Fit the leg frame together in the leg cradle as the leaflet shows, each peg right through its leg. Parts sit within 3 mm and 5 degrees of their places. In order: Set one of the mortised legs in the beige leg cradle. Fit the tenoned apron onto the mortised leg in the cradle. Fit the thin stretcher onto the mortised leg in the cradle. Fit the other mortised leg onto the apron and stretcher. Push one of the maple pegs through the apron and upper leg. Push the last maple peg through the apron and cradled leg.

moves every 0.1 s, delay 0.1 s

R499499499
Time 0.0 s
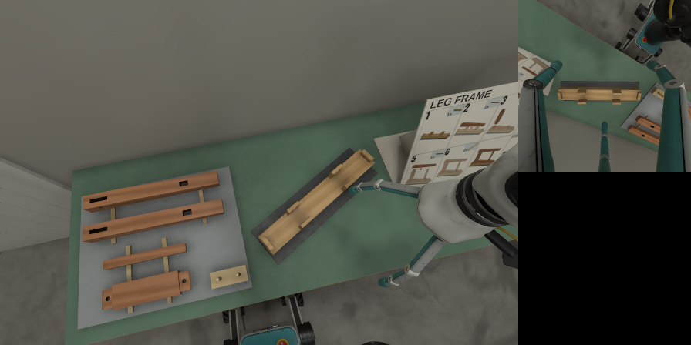C569 R561619267500600500402500481175t500404700i583548700m417548700e617570201 E489569

B499503503
B496511509
B491522519
B486533528
B482542536
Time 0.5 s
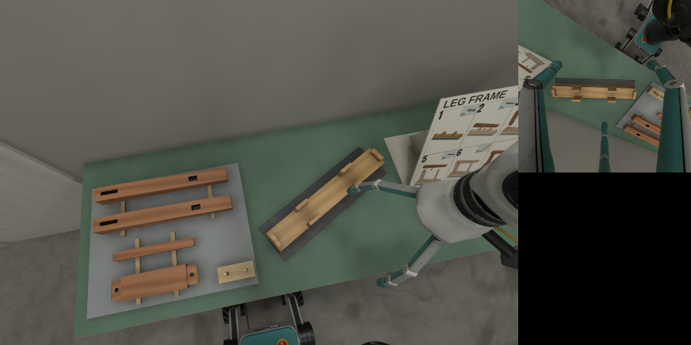C569 R558619266499600500402499481175t500404700i583548700m417548700e613569200 E489569

B479549543
R497498498 B476555549
B474558553
B473560555
B472560555
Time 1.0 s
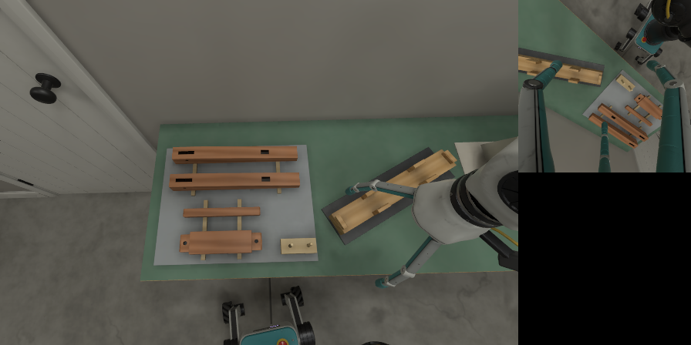C569 R559619266500600500402500481175t500404700i583548700m417548700e615569201 E489569

B473558553
B475554549
B479549544
B482542537
B486533529
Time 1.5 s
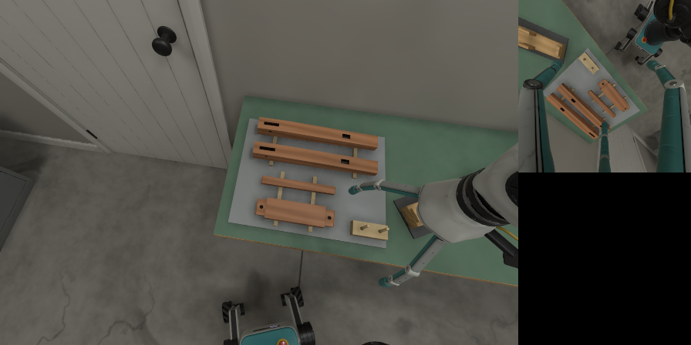C569 R562619267500600500402500481175t500404700i583548700m417548700e622570201 E489569

B490523520
B495511511
hold
hold
hold
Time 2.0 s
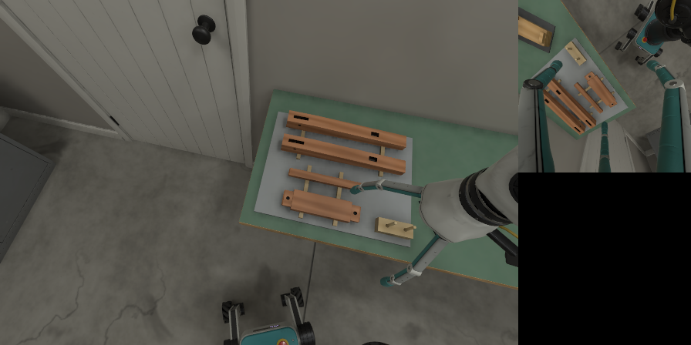C569 R562619267500600500402500481175t500404700i583548700m417548700e619571201 E489569

hold
hold
hold
hold
hold
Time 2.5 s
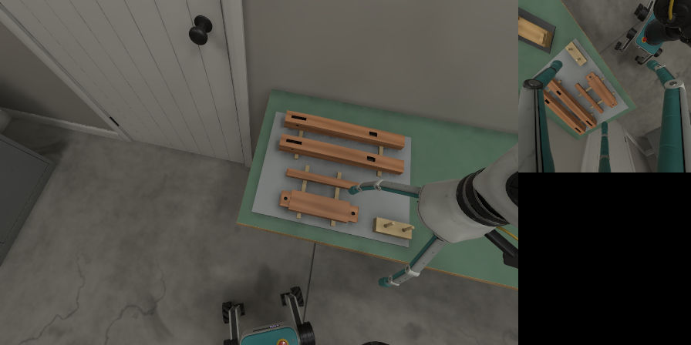C569 R561619267500600500402500481175t500404700i583548700m417548700e617570201 E489569

hold
R499498498
R499493497e498494495
R500485496501500500500e494483488
R500476495e491471483
R499469494e489464482
R499465496501500500500e488461485
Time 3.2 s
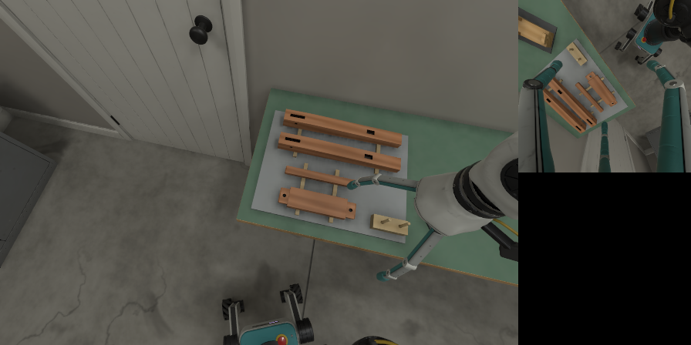C569 R560619272500600501402500481175t500404700i583548700m417548700e613567202 E489569

R499468498e489462488
R499471499e492465491
R499473499e494467494
R500473500e497469497
R499473500e499471500
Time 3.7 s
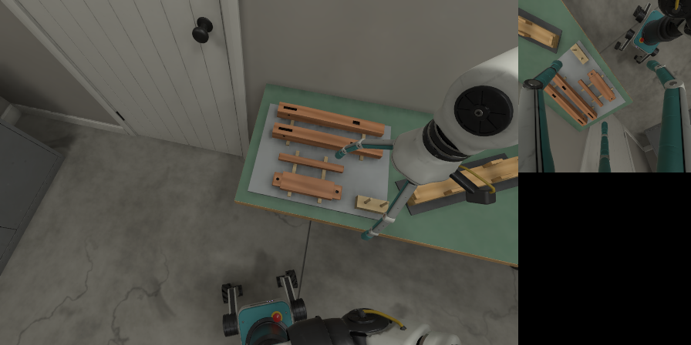C569 R557621288500600501402500481175t500404700i583548700m417548700e606568214 E489569

R499474500e501472502
R499474501e502473503
R499475501500500500500e501473504
R498478501e502474505
R498484502499500500500e502477506
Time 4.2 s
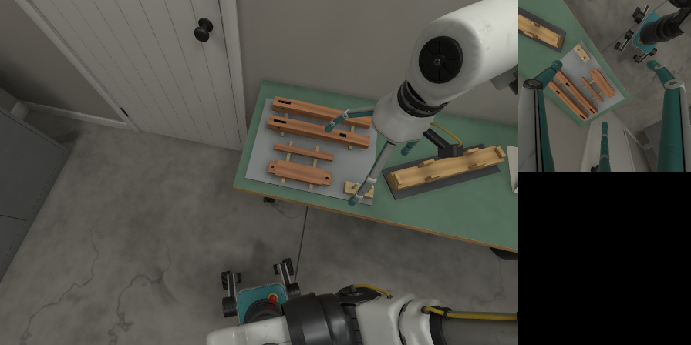C569 R553624305500600501402500481175t500404700i583548700m417548700e602569231 E489569

R498492502e502486506
Re502494505
hold
hold
hold
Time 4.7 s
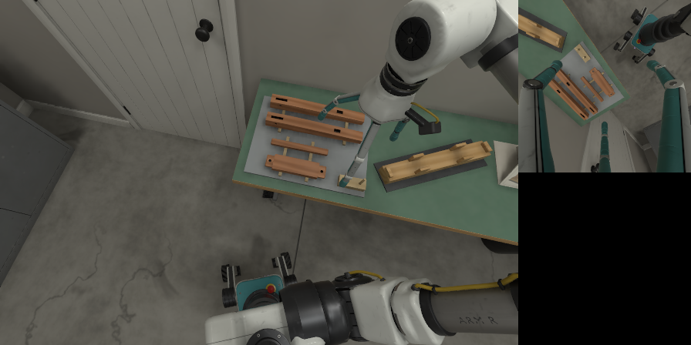C569 R552627315500600499402500481175t500404700i583548700m417548700e600570240 E489569

E497498
E479487
E449468
E416448
E394434
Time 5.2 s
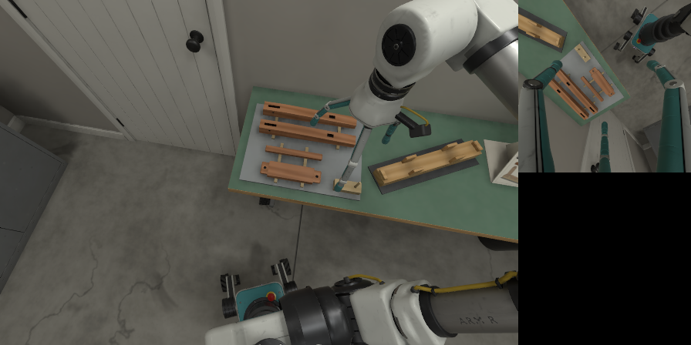C565 R542628319500600500405500470175t500404700i583548700m417548700e599571250 E482565

E391432
E409443
E442464
hold
hold
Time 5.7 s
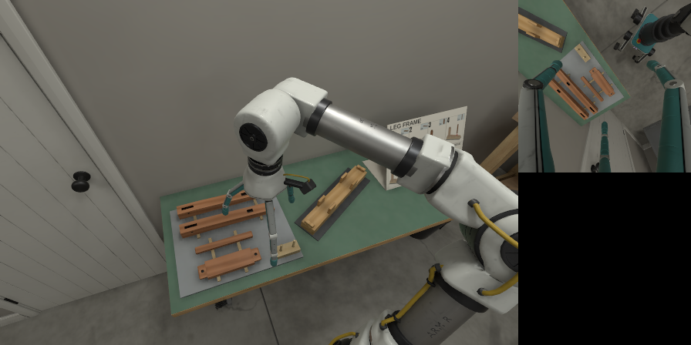C549 R500634324500600500428500431175t500404700i583548700m417548700e581576288 E456548

hold
hold
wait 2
R500509501504497500500t500503500i498499500m502499500e508508510
R500521504508494501500t500508500i493496500m507496500e515516519
R500536507513491502500t500512500i490494500m510494500e522528532
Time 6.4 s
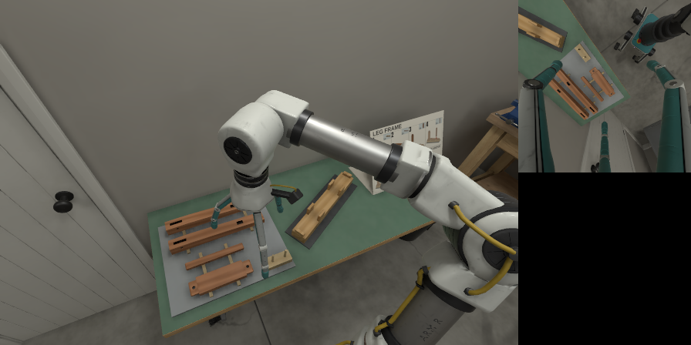C547 R496635324500600501431500428175t500405700i583548700m417548700e579577291 E454547

R498545510516489503500t500511500i490495500m510495500e524536539
R493552514516486503500t500511500i491495500m509495500e518533537
R486554517515484502500t500511500i491495500m509495500e507525530
R477553520512482500500t500511500i491494500m509494500e492514526
R469551521509481498500t500511500i491494500m509494500e479508526
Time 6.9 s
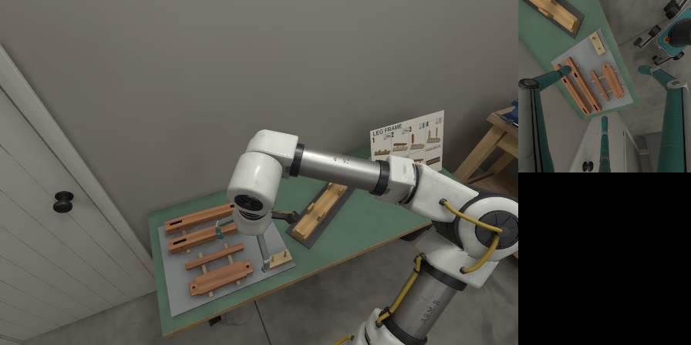C547 R493656331494597522446516417136t500426700i565538700m435538700e585589306 E454547

R463547524505481497500t500511500i490494500m510494500
R459544525503481496500t500511500i490495500m510495500e461510535
R458541529500481495500t500511500i490495500m510495500e458517541
R458539532499481495500t500511500i490494500m510494500e457520540
R461538537498481495500t500511500i490494500m510494500
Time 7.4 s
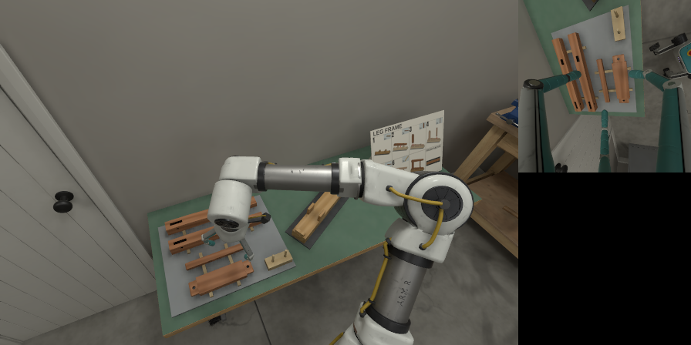C547 R477676343494596526472523407099t500445700i549528700m451528700e567592320 E454547

R464536541497481496500t500505500i490494500m510494500
R468534545496480496500t500512498i486492498m514492498
R470532549495481496500t500502500i499499500m501499500
R474531553494481496500t500508499i491495499m509495499
R476529555493482496500t500498501i504502501m496502501
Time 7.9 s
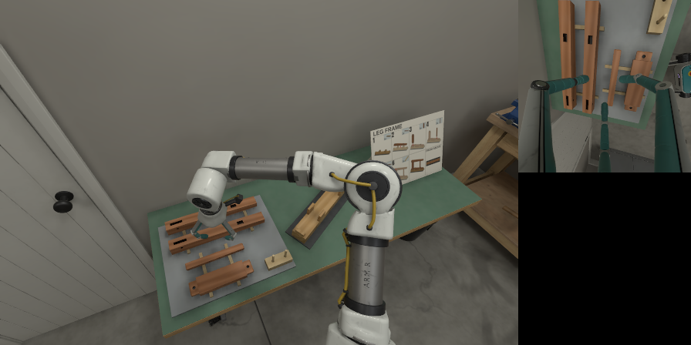C547 R464690359495598518498518402067t500459699i534520699m466520699e554599329 E454547

R478528557493482497500i503502500m497502500e462540527
R479527557493482497500e458542524
R481525555493483497500e455543520
R483523550494484497500e452543516
R486518540496487498500
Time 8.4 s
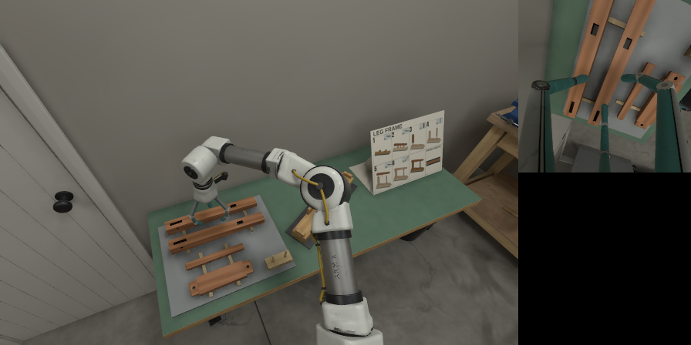C547 R454703385498600504527504404074t500457700i538522699m462522699e532618340 E454547

R489513529497491499500
R494506516499495499500
R497502506
R500500501501499500500
R501499498
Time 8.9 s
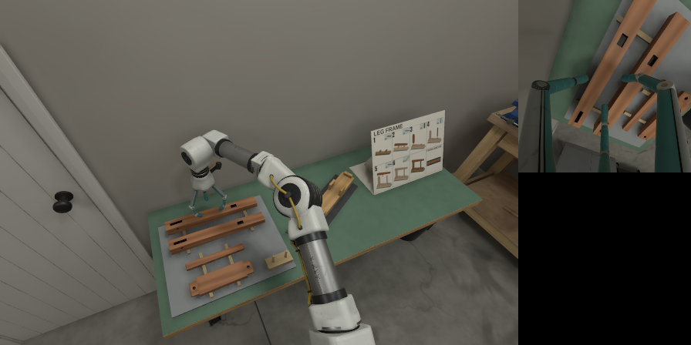C547 R451708394500600500537500407074t500457700i538522699m462522699e523625341 E454547

hold
hold
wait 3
R500497498
R500497497
hold
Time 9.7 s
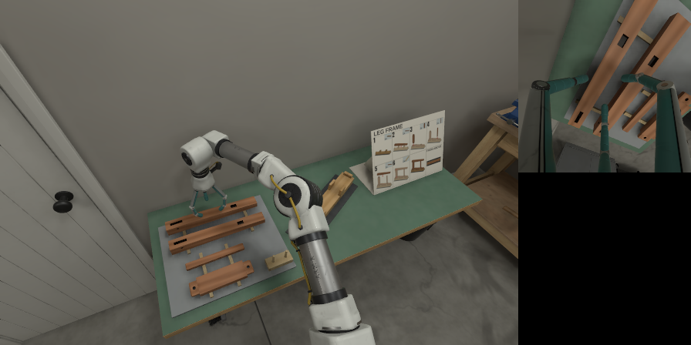C547 R451708394500600500537500407074t500457700i538522699m462522699e524625341 E454547

hold
hold
R500511499
R499524499
R499535499
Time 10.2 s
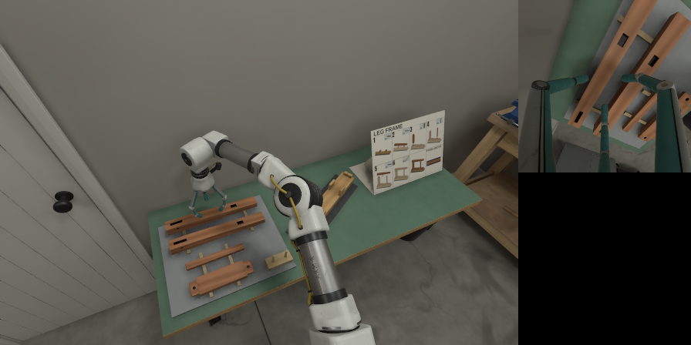C547 R450710394500600500537500407074t500457700i538522699m462522699e524625342 E454547

R499536499
R500530498
R501523498
R500513498
R500506498
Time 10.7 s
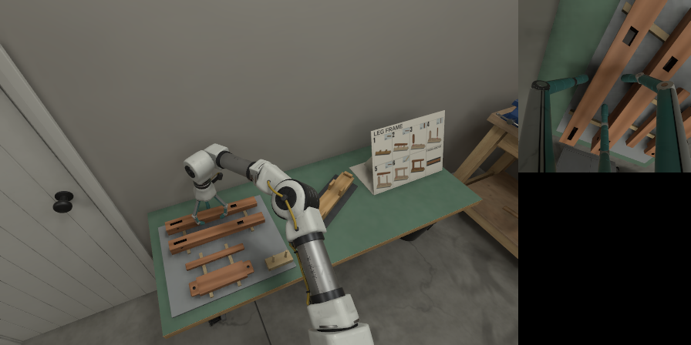C547 R450724394500600500537500407074t500457700i538522699m462522699e523631343 E454547

hold
Rt500503500i498499500m502499500
Rt500509500i493496500m507496500
Rt500512500i490494500m510494500
Rt500512500i490494500m510494500
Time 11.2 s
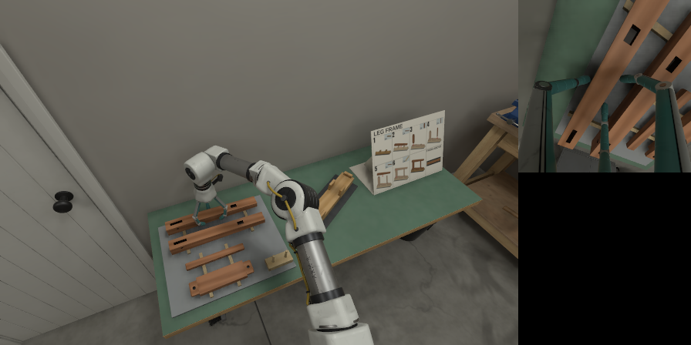C547 R450724394500600500537500407063t500463700i533519699m467519699e523631343 E454547

Rt500500499i490494500m510494500
Rt500498499i501500500m510494500
Rt500515497i490492497m510492497
Rt500527494i475485491m523486491
Rt500535489i465479485m532479484
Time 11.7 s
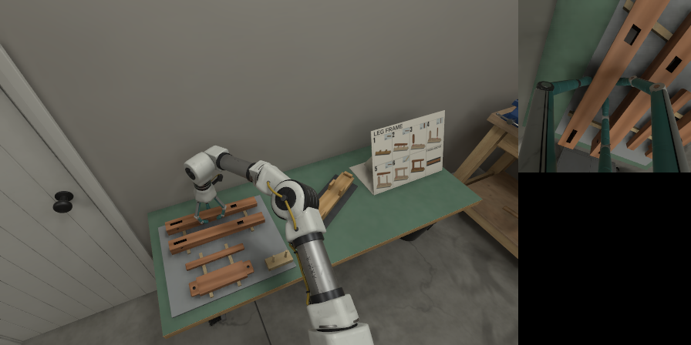C547 R450724394500600500537500407040t500468699i518515698m483515698e523631343 E454547

Rt500534489i475478488m526477487
Ri490478493m512477492
Ri495477495m506476494
Ri496476495m505476494
Ri497476495m504475494
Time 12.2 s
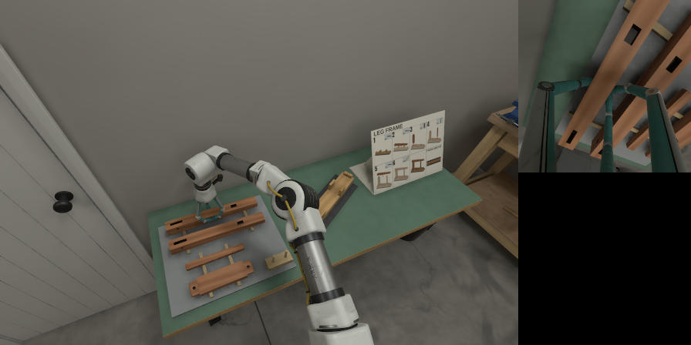C547 R450724394500600500537500407029t500468699i506514694m495514694e523631343 E454547

Ri498476495m503475495
R501490499t500535489i499475495m502474495
R501477499i500475495m501474495
R511466504502499504500i500475495m499474495
R528462512505497510500t500536488i501476496m498474495e547487504
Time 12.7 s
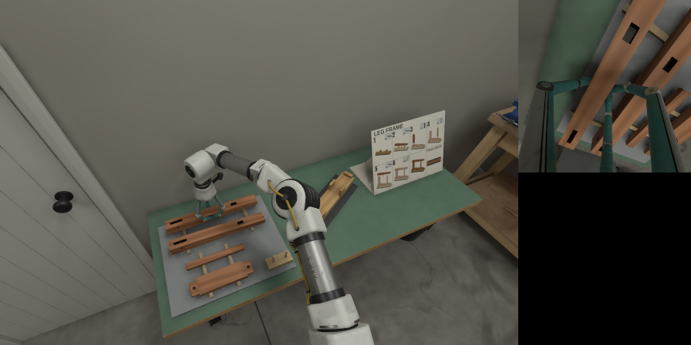C548 R451719394499600501538501407028t500466699i507512695m495512695e525628342 E454547

R546466520507495515500i503476496m497474495e577493506
R558473525508493518500t500537488i504476497m496474496e591502504
R562477524507491517500i505475496
R564477520506490514500
R564473513504489510500
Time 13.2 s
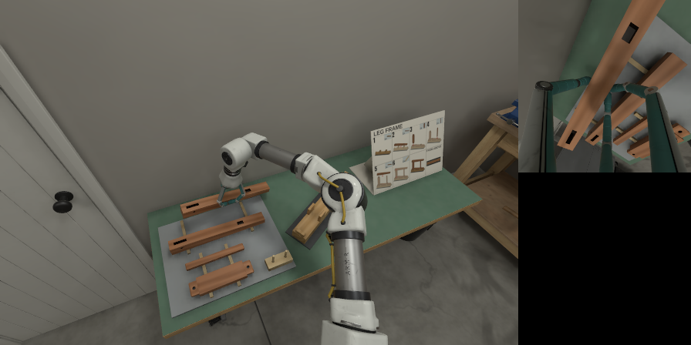C547 R469709404478597509544518412028t500465699i508511695m494511695e553626344 E454547

R563470507502488506500
R563469503500488501500
R563469500499488498500
R565473499498489496500
R567478498498489495500e528513491
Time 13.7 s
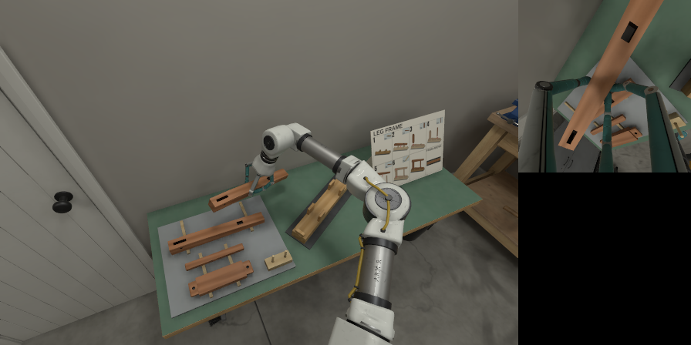C548 R498696407471596505558522422028t500464699i509511695m495511695e581631338 E454547

R568485498498491493500
R568490498499492492500
R569495499499493492500t500539487i504476496m495476496
R569499498500494491500
R569502499500495491500
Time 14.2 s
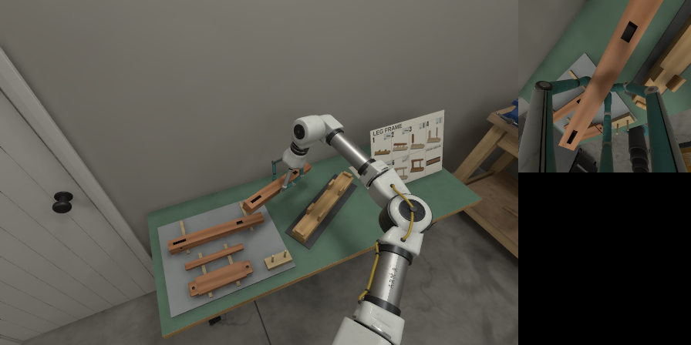C548 R527693408480598501569515429028t500464699i509511695m495511695e592638333 E454547

R568505499500496491500
R568506499500496491500
R568507499500496490500
R566509499500496490500
R563511499500496491500
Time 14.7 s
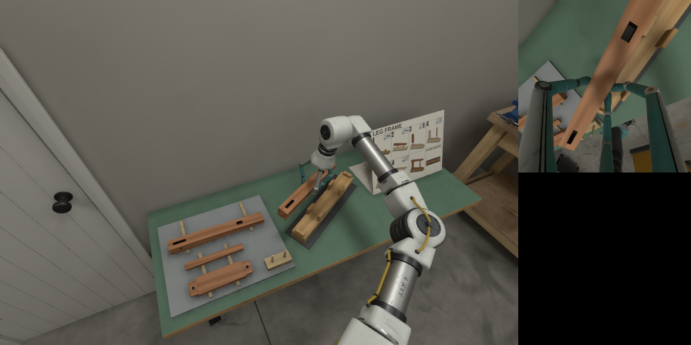C548 R554697408491600501574507433028t500464699i509511695m494511695e599645330 E454547

R551515498500497492500i505477497m495476497
R533520497
R515518497
R505511497
hold
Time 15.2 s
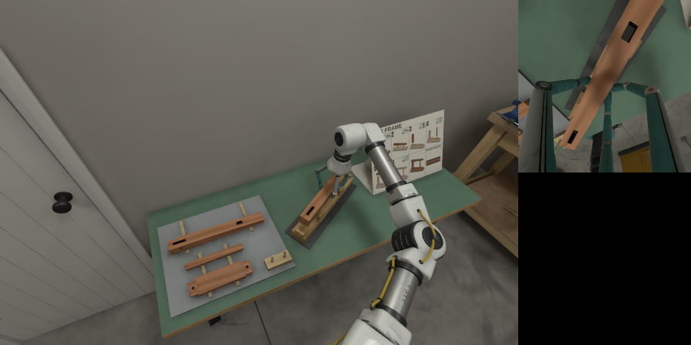C548 R570705408499600500576501436028t500465699i509511695m495511695e604656327 E454547

R500499497
hold
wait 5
R500499497
R501501496500501500500
R501503495500502500500
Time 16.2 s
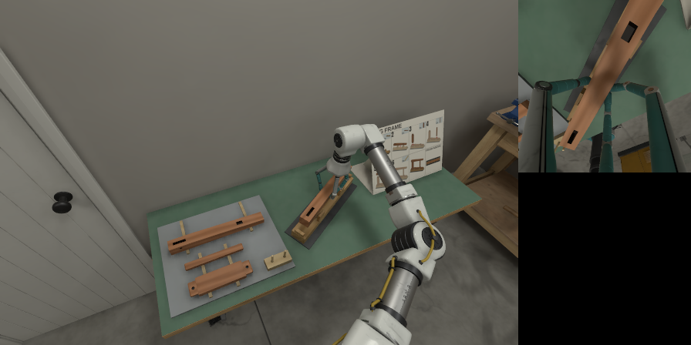C548 R570706408500600500576501436028t500465699i509511695m495511695e604656327 E454547

R501504494501503500500
R501504494
R500504495
R500504496500501499500
R500504497
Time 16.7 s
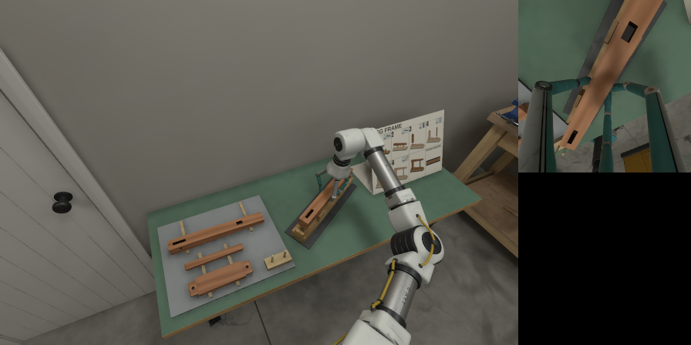C548 R570709407500600501574501433028t500465699i509511696m495511695e604661327 E454547

R500504497
R500505497
R500505497
R501505497
R501505497i503476496m494475496
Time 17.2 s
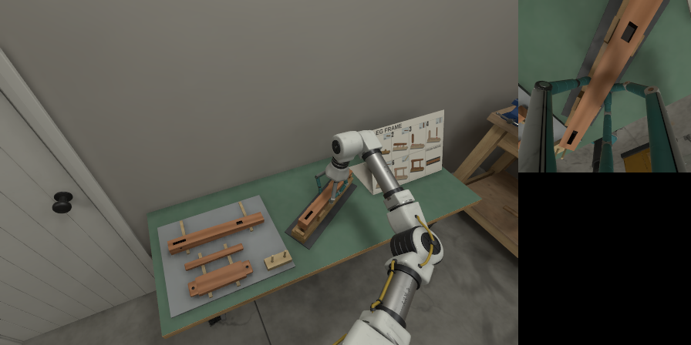C548 R571712407501600501574500433029t500465699i509511696m494511695e605662327 E454547

R501505497
R500505497
R500505497
R500505497
R501505497
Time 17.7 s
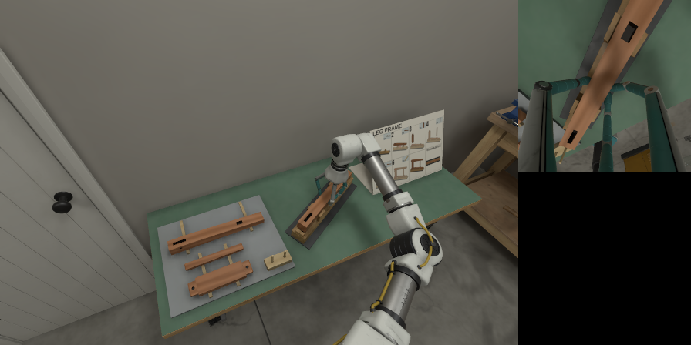C548 R571714407501600501574500433028t500464699i509510696m494511695e605663326 E454547

R501504498
R500504498
R500505497
R500505497
R500504497
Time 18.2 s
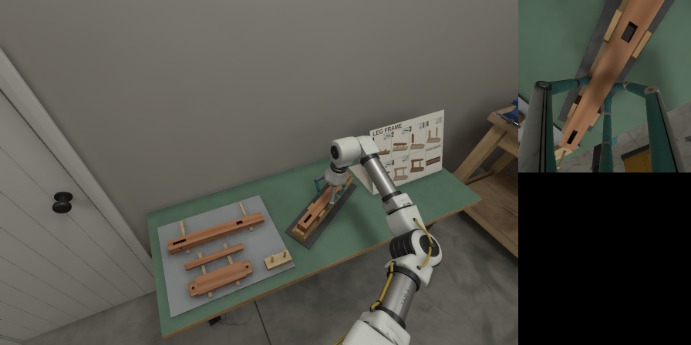C548 R571718407501600501574500433028t500464699i509510696m494511695e605665326 E454547

hold
hold
R500500497t500530492i499488498m499486498
Rt500510498i501495499m499495499
Rt500499500i501500500m499500500
Rt500498500i502500500m498500500
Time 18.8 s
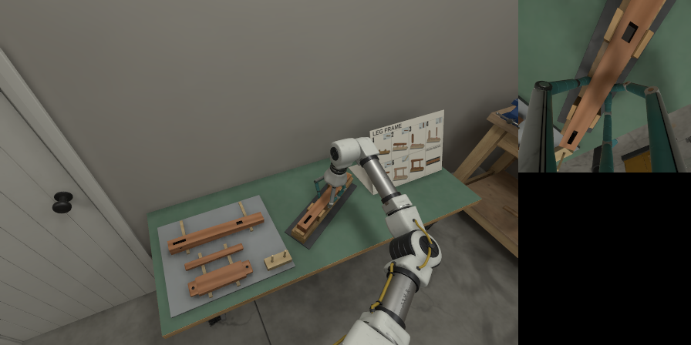C547 R571719408500600501574500433031t500463699i509512695m495512695e605666326 E454547

Rt500498500i502500500m497500500
Rt500498500i503500500m497500500
Rt500495500i509503501m491502501
Rt500490501i524509503m475508504
Rt500492501i522508503m473509504
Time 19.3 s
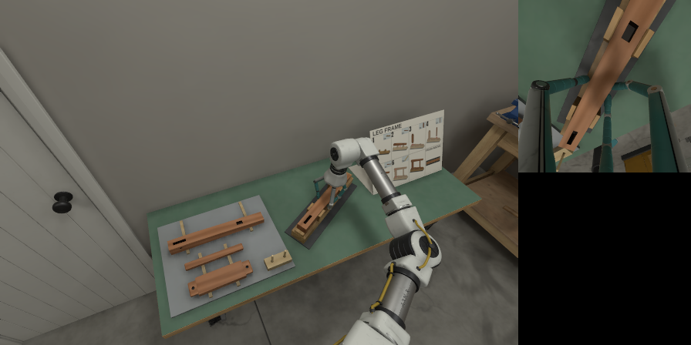C547 R571719408501600501574500433051t500456699i522516697m481516697e605665326 E454547

Rt500497500i513505502m483505502
R501497497t500502500i504501501
R501490497t500504500
R500482497t500504500
R500475498t500504500
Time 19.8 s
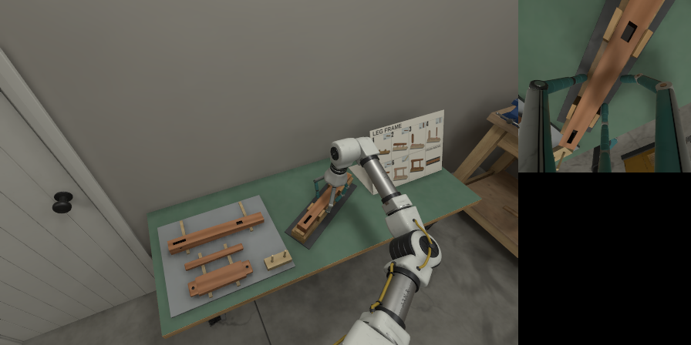C547 R571717408501600501574500433072t500456699i536521699m465521699e605665326 E454547

R500473498
R501476498
R500480497
R500487497
hold
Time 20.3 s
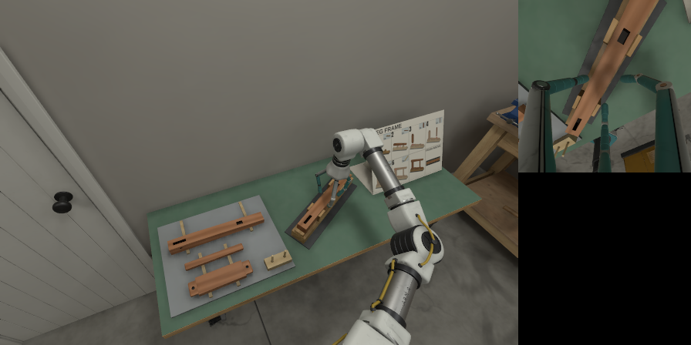C547 R571708408500600501574500433070t500458699i536521699m465521699e604660327 E454547

hold
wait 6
R500499496
hold
hold
hold
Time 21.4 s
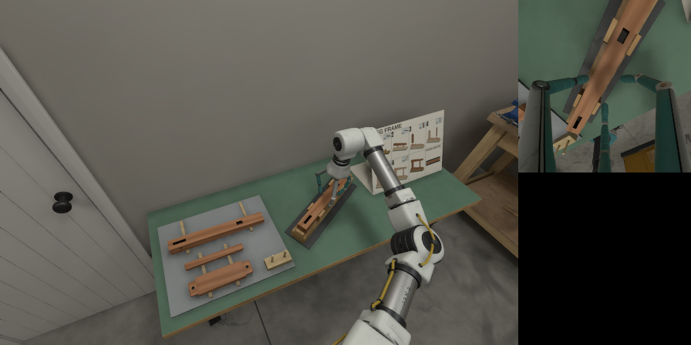C547 R571708407501600501574500433070t500458699i536521699m465521699e604660327 E454547

R486494499498501496500t500497500i503501500m497501500
R471490500497503492500t500492500i508504500m492504500e479446513
R453486499496505487500t500487500i512507500m488507500e461431521
R440486497497506485500t500487500i512507500m488507500
R432488492500506487500
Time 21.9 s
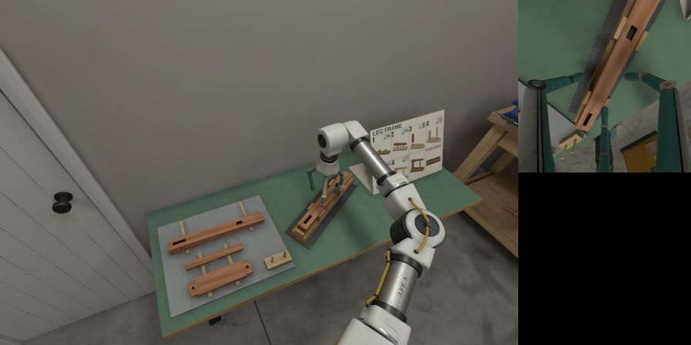C548 R559704407513599496570488430097t500445699i548528700m453528699e594640332 E454547

R429490485505505491500
R432492478509504496500
R435493474512504499500
R437495470514503502500
R438497467514503503500e491491501
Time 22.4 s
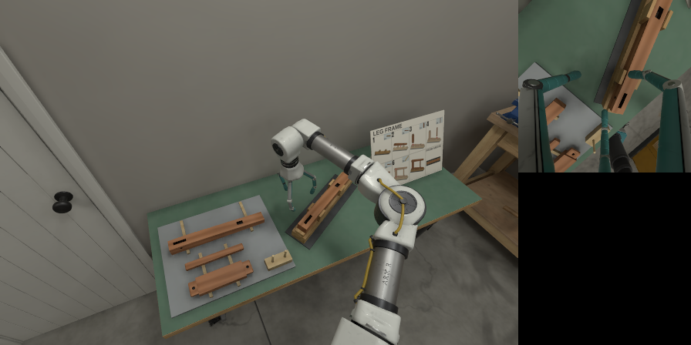C547 R531701400522597507564491424104t500442699i551529699m450529699e583628335 E454547

R441499462512504504500
R444501458508505505500
R447502454505505505500
R451503451503505506500
R453504449500506506500e482492504
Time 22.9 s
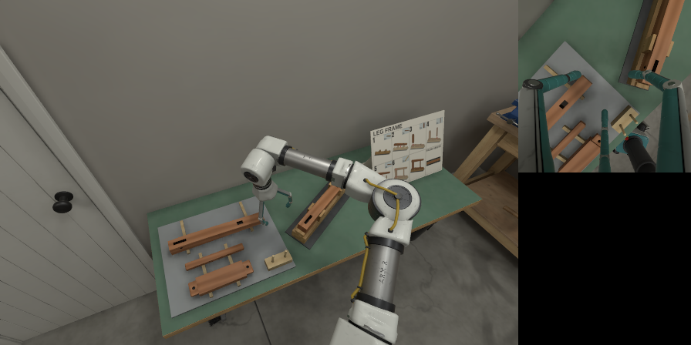C547 R507702384517597519559505420104t500442699i551529699m449529699e577622336 E454547

R456505447498506506500e481493504
R458506446496507506500e481496505
R460506445495507506500
R462507444494507507500
R463507443494507507500
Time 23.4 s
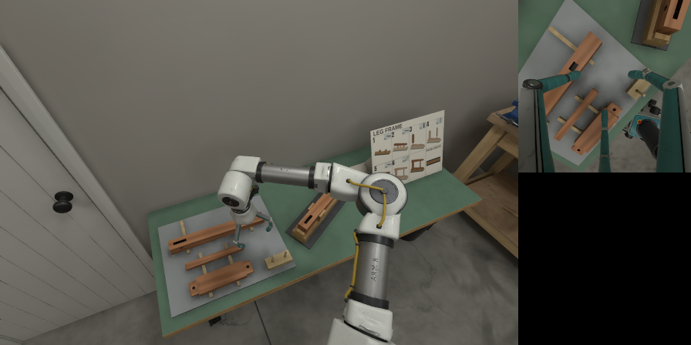C547 R489705361511599513550506414104t500442699i551529699m449529699e568618337 E454547

R463508443493507507500
R463507443493507507500e478498504
R464507446493507506500e478500505
R468507449494506506500
R474505459495505505500
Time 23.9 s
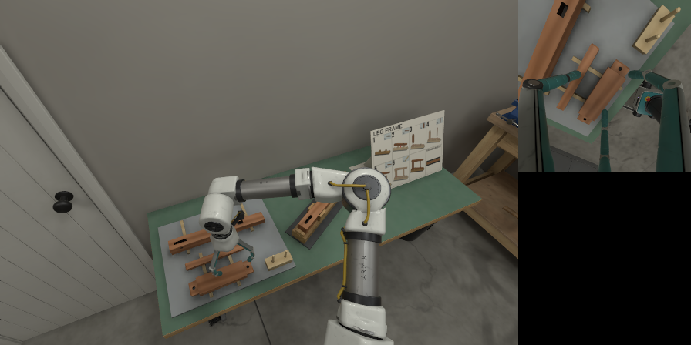C547 R473709338503600504541502409104t500442699i551529699m449529699e558615338 E454547

R481503468496504504500
R489502481
hold
hold
hold
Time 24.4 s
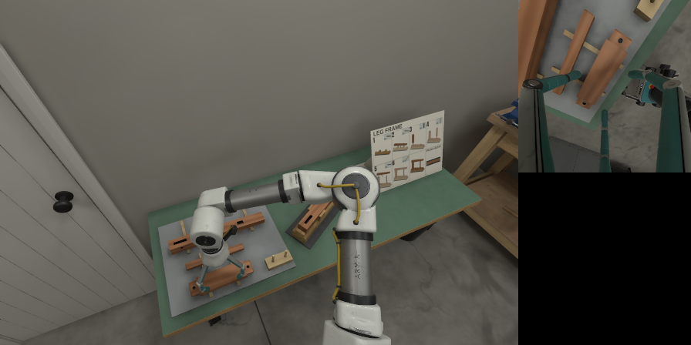C547 R468710330500600500538500407104t500442699i551529699m449529699e554614339 E454547

hold
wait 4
R500498500
hold
hold
R500499499
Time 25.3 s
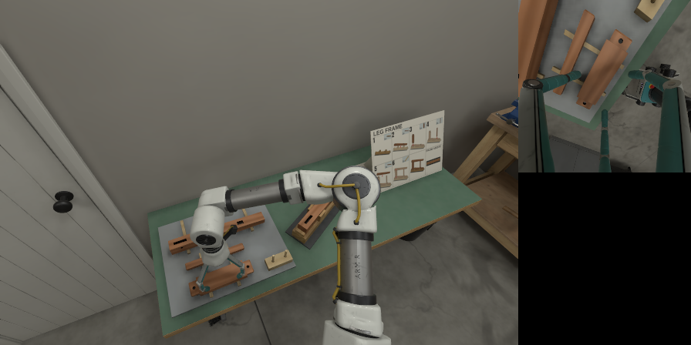C547 R468710330500600500538500407104t500442699i551529699m449529699e554614339 E454547

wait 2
R500513498
R500526498
R500536498
R499537498e492517509
R500531498
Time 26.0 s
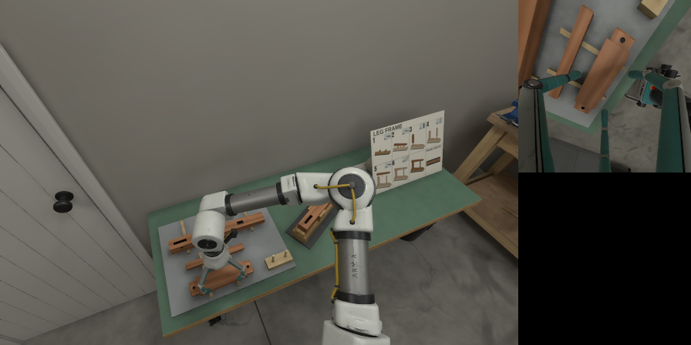C547 R468717330500600500538500407104t500442699i551529699m449529699e552616340 E454547

R500524498
R500514499
R500506498
hold
Rt500503500i498498500m503498500
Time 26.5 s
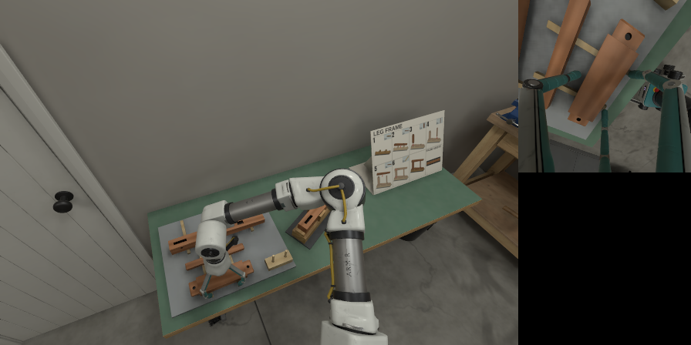C547 R468727330500600500538500407104t500442699i551529699m449529699e550620342 E454547

Rt500505500i496497500m505497500
Rt500505500i496498500
Rt500505500i495498500m505497500
Rt500505500i495498500m505497500
Rt500505500i496497500
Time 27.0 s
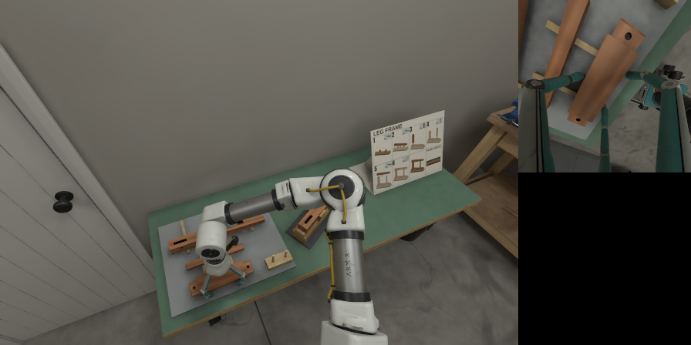C547 R468727330500600500538500407093t500448699i546527699m455526699e550620342 E454547

Rt500505500i496497500m504497500
Rt500499500i496497500m504497500
Rt500498500i496498500m504498500
Ri496498500m500500501
Ri496498500m499501500
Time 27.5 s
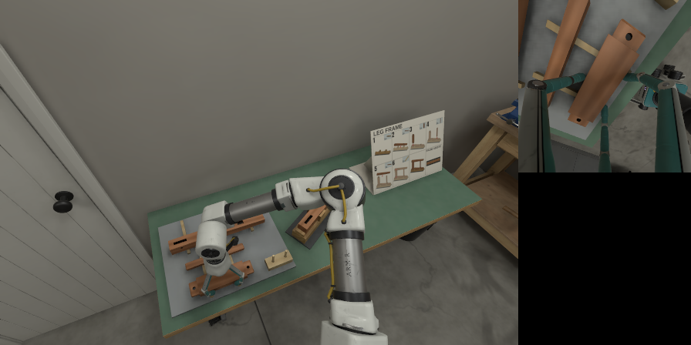C547 R468727330500600500538500407080t500450699i538522700m461523700e550620342 E454547

Ri496497500
Ri496497500m499500500
Rt500504500i496497500m505497500
Rt500511499i488493498m514492498
Rt500518498i481488496m521488496
Rt500518497i483487495m516489496
Rt500524496i486485495m512486497
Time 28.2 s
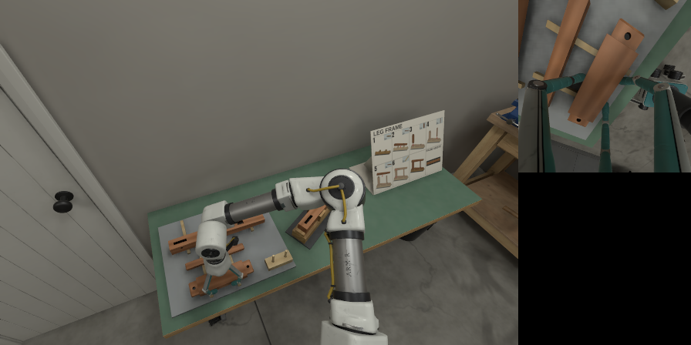C547 R468727330500600500538500407063t500452699i525520698m474520698e550620342 E454547

Rt500523497i492484497m505486498
Rt500522497i495483497m503485498
Ri496482497m503484498
Ri497481497m502484498
hold
R500491499i498481498m501485499
R500477500
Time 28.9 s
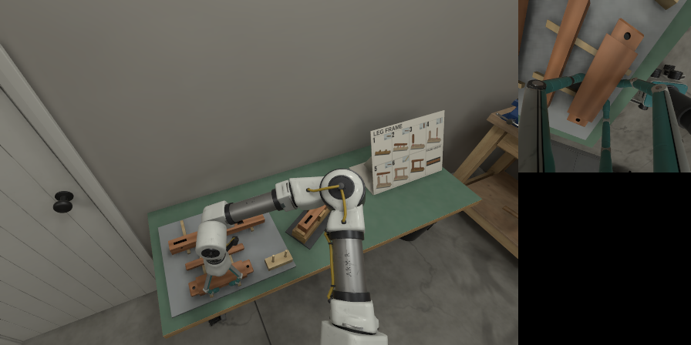C547 R468727330500600500538500407059t500451699i523518698m476518698e550620342 E454547

R505466508502497499500i499481498m499485499
R514461522504491497500
R523464537506485495500e524496495
R528469548507481493500e525501497
R531474552508479493500e526503497
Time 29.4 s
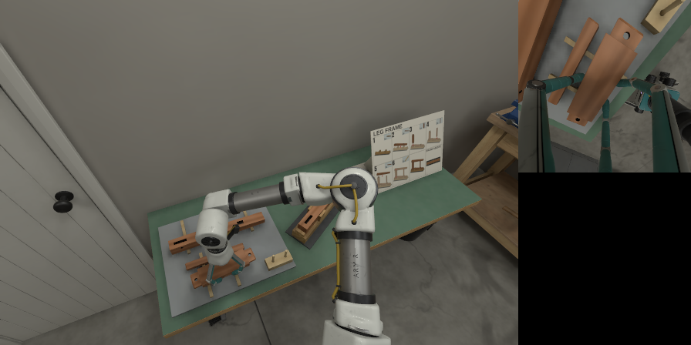C547 R473714339503600505548503412060t500450699i523517698m475518698e558617340 E454547

R533476553509479493500e527506497
R535478549510478494500e532508496
R537478544510477496500e539511494
R539479538509477498500
R541480531508477500500
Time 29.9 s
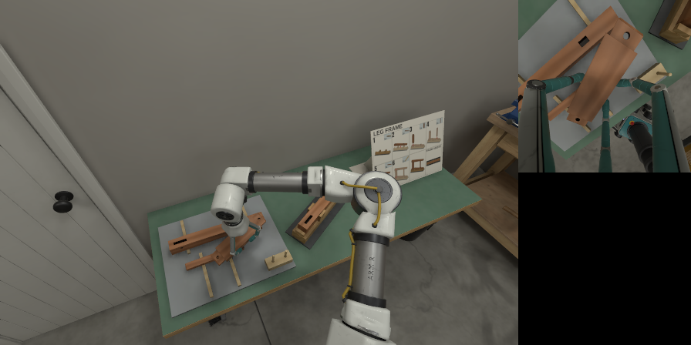C547 R488705361507598519574508433060t500450699i523517698m475518698e573620337 E454547

R542481525508477502500
R542483519507477504500
R542484513507477505500
R542485509507477506500
R541486505508477507500
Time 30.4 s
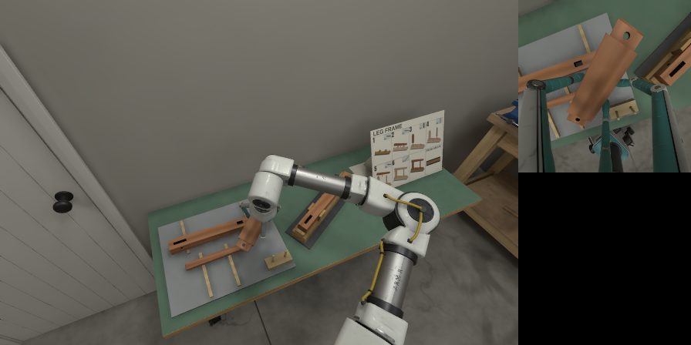C547 R505698372493596529591518462060t500450699i523517698m475518698e598641331 E454547

R539487504509478507500
R537488503511479506500e521598478
R535488503514481505500e513588475
R534488503516483505500e507579472
R532489503518484504500
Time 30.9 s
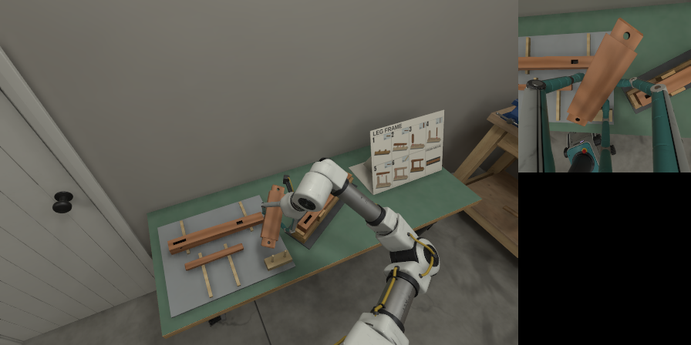C547 R519692375473588538595531496060t500450699i523517698m475518698e608681321 E454547

R530489503519485504500
R527490503520486504500
R526490503520488504500
R524491503521489504500
R523491503522489505500
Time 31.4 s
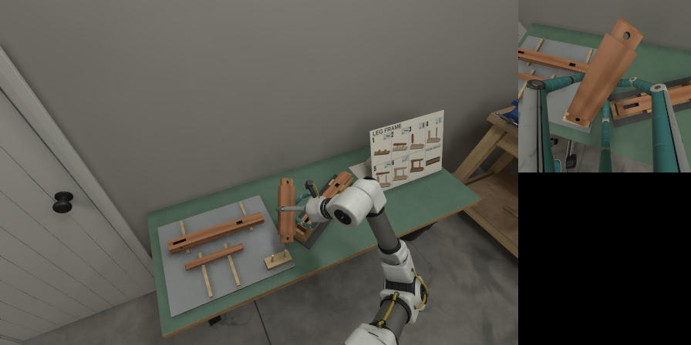C547 R530688378457573553590534525060t500450699i523517698m475518698e607706308 E454547

R521492503522490505500
R520492503522490505500
R519493503523491504500
R518493503523491505500
R518493504523492505500
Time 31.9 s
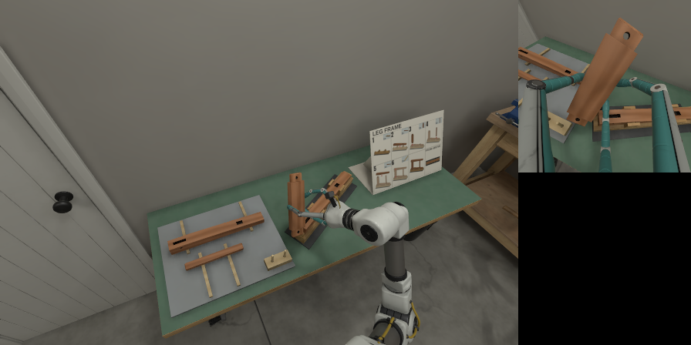C547 R537683381444550566582528549060t500450699i523517698m475518698e601725293 E454547

R518493504523491505500
R518493505523491505500
R518493505523491505500
R518493506523492505500
R517495506523492505500e468521494
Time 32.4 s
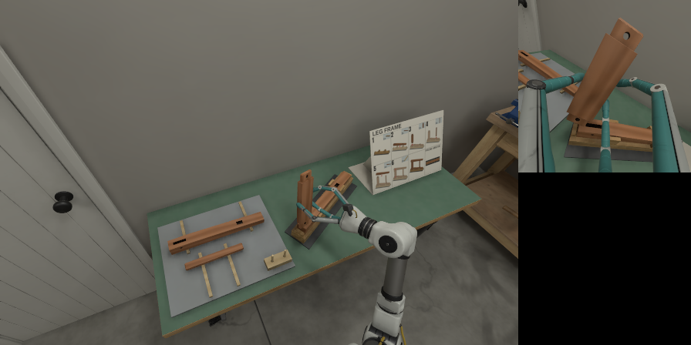C547 R544679384432523570573515567060t500450699i523517698m475518698e590737283 E454547

R516497506522492505500e468518499
R513504504518493504500i498483497m499485498e471515500
R509513502512496503500
R504516500
R501511499
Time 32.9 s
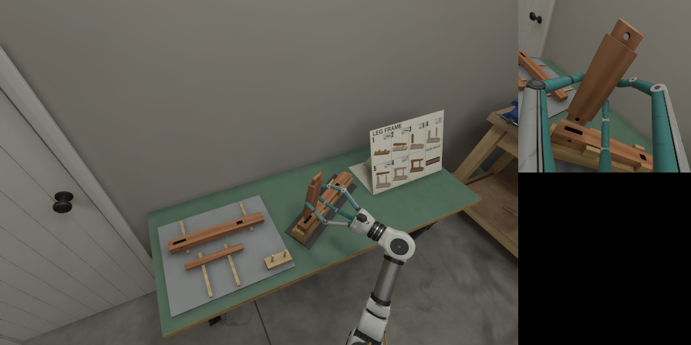C547 R549679386425501566566501575060t500450699i522517698m475517698e580743282 E454547

hold
R500500498
hold
hold
hold
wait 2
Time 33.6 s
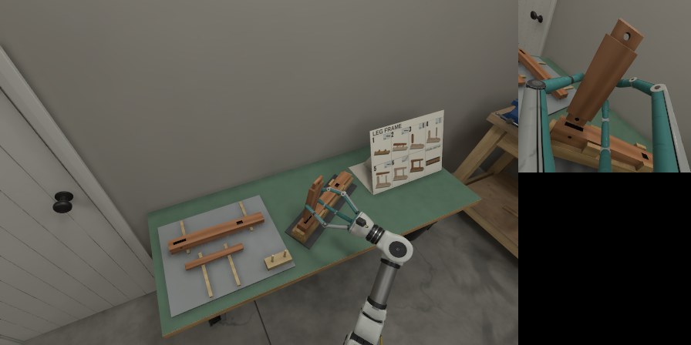C547 R550682386425500566566500575060t500450699i522517698m474517698e578745280 E454547

hold
R500499499500499500500
R501501500500499499500
R501503501500498499500
R501504501
R501505501500499499500
R500505500
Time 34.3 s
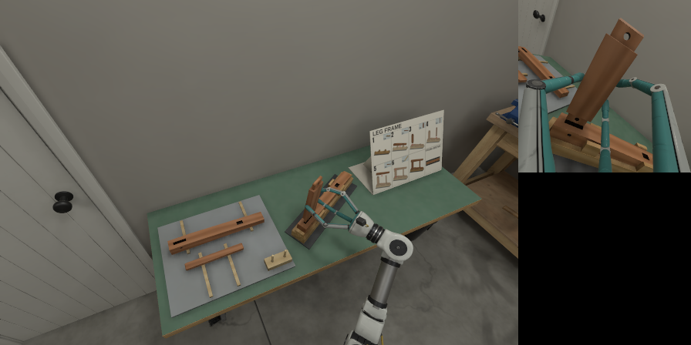C547 R550684387423501564564499577060t500450699i522517698m474517698e579744280 E454547

R500506499
R500506498
R500506498
R500505498
R500505499
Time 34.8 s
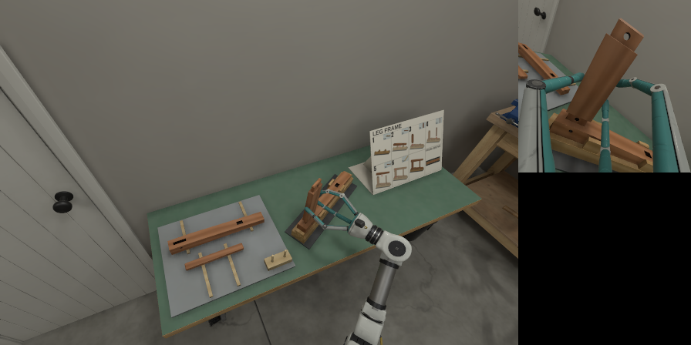C547 R550687387423501564564499577060t500450699i522517698m474517698e578745279 E454547

R500505499
R501506499
R500506498
R500505498
R500505498
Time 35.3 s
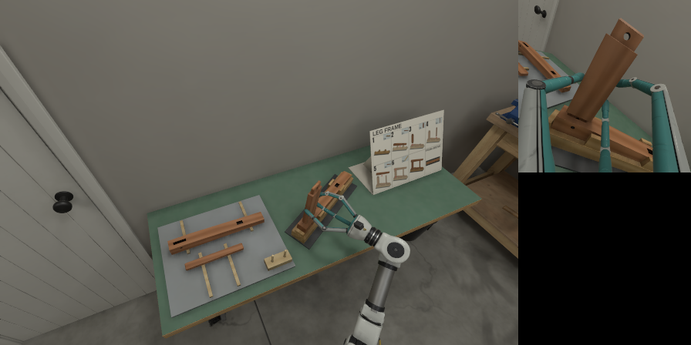C547 R550690387423501564564499577060t500450699i522517698m474517698e577746278 E454547

R500505499
R500506499
R500504499
R500502498
hold
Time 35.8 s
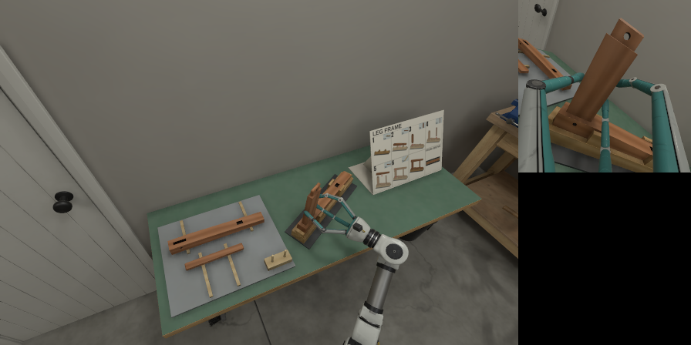C547 R550693387423501564564499577060t500450699i522517698m475517698e576747276 E454547

hold
R500498499
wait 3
Rt500521497i499487498m500489499
Rt500509500i500494500m500495500
Rt500499500i501500500m499500500
Rt500499500i501500500m499500500
Rt500499500i502501500m498501500
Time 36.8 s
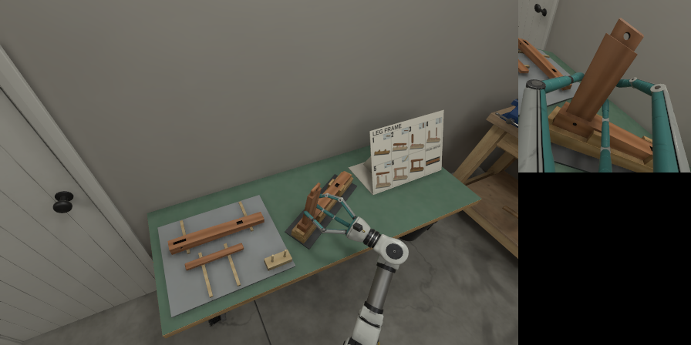C547 R550693387423501564564499577062t500448699i523518698m475518698e576747276 E454547

Rt500499500i503501500m497501500
Rt500496500i506502500m495502500
Rt500491500i517507501m484507501
Rt500489500i522509501m481509501
R500499498t500494501m485507501
Rt500500501i508503500m493503500
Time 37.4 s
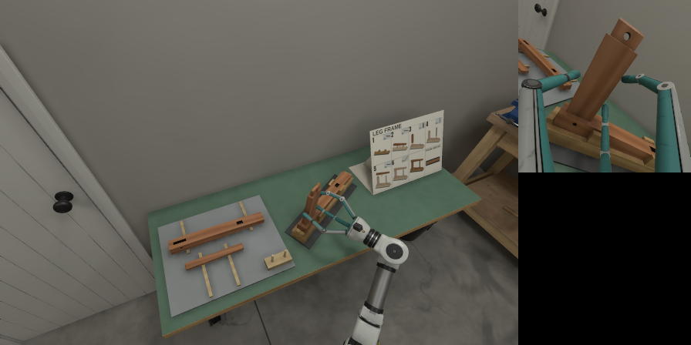C547 R550693387423501564564499577093t500438699i540525699m458525699e576747276 E454547

Rt500504500
Rt500504499i501500500
Rt500504499
Rt500504500
R507499493
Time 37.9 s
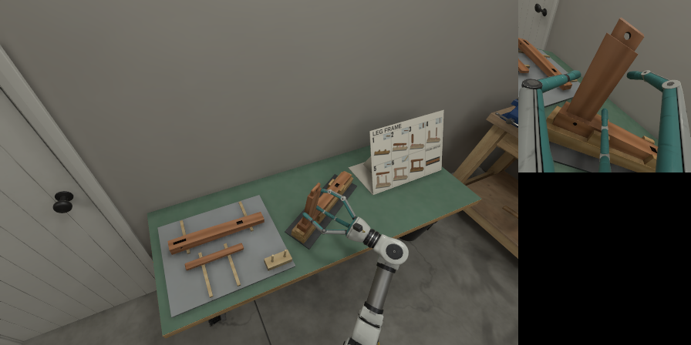C547 R550693387423501564564499577100t500442699i548528699m452528699e576747276 E454547

R515499486
R521499481
R520499481
R514498486
R507498492
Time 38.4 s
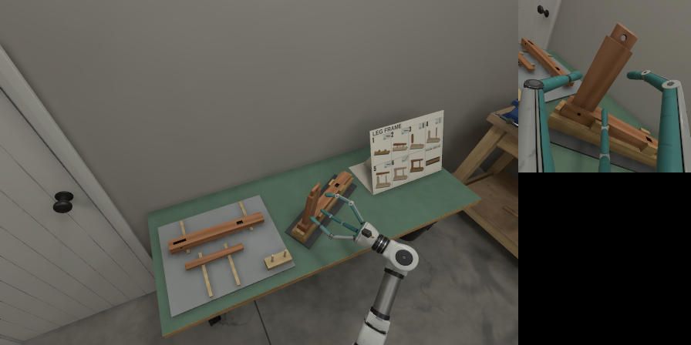C547 R557693382423501564564499577099t500444699i548528699m452528699e578746273 E454547

hold
hold
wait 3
R500497492499498496500t500505500i496497500m504498500
R500494484498496491500t500510500i491494500m509495500
R499491475497495484500t500512500i489494500m510494500
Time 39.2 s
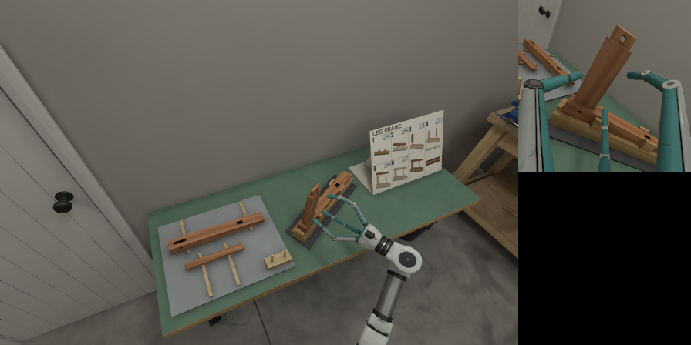C547 R558693380423502564564499577097t500445699i547528699m452528699e580746271 E454547

R498489469497494480500t500512500i489494500m510494500
R498488466496493478500t500501500i498499500m502499500e543475499
R497487465496492477500t500513498i484491497m516490497
R494488467496492477500t500503500i498499500m502499500
R489489470497491477500i499499500m501499500
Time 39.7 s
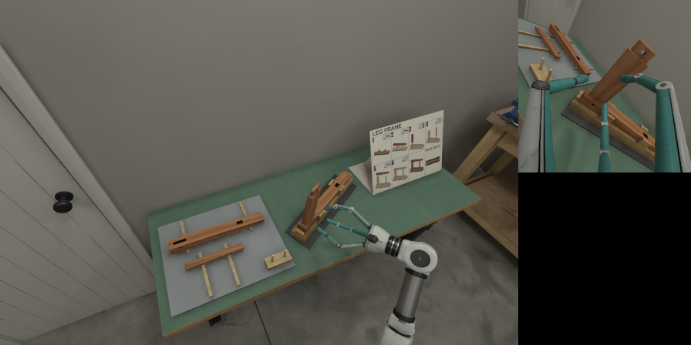C547 R557691367422530555553485583055t500465698i528516698m471517698e599735270 E454547

R482490474498491477500t500498501i504502502m497502502
R476492478499490477500
R469493484501489478500
R463495488502488479500
R456497494503487479500
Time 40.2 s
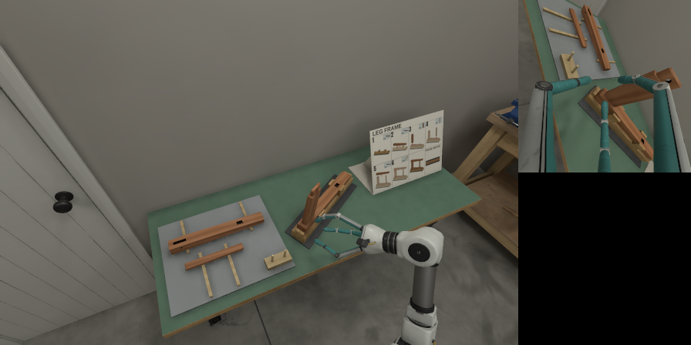C547 R548689357430556545534471590060t500464699i531518700m468518700e612721278 E454547

R450498498504487479500
R444499503505486480500
R440500505506486481500
R436502508507485482500
R433503509507485482500
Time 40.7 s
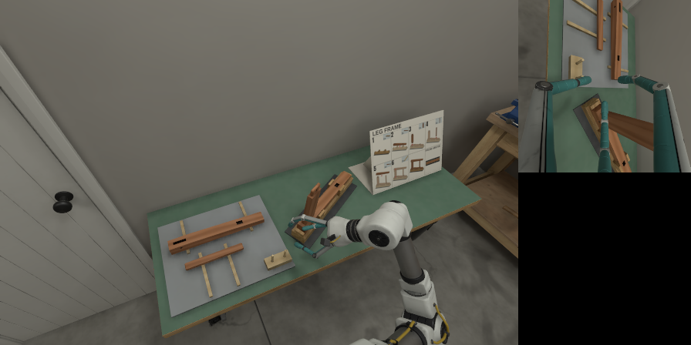C547 R526691357442573536505459591060t500464699i531518700m469518700e617701299 E454547

R431505509505486482500
R430506507503487481500
R429509505500488481500
R429512503498490481500
R430515500495492481500
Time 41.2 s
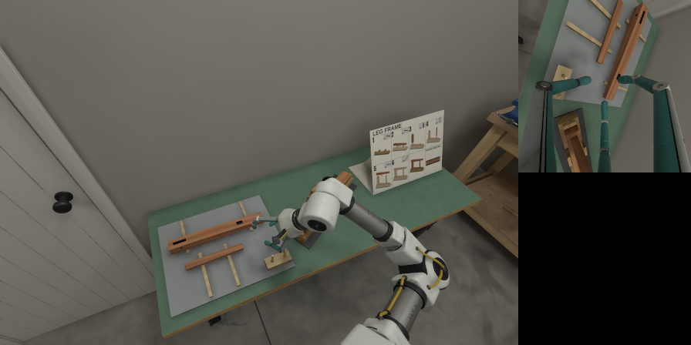C547 R498695360458586529475458587060t500464699i531518700m469518700e607661326 E454547

R432518497492495481500e422402543
R435520494489498481500
R437523492487500482500
R440524491486502483500
R445523490487502485500
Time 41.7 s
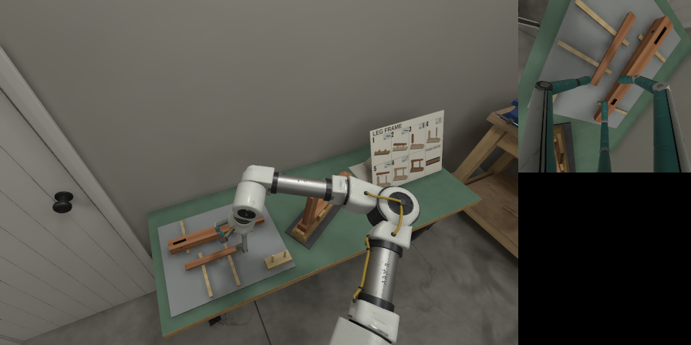C547 R473704358484598514461481590060t500464699i531518700m469518700e569626341 E454547

R454519491489502488500
R466514492492501491500
R480507495495501495500
hold
hold
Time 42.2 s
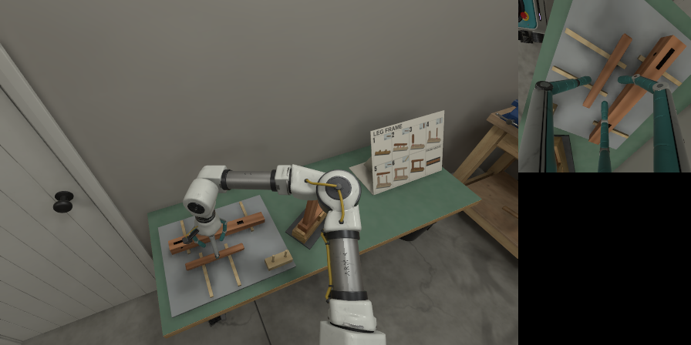C547 R459712354500600501462499592060t500464699i531518700m469518700e547622343 E454547

hold
hold
hold
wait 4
R501499499
hold
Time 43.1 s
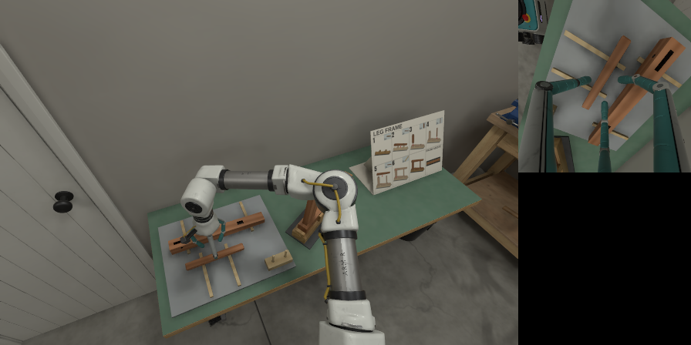C547 R458712354500600500462500593060t500464699i531518700m469518700e546623343 E454547

hold
hold
R500511499e499510504
R499524499
R500534499
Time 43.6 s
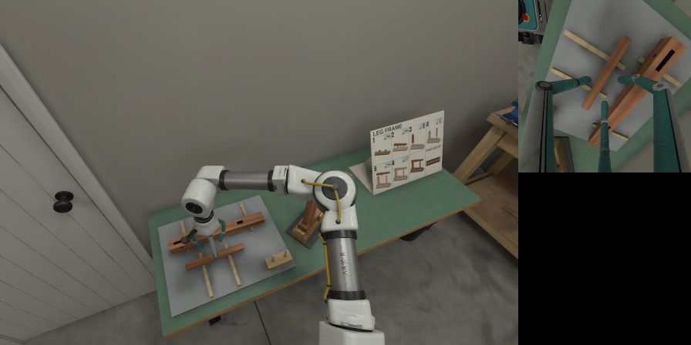C547 R458714355500600500462500593060t500464699i531518700m469518700e546623344 E454547

R500536500
R500530499
R500523499500500500500
R500513498
hold
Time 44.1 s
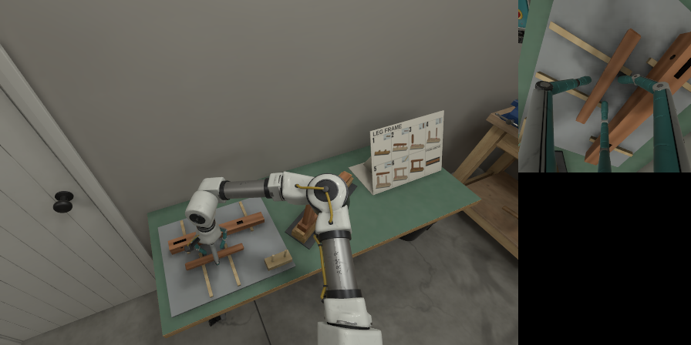C547 R458728355500600500462500593060t500464699i531518700m469518700e543629346 E454547

hold
Rt500503500i497498500m503498500
Rt500505500i495497500m505497500
Rt500505500i495497500m505497500
Rt500505500i495497500m505497500
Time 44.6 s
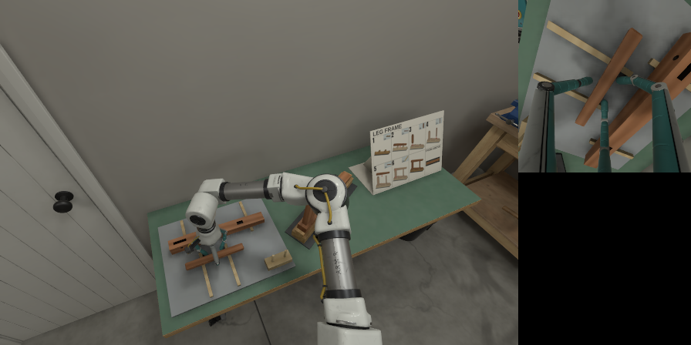C547 R458728355500600500462500593052t500467700i528516700m472516700e543629346 E454547

Rt500505500i495497500m505497500
Rt500505500i495497500m505497500
Rt500505500i495497500m505497500
Rt500505500i495497500m505497500
Rt500505500i495497500m505497500
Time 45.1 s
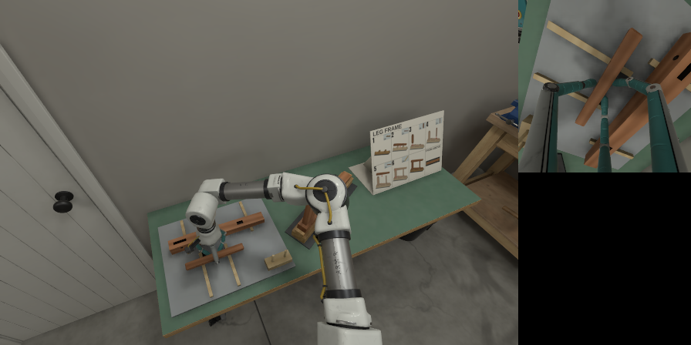C547 R458728355500600500462500593034t500476700i520512700m480512700e543629346 E454547

Rt500500499i495497500m501499500
Rt500500499i495496499m500499499
Ri494496499
Rt500506499i496497498m506496498
Rt500511498i493495497m512493497
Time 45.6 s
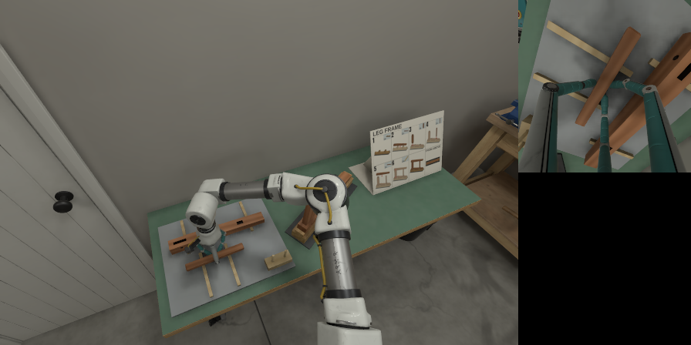C547 R458728355500600500462500593027t500475699i513509700m483510699e543629346 E454547

Rt500514496i490492495m514491495
Ri491490496m509492497
Rt500512497i495490497m503491498
Rt500511497i499490498m499491499
Ri500490499m499490499
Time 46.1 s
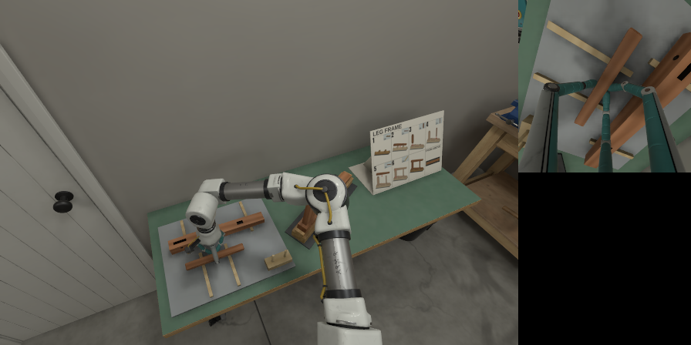C547 R458728355500600500462500593018t500477699i508508697m492508697e543629346 E454547

hold
Ri501490499m498491499
R500491499
R500478499
R506463503502502502500e516492497
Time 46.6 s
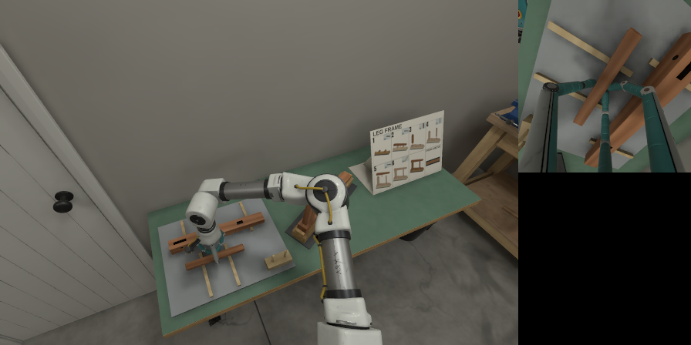C547 R458726355500600500462500593018t500475699i508507698m491507698e544628345 E454547

R515452510504505506500
R526448518506508509500
R533448524508511512500
R538450527509512514500
R539452528510512515500e570515486
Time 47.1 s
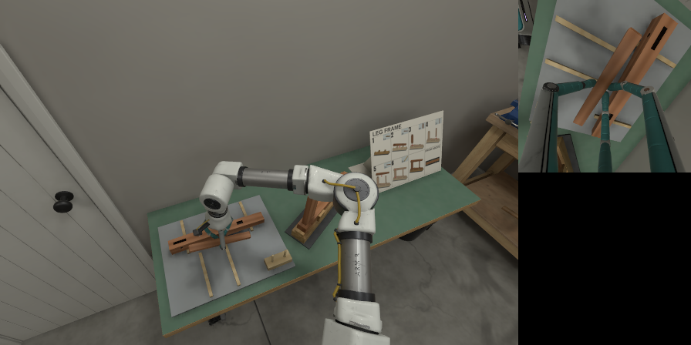C547 R466708362489599508472490595018t500475699i508507698m491507698e558625343 E454547

R540452528510513515500e566522485
R539453528510513515500
R540453529510513515500
R543455528509512515500t500514496i502490499m498491499
R545458528508512515500
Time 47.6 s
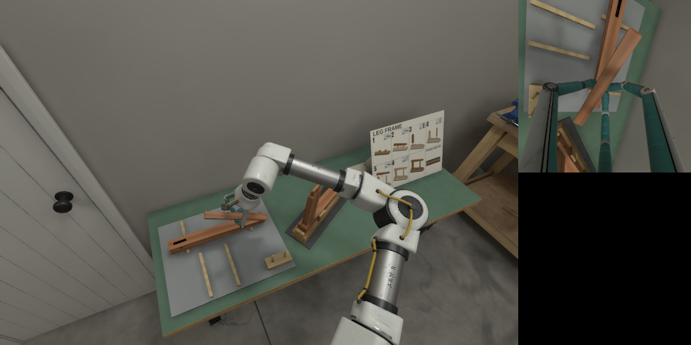C547 R483685377468591527497470595018t500475699i508507698m491507698e591636334 E454547

R547461528507512516500
R550464528507511517500
R552467528506511518500
R554470528505510518500
R556472527504510518500
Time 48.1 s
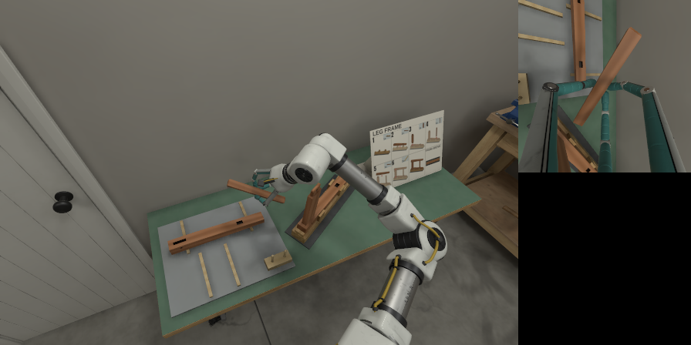C547 R503670391452577541521464591018t500475699i508507698m491507698e606659326 E454547

R558475526504509518500e516555480
R559477526504508518500
R560481526503508518500
R561482526502508519500
R562485525502507519500
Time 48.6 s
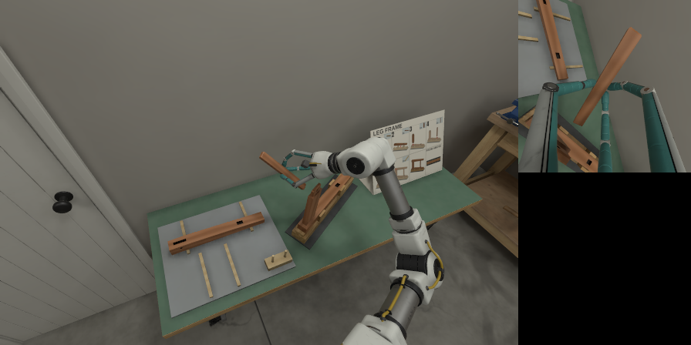C547 R525660402439562550539468587018t500475699i508507698m491507698e611676320 E454547

R563487525502507519500
R563491525502506519500
R563494525502506520500
R563500525503506520500
R563505525503506521500
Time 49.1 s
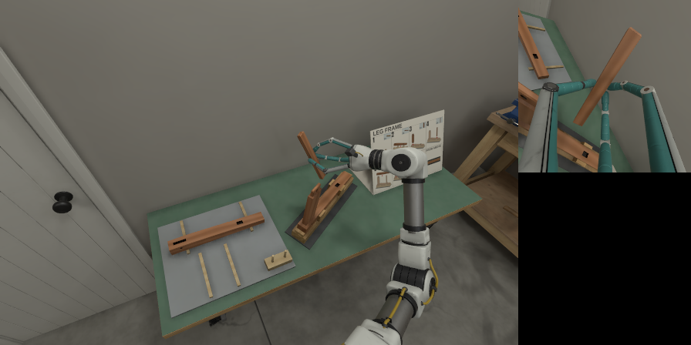C547 R553655415428539557555481581018t500475699i508507698m491507698e609693314 E454547

R561514524504505521500
R558525523504504520500
R552536521505503519500
R546545519505503517500
R539551516505502515500
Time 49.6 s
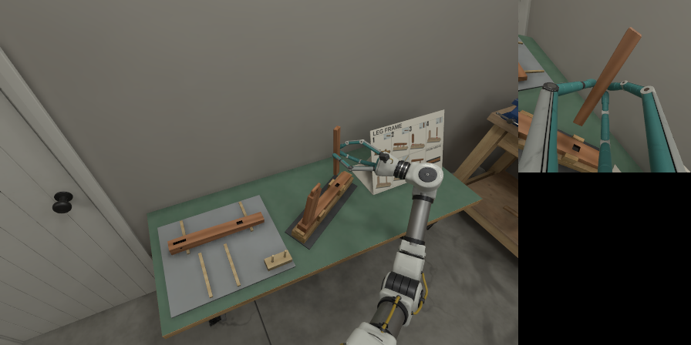C547 R577665426423514563562494578018t500475699i508507698m491507698e604705311 E454547

R534553514505501513500
R525549510504501510500
R515540505
R506527501501501503500
hold
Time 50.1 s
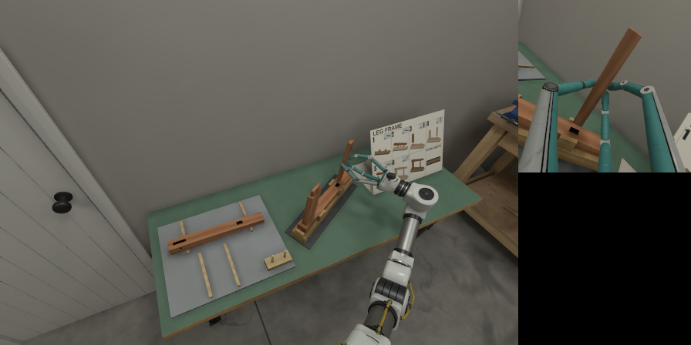C547 R586682430423501564564499577018t500475699i508507698m491507698e599711310 E454547

R500504498
hold
hold
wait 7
R499498497
hold
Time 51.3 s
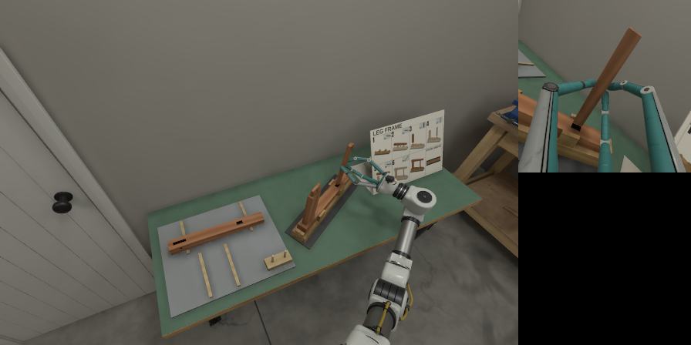C547 R587685430423500564564499577018t500475699i508507698m491507698e599713310 E454547

hold
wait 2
R500500499
R501502499
R501504500501499500500
R501504500
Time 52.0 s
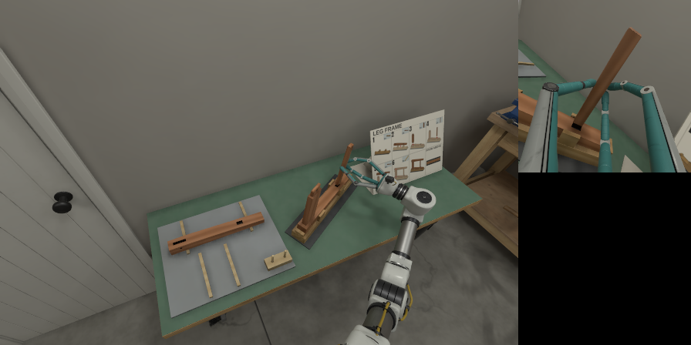C547 R587686430423500564564499577018t500475699i508507698m491507698e599713310 E454547

R500504499
R500504498
R500505498
R500505498
R499505498
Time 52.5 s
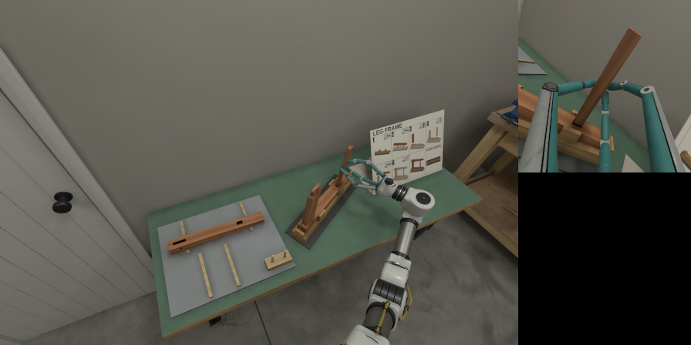C547 R587688431423500563563498577018t500475699i508507698m491507698e598713310 E454547

R499505498
R499505498
R500505498
R500505498e495498506
R499505498e493499507
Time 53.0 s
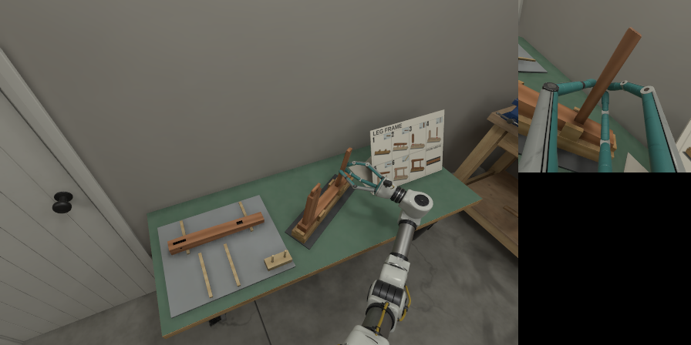C547 R587691430423500563563498577018t500475699i508507698m491507698e598714310 E454547

R499503498e494498507
Re497497505
hold
hold
hold
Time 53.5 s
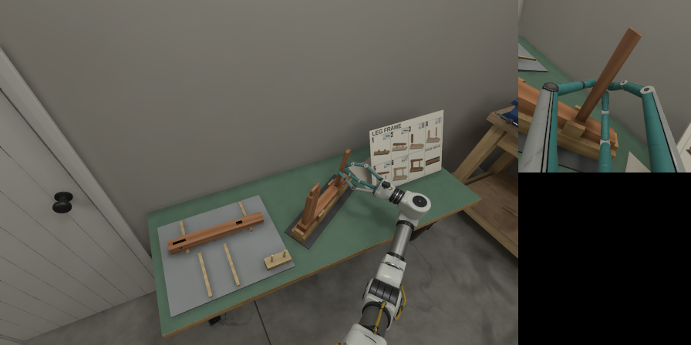C547 R587693431423500563563499577020t500474699i509508698m491508698e595715311 E454547

hold
Rt500511497i500494499m499495499
Rt500504499i500498500m499498500
Rt500499500i501500500m499500500
Rt500499500i502500500m498500500
Rt500499500i502501500m498501500
Rt500498500i503501500m497501500
Rt500495500i507503501m492503501
Rt500490500i516507501m485507501
Rt500493500m486507501
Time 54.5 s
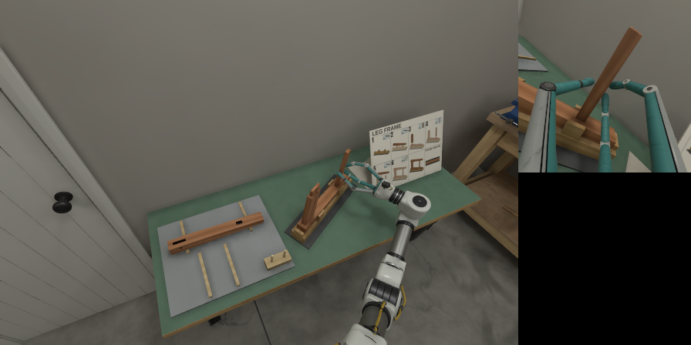C547 R587693431423500563563498577038t500467699i518512699m482512698e595715311 E454547

Rt500498500i510504500
R501498497t500503500m496502501
R508498492t500504500
R515498486
R518498483
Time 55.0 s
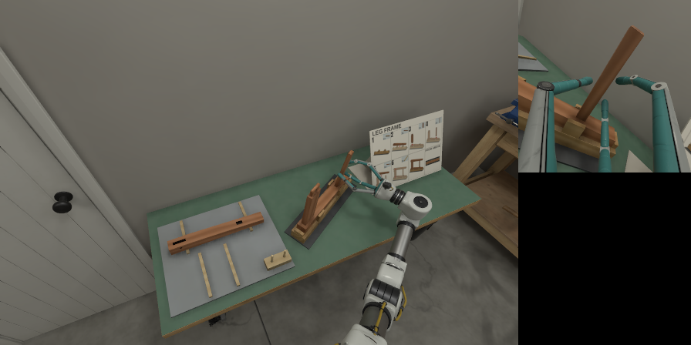C547 R588693430423500563563498577052t500467699i528516699m472517700e596715311 E454547

R517498484e507497498
R511498489e504497501
Re502496503
hold
hold
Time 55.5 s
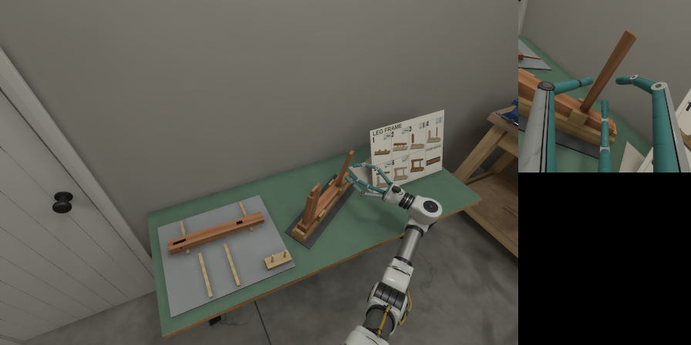C547 R594693425423500563563499577052t500467699i528516699m472517700e598715308 E454547

hold
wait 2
R498495487495501501500t500494500i505503501m495502500
R497492475490503502500t500489500i510506501m490505500
R496489460485505504500
R495486451482506505500
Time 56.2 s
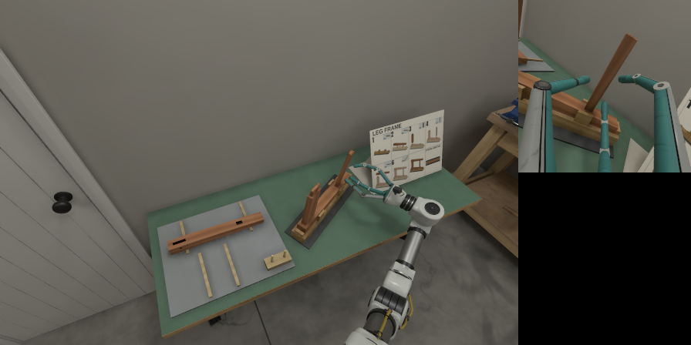C547 R593692419425504566566507575071t500458699i536521700m464521700e599719302 E454547

R494485445480506506500e508520460
R494484443479507507500e510515461
R494485443478507507500e512510463
R493485444477506507500e515504465
R491485446477506506500e516499468
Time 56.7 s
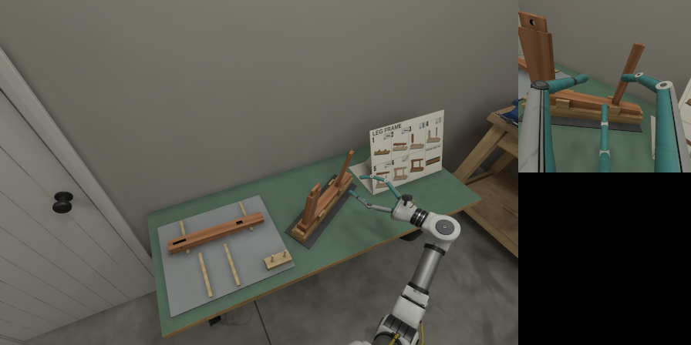C547 R591687399431517570571532563074t500457699i538522700m462522700e602726287 E454547

R488485449477507506500
R485486452478507505500
R482487456478508504500
R479487460478508503500
R476486463477508502500
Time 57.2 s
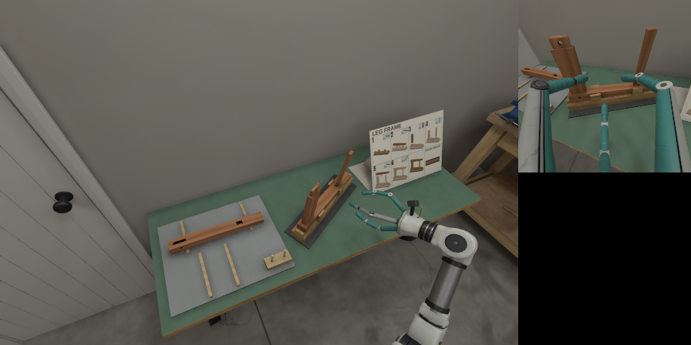C547 R585683378438538568574556537074t500457699i538522700m462522700e611723273 E454547

R472487467477508502500
R469488470477508501500e520474503
R466489474477509501500
R463489477478509500500
R460490481478509499500e526454512
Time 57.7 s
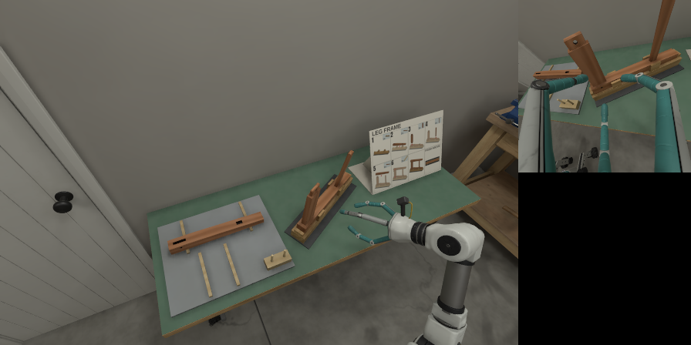C547 R574680366444556561576564510074t500457699i538522700m462522700e618715273 E454547

R458490483478509498500e526447517
R455491486477509498500e521444527
R452492488478510498500e512448537
R448495492478511497500
R445498494479511497500
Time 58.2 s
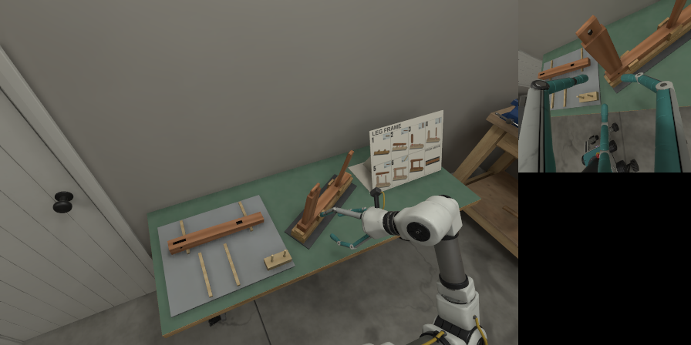C547 R554678359455577545577559475074t500457699i538522700m462522700e628689286 E454547

R441500496479512496500
R438503498480513496500
R435507501481513495500
R433510504482514495500
R432513507484514495500
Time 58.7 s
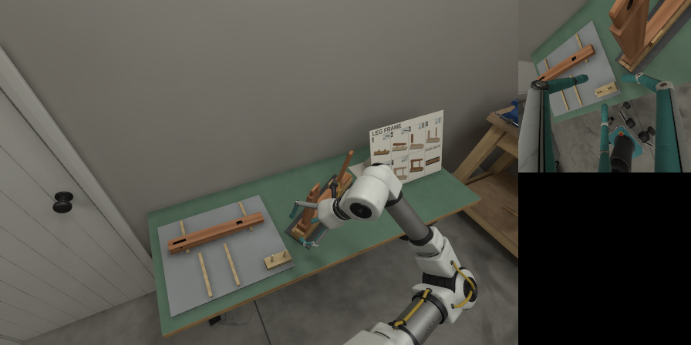C547 R529681358468591527573542446074t500457699i538522700m462522700e619668312 E454547

R432515509486514495500
R433518510488514494500
R433520512490514494500
R435521514491513494500
R435522516493513494500
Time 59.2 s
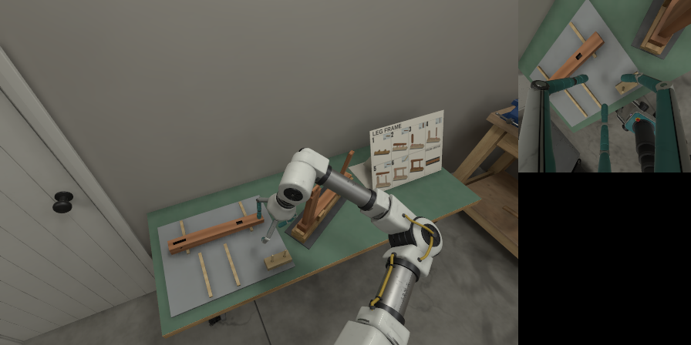C547 R504689361480597515564525427074t500457699i538522700m462522700e601653330 E454547

R436523516493513494500
R437524517494513493500
R436524517494513494500
R437523517494512494500
R439522516494512494500
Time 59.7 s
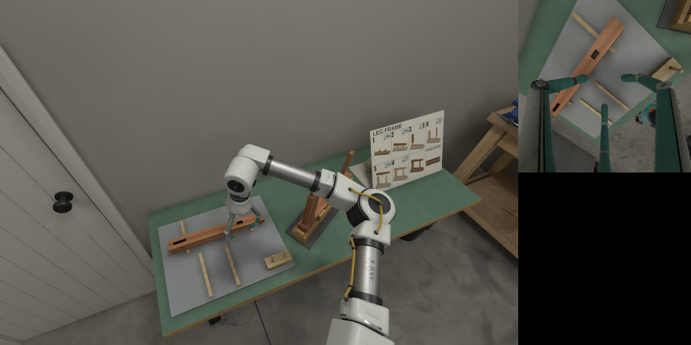C547 R475701369493600506549508413074t500457699i538522700m462522700e567640345 E454547

R445521515495511494500
R455517512496509496500
R467512508498507498500
R481506504499504499500
hold
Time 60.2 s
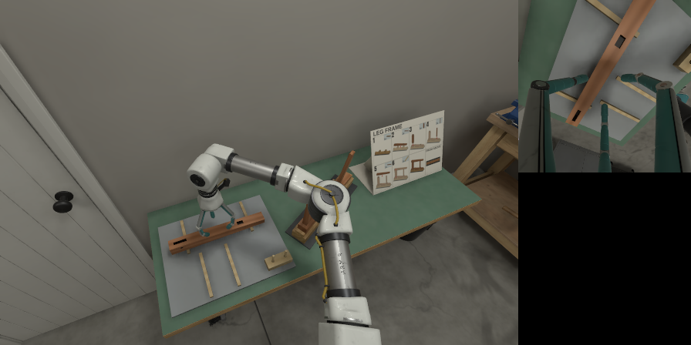C547 R458708374500600500538500407074t500457699i538522700m462522700e544638348 E454547

hold
hold
hold
hold
hold
R500511499e499500500
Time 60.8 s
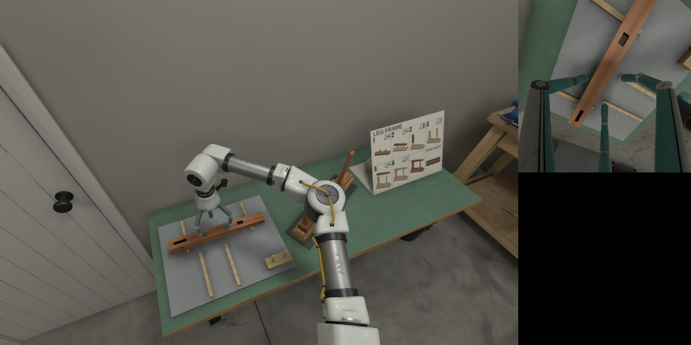C547 R458708374500600500538500407074t500457699i538522700m462522700e543638348 E454547

R500524499e498499500
R500534499e497495499
R501536499e496495499
R501529499e497493498
R501522499e495496499
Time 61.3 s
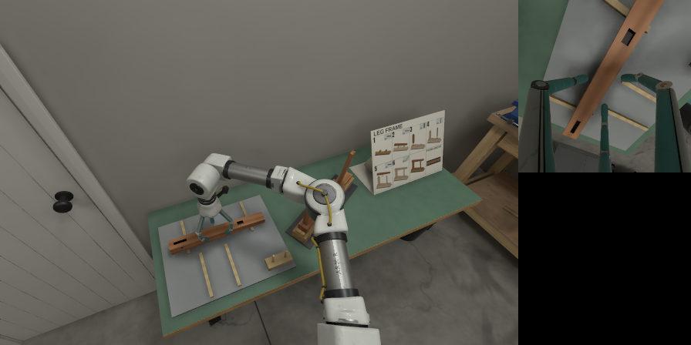C547 R458721374501600500538499407074t500457699i538522700m462522700e542636347 E454547

R500513499e498498499
hold
hold
Rt500503500i497499500m503499500
Rt500508500i492496500m507496500
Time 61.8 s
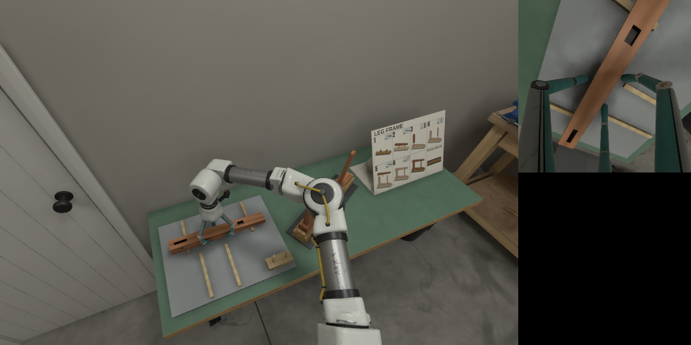C547 R458724374500600500538500407074t500457699i538522700m462522700e542634346 E454547

Rt500512500i489494500m510494500
Rt500512500i489493500m510494500
Rt500501500i489493499m511494500
Rt500505499i494496498m505496499
Rt500518495i483488494m516488494
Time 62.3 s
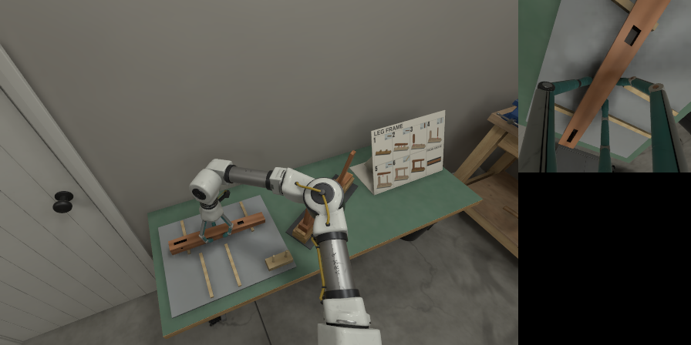C547 R458724374500600500538500407048t500465700i524515700m476515700e542634346 E454547

Rt500531490i473481488m527481488
Rt500533490i469478486m531479486
Rt500533490i479478489m521479490
Rt500531491i490477493m509478494
Ri494476493m506477494
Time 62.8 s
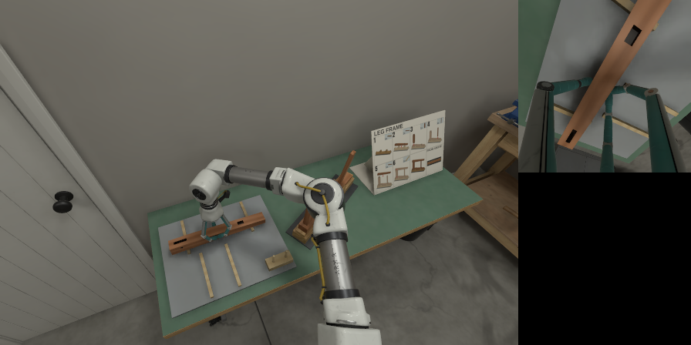C547 R458724374500600500538500407029t500468699i505514695m494514695e542634346 E454547

Rt500532490i494475493m505476494
Ri495475494m504476494
Ri496475494m503476495
R500493499502500501500i498475494m502476495
R500484499504500501500
R500480500508500503500i500475495m501476495
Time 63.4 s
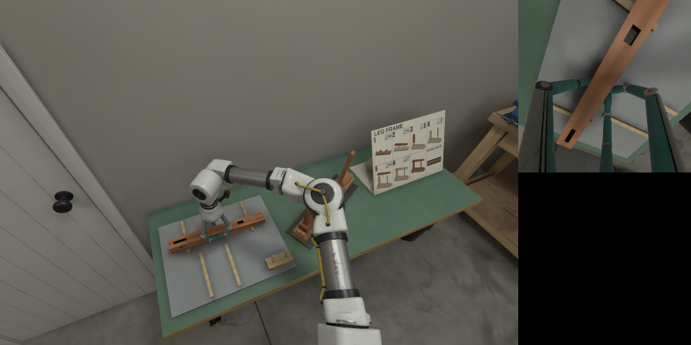C547 R458724374500600500538500407028t500465699i506512695m493512695e543634346 E454547

R499484501514500505500i501475495m499476495
R499491503519500507500
R498496504521500509500t500535489i503474495m497476496
R498497504522500509500e520494497
R498499503522500509500e515497498
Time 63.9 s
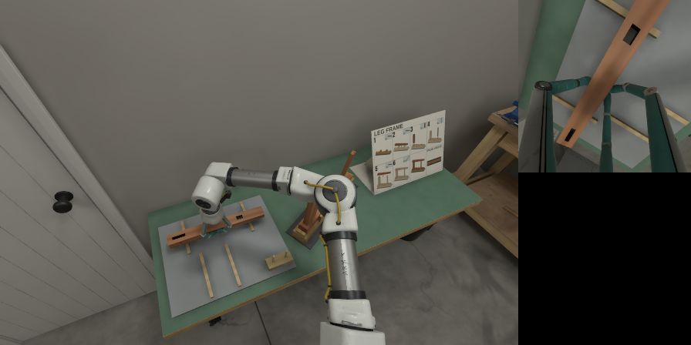C547 R458719376492598520537521410028t500464699i506511695m493511695e549628345 E454547

R498500503522500509500
R498500503522500509500
R498500504522500509500
R498501504522500509500t500537489i503475496m496476496
R497501504522499509500
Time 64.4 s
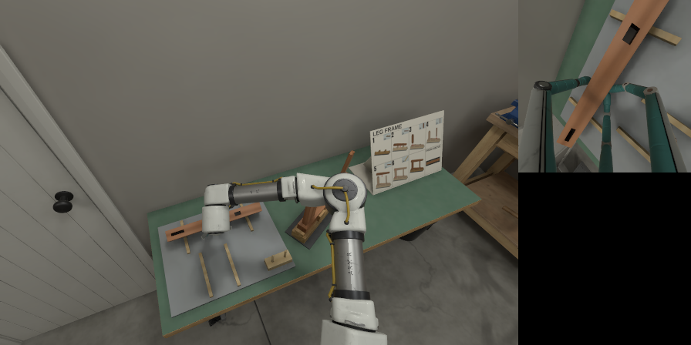C547 R455720382479583552531556423028t500464699i506510695m492510695e553627344 E454547

R497501504522500508500
R497501504522500508500
R497502504522500508500
R498506504518500507500
R498511502513500506500
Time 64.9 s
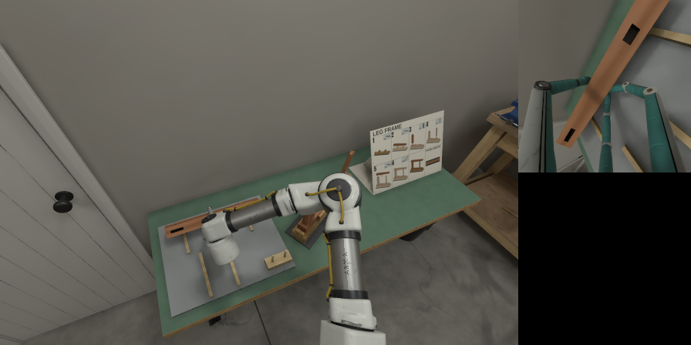C547 R453720386470559575523580445028t500464699i506510695m492510695e549629345 E454547

R499511501508500503500
R499507499
hold
hold
hold
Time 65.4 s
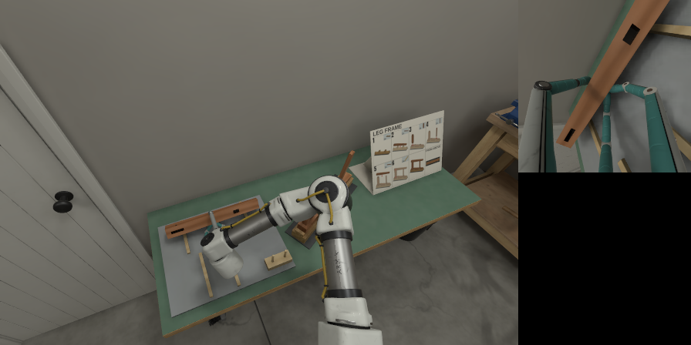C547 R453723387468551580520586453028t500464699i506510695m492510695e545631346 E454547

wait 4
Rt500537488i504475496m496477497
hold
hold
R501499498
R501501498501499501500
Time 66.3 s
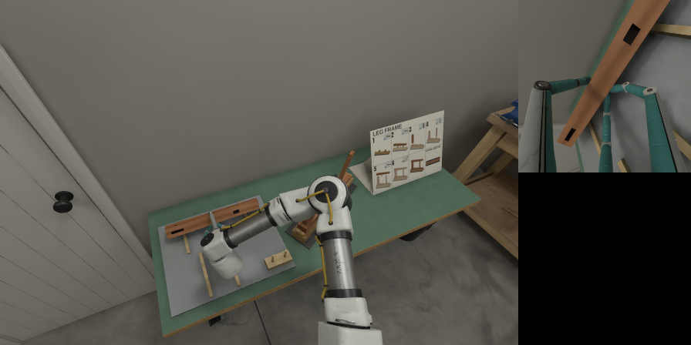C547 R453723387468551580520586453028t500464698i506511695m492511695e545631346 E454547

R501503497
R501504497
R501504497501499500500
R501504498
R500504498
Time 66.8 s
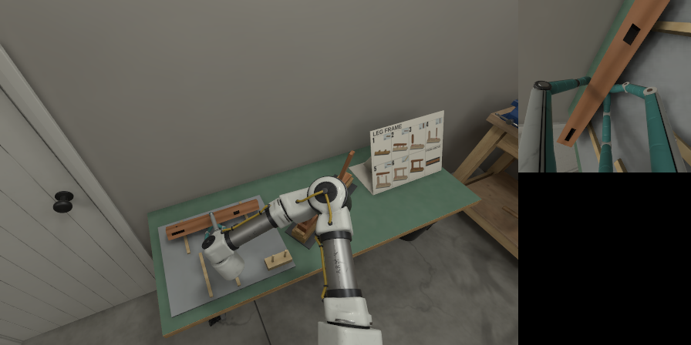C547 R453725387467550580520586454028t500464698i507511695m492511696e545633347 E454547

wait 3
Rt500529493i500487498m501488498
Rt500510498i501495499m499495499
Rt500499500i501500500m499500500
Rt500499500i502500500m498500500
Rt500499500m497500500
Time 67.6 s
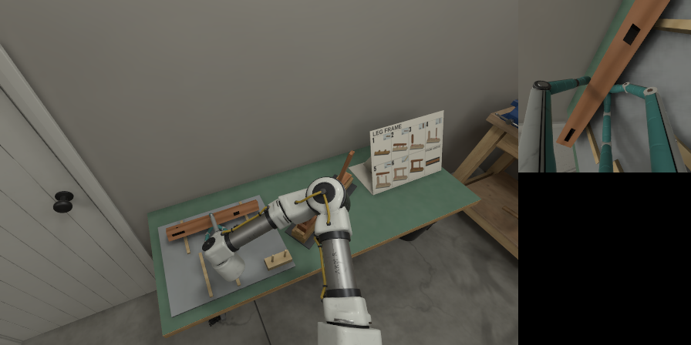C547 R453727387467550580520587454030t500462698i506511695m492511695e545634347 E454547

Rt500499500i503501500m497501500
Rt500498500i503501500m497501500
hold
R501498498t500499500i502500500
R503494493t500502500
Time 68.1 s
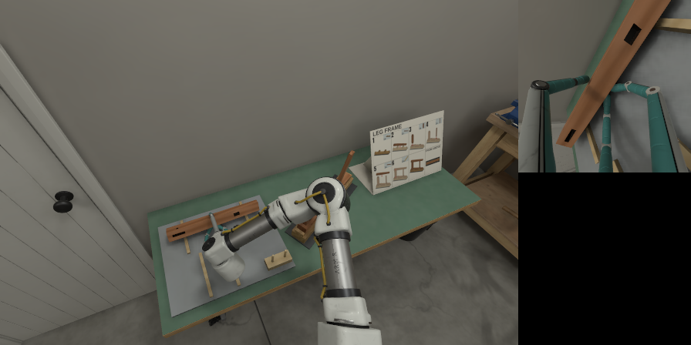C547 R453727387467550580520586454038t500459698i510513695m488513696e545633347 E454547

R506490486t500504500
R508486481t500505499
R508486479t500504499i500499500
R507487481t500503500
R506490484t500502501i506501502m494501502
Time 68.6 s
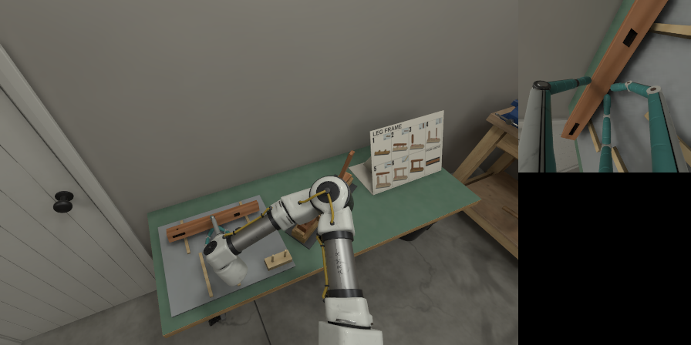C547 R455723381467550580520587454034t500465698i512513695m488513696e547631346 E454547

R504493489i514504503m487504503
Rt500501501i514504503m486504503
Rt500500501i510503502
Ri505501501m495501501
hold
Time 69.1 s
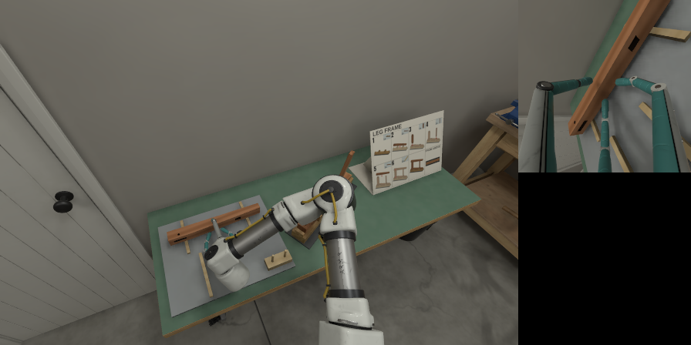C547 R457721378467550580520587454052t500466699i526517699m473517699e548630346 E454547

hold
Ri501500500
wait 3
R501485495499500499500t500497500i503501500m497501500
R501474493497500498500t500492500i507504500m493504500
R498469496491501496500t500493500
R494475501485501493500m496502500
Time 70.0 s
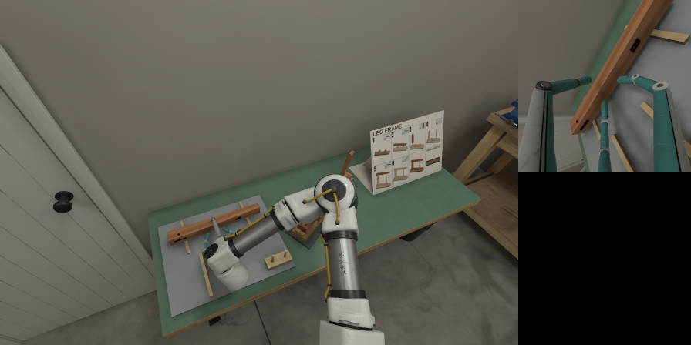C547 R457718377467551579521586453062t500462699i532518699m468519699e549628345 E454547

R490482507481502491500e512488495
R489486510479501490500
R489489511478501490500
R491491513478500490500
R492492513477500491500
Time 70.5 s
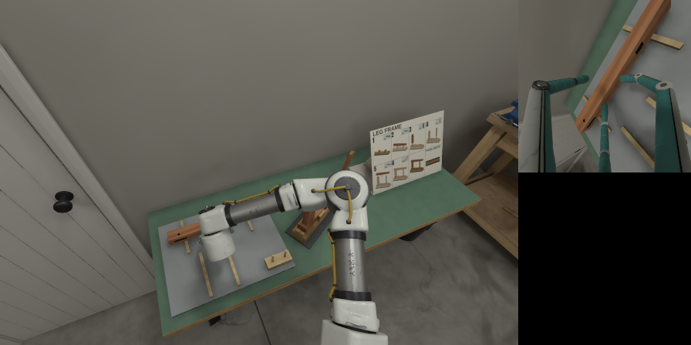C547 R454712380478576562530565431070t500459699i536521699m464520699e552622343 E454547

R494493513477500491500
R496493511477500492500
R497493510478500492500
R499493509477501493500
R500493507477501493500e479516506
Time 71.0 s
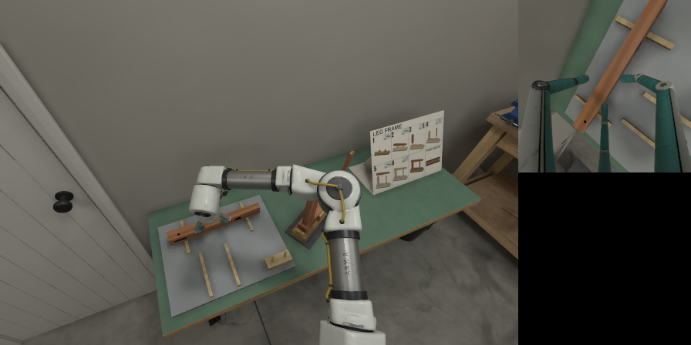C547 R453710383490594533537534414070t500459699i536521699m464520699e546624344 E454547

R501494506478501493500e477518506
R501495505480501494500
R501495504484500495500
R501496502488500497500
R500497500
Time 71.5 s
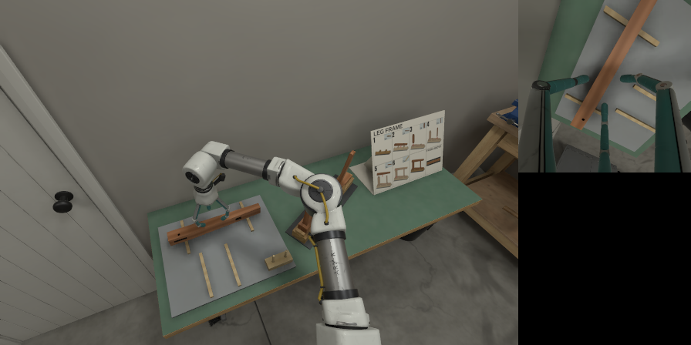C547 R454709384499600504537504407070t500459699i536521699m464520699e537629345 E454547

hold
hold
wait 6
R501499499
hold
hold
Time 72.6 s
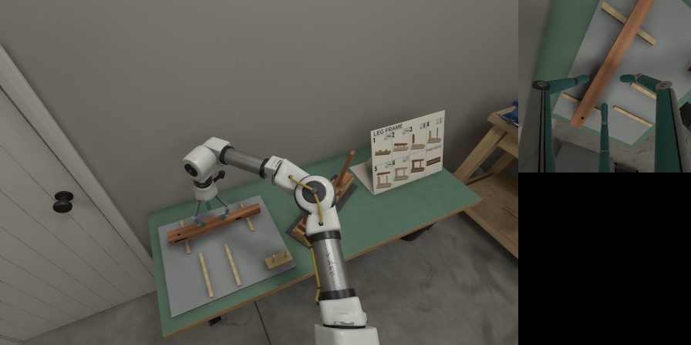C547 R454708384500600500537500407070t500459699i536521699m464520699e536630345 E454547

hold
hold
R501512497500501499500
R501524497
R501534497
R500534498
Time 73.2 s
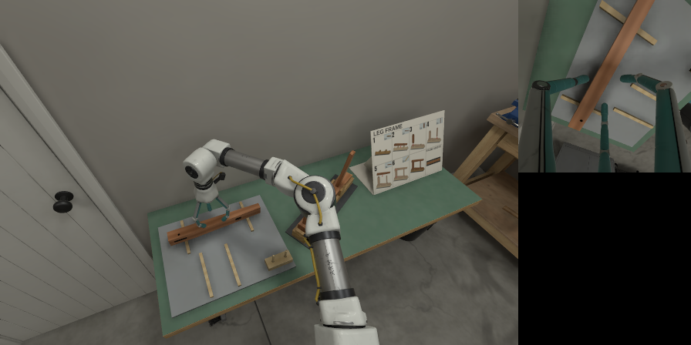C547 R455714384501600500537500407070t500459699i536521699m464520699e535632346 E454547

R501530498
R500523498
R500513498
R500505498
hold
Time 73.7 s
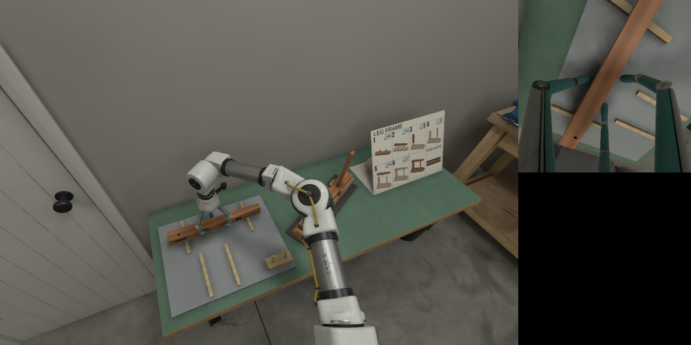C547 R455724383501600500536500407070t500459699i536521699m464520699e535635346 E454547

Rt500503500i498499500m502499500
Rt500508500i493496500m507496500
Rt500512500i490494500m510494500
Rt500512500i490494500m510494500
Rt500502500i490494500m510494500
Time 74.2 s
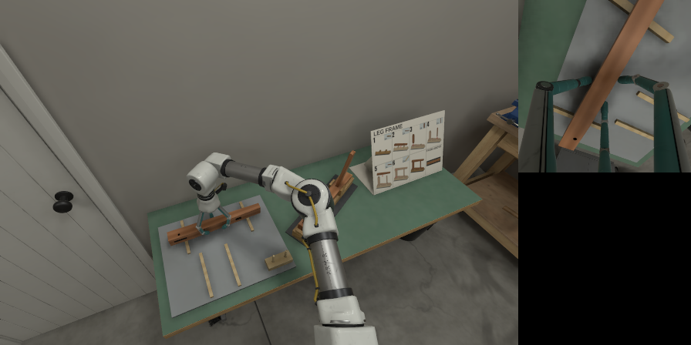C547 R455725383501600500537500407055t500467699i529517699m471517699e535635347 E454547

Rt500501500i499500500m501499500
Rt500513496i489493496m512491495
Rt500525493i475485490m526484490
Rt500532489i467480485m534478484
Rt500532489i477480489m523478489
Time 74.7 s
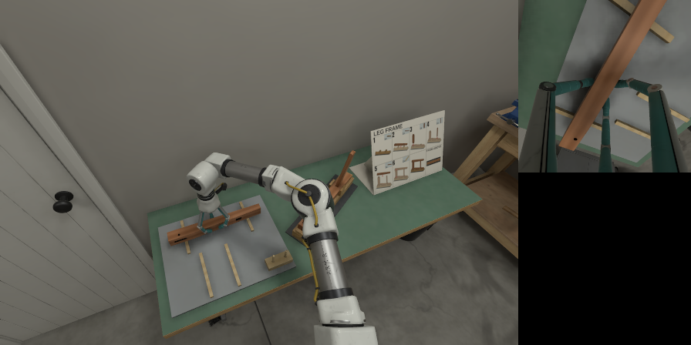C547 R455725383501600500537500407029t500471699i510513696m490514696e535635346 E454547

Rt500536488i487477492m510478494
Rt500534489i489476492m507476494
Ri490474492m506475494
hold
Ri492474492m505475493
Rt500535488i493473492m504474494
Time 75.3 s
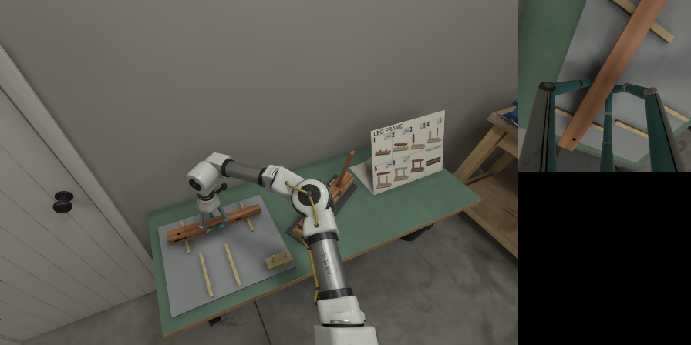C547 R455725383501600500537500407024t500470699i506512695m495512695e535635346 E454547

R500496499i494473492m503474494
R501484499t500536488i495473493m502474495
R503470500501500501500i497473493m500475495e505494499
R511455506505498504500e522487498
R522448513510496507500i499472494m499474495e542486497
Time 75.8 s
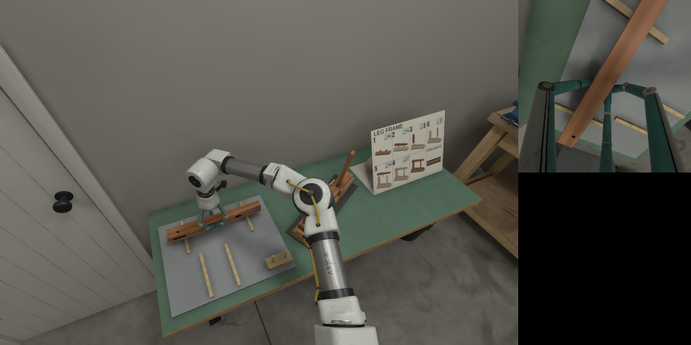C548 R456718384499600501537501407024t500469699i506510695m494511695e538633346 E454547

R533447521514495511500
R538449525517494513500
R542451527518494514500
R542452527519493514500
R544453526518493514500
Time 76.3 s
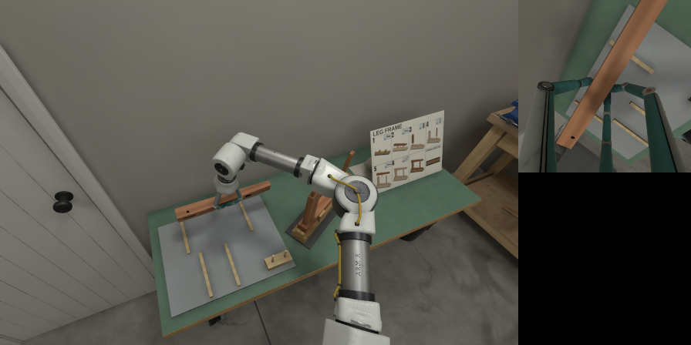C547 R469697397480595524542530414024t500468699i506510695m494510695e566629343 E454547

R546454524518493514500
R549455521517493515500
R551456518517493515500
R554457514516493515500
R556459511515494515500t500538487m498474495
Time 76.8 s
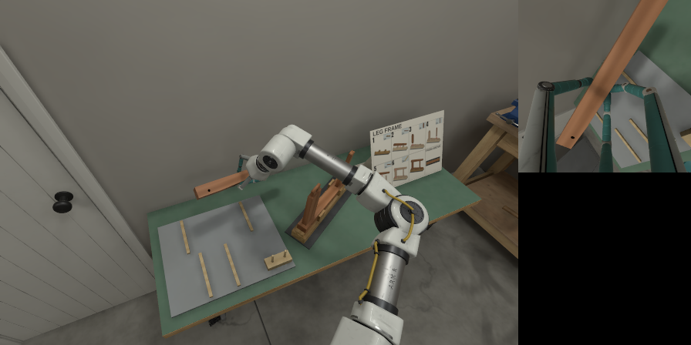C547 R488678408457580543540559430024t500468699i506510696m494510695e594643334 E454547

R558461507514494516500
R560463504513493516500
R561465501513493515500e534559469
R562468499512493515500e526555470
R564470498513494515500
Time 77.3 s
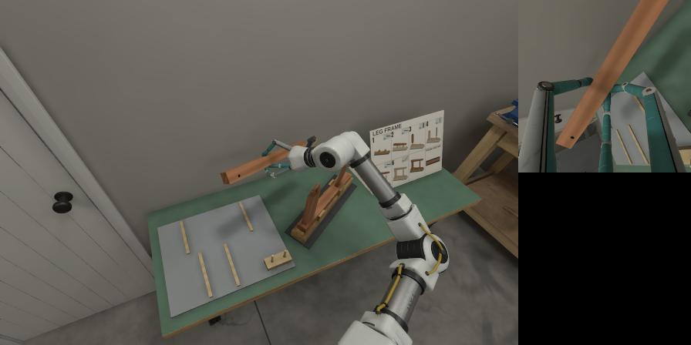C547 R509663411438560550531578445024t500468699i506510696m494510696e608663324 E454547

R566472497514495515500
R567477497516496514500
R567482496517497514500
R566488496519499513500
R565493495520500513500
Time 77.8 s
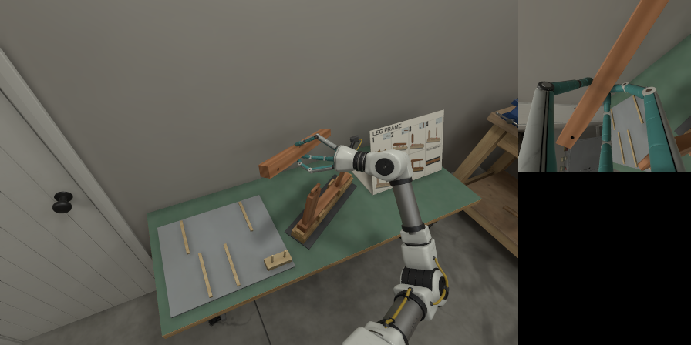C547 R539651411424531557514594468024t500468699i506510696m494510696e614690309 E454547

R563498495521502511500
R561502496522503511500t500539487i500474494
R557507496522504510500
R552512496520504509500
R536517497514503506500
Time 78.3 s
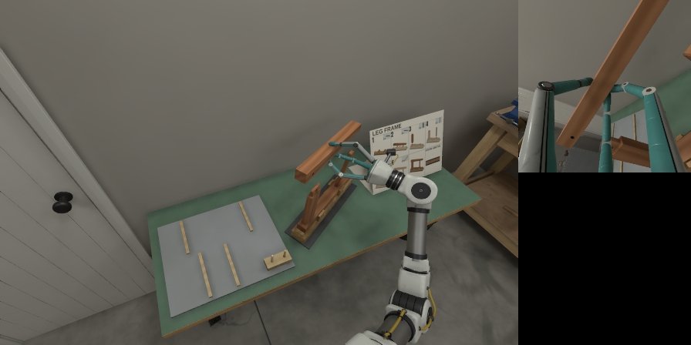C547 R565651411424500565498600498024t500468699i506510696m494510696e608712299 E454547

R520520497
R506515498
R501507498t500539486m497475496
hold
hold
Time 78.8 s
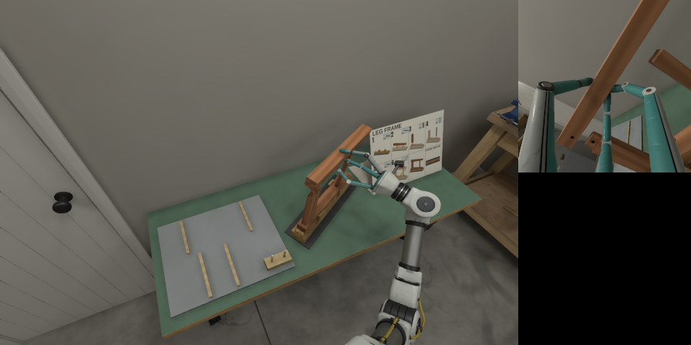C547 R570656410425494566496600505024t500469699i506510696m494510696e605718296 E454547

hold
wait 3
R500498498501500501500
hold
hold
hold
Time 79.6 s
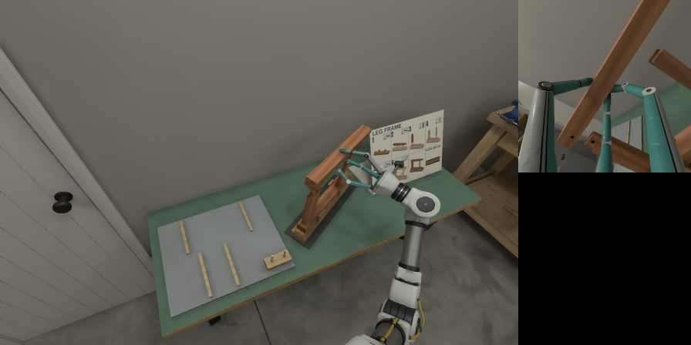C547 R570656410425493566495600505024t500469699i506510696m494510696e604718297 E454547

hold
R500499498500500499500
R500502498501499499500
R500503497
R500504497501499499500
R500504497501499499500
R501505498501499499500
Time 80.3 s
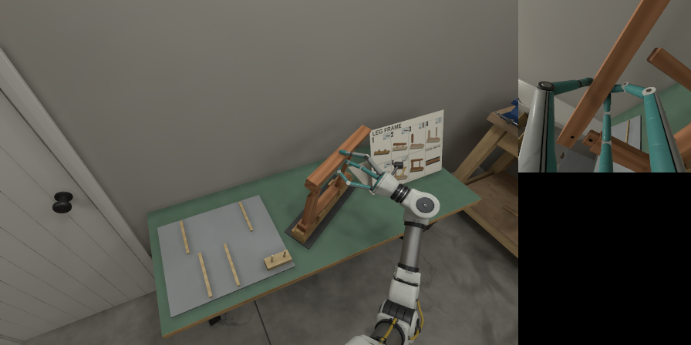C547 R570658410424493565496600506024t500469699i506510696m494510696e604719296 E454547

R501505498501499499500
R500505498
R500504498
R500504498
R500504498
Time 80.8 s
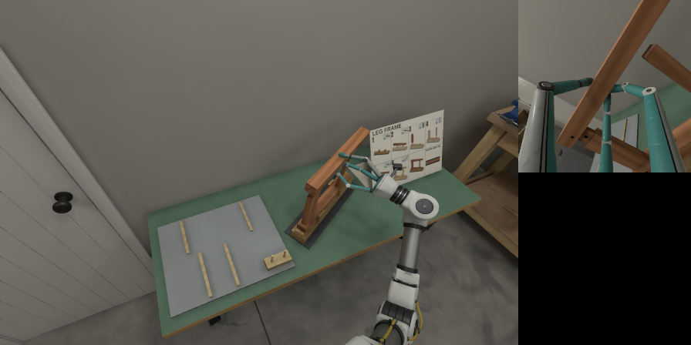C547 R570661410423493564497600507024t500469699i506510696m493510696e603720296 E454547

R500504498
R500504498
R500504498
R500505498m499474495
R500505498
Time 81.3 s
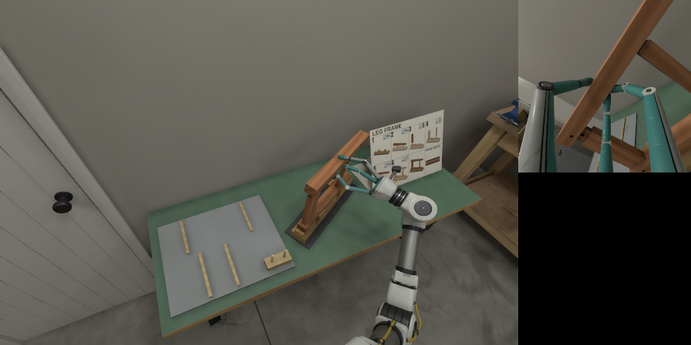C547 R570664410423493564497600507024t500468699i505510695m493510696e603721295 E454547

R499505498
R500505498
R500506498
R500506499
R500507499
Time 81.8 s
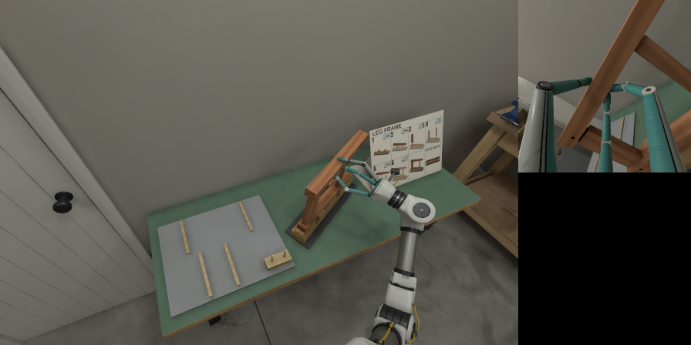C547 R570666410423493564498600508023t500467699i507508696m494509696e602723294 E454547

R500498499500500500500m496476496
hold
hold
hold
hold
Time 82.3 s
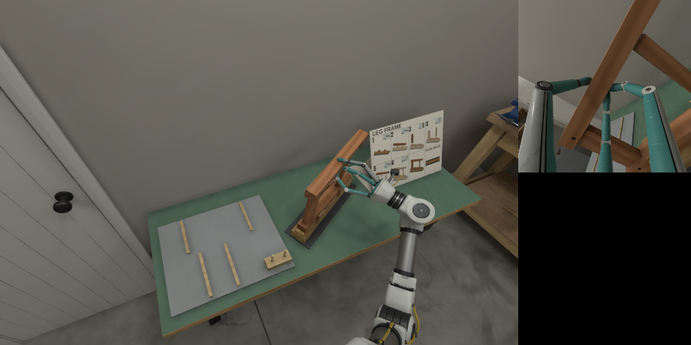C547 R570667410423494564498600508023t500466699i507507695m494508696e602723294 E454547

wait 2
R500491499
R500483500
R500477499
R500476498
R500483497
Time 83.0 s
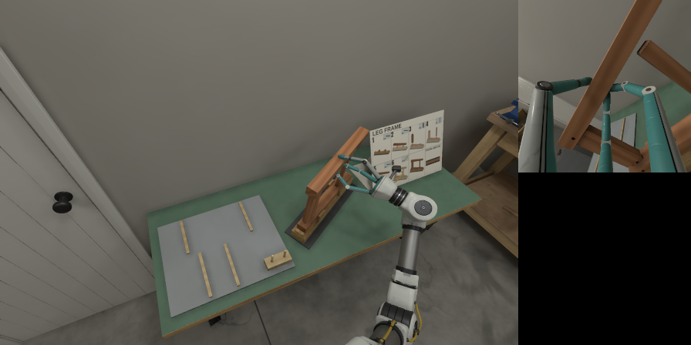C547 R570662410423494564498600507023t500467698i507508695m494509696e603721295 E454547

R500489498
hold
hold
hold
hold
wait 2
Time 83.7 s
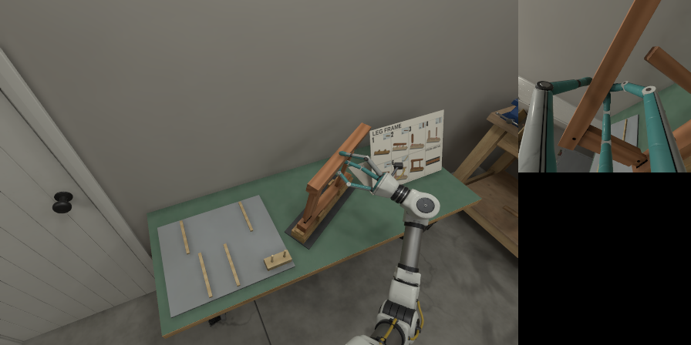C547 R570659410423493564498600508023t500467698i507508696m495509696e604719296 E454547

hold
R499497497
hold
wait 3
R500499498499500501500
R500499498498500501500
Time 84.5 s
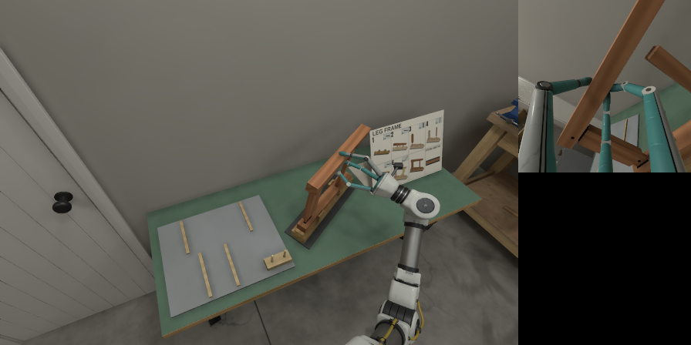C547 R570659410423493564497600507023t500467698i507508696m494509696e604719296 E454547

R500500498
R500499497498501501500
hold
hold
R500498498
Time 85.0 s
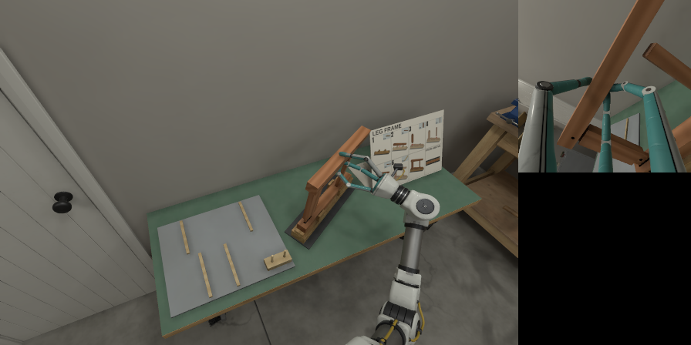C547 R570660410424494565496600505023t500467698i507508696m494509696e604719295 E454547

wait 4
R500498498
R499500497
R499501496
R499502496
R500502496499500500500
R500502496
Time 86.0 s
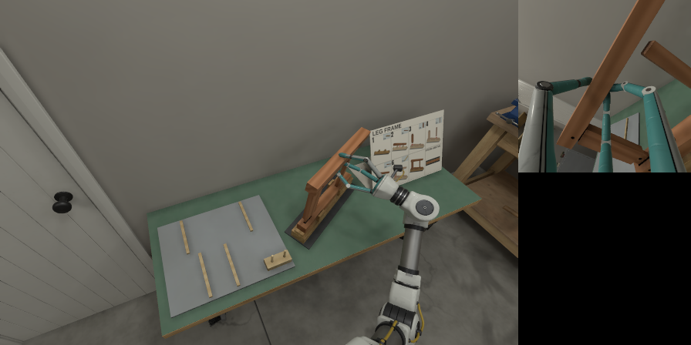C547 R570661409424494565496600505023t500467698i507508695m494509696e604720294 E454547

R500503496
R499503497
R499503498
R499503498
R500503498
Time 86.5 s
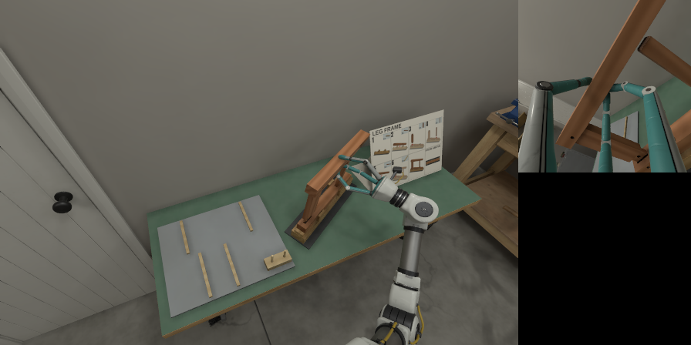C547 R570663409424495565496600504023t500466698i506508695m494508696e604721293 E454547

hold
R500498498
R499497498
hold
hold
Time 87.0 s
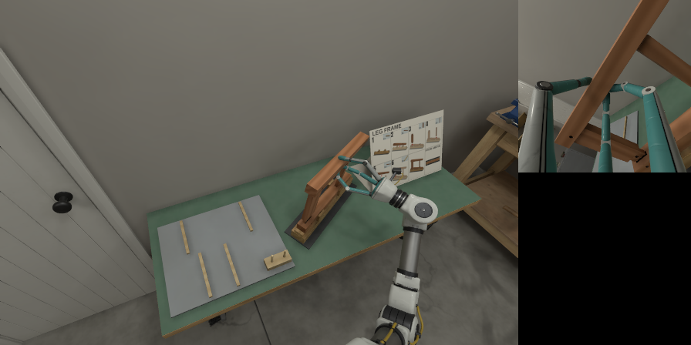C547 R570664409424495565496600503023t500466698i506508695m493508696e604721293 E454547

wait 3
R500497499
R500494499501500499500
R500492500502500499500
R500490500503500498500
R500490501
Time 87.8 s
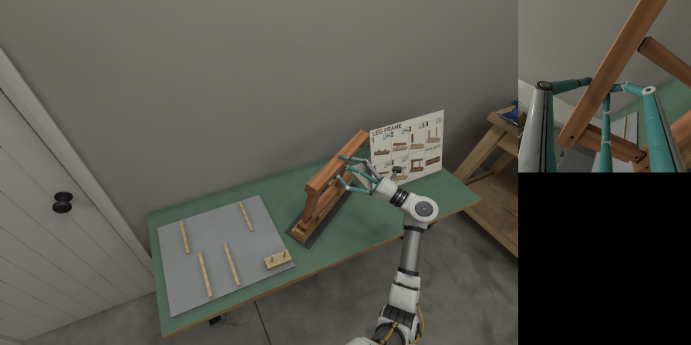C547 R570662409424495565497600505023t500467698i506508695m493508696e604721294 E454547

R500492500502500498500
R500494499
hold
R500496498500500499500
R500496499500500498500
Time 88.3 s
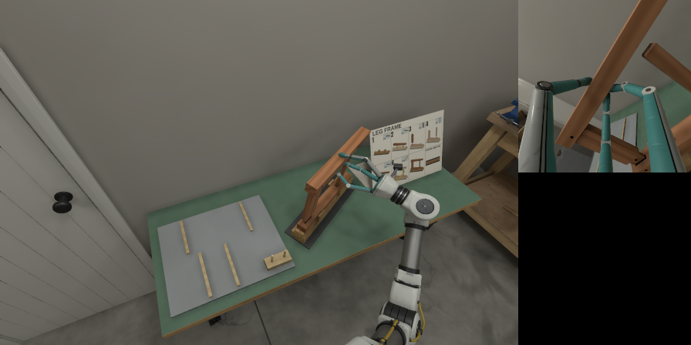C547 R570661410424495564499600506023t500467698i506508695m494508696e605719295 E454547

hold
hold
R500497498500500499500
hold
R500497498500500498500
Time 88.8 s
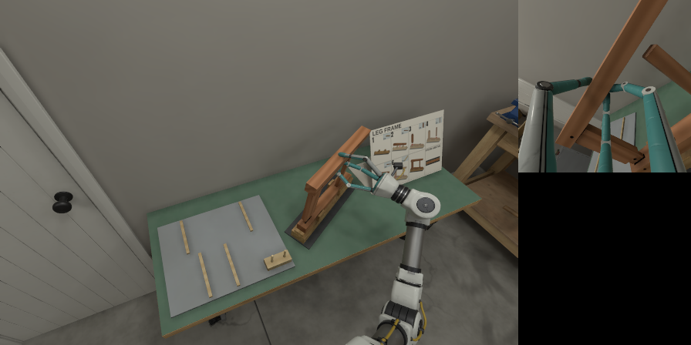C547 R570660410424497564501600506023t500467698i506508695m493508696e606718295 E454547

R500498498
R500500498
R500501498
R500502498
R500501498
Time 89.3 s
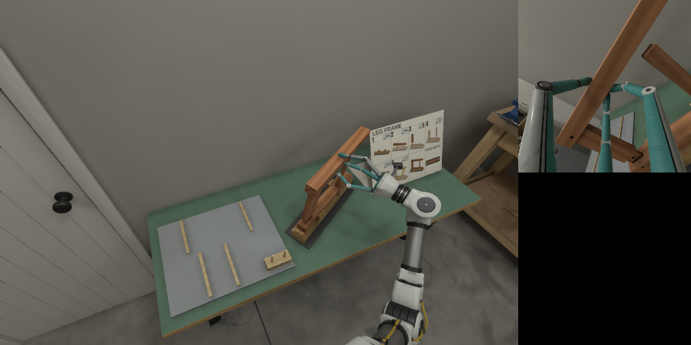C547 R570661410424498564503600506023t500467698i506508695m493508696e606718295 E454547

hold
hold
R499498498501500500500
hold
hold
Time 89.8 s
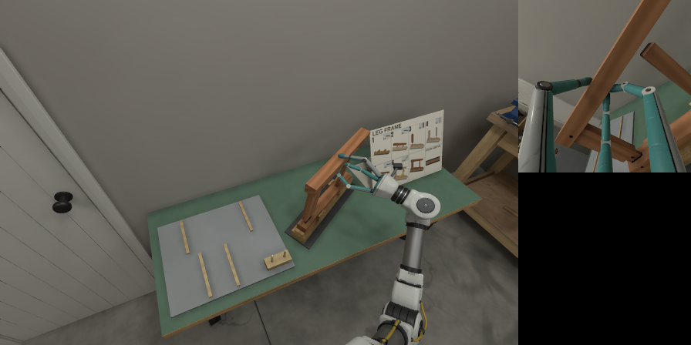C547 R570662410424498564502600506023t500467698i506508695m493508696e606718295 E454547

R500498498
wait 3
R500496498499500499500
R501495498498500498500
R501494498498500497500
R501494498498500497500
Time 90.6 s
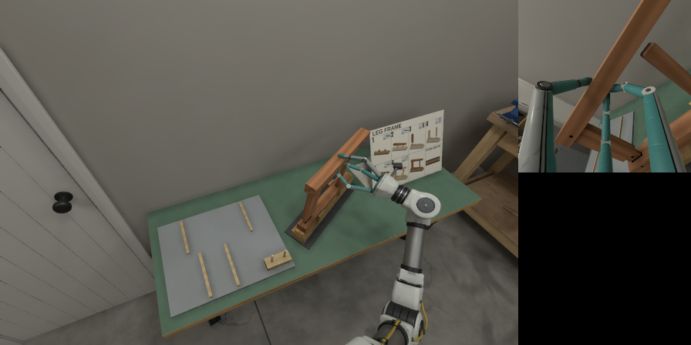C547 R570662410423500564504600505023t500467698i506508695m493509696e607717295 E454547

hold
R500495498498500498500
R500495498
R500494498
R500494498499500499500
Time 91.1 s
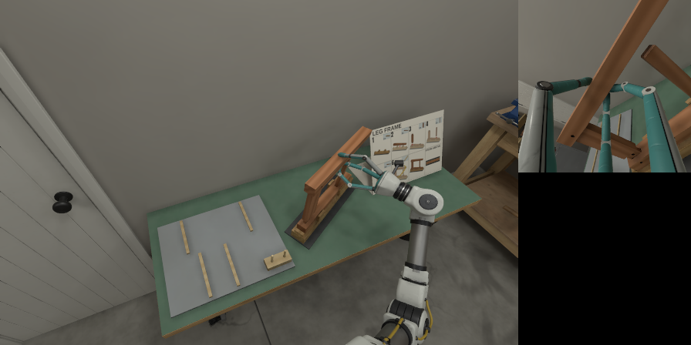C547 R570661410424504564507600502024t500467698i506508696m493509696e609715295 E454547

R500494498
hold
hold
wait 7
R499497498499499500500
R498497498
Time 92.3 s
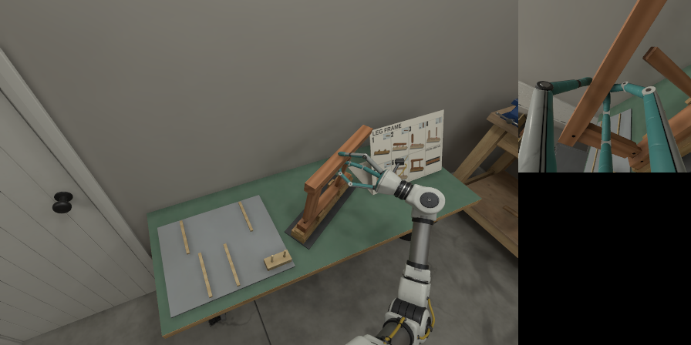C547 R570660410424505564508600502024t500467698i506508696m493509696e609713296 E454547

hold
R497498498500499501500
hold
R497497499500499501500
R498497499500499500500
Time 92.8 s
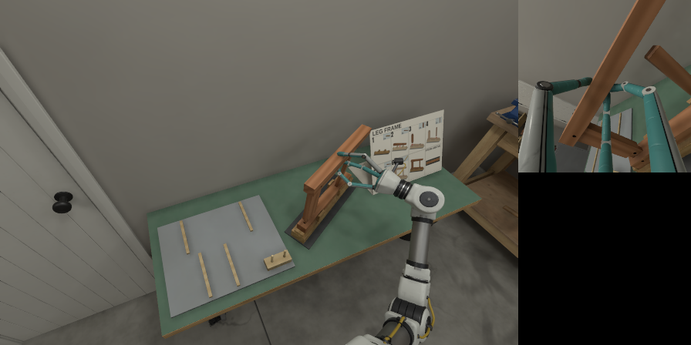C547 R570660410423505563508600501024t500467698i507508696m494509696e609713296 E454547

hold
R499498498
R500499497
R500500497
R500501498
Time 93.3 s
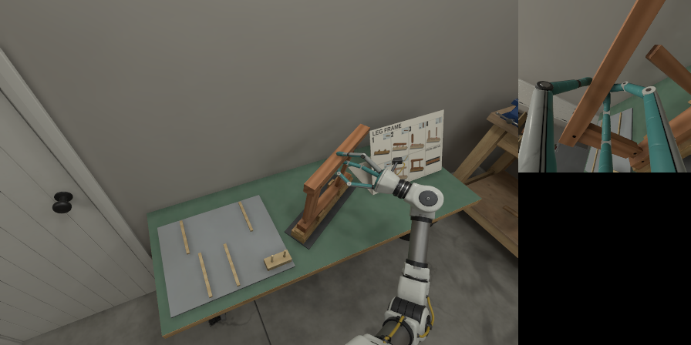C547 R569660410422505563508600502024t500467698i507509696m494509696e609713296 E454547

R500501498
R500502498
R500503498
R500503498
R500503498
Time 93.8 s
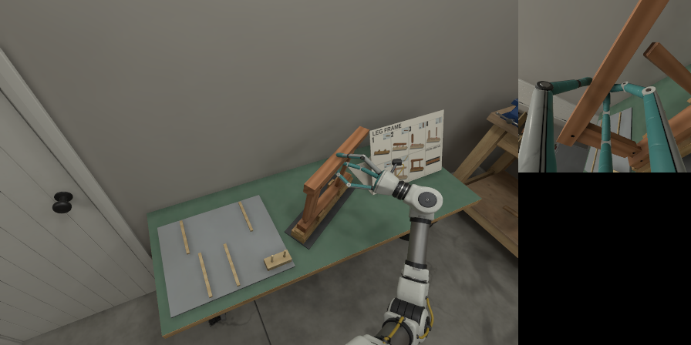C547 R569662410422505563507600501024t500467698i506509696m493509696e609714296 E454547

R500502498
R500502498t500538489i481483488m521483487
hold
hold
Rt500533491i482477488m518476488
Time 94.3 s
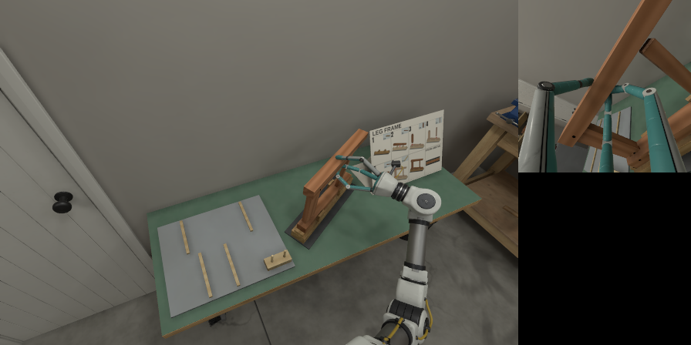C547 R569664410422505563507600501025t500471698i504513695m495513695e608715295 E454547

hold
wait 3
R501497497
R503498497500500501500t500533490i482476488m517475488
R504498497
R504498497501500502500
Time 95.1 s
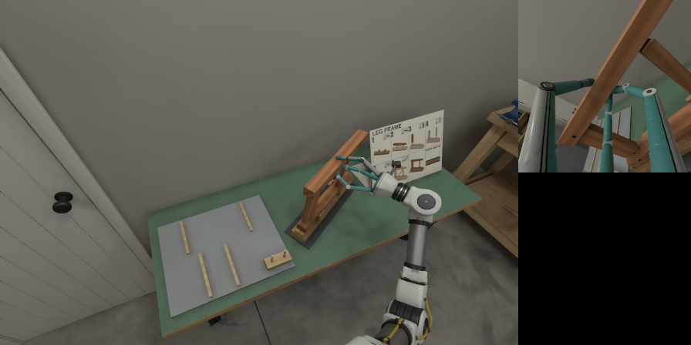C547 R570664410422504563506600502025t500471699i504513695m496513695e608715295 E454547

R504498497
R504498497501500502500
Rt500534489i483476488m516475488
hold
hold
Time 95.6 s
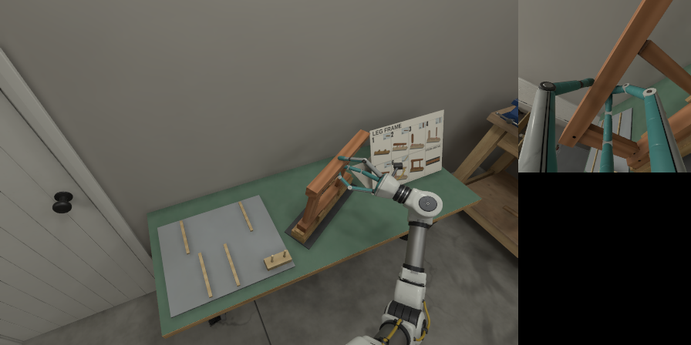C547 R571664409422501563504600503025t500471698i504513695m496513695e607717295 E454547

hold
Rm515474489
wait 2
R501498498
R502499497500501500500
R502501497
R501502497499501501500
R500503498i484475488m514474489
R499504499
R499504499499499500500
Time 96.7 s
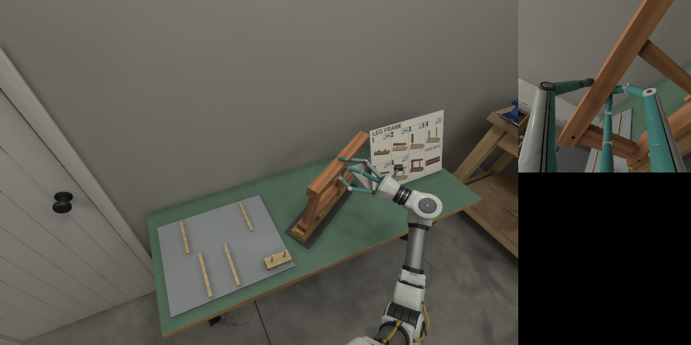C547 R571665409423501563503600503024t500471699i504513695m495513696e607718294 E454547

R498503500
R497503501499499499500
R497502501499499499500i482480488m519480488
R497503501499499499500
R497503500
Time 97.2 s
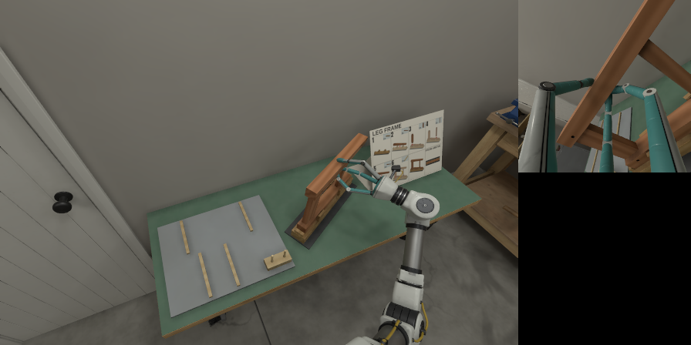C547 R570667410422501562503600501025t500471698i504513695m495513695e606718294 E454547

R498502500
hold
hold
R500500499499499500500i482479489m517478489
hold
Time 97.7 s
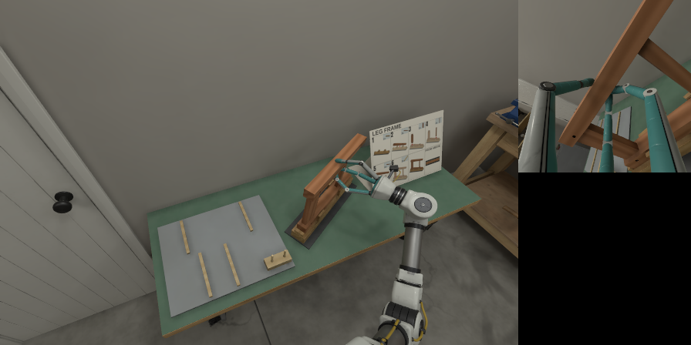C547 R570668411421502562503600501025t500471699i504513695m496513695e606718295 E454547

hold
hold
R500498499
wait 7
Ri483479489m516478489
Rt500517496i492489495m508489495
Rt500501500i501500500m499500500
Rt500499500i502500500m498500500
Rt500499500i502500500m497500500
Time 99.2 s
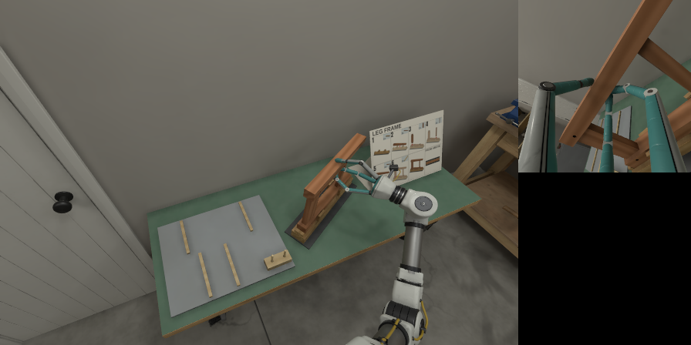C547 R570668411421502561503600501029t500469699i506514695m494515696e606717295 E454547

Rt500499500i502500500m497500500
Rt500498500i503501500m498501500
Rt500491500i517505502m484504502
Rt500486500i525506503m474507503
Rt500491500i520504503m479504503
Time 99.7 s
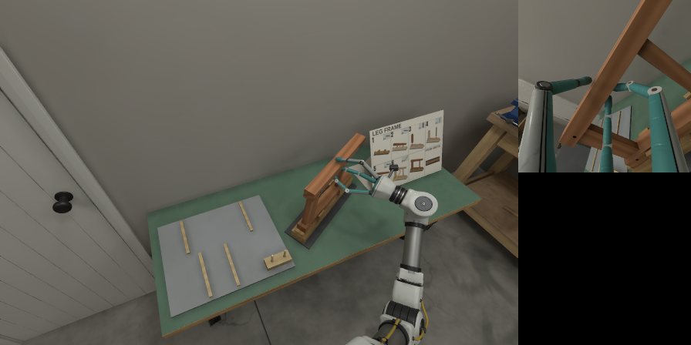C547 R570668411421502561503600500054t500459699i523519698m477519698e607717295 E454547

Rt500498501
R503499495t500503501i503500501m497499501
R510499490501500500500t500504500
R517499485t500504499i502500500
R522499482t500502500
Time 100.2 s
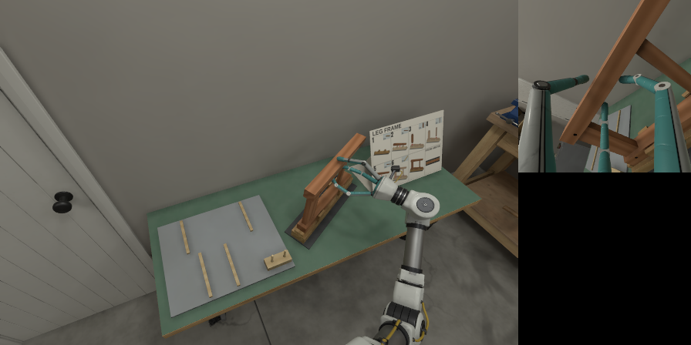C547 R572668409421502561503600501066t500459699i533520699m466520700e607718295 E454547

R521498482i501500500
R518498484
R513498488
R507498492
hold
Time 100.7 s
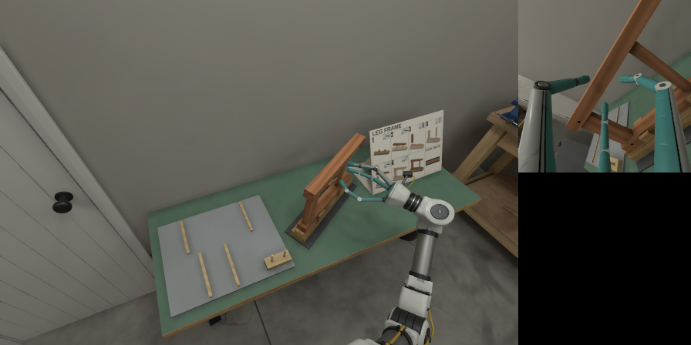C547 R579668403421502561503600501066t500460700i534520699m466520700e609718291 E454547

hold
hold
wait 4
R496500486499500495500t500503500i498499500m503498500
R491502471499499490500t500509500i493496500m507496500
R486503454498499485500t500512500i490494500m511494500
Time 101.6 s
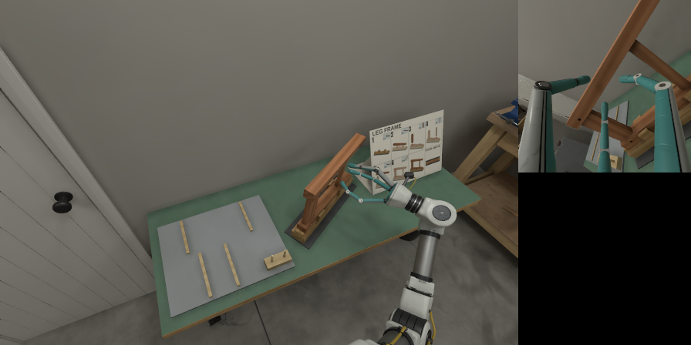C547 R578669400421506561508600500059t500465700i532519699m469518700e610718288 E454547

R482504443498498481500t500513500i490494500m511494500
R478506438497497478500t500506500i492495500m505497500
R476507438496496477500t500504500i496498500m504498500
R473508442496495476500t500503499i498499499m504498499
R471510448495494476500t500510497i491495497m511493496
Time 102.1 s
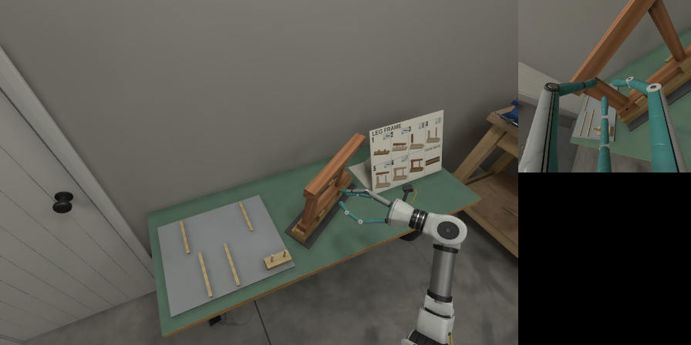C547 R571673378424529558534594497034t500477700i521512699m480512700e616717276 E454547

R468511456495492477500t500500501i499499500m500499500
R466512462494491477500t500497501m496502501
R464513467494491478500i504502502
R463513471494490478500
R462513475494490478500
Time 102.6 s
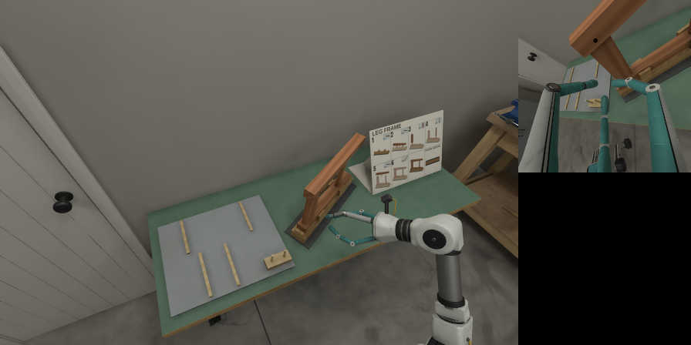C547 R556681359435560546567575496032t500478699i519511699m481511699e625705272 E454547

R461514479493489478500
R460515482493489479500
R459515484492490479500
R460515486492490479500
R461514487492491479500
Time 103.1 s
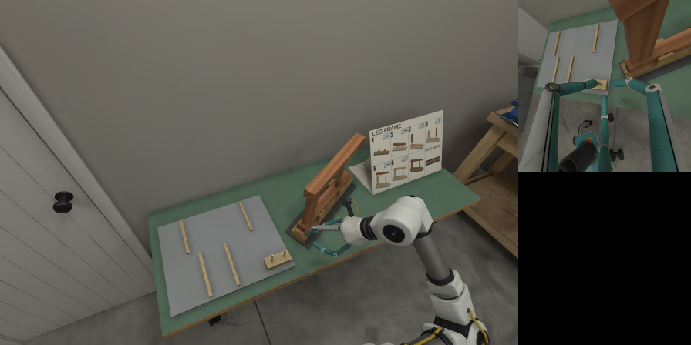C547 R542689351450581532585553501032t500478699i520511700m480511699e628692283 E454547

R462513490491492479500
R464512494490494478500
R467511500489496478500
R470510505489498479500
R475508511488500481500
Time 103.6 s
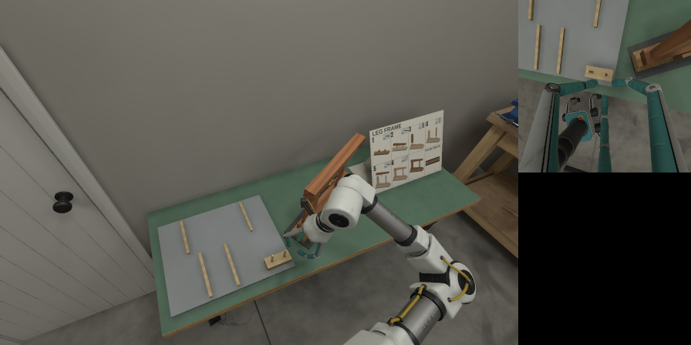C547 R529696348476596515597524504032t500478699i520511700m480511699e621671309 E454547

R479507514489502482500
R485505513491503485500
R489503510494502489500
R495501505496501494500
hold
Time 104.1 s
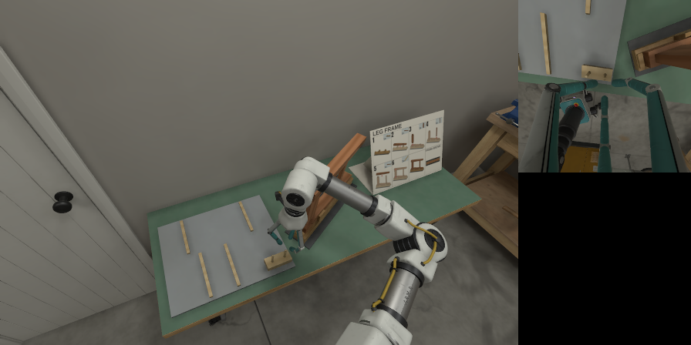C547 R523699352499600501600501500032t500478699i520511700m480511699e605656327 E454547

hold
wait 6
R500498499
hold
hold
R500512499
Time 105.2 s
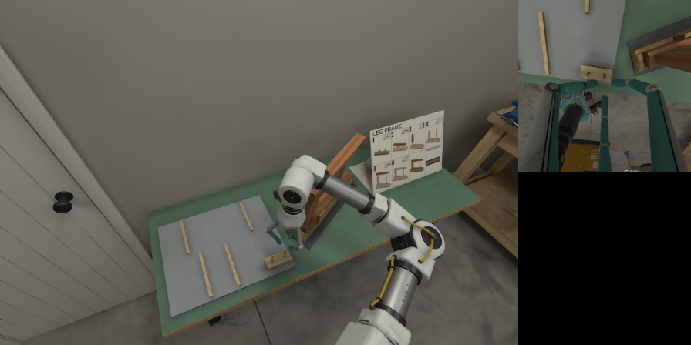C547 R523699353500600500600500500032t500478699i520511700m480511699e603656329 E454547

R501525498
R501535498501501499500
R501535498
R500530498
R500523498
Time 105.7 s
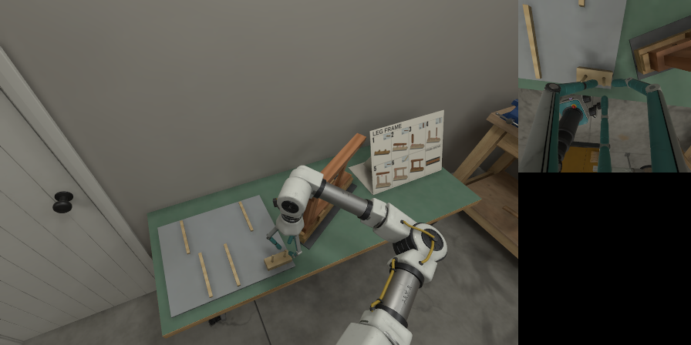C547 R523712353501600500600499499032t500478699i520511700m480511699e606658327 E454547

R500513498
hold
hold
Rt500502500i498499500m502499500
Rt500508500i493496500m506496500
Rt500512500i490494500m510495500
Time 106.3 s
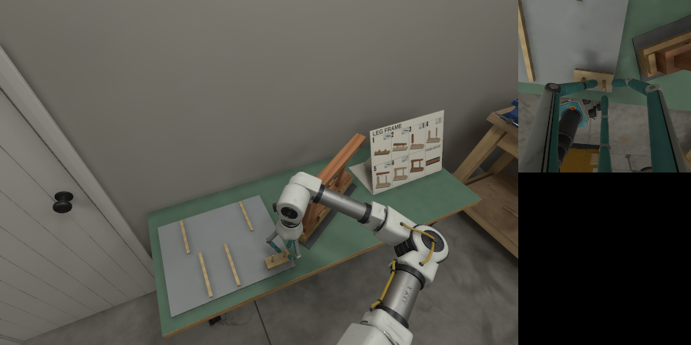C547 R523716353501600500600499499029t500479699i518511700m481511699e606659326 E454547

Rt500510500i491495500m510495500
Rt500503499i495497498m505498499
Rt500501500i499499500m500499500
Rt500502500i498499500m501499500
Rt500507498i492495497m508495497
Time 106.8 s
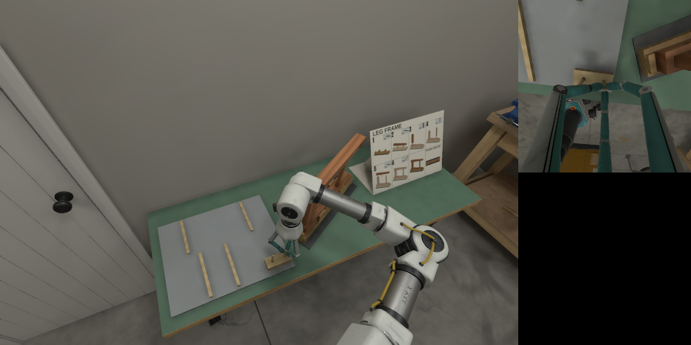C547 R523716353501600500600499499008t500490699i509505699m491505699e606659326 E454547

Rt500512496i485492494m515492494
Rt500512495i484491493m516491493
hold
hold
R500485499
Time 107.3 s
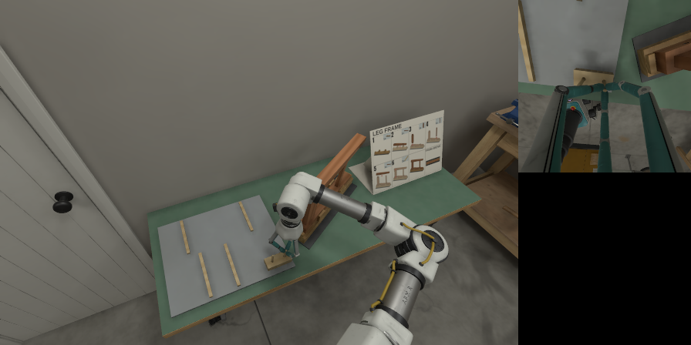C547 R523716353501600500600499499003t500493698i507504699m493505698e606659326 E454547

R501472499500500501500
R503461499502502504500
R506459498505505507500
R510469498508508511500
R512481498510510514500
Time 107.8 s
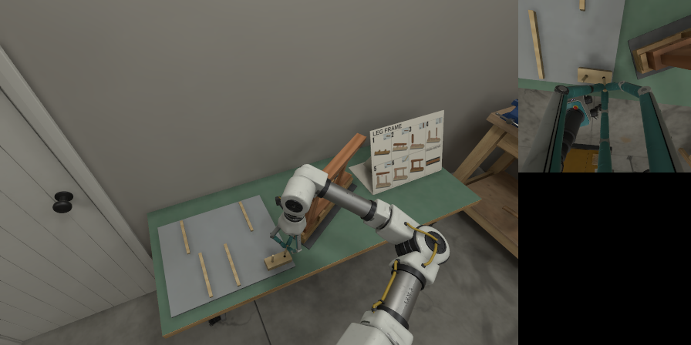C547 R524704353495600504600505496003t500493698i507504699m493505698e609660324 E454547

R513491498511512515500
R514494498511512516500
R515493498512512517500
R517492498512511517500
R520489498512510518500
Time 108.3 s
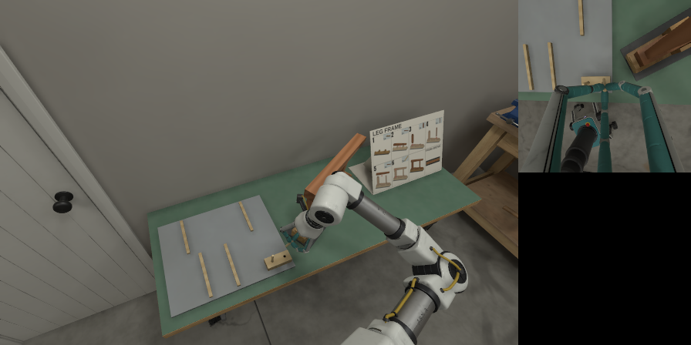C547 R529699354475594522594529483003t500493698i507504699m493505698e621674308 E454547

R523487498511509518500
R526484499511508518500
R529481499512508519500e509549442
R532478499512507519500
R535476499512506520500
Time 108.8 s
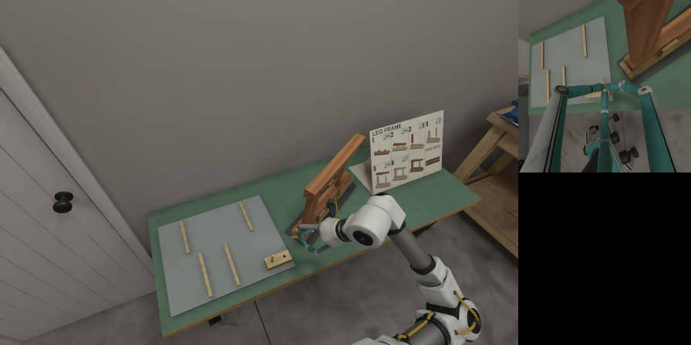C547 R538692356455579542580556479003t500493698i507504699m493505698e627694285 E454547

R535475501511505520500
R534476502510504520500
R533476504510504521500
R531477504509503521500
R530478505508503522500
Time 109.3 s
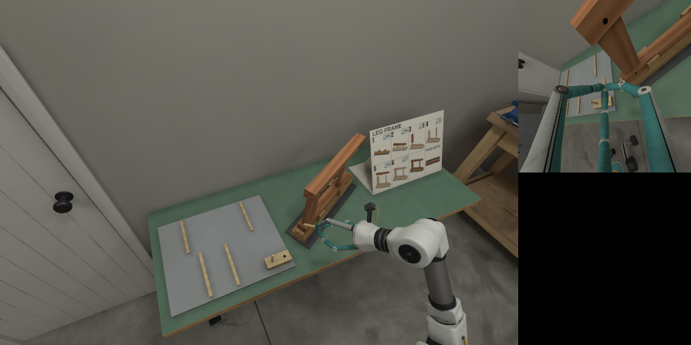C547 R551681358438556556558580484003t500493698i507504699m493505698e621713269 E454547

R528479506508502522500
R526480507507502523500
R525481507507502523500
R524482507507502523500
R524482508506502522500
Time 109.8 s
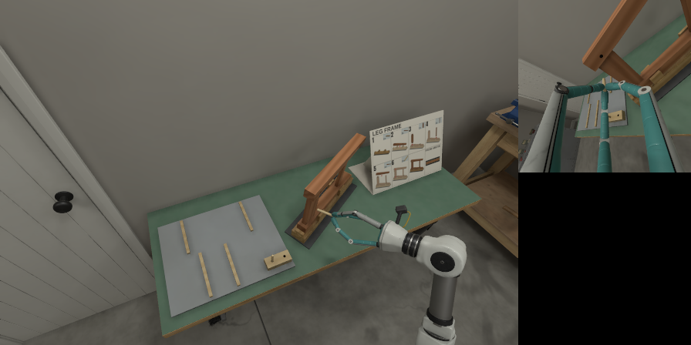C547 R561672361427530562531595491003t500493698i507504699m493505698e613724266 E454547

R521486509506502521500
R517492509505502519500
R508503508504501514500
R501511506
R497512504
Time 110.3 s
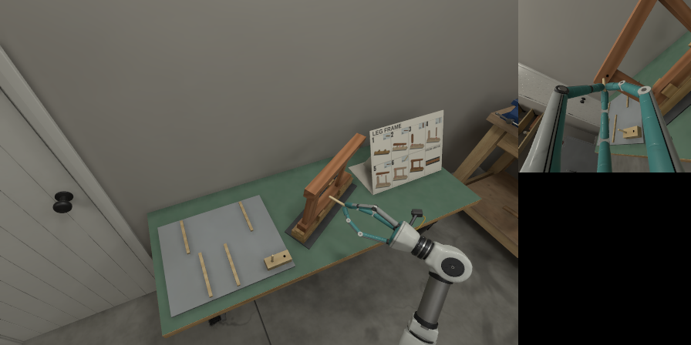C547 R569666366424502565501600499003t500493698i507504699m493505698e600735267 E454547

hold
hold
hold
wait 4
Rt500509497m516490493
hold
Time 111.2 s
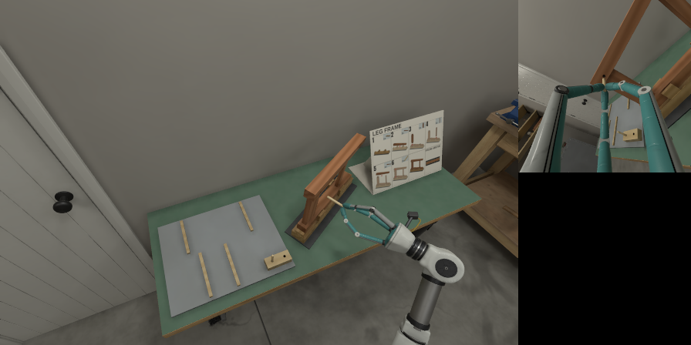C547 R568669367424500565500600499003t500493698i507504699m493505698e599736266 E454547

hold
R499498499
R498498501
R496498502500500499500
R495498503499500499500
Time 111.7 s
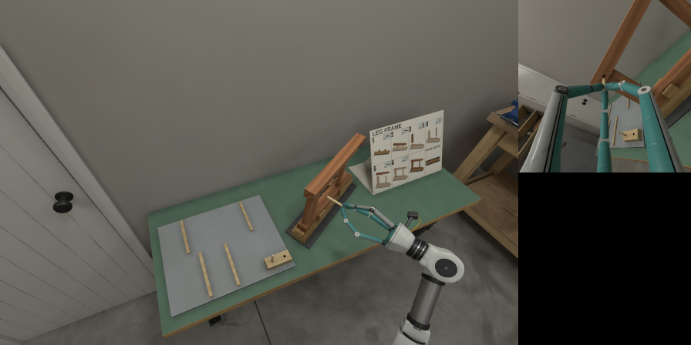C547 R568669367424501565500600499003t500493698i507504699m493504698e599736267 E454547

R494498503
R494497503499500499500
R494497503499501498500
R494497502
R494498502
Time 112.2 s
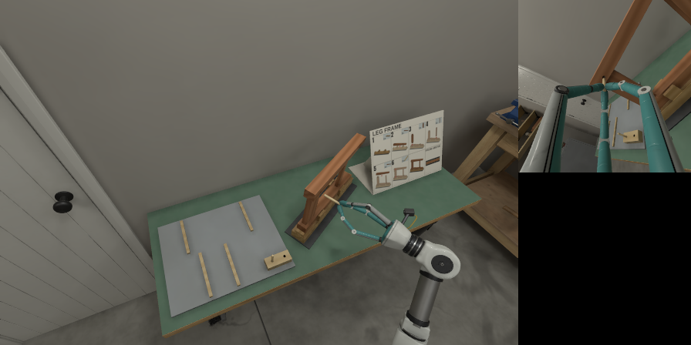C547 R565668369424503565502600498003t500493698i507504699m493504698e601735268 E454547

R494498503500500499500
R494498503
R495498503
R495499503
R494499503
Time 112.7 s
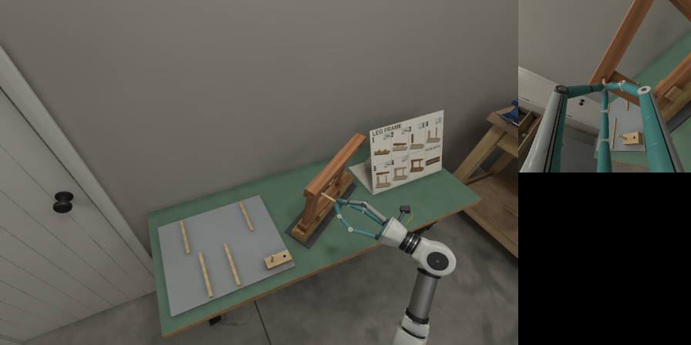C547 R563668371424504565503600498003t500493698i507504699m493504698e601734269 E454547

R494499503
R494498503
R495498503
R494498503
R494499503
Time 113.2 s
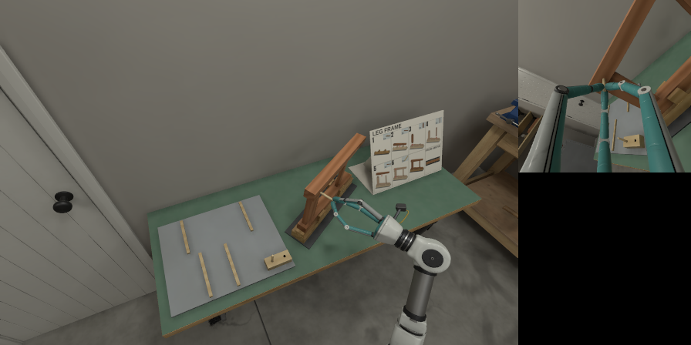C547 R561668373425504565503600498003t500493698i507504699m493504698e600734271 E454547

R494499503
R495499504
R495498503
R495498503
R494499503
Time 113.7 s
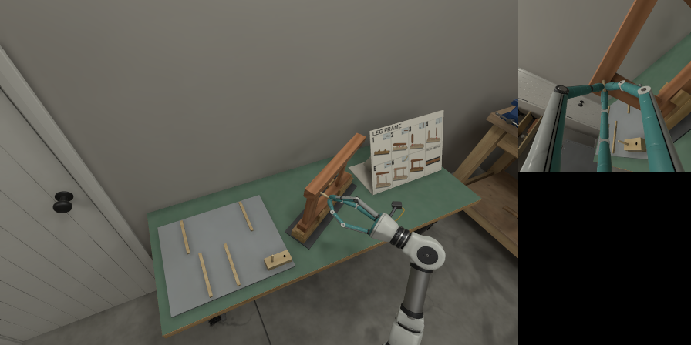C547 R559668375424504565503600498003t500493698i507504699m493504698e600734272 E454547

R494499503
R494499503
R495498503
R495498503
R495498504
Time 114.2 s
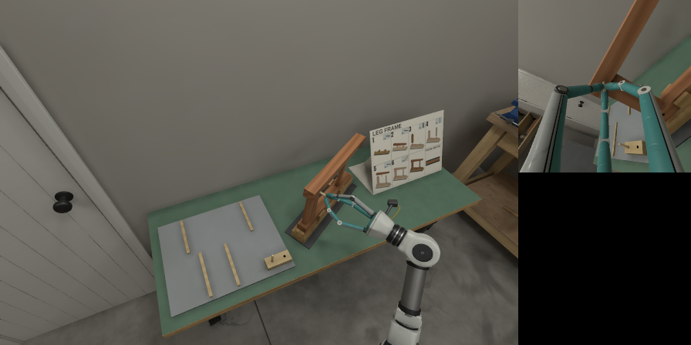C547 R556668377424504565503600498003t500493698i507504699m493504698e600734273 E454547

R494499503
R494499503
R494498503
R495498503
R495498503
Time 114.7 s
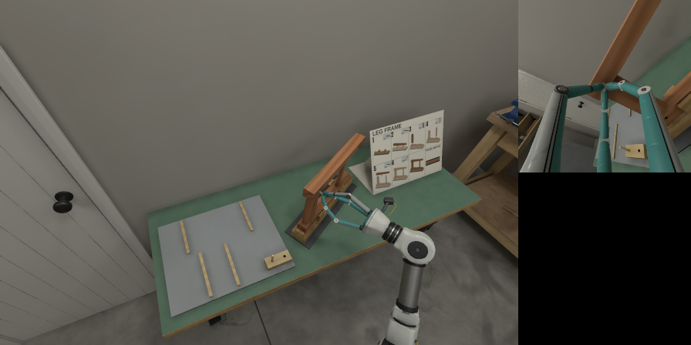C547 R554668379424504565503600498003t500493699i507504698m493504698e600734275 E454547

R495499503
hold
hold
hold
hold
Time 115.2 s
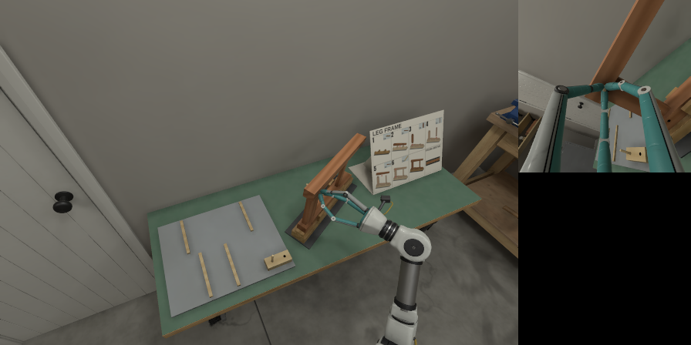C547 R552668380424504565503600498003t500493699i507504699m493504698e600733275 E454547

Ri487492494m514492494
Rt500504499i494496498m506496498
Rt500499500i500501500m499500500
Rt500499500i501501500
Rt500499500i501501500m499501500
Rt500498500i502501500m499501500
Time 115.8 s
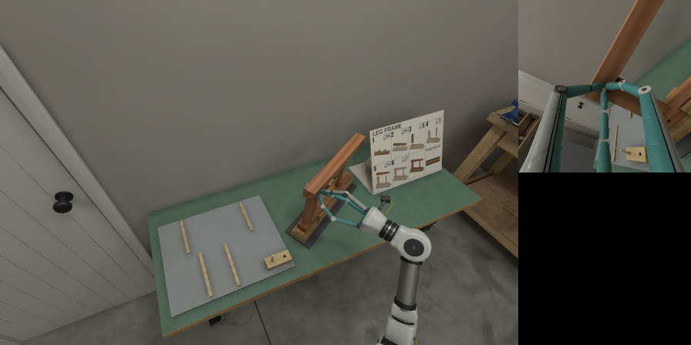C547 R552668380425504565503600498006t500491699i508504699m491504699e600733275 E454547

Rt500496500i503502500m497502500
Rt500490500i509505500m492505500
Rt500491500i508505500m492505500
Rt500494500
R500498498m498501501
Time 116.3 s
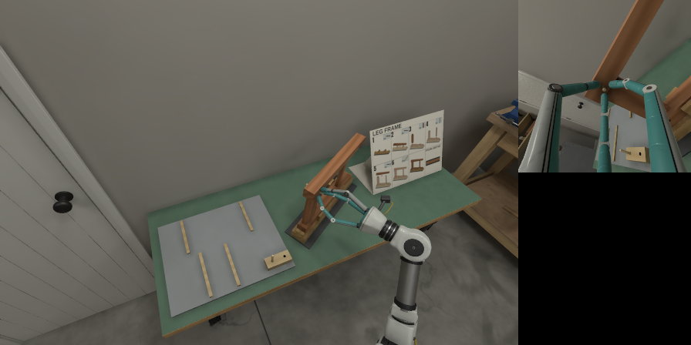C547 R552668380425504565503600498024t500481699i516509699m484509699e600733275 E454547

R505498493
R513498487
R518498483t500499501
R518497483
R513497487i501500500
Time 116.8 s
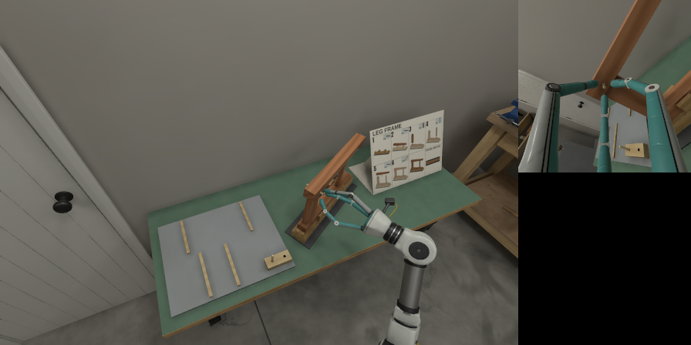C547 R557668377425504566503600498029t500479700i518510699m482510700e600734272 E454547

hold
hold
hold
hold
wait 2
R494503493498498496500t500499500i501501501m499501500e503497501
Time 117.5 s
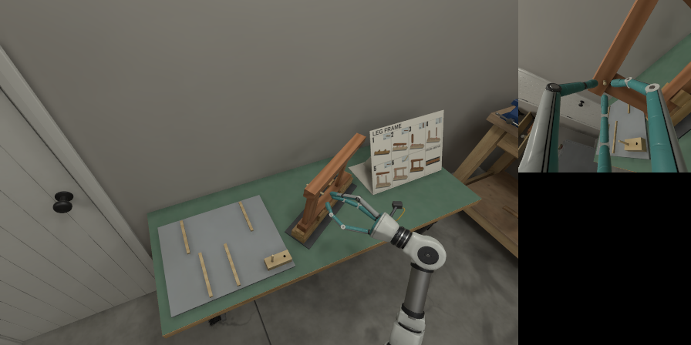C547 R559668374425504565503600498030t500478700i519510699m482510700e601734271 E454547

R488506486496496492500
R481510478494494486500
R476513472493493483500
R472515470492491480500
R470516469491491479500
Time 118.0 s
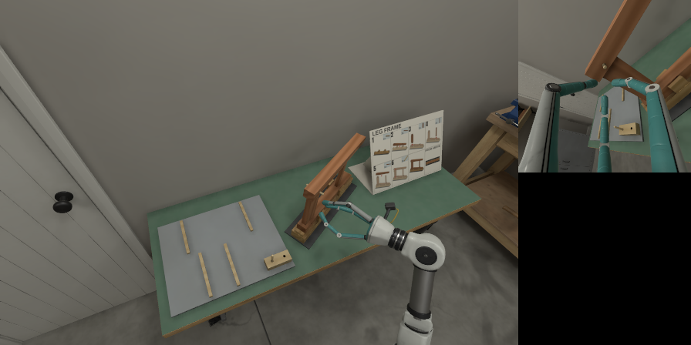C547 R551674366422524558522597490032t500477700i520511700m481511700e608728270 E454547

R469517472491490479500
R467518474491490479500
R464519480492489479500
R461519485493489479500
R458520492495489479500
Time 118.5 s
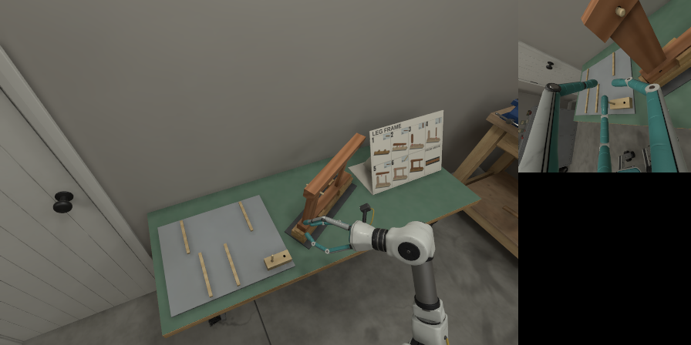C547 R537684355427554542553584485032t500477700i520511700m481511700e618714276 E454547

R456521498495488479500
R454521504496488479500
R453521509496487480500
R457518511496487480500
R463515510495487480500
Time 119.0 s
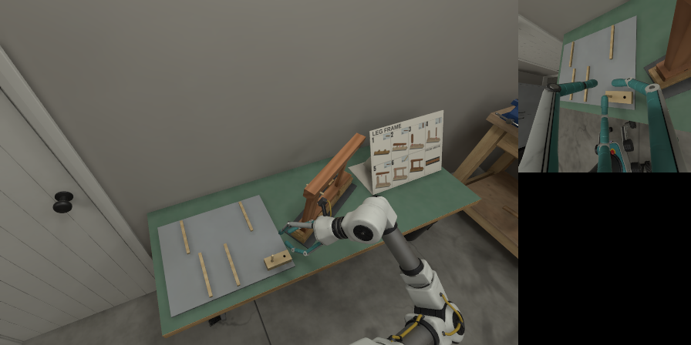C547 R519695356441576526577563492032t500477700i520511700m481511700e621693298 E454547

R470510506494488480500
R476507503493488481500
R482504500491489481500
R487501498490489481500
R491499496489490481500
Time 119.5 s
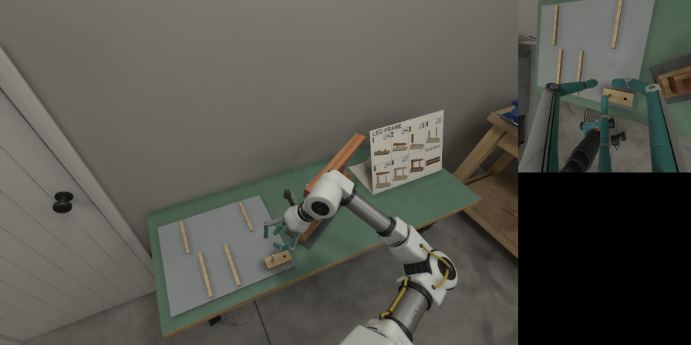C547 R510700357462592507593538501032t500477700i520511700m481511700e612668320 E454547

R494497495489490482500
R496497494488490482500
R497497493488490482500
R497497493489491482500
R497497493490492484500
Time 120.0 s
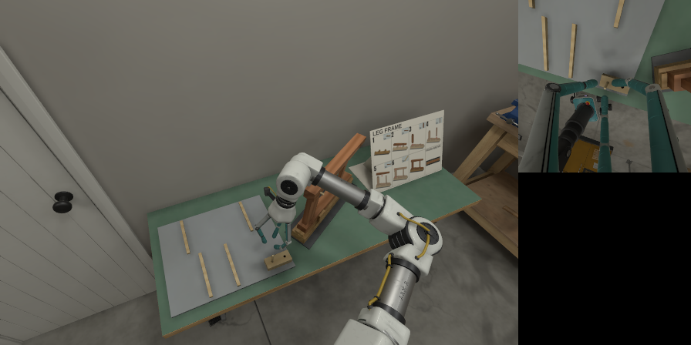C547 R510700353489598486599513511032t500477700i520511700m481511700e599651332 E454547

R498497494492493487500
R499498495494495490500
R500498496496497494500
hold
hold
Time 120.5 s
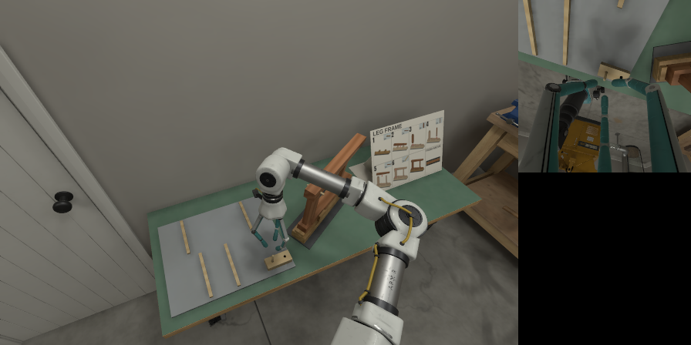C547 R511700351504597478598500517032t500477700i520511700m481511700e591644336 E454547

R500499499
hold
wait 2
R501511496501500500500
R501524493
R502534491
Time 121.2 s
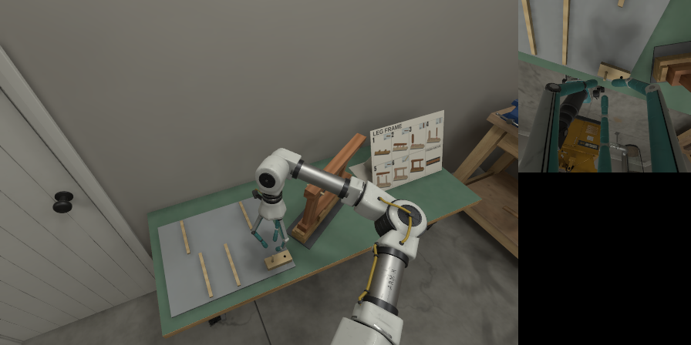C547 R511703351504597478598500517032t500477700i520511700m481511700e591645336 E454547

R501534490
R501529492
R501522493
R501513495
hold
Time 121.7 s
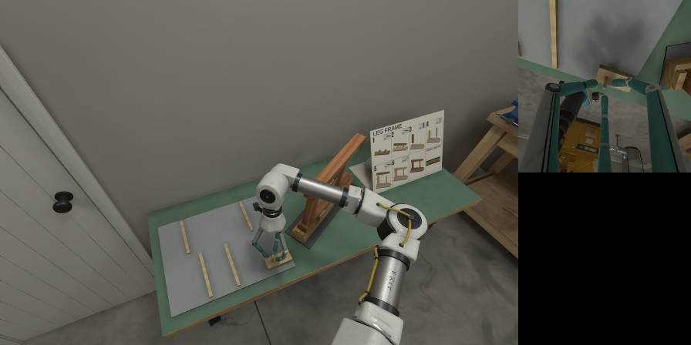C547 R512715348504597478598500517032t500477700i520511700m481511700e593648335 E454547

hold
Rt500504500i496498500m503498500
Rt500510500i492495500m508495500
R500498499t500513500i489494500m511494500
Rt500505498i493496498m507496498
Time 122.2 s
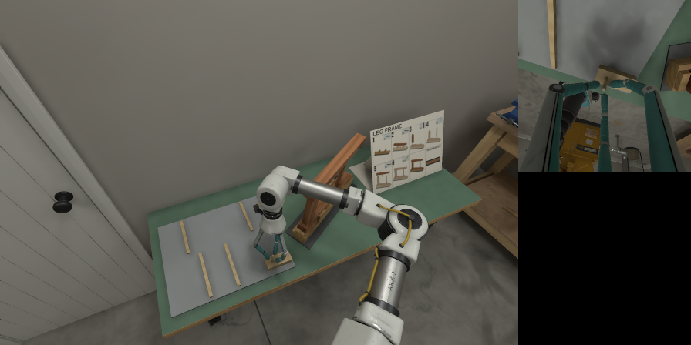C547 R512716348504597478598500517014t500487700i512507700m488507700e593648335 E454547

Rt500502499i498499499m502499499
Rt500503499i497498499m502499499
Rt500509498i491495497m508495497
Rt500500501i500500501m500500501
Rt500501500i498499500m502499500
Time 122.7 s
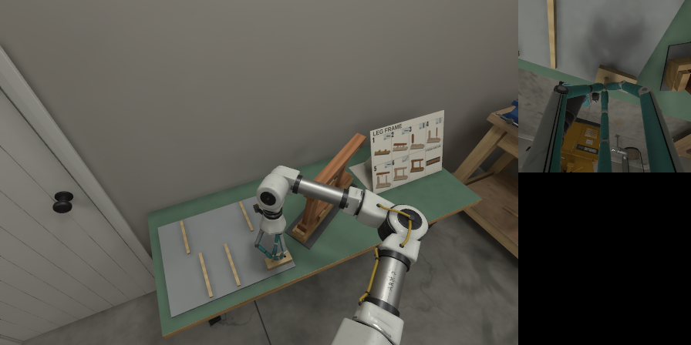C547 R512716348504597478598500517004t500492698i507504699m492505698e593648335 E454547

Rt500506498i491495497m508495497
Rt500512495i485491493m515491493
Ri485491493m515491493
hold
hold
R500485498e499502502
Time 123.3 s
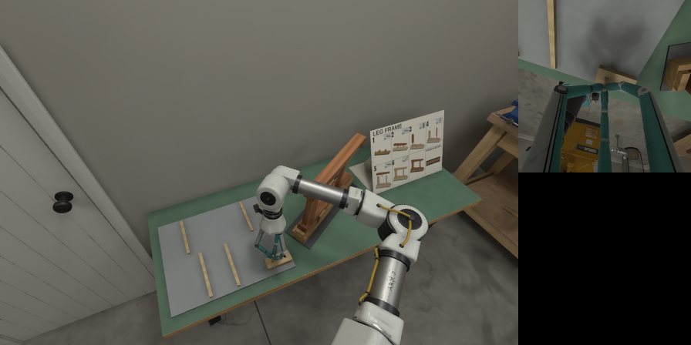C547 R512716348504597478598500517003t500492698i507504699m493504699e593648335 E454547

R501473499501499500500m515492493
R506466500504499504500
R513469501507498507500
R522483503511497512500
R527499504514496514500
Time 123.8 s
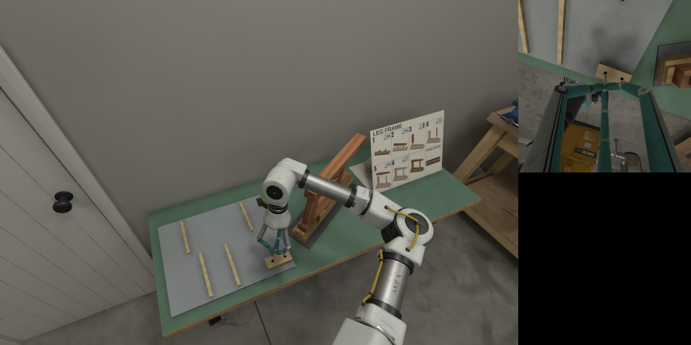C547 R515705349497599485598506520003t500493698i507504699m493504698e599652332 E454547

R529509504516496516500
R530511503516496516500
R530507502516495516500
R531504500516495516500e533564444
R532500498516495516500e527563440
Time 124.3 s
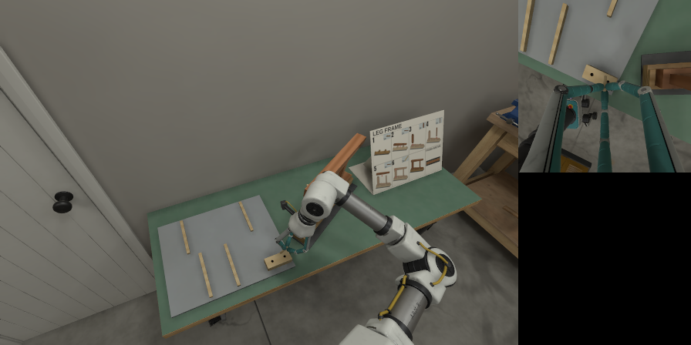C547 R525709352476597505593522528003t500493698i507504699m493504698e614672317 E454547

R533497496517495515500
R533494495517494515500
R533492495517494515500
R533491494517494514500
R534492495518494513500
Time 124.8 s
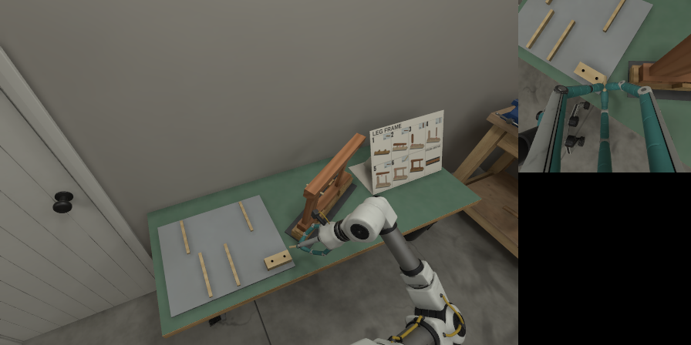C547 R538706353451583526583535544003t500493698i507504699m493504698e622703287 E454547

R533494497519494512500
R532497499520494512500
R531500502520495510500
R531503504521495509500
R530506506522495508500
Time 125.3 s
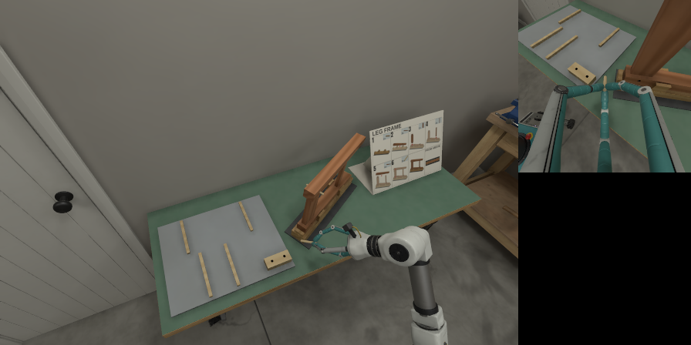C547 R551704355436564543573532561003t500493698i507504699m493504698e614722265 E454547

R529508508522496507500
R527511509523497506500
R526513511523497504500
R526514512523497504500
R526515513523498504500
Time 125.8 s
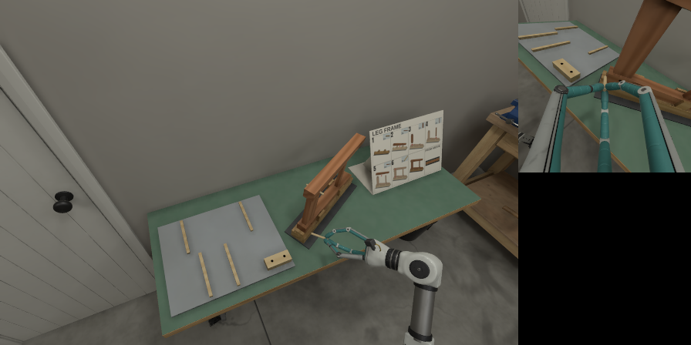C547 R562707360428541556566516573003t500493698i507504699m493504698e600736254 E454547

R524517513522498504500
R519521513520498503500i485491493m514491494
R510523512514499502500
R501523509
R497515504503500500500
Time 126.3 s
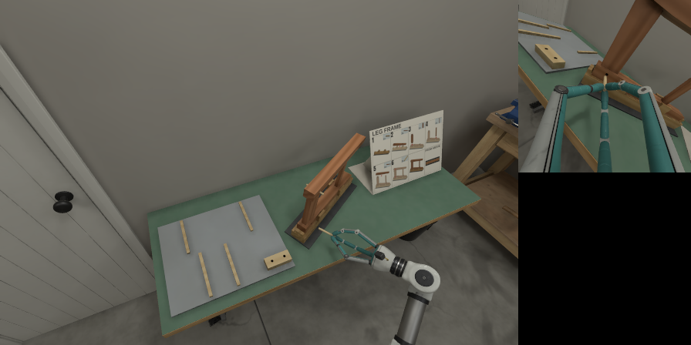C547 R569715366425523562564501577003t500492698i507504699m493504698e587744253 E454547

R497507501
hold
hold
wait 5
R499499499
R498499501501501501500
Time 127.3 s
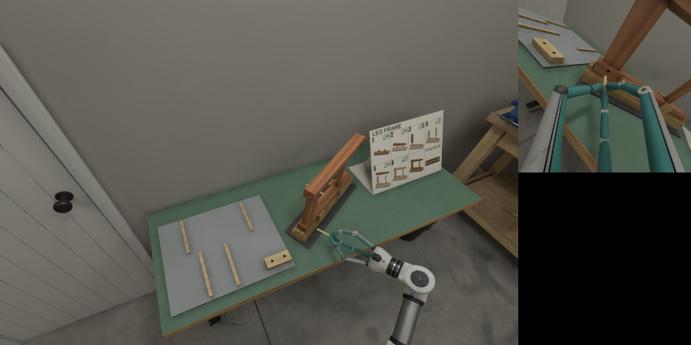C547 R568717367425523563564500577003t500492698i507504699m493504698e586745252 E454547

R496499502502502502500
R495499503502502503500
R494500503502502503500
R494500503503501503500
R494500503503502503500
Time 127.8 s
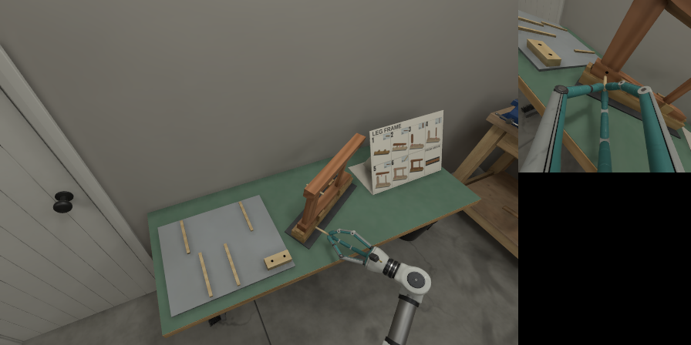C547 R566717369426518565566500575003t500492698i507504699m493504698e582747252 E454547

R494499503503502503500
R494499503
R494499503501501502500e490504505
R494499503
R494499503
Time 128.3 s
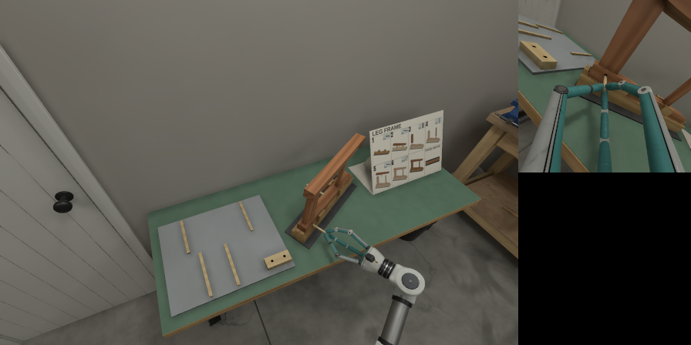C547 R564717371427514567568501574003t500492698i507504699m493504698e577749253 E454547

R494499503
R495499503
R495498503
R495498503
R495498503i486490493
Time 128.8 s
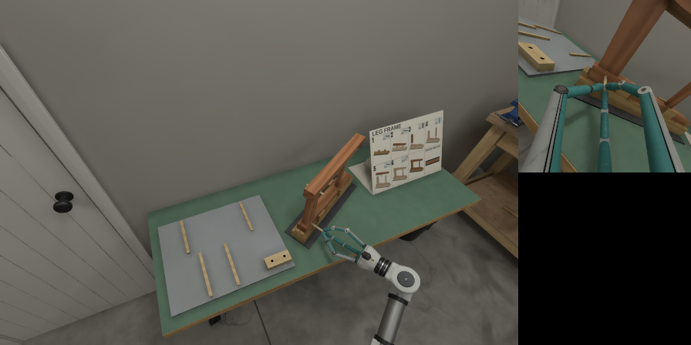C547 R562718372427514567568501574003t500492698i507504699m493504698e576749254 E454547

R494498504
R494498504
R494499503
R495499503
R495499503
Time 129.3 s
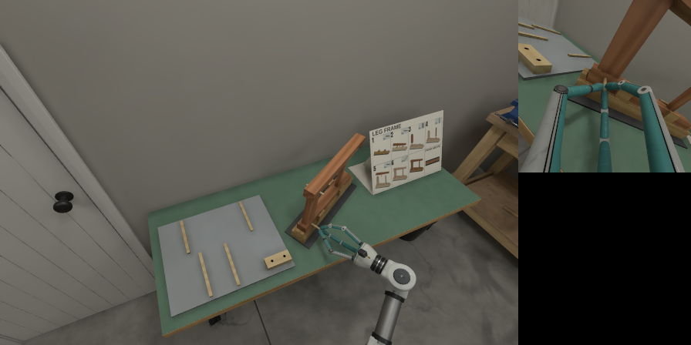C547 R559717375427514567568501574003t500492698i507503699m493504698e576749256 E454547

R495498503
R495498503
R494498503
R494499504
R494499504
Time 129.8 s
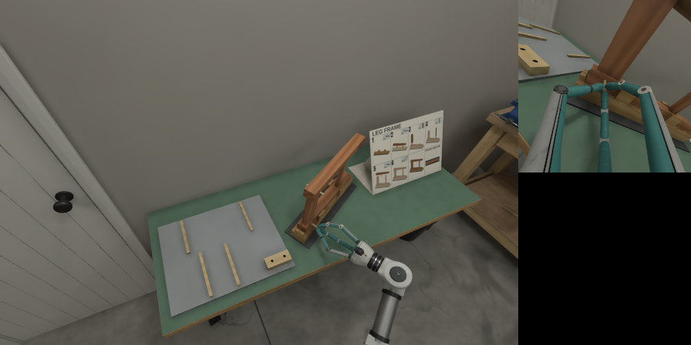C547 R557717377427514567568501574003t500492698i507503699m493504698e575750257 E454547

R495498504
R495498503
R495498503
R494499503
R494499503
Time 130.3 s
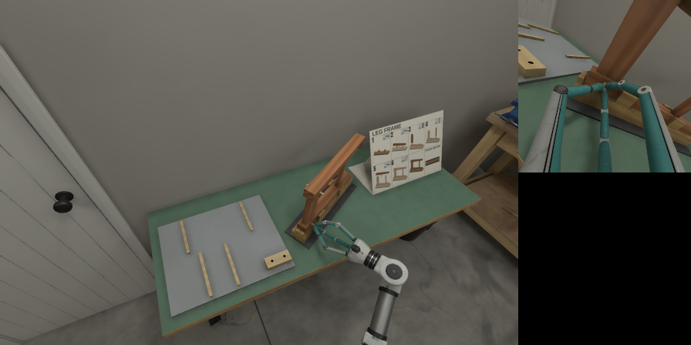C547 R555717378427514567568501574003t500492698i507503699m493504698e575750258 E454547

R494499503
R495498503
R496498503
hold
hold
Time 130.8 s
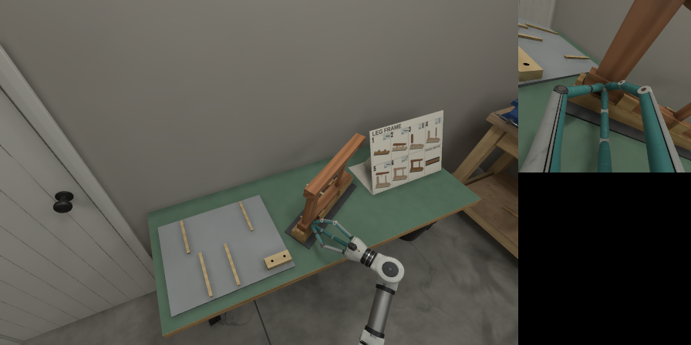C547 R553717380427514567568501574003t500492698i507503698m493504698e574750259 E454547

R499499499
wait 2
Rt500505498i492496497m507495497
Rt500499500i500499500m500500501
Ri501500500m499501500
Rt500499500i502501500m499501500
Rt500498500i502501500m499501499
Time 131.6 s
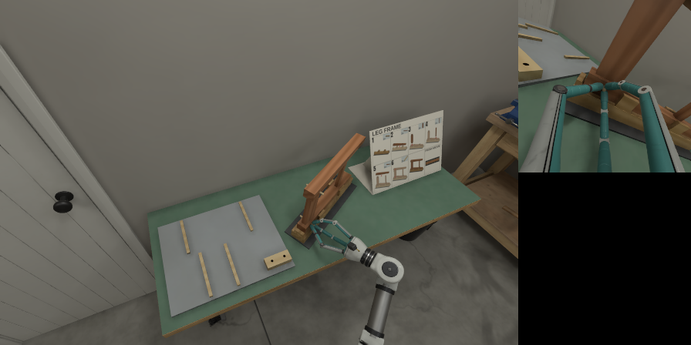C547 R553717380427514567568501574006t500490698i507503698m491504699e574750259 E454547

Rt500497500i503502500m498501499
Rt500490501i510506501m493505500
Rt500487501i513508502m492505501
Rt500487501i513508502
Rt500490501i510506502m497502501
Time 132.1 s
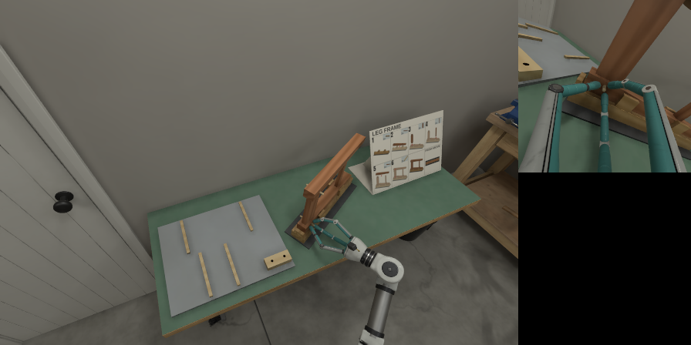C547 R553717380427514567568501574026t500480699i517509699m484509699e574750259 E454547

R503497495i501501500e499501501
R512496487i497498500e502500496
R521494479t500499501i496498500
R527494474t500505500
R527493474t500506500
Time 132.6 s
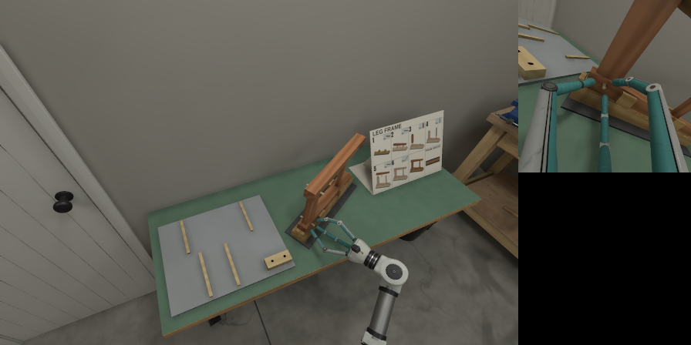C547 R557716376427514567568501574034t500473700i520511700m482510700e576749256 E454547

R524494477
R518495482i499500500
hold
hold
hold
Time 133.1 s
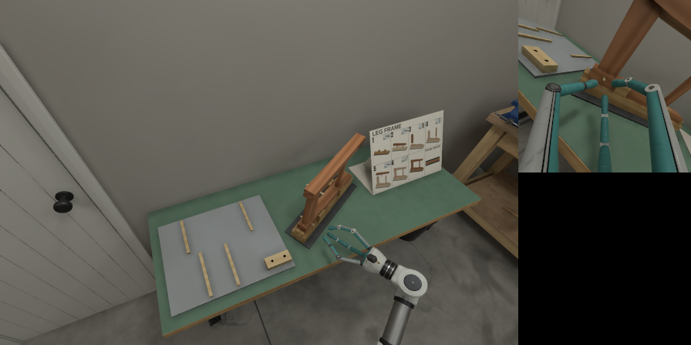C547 R565715369427514567568501574030t500478700i518511700m482511700e579748252 E454547

hold
hold
hold
hold
hold
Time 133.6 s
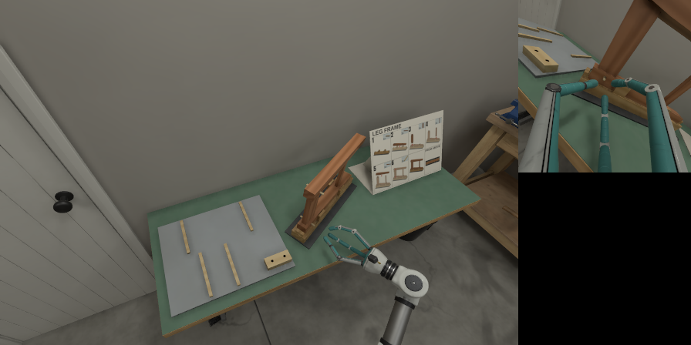C547 R565715369427514567568501574030t500478700i518511700m482511700e579748252 E454547

hold
hold
hold
hold
hold
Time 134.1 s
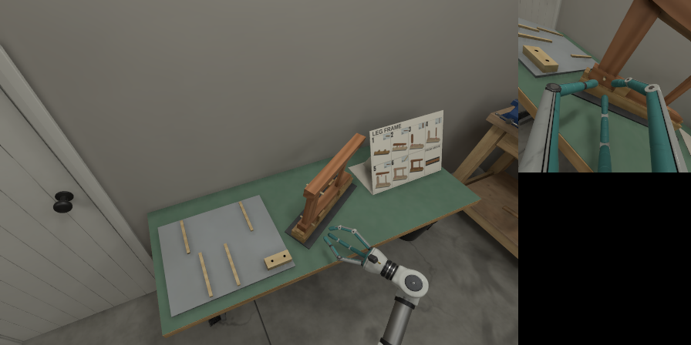C547 R565715369427514567568501574030t500478700i518511700m482511700e579748252 E454547

done
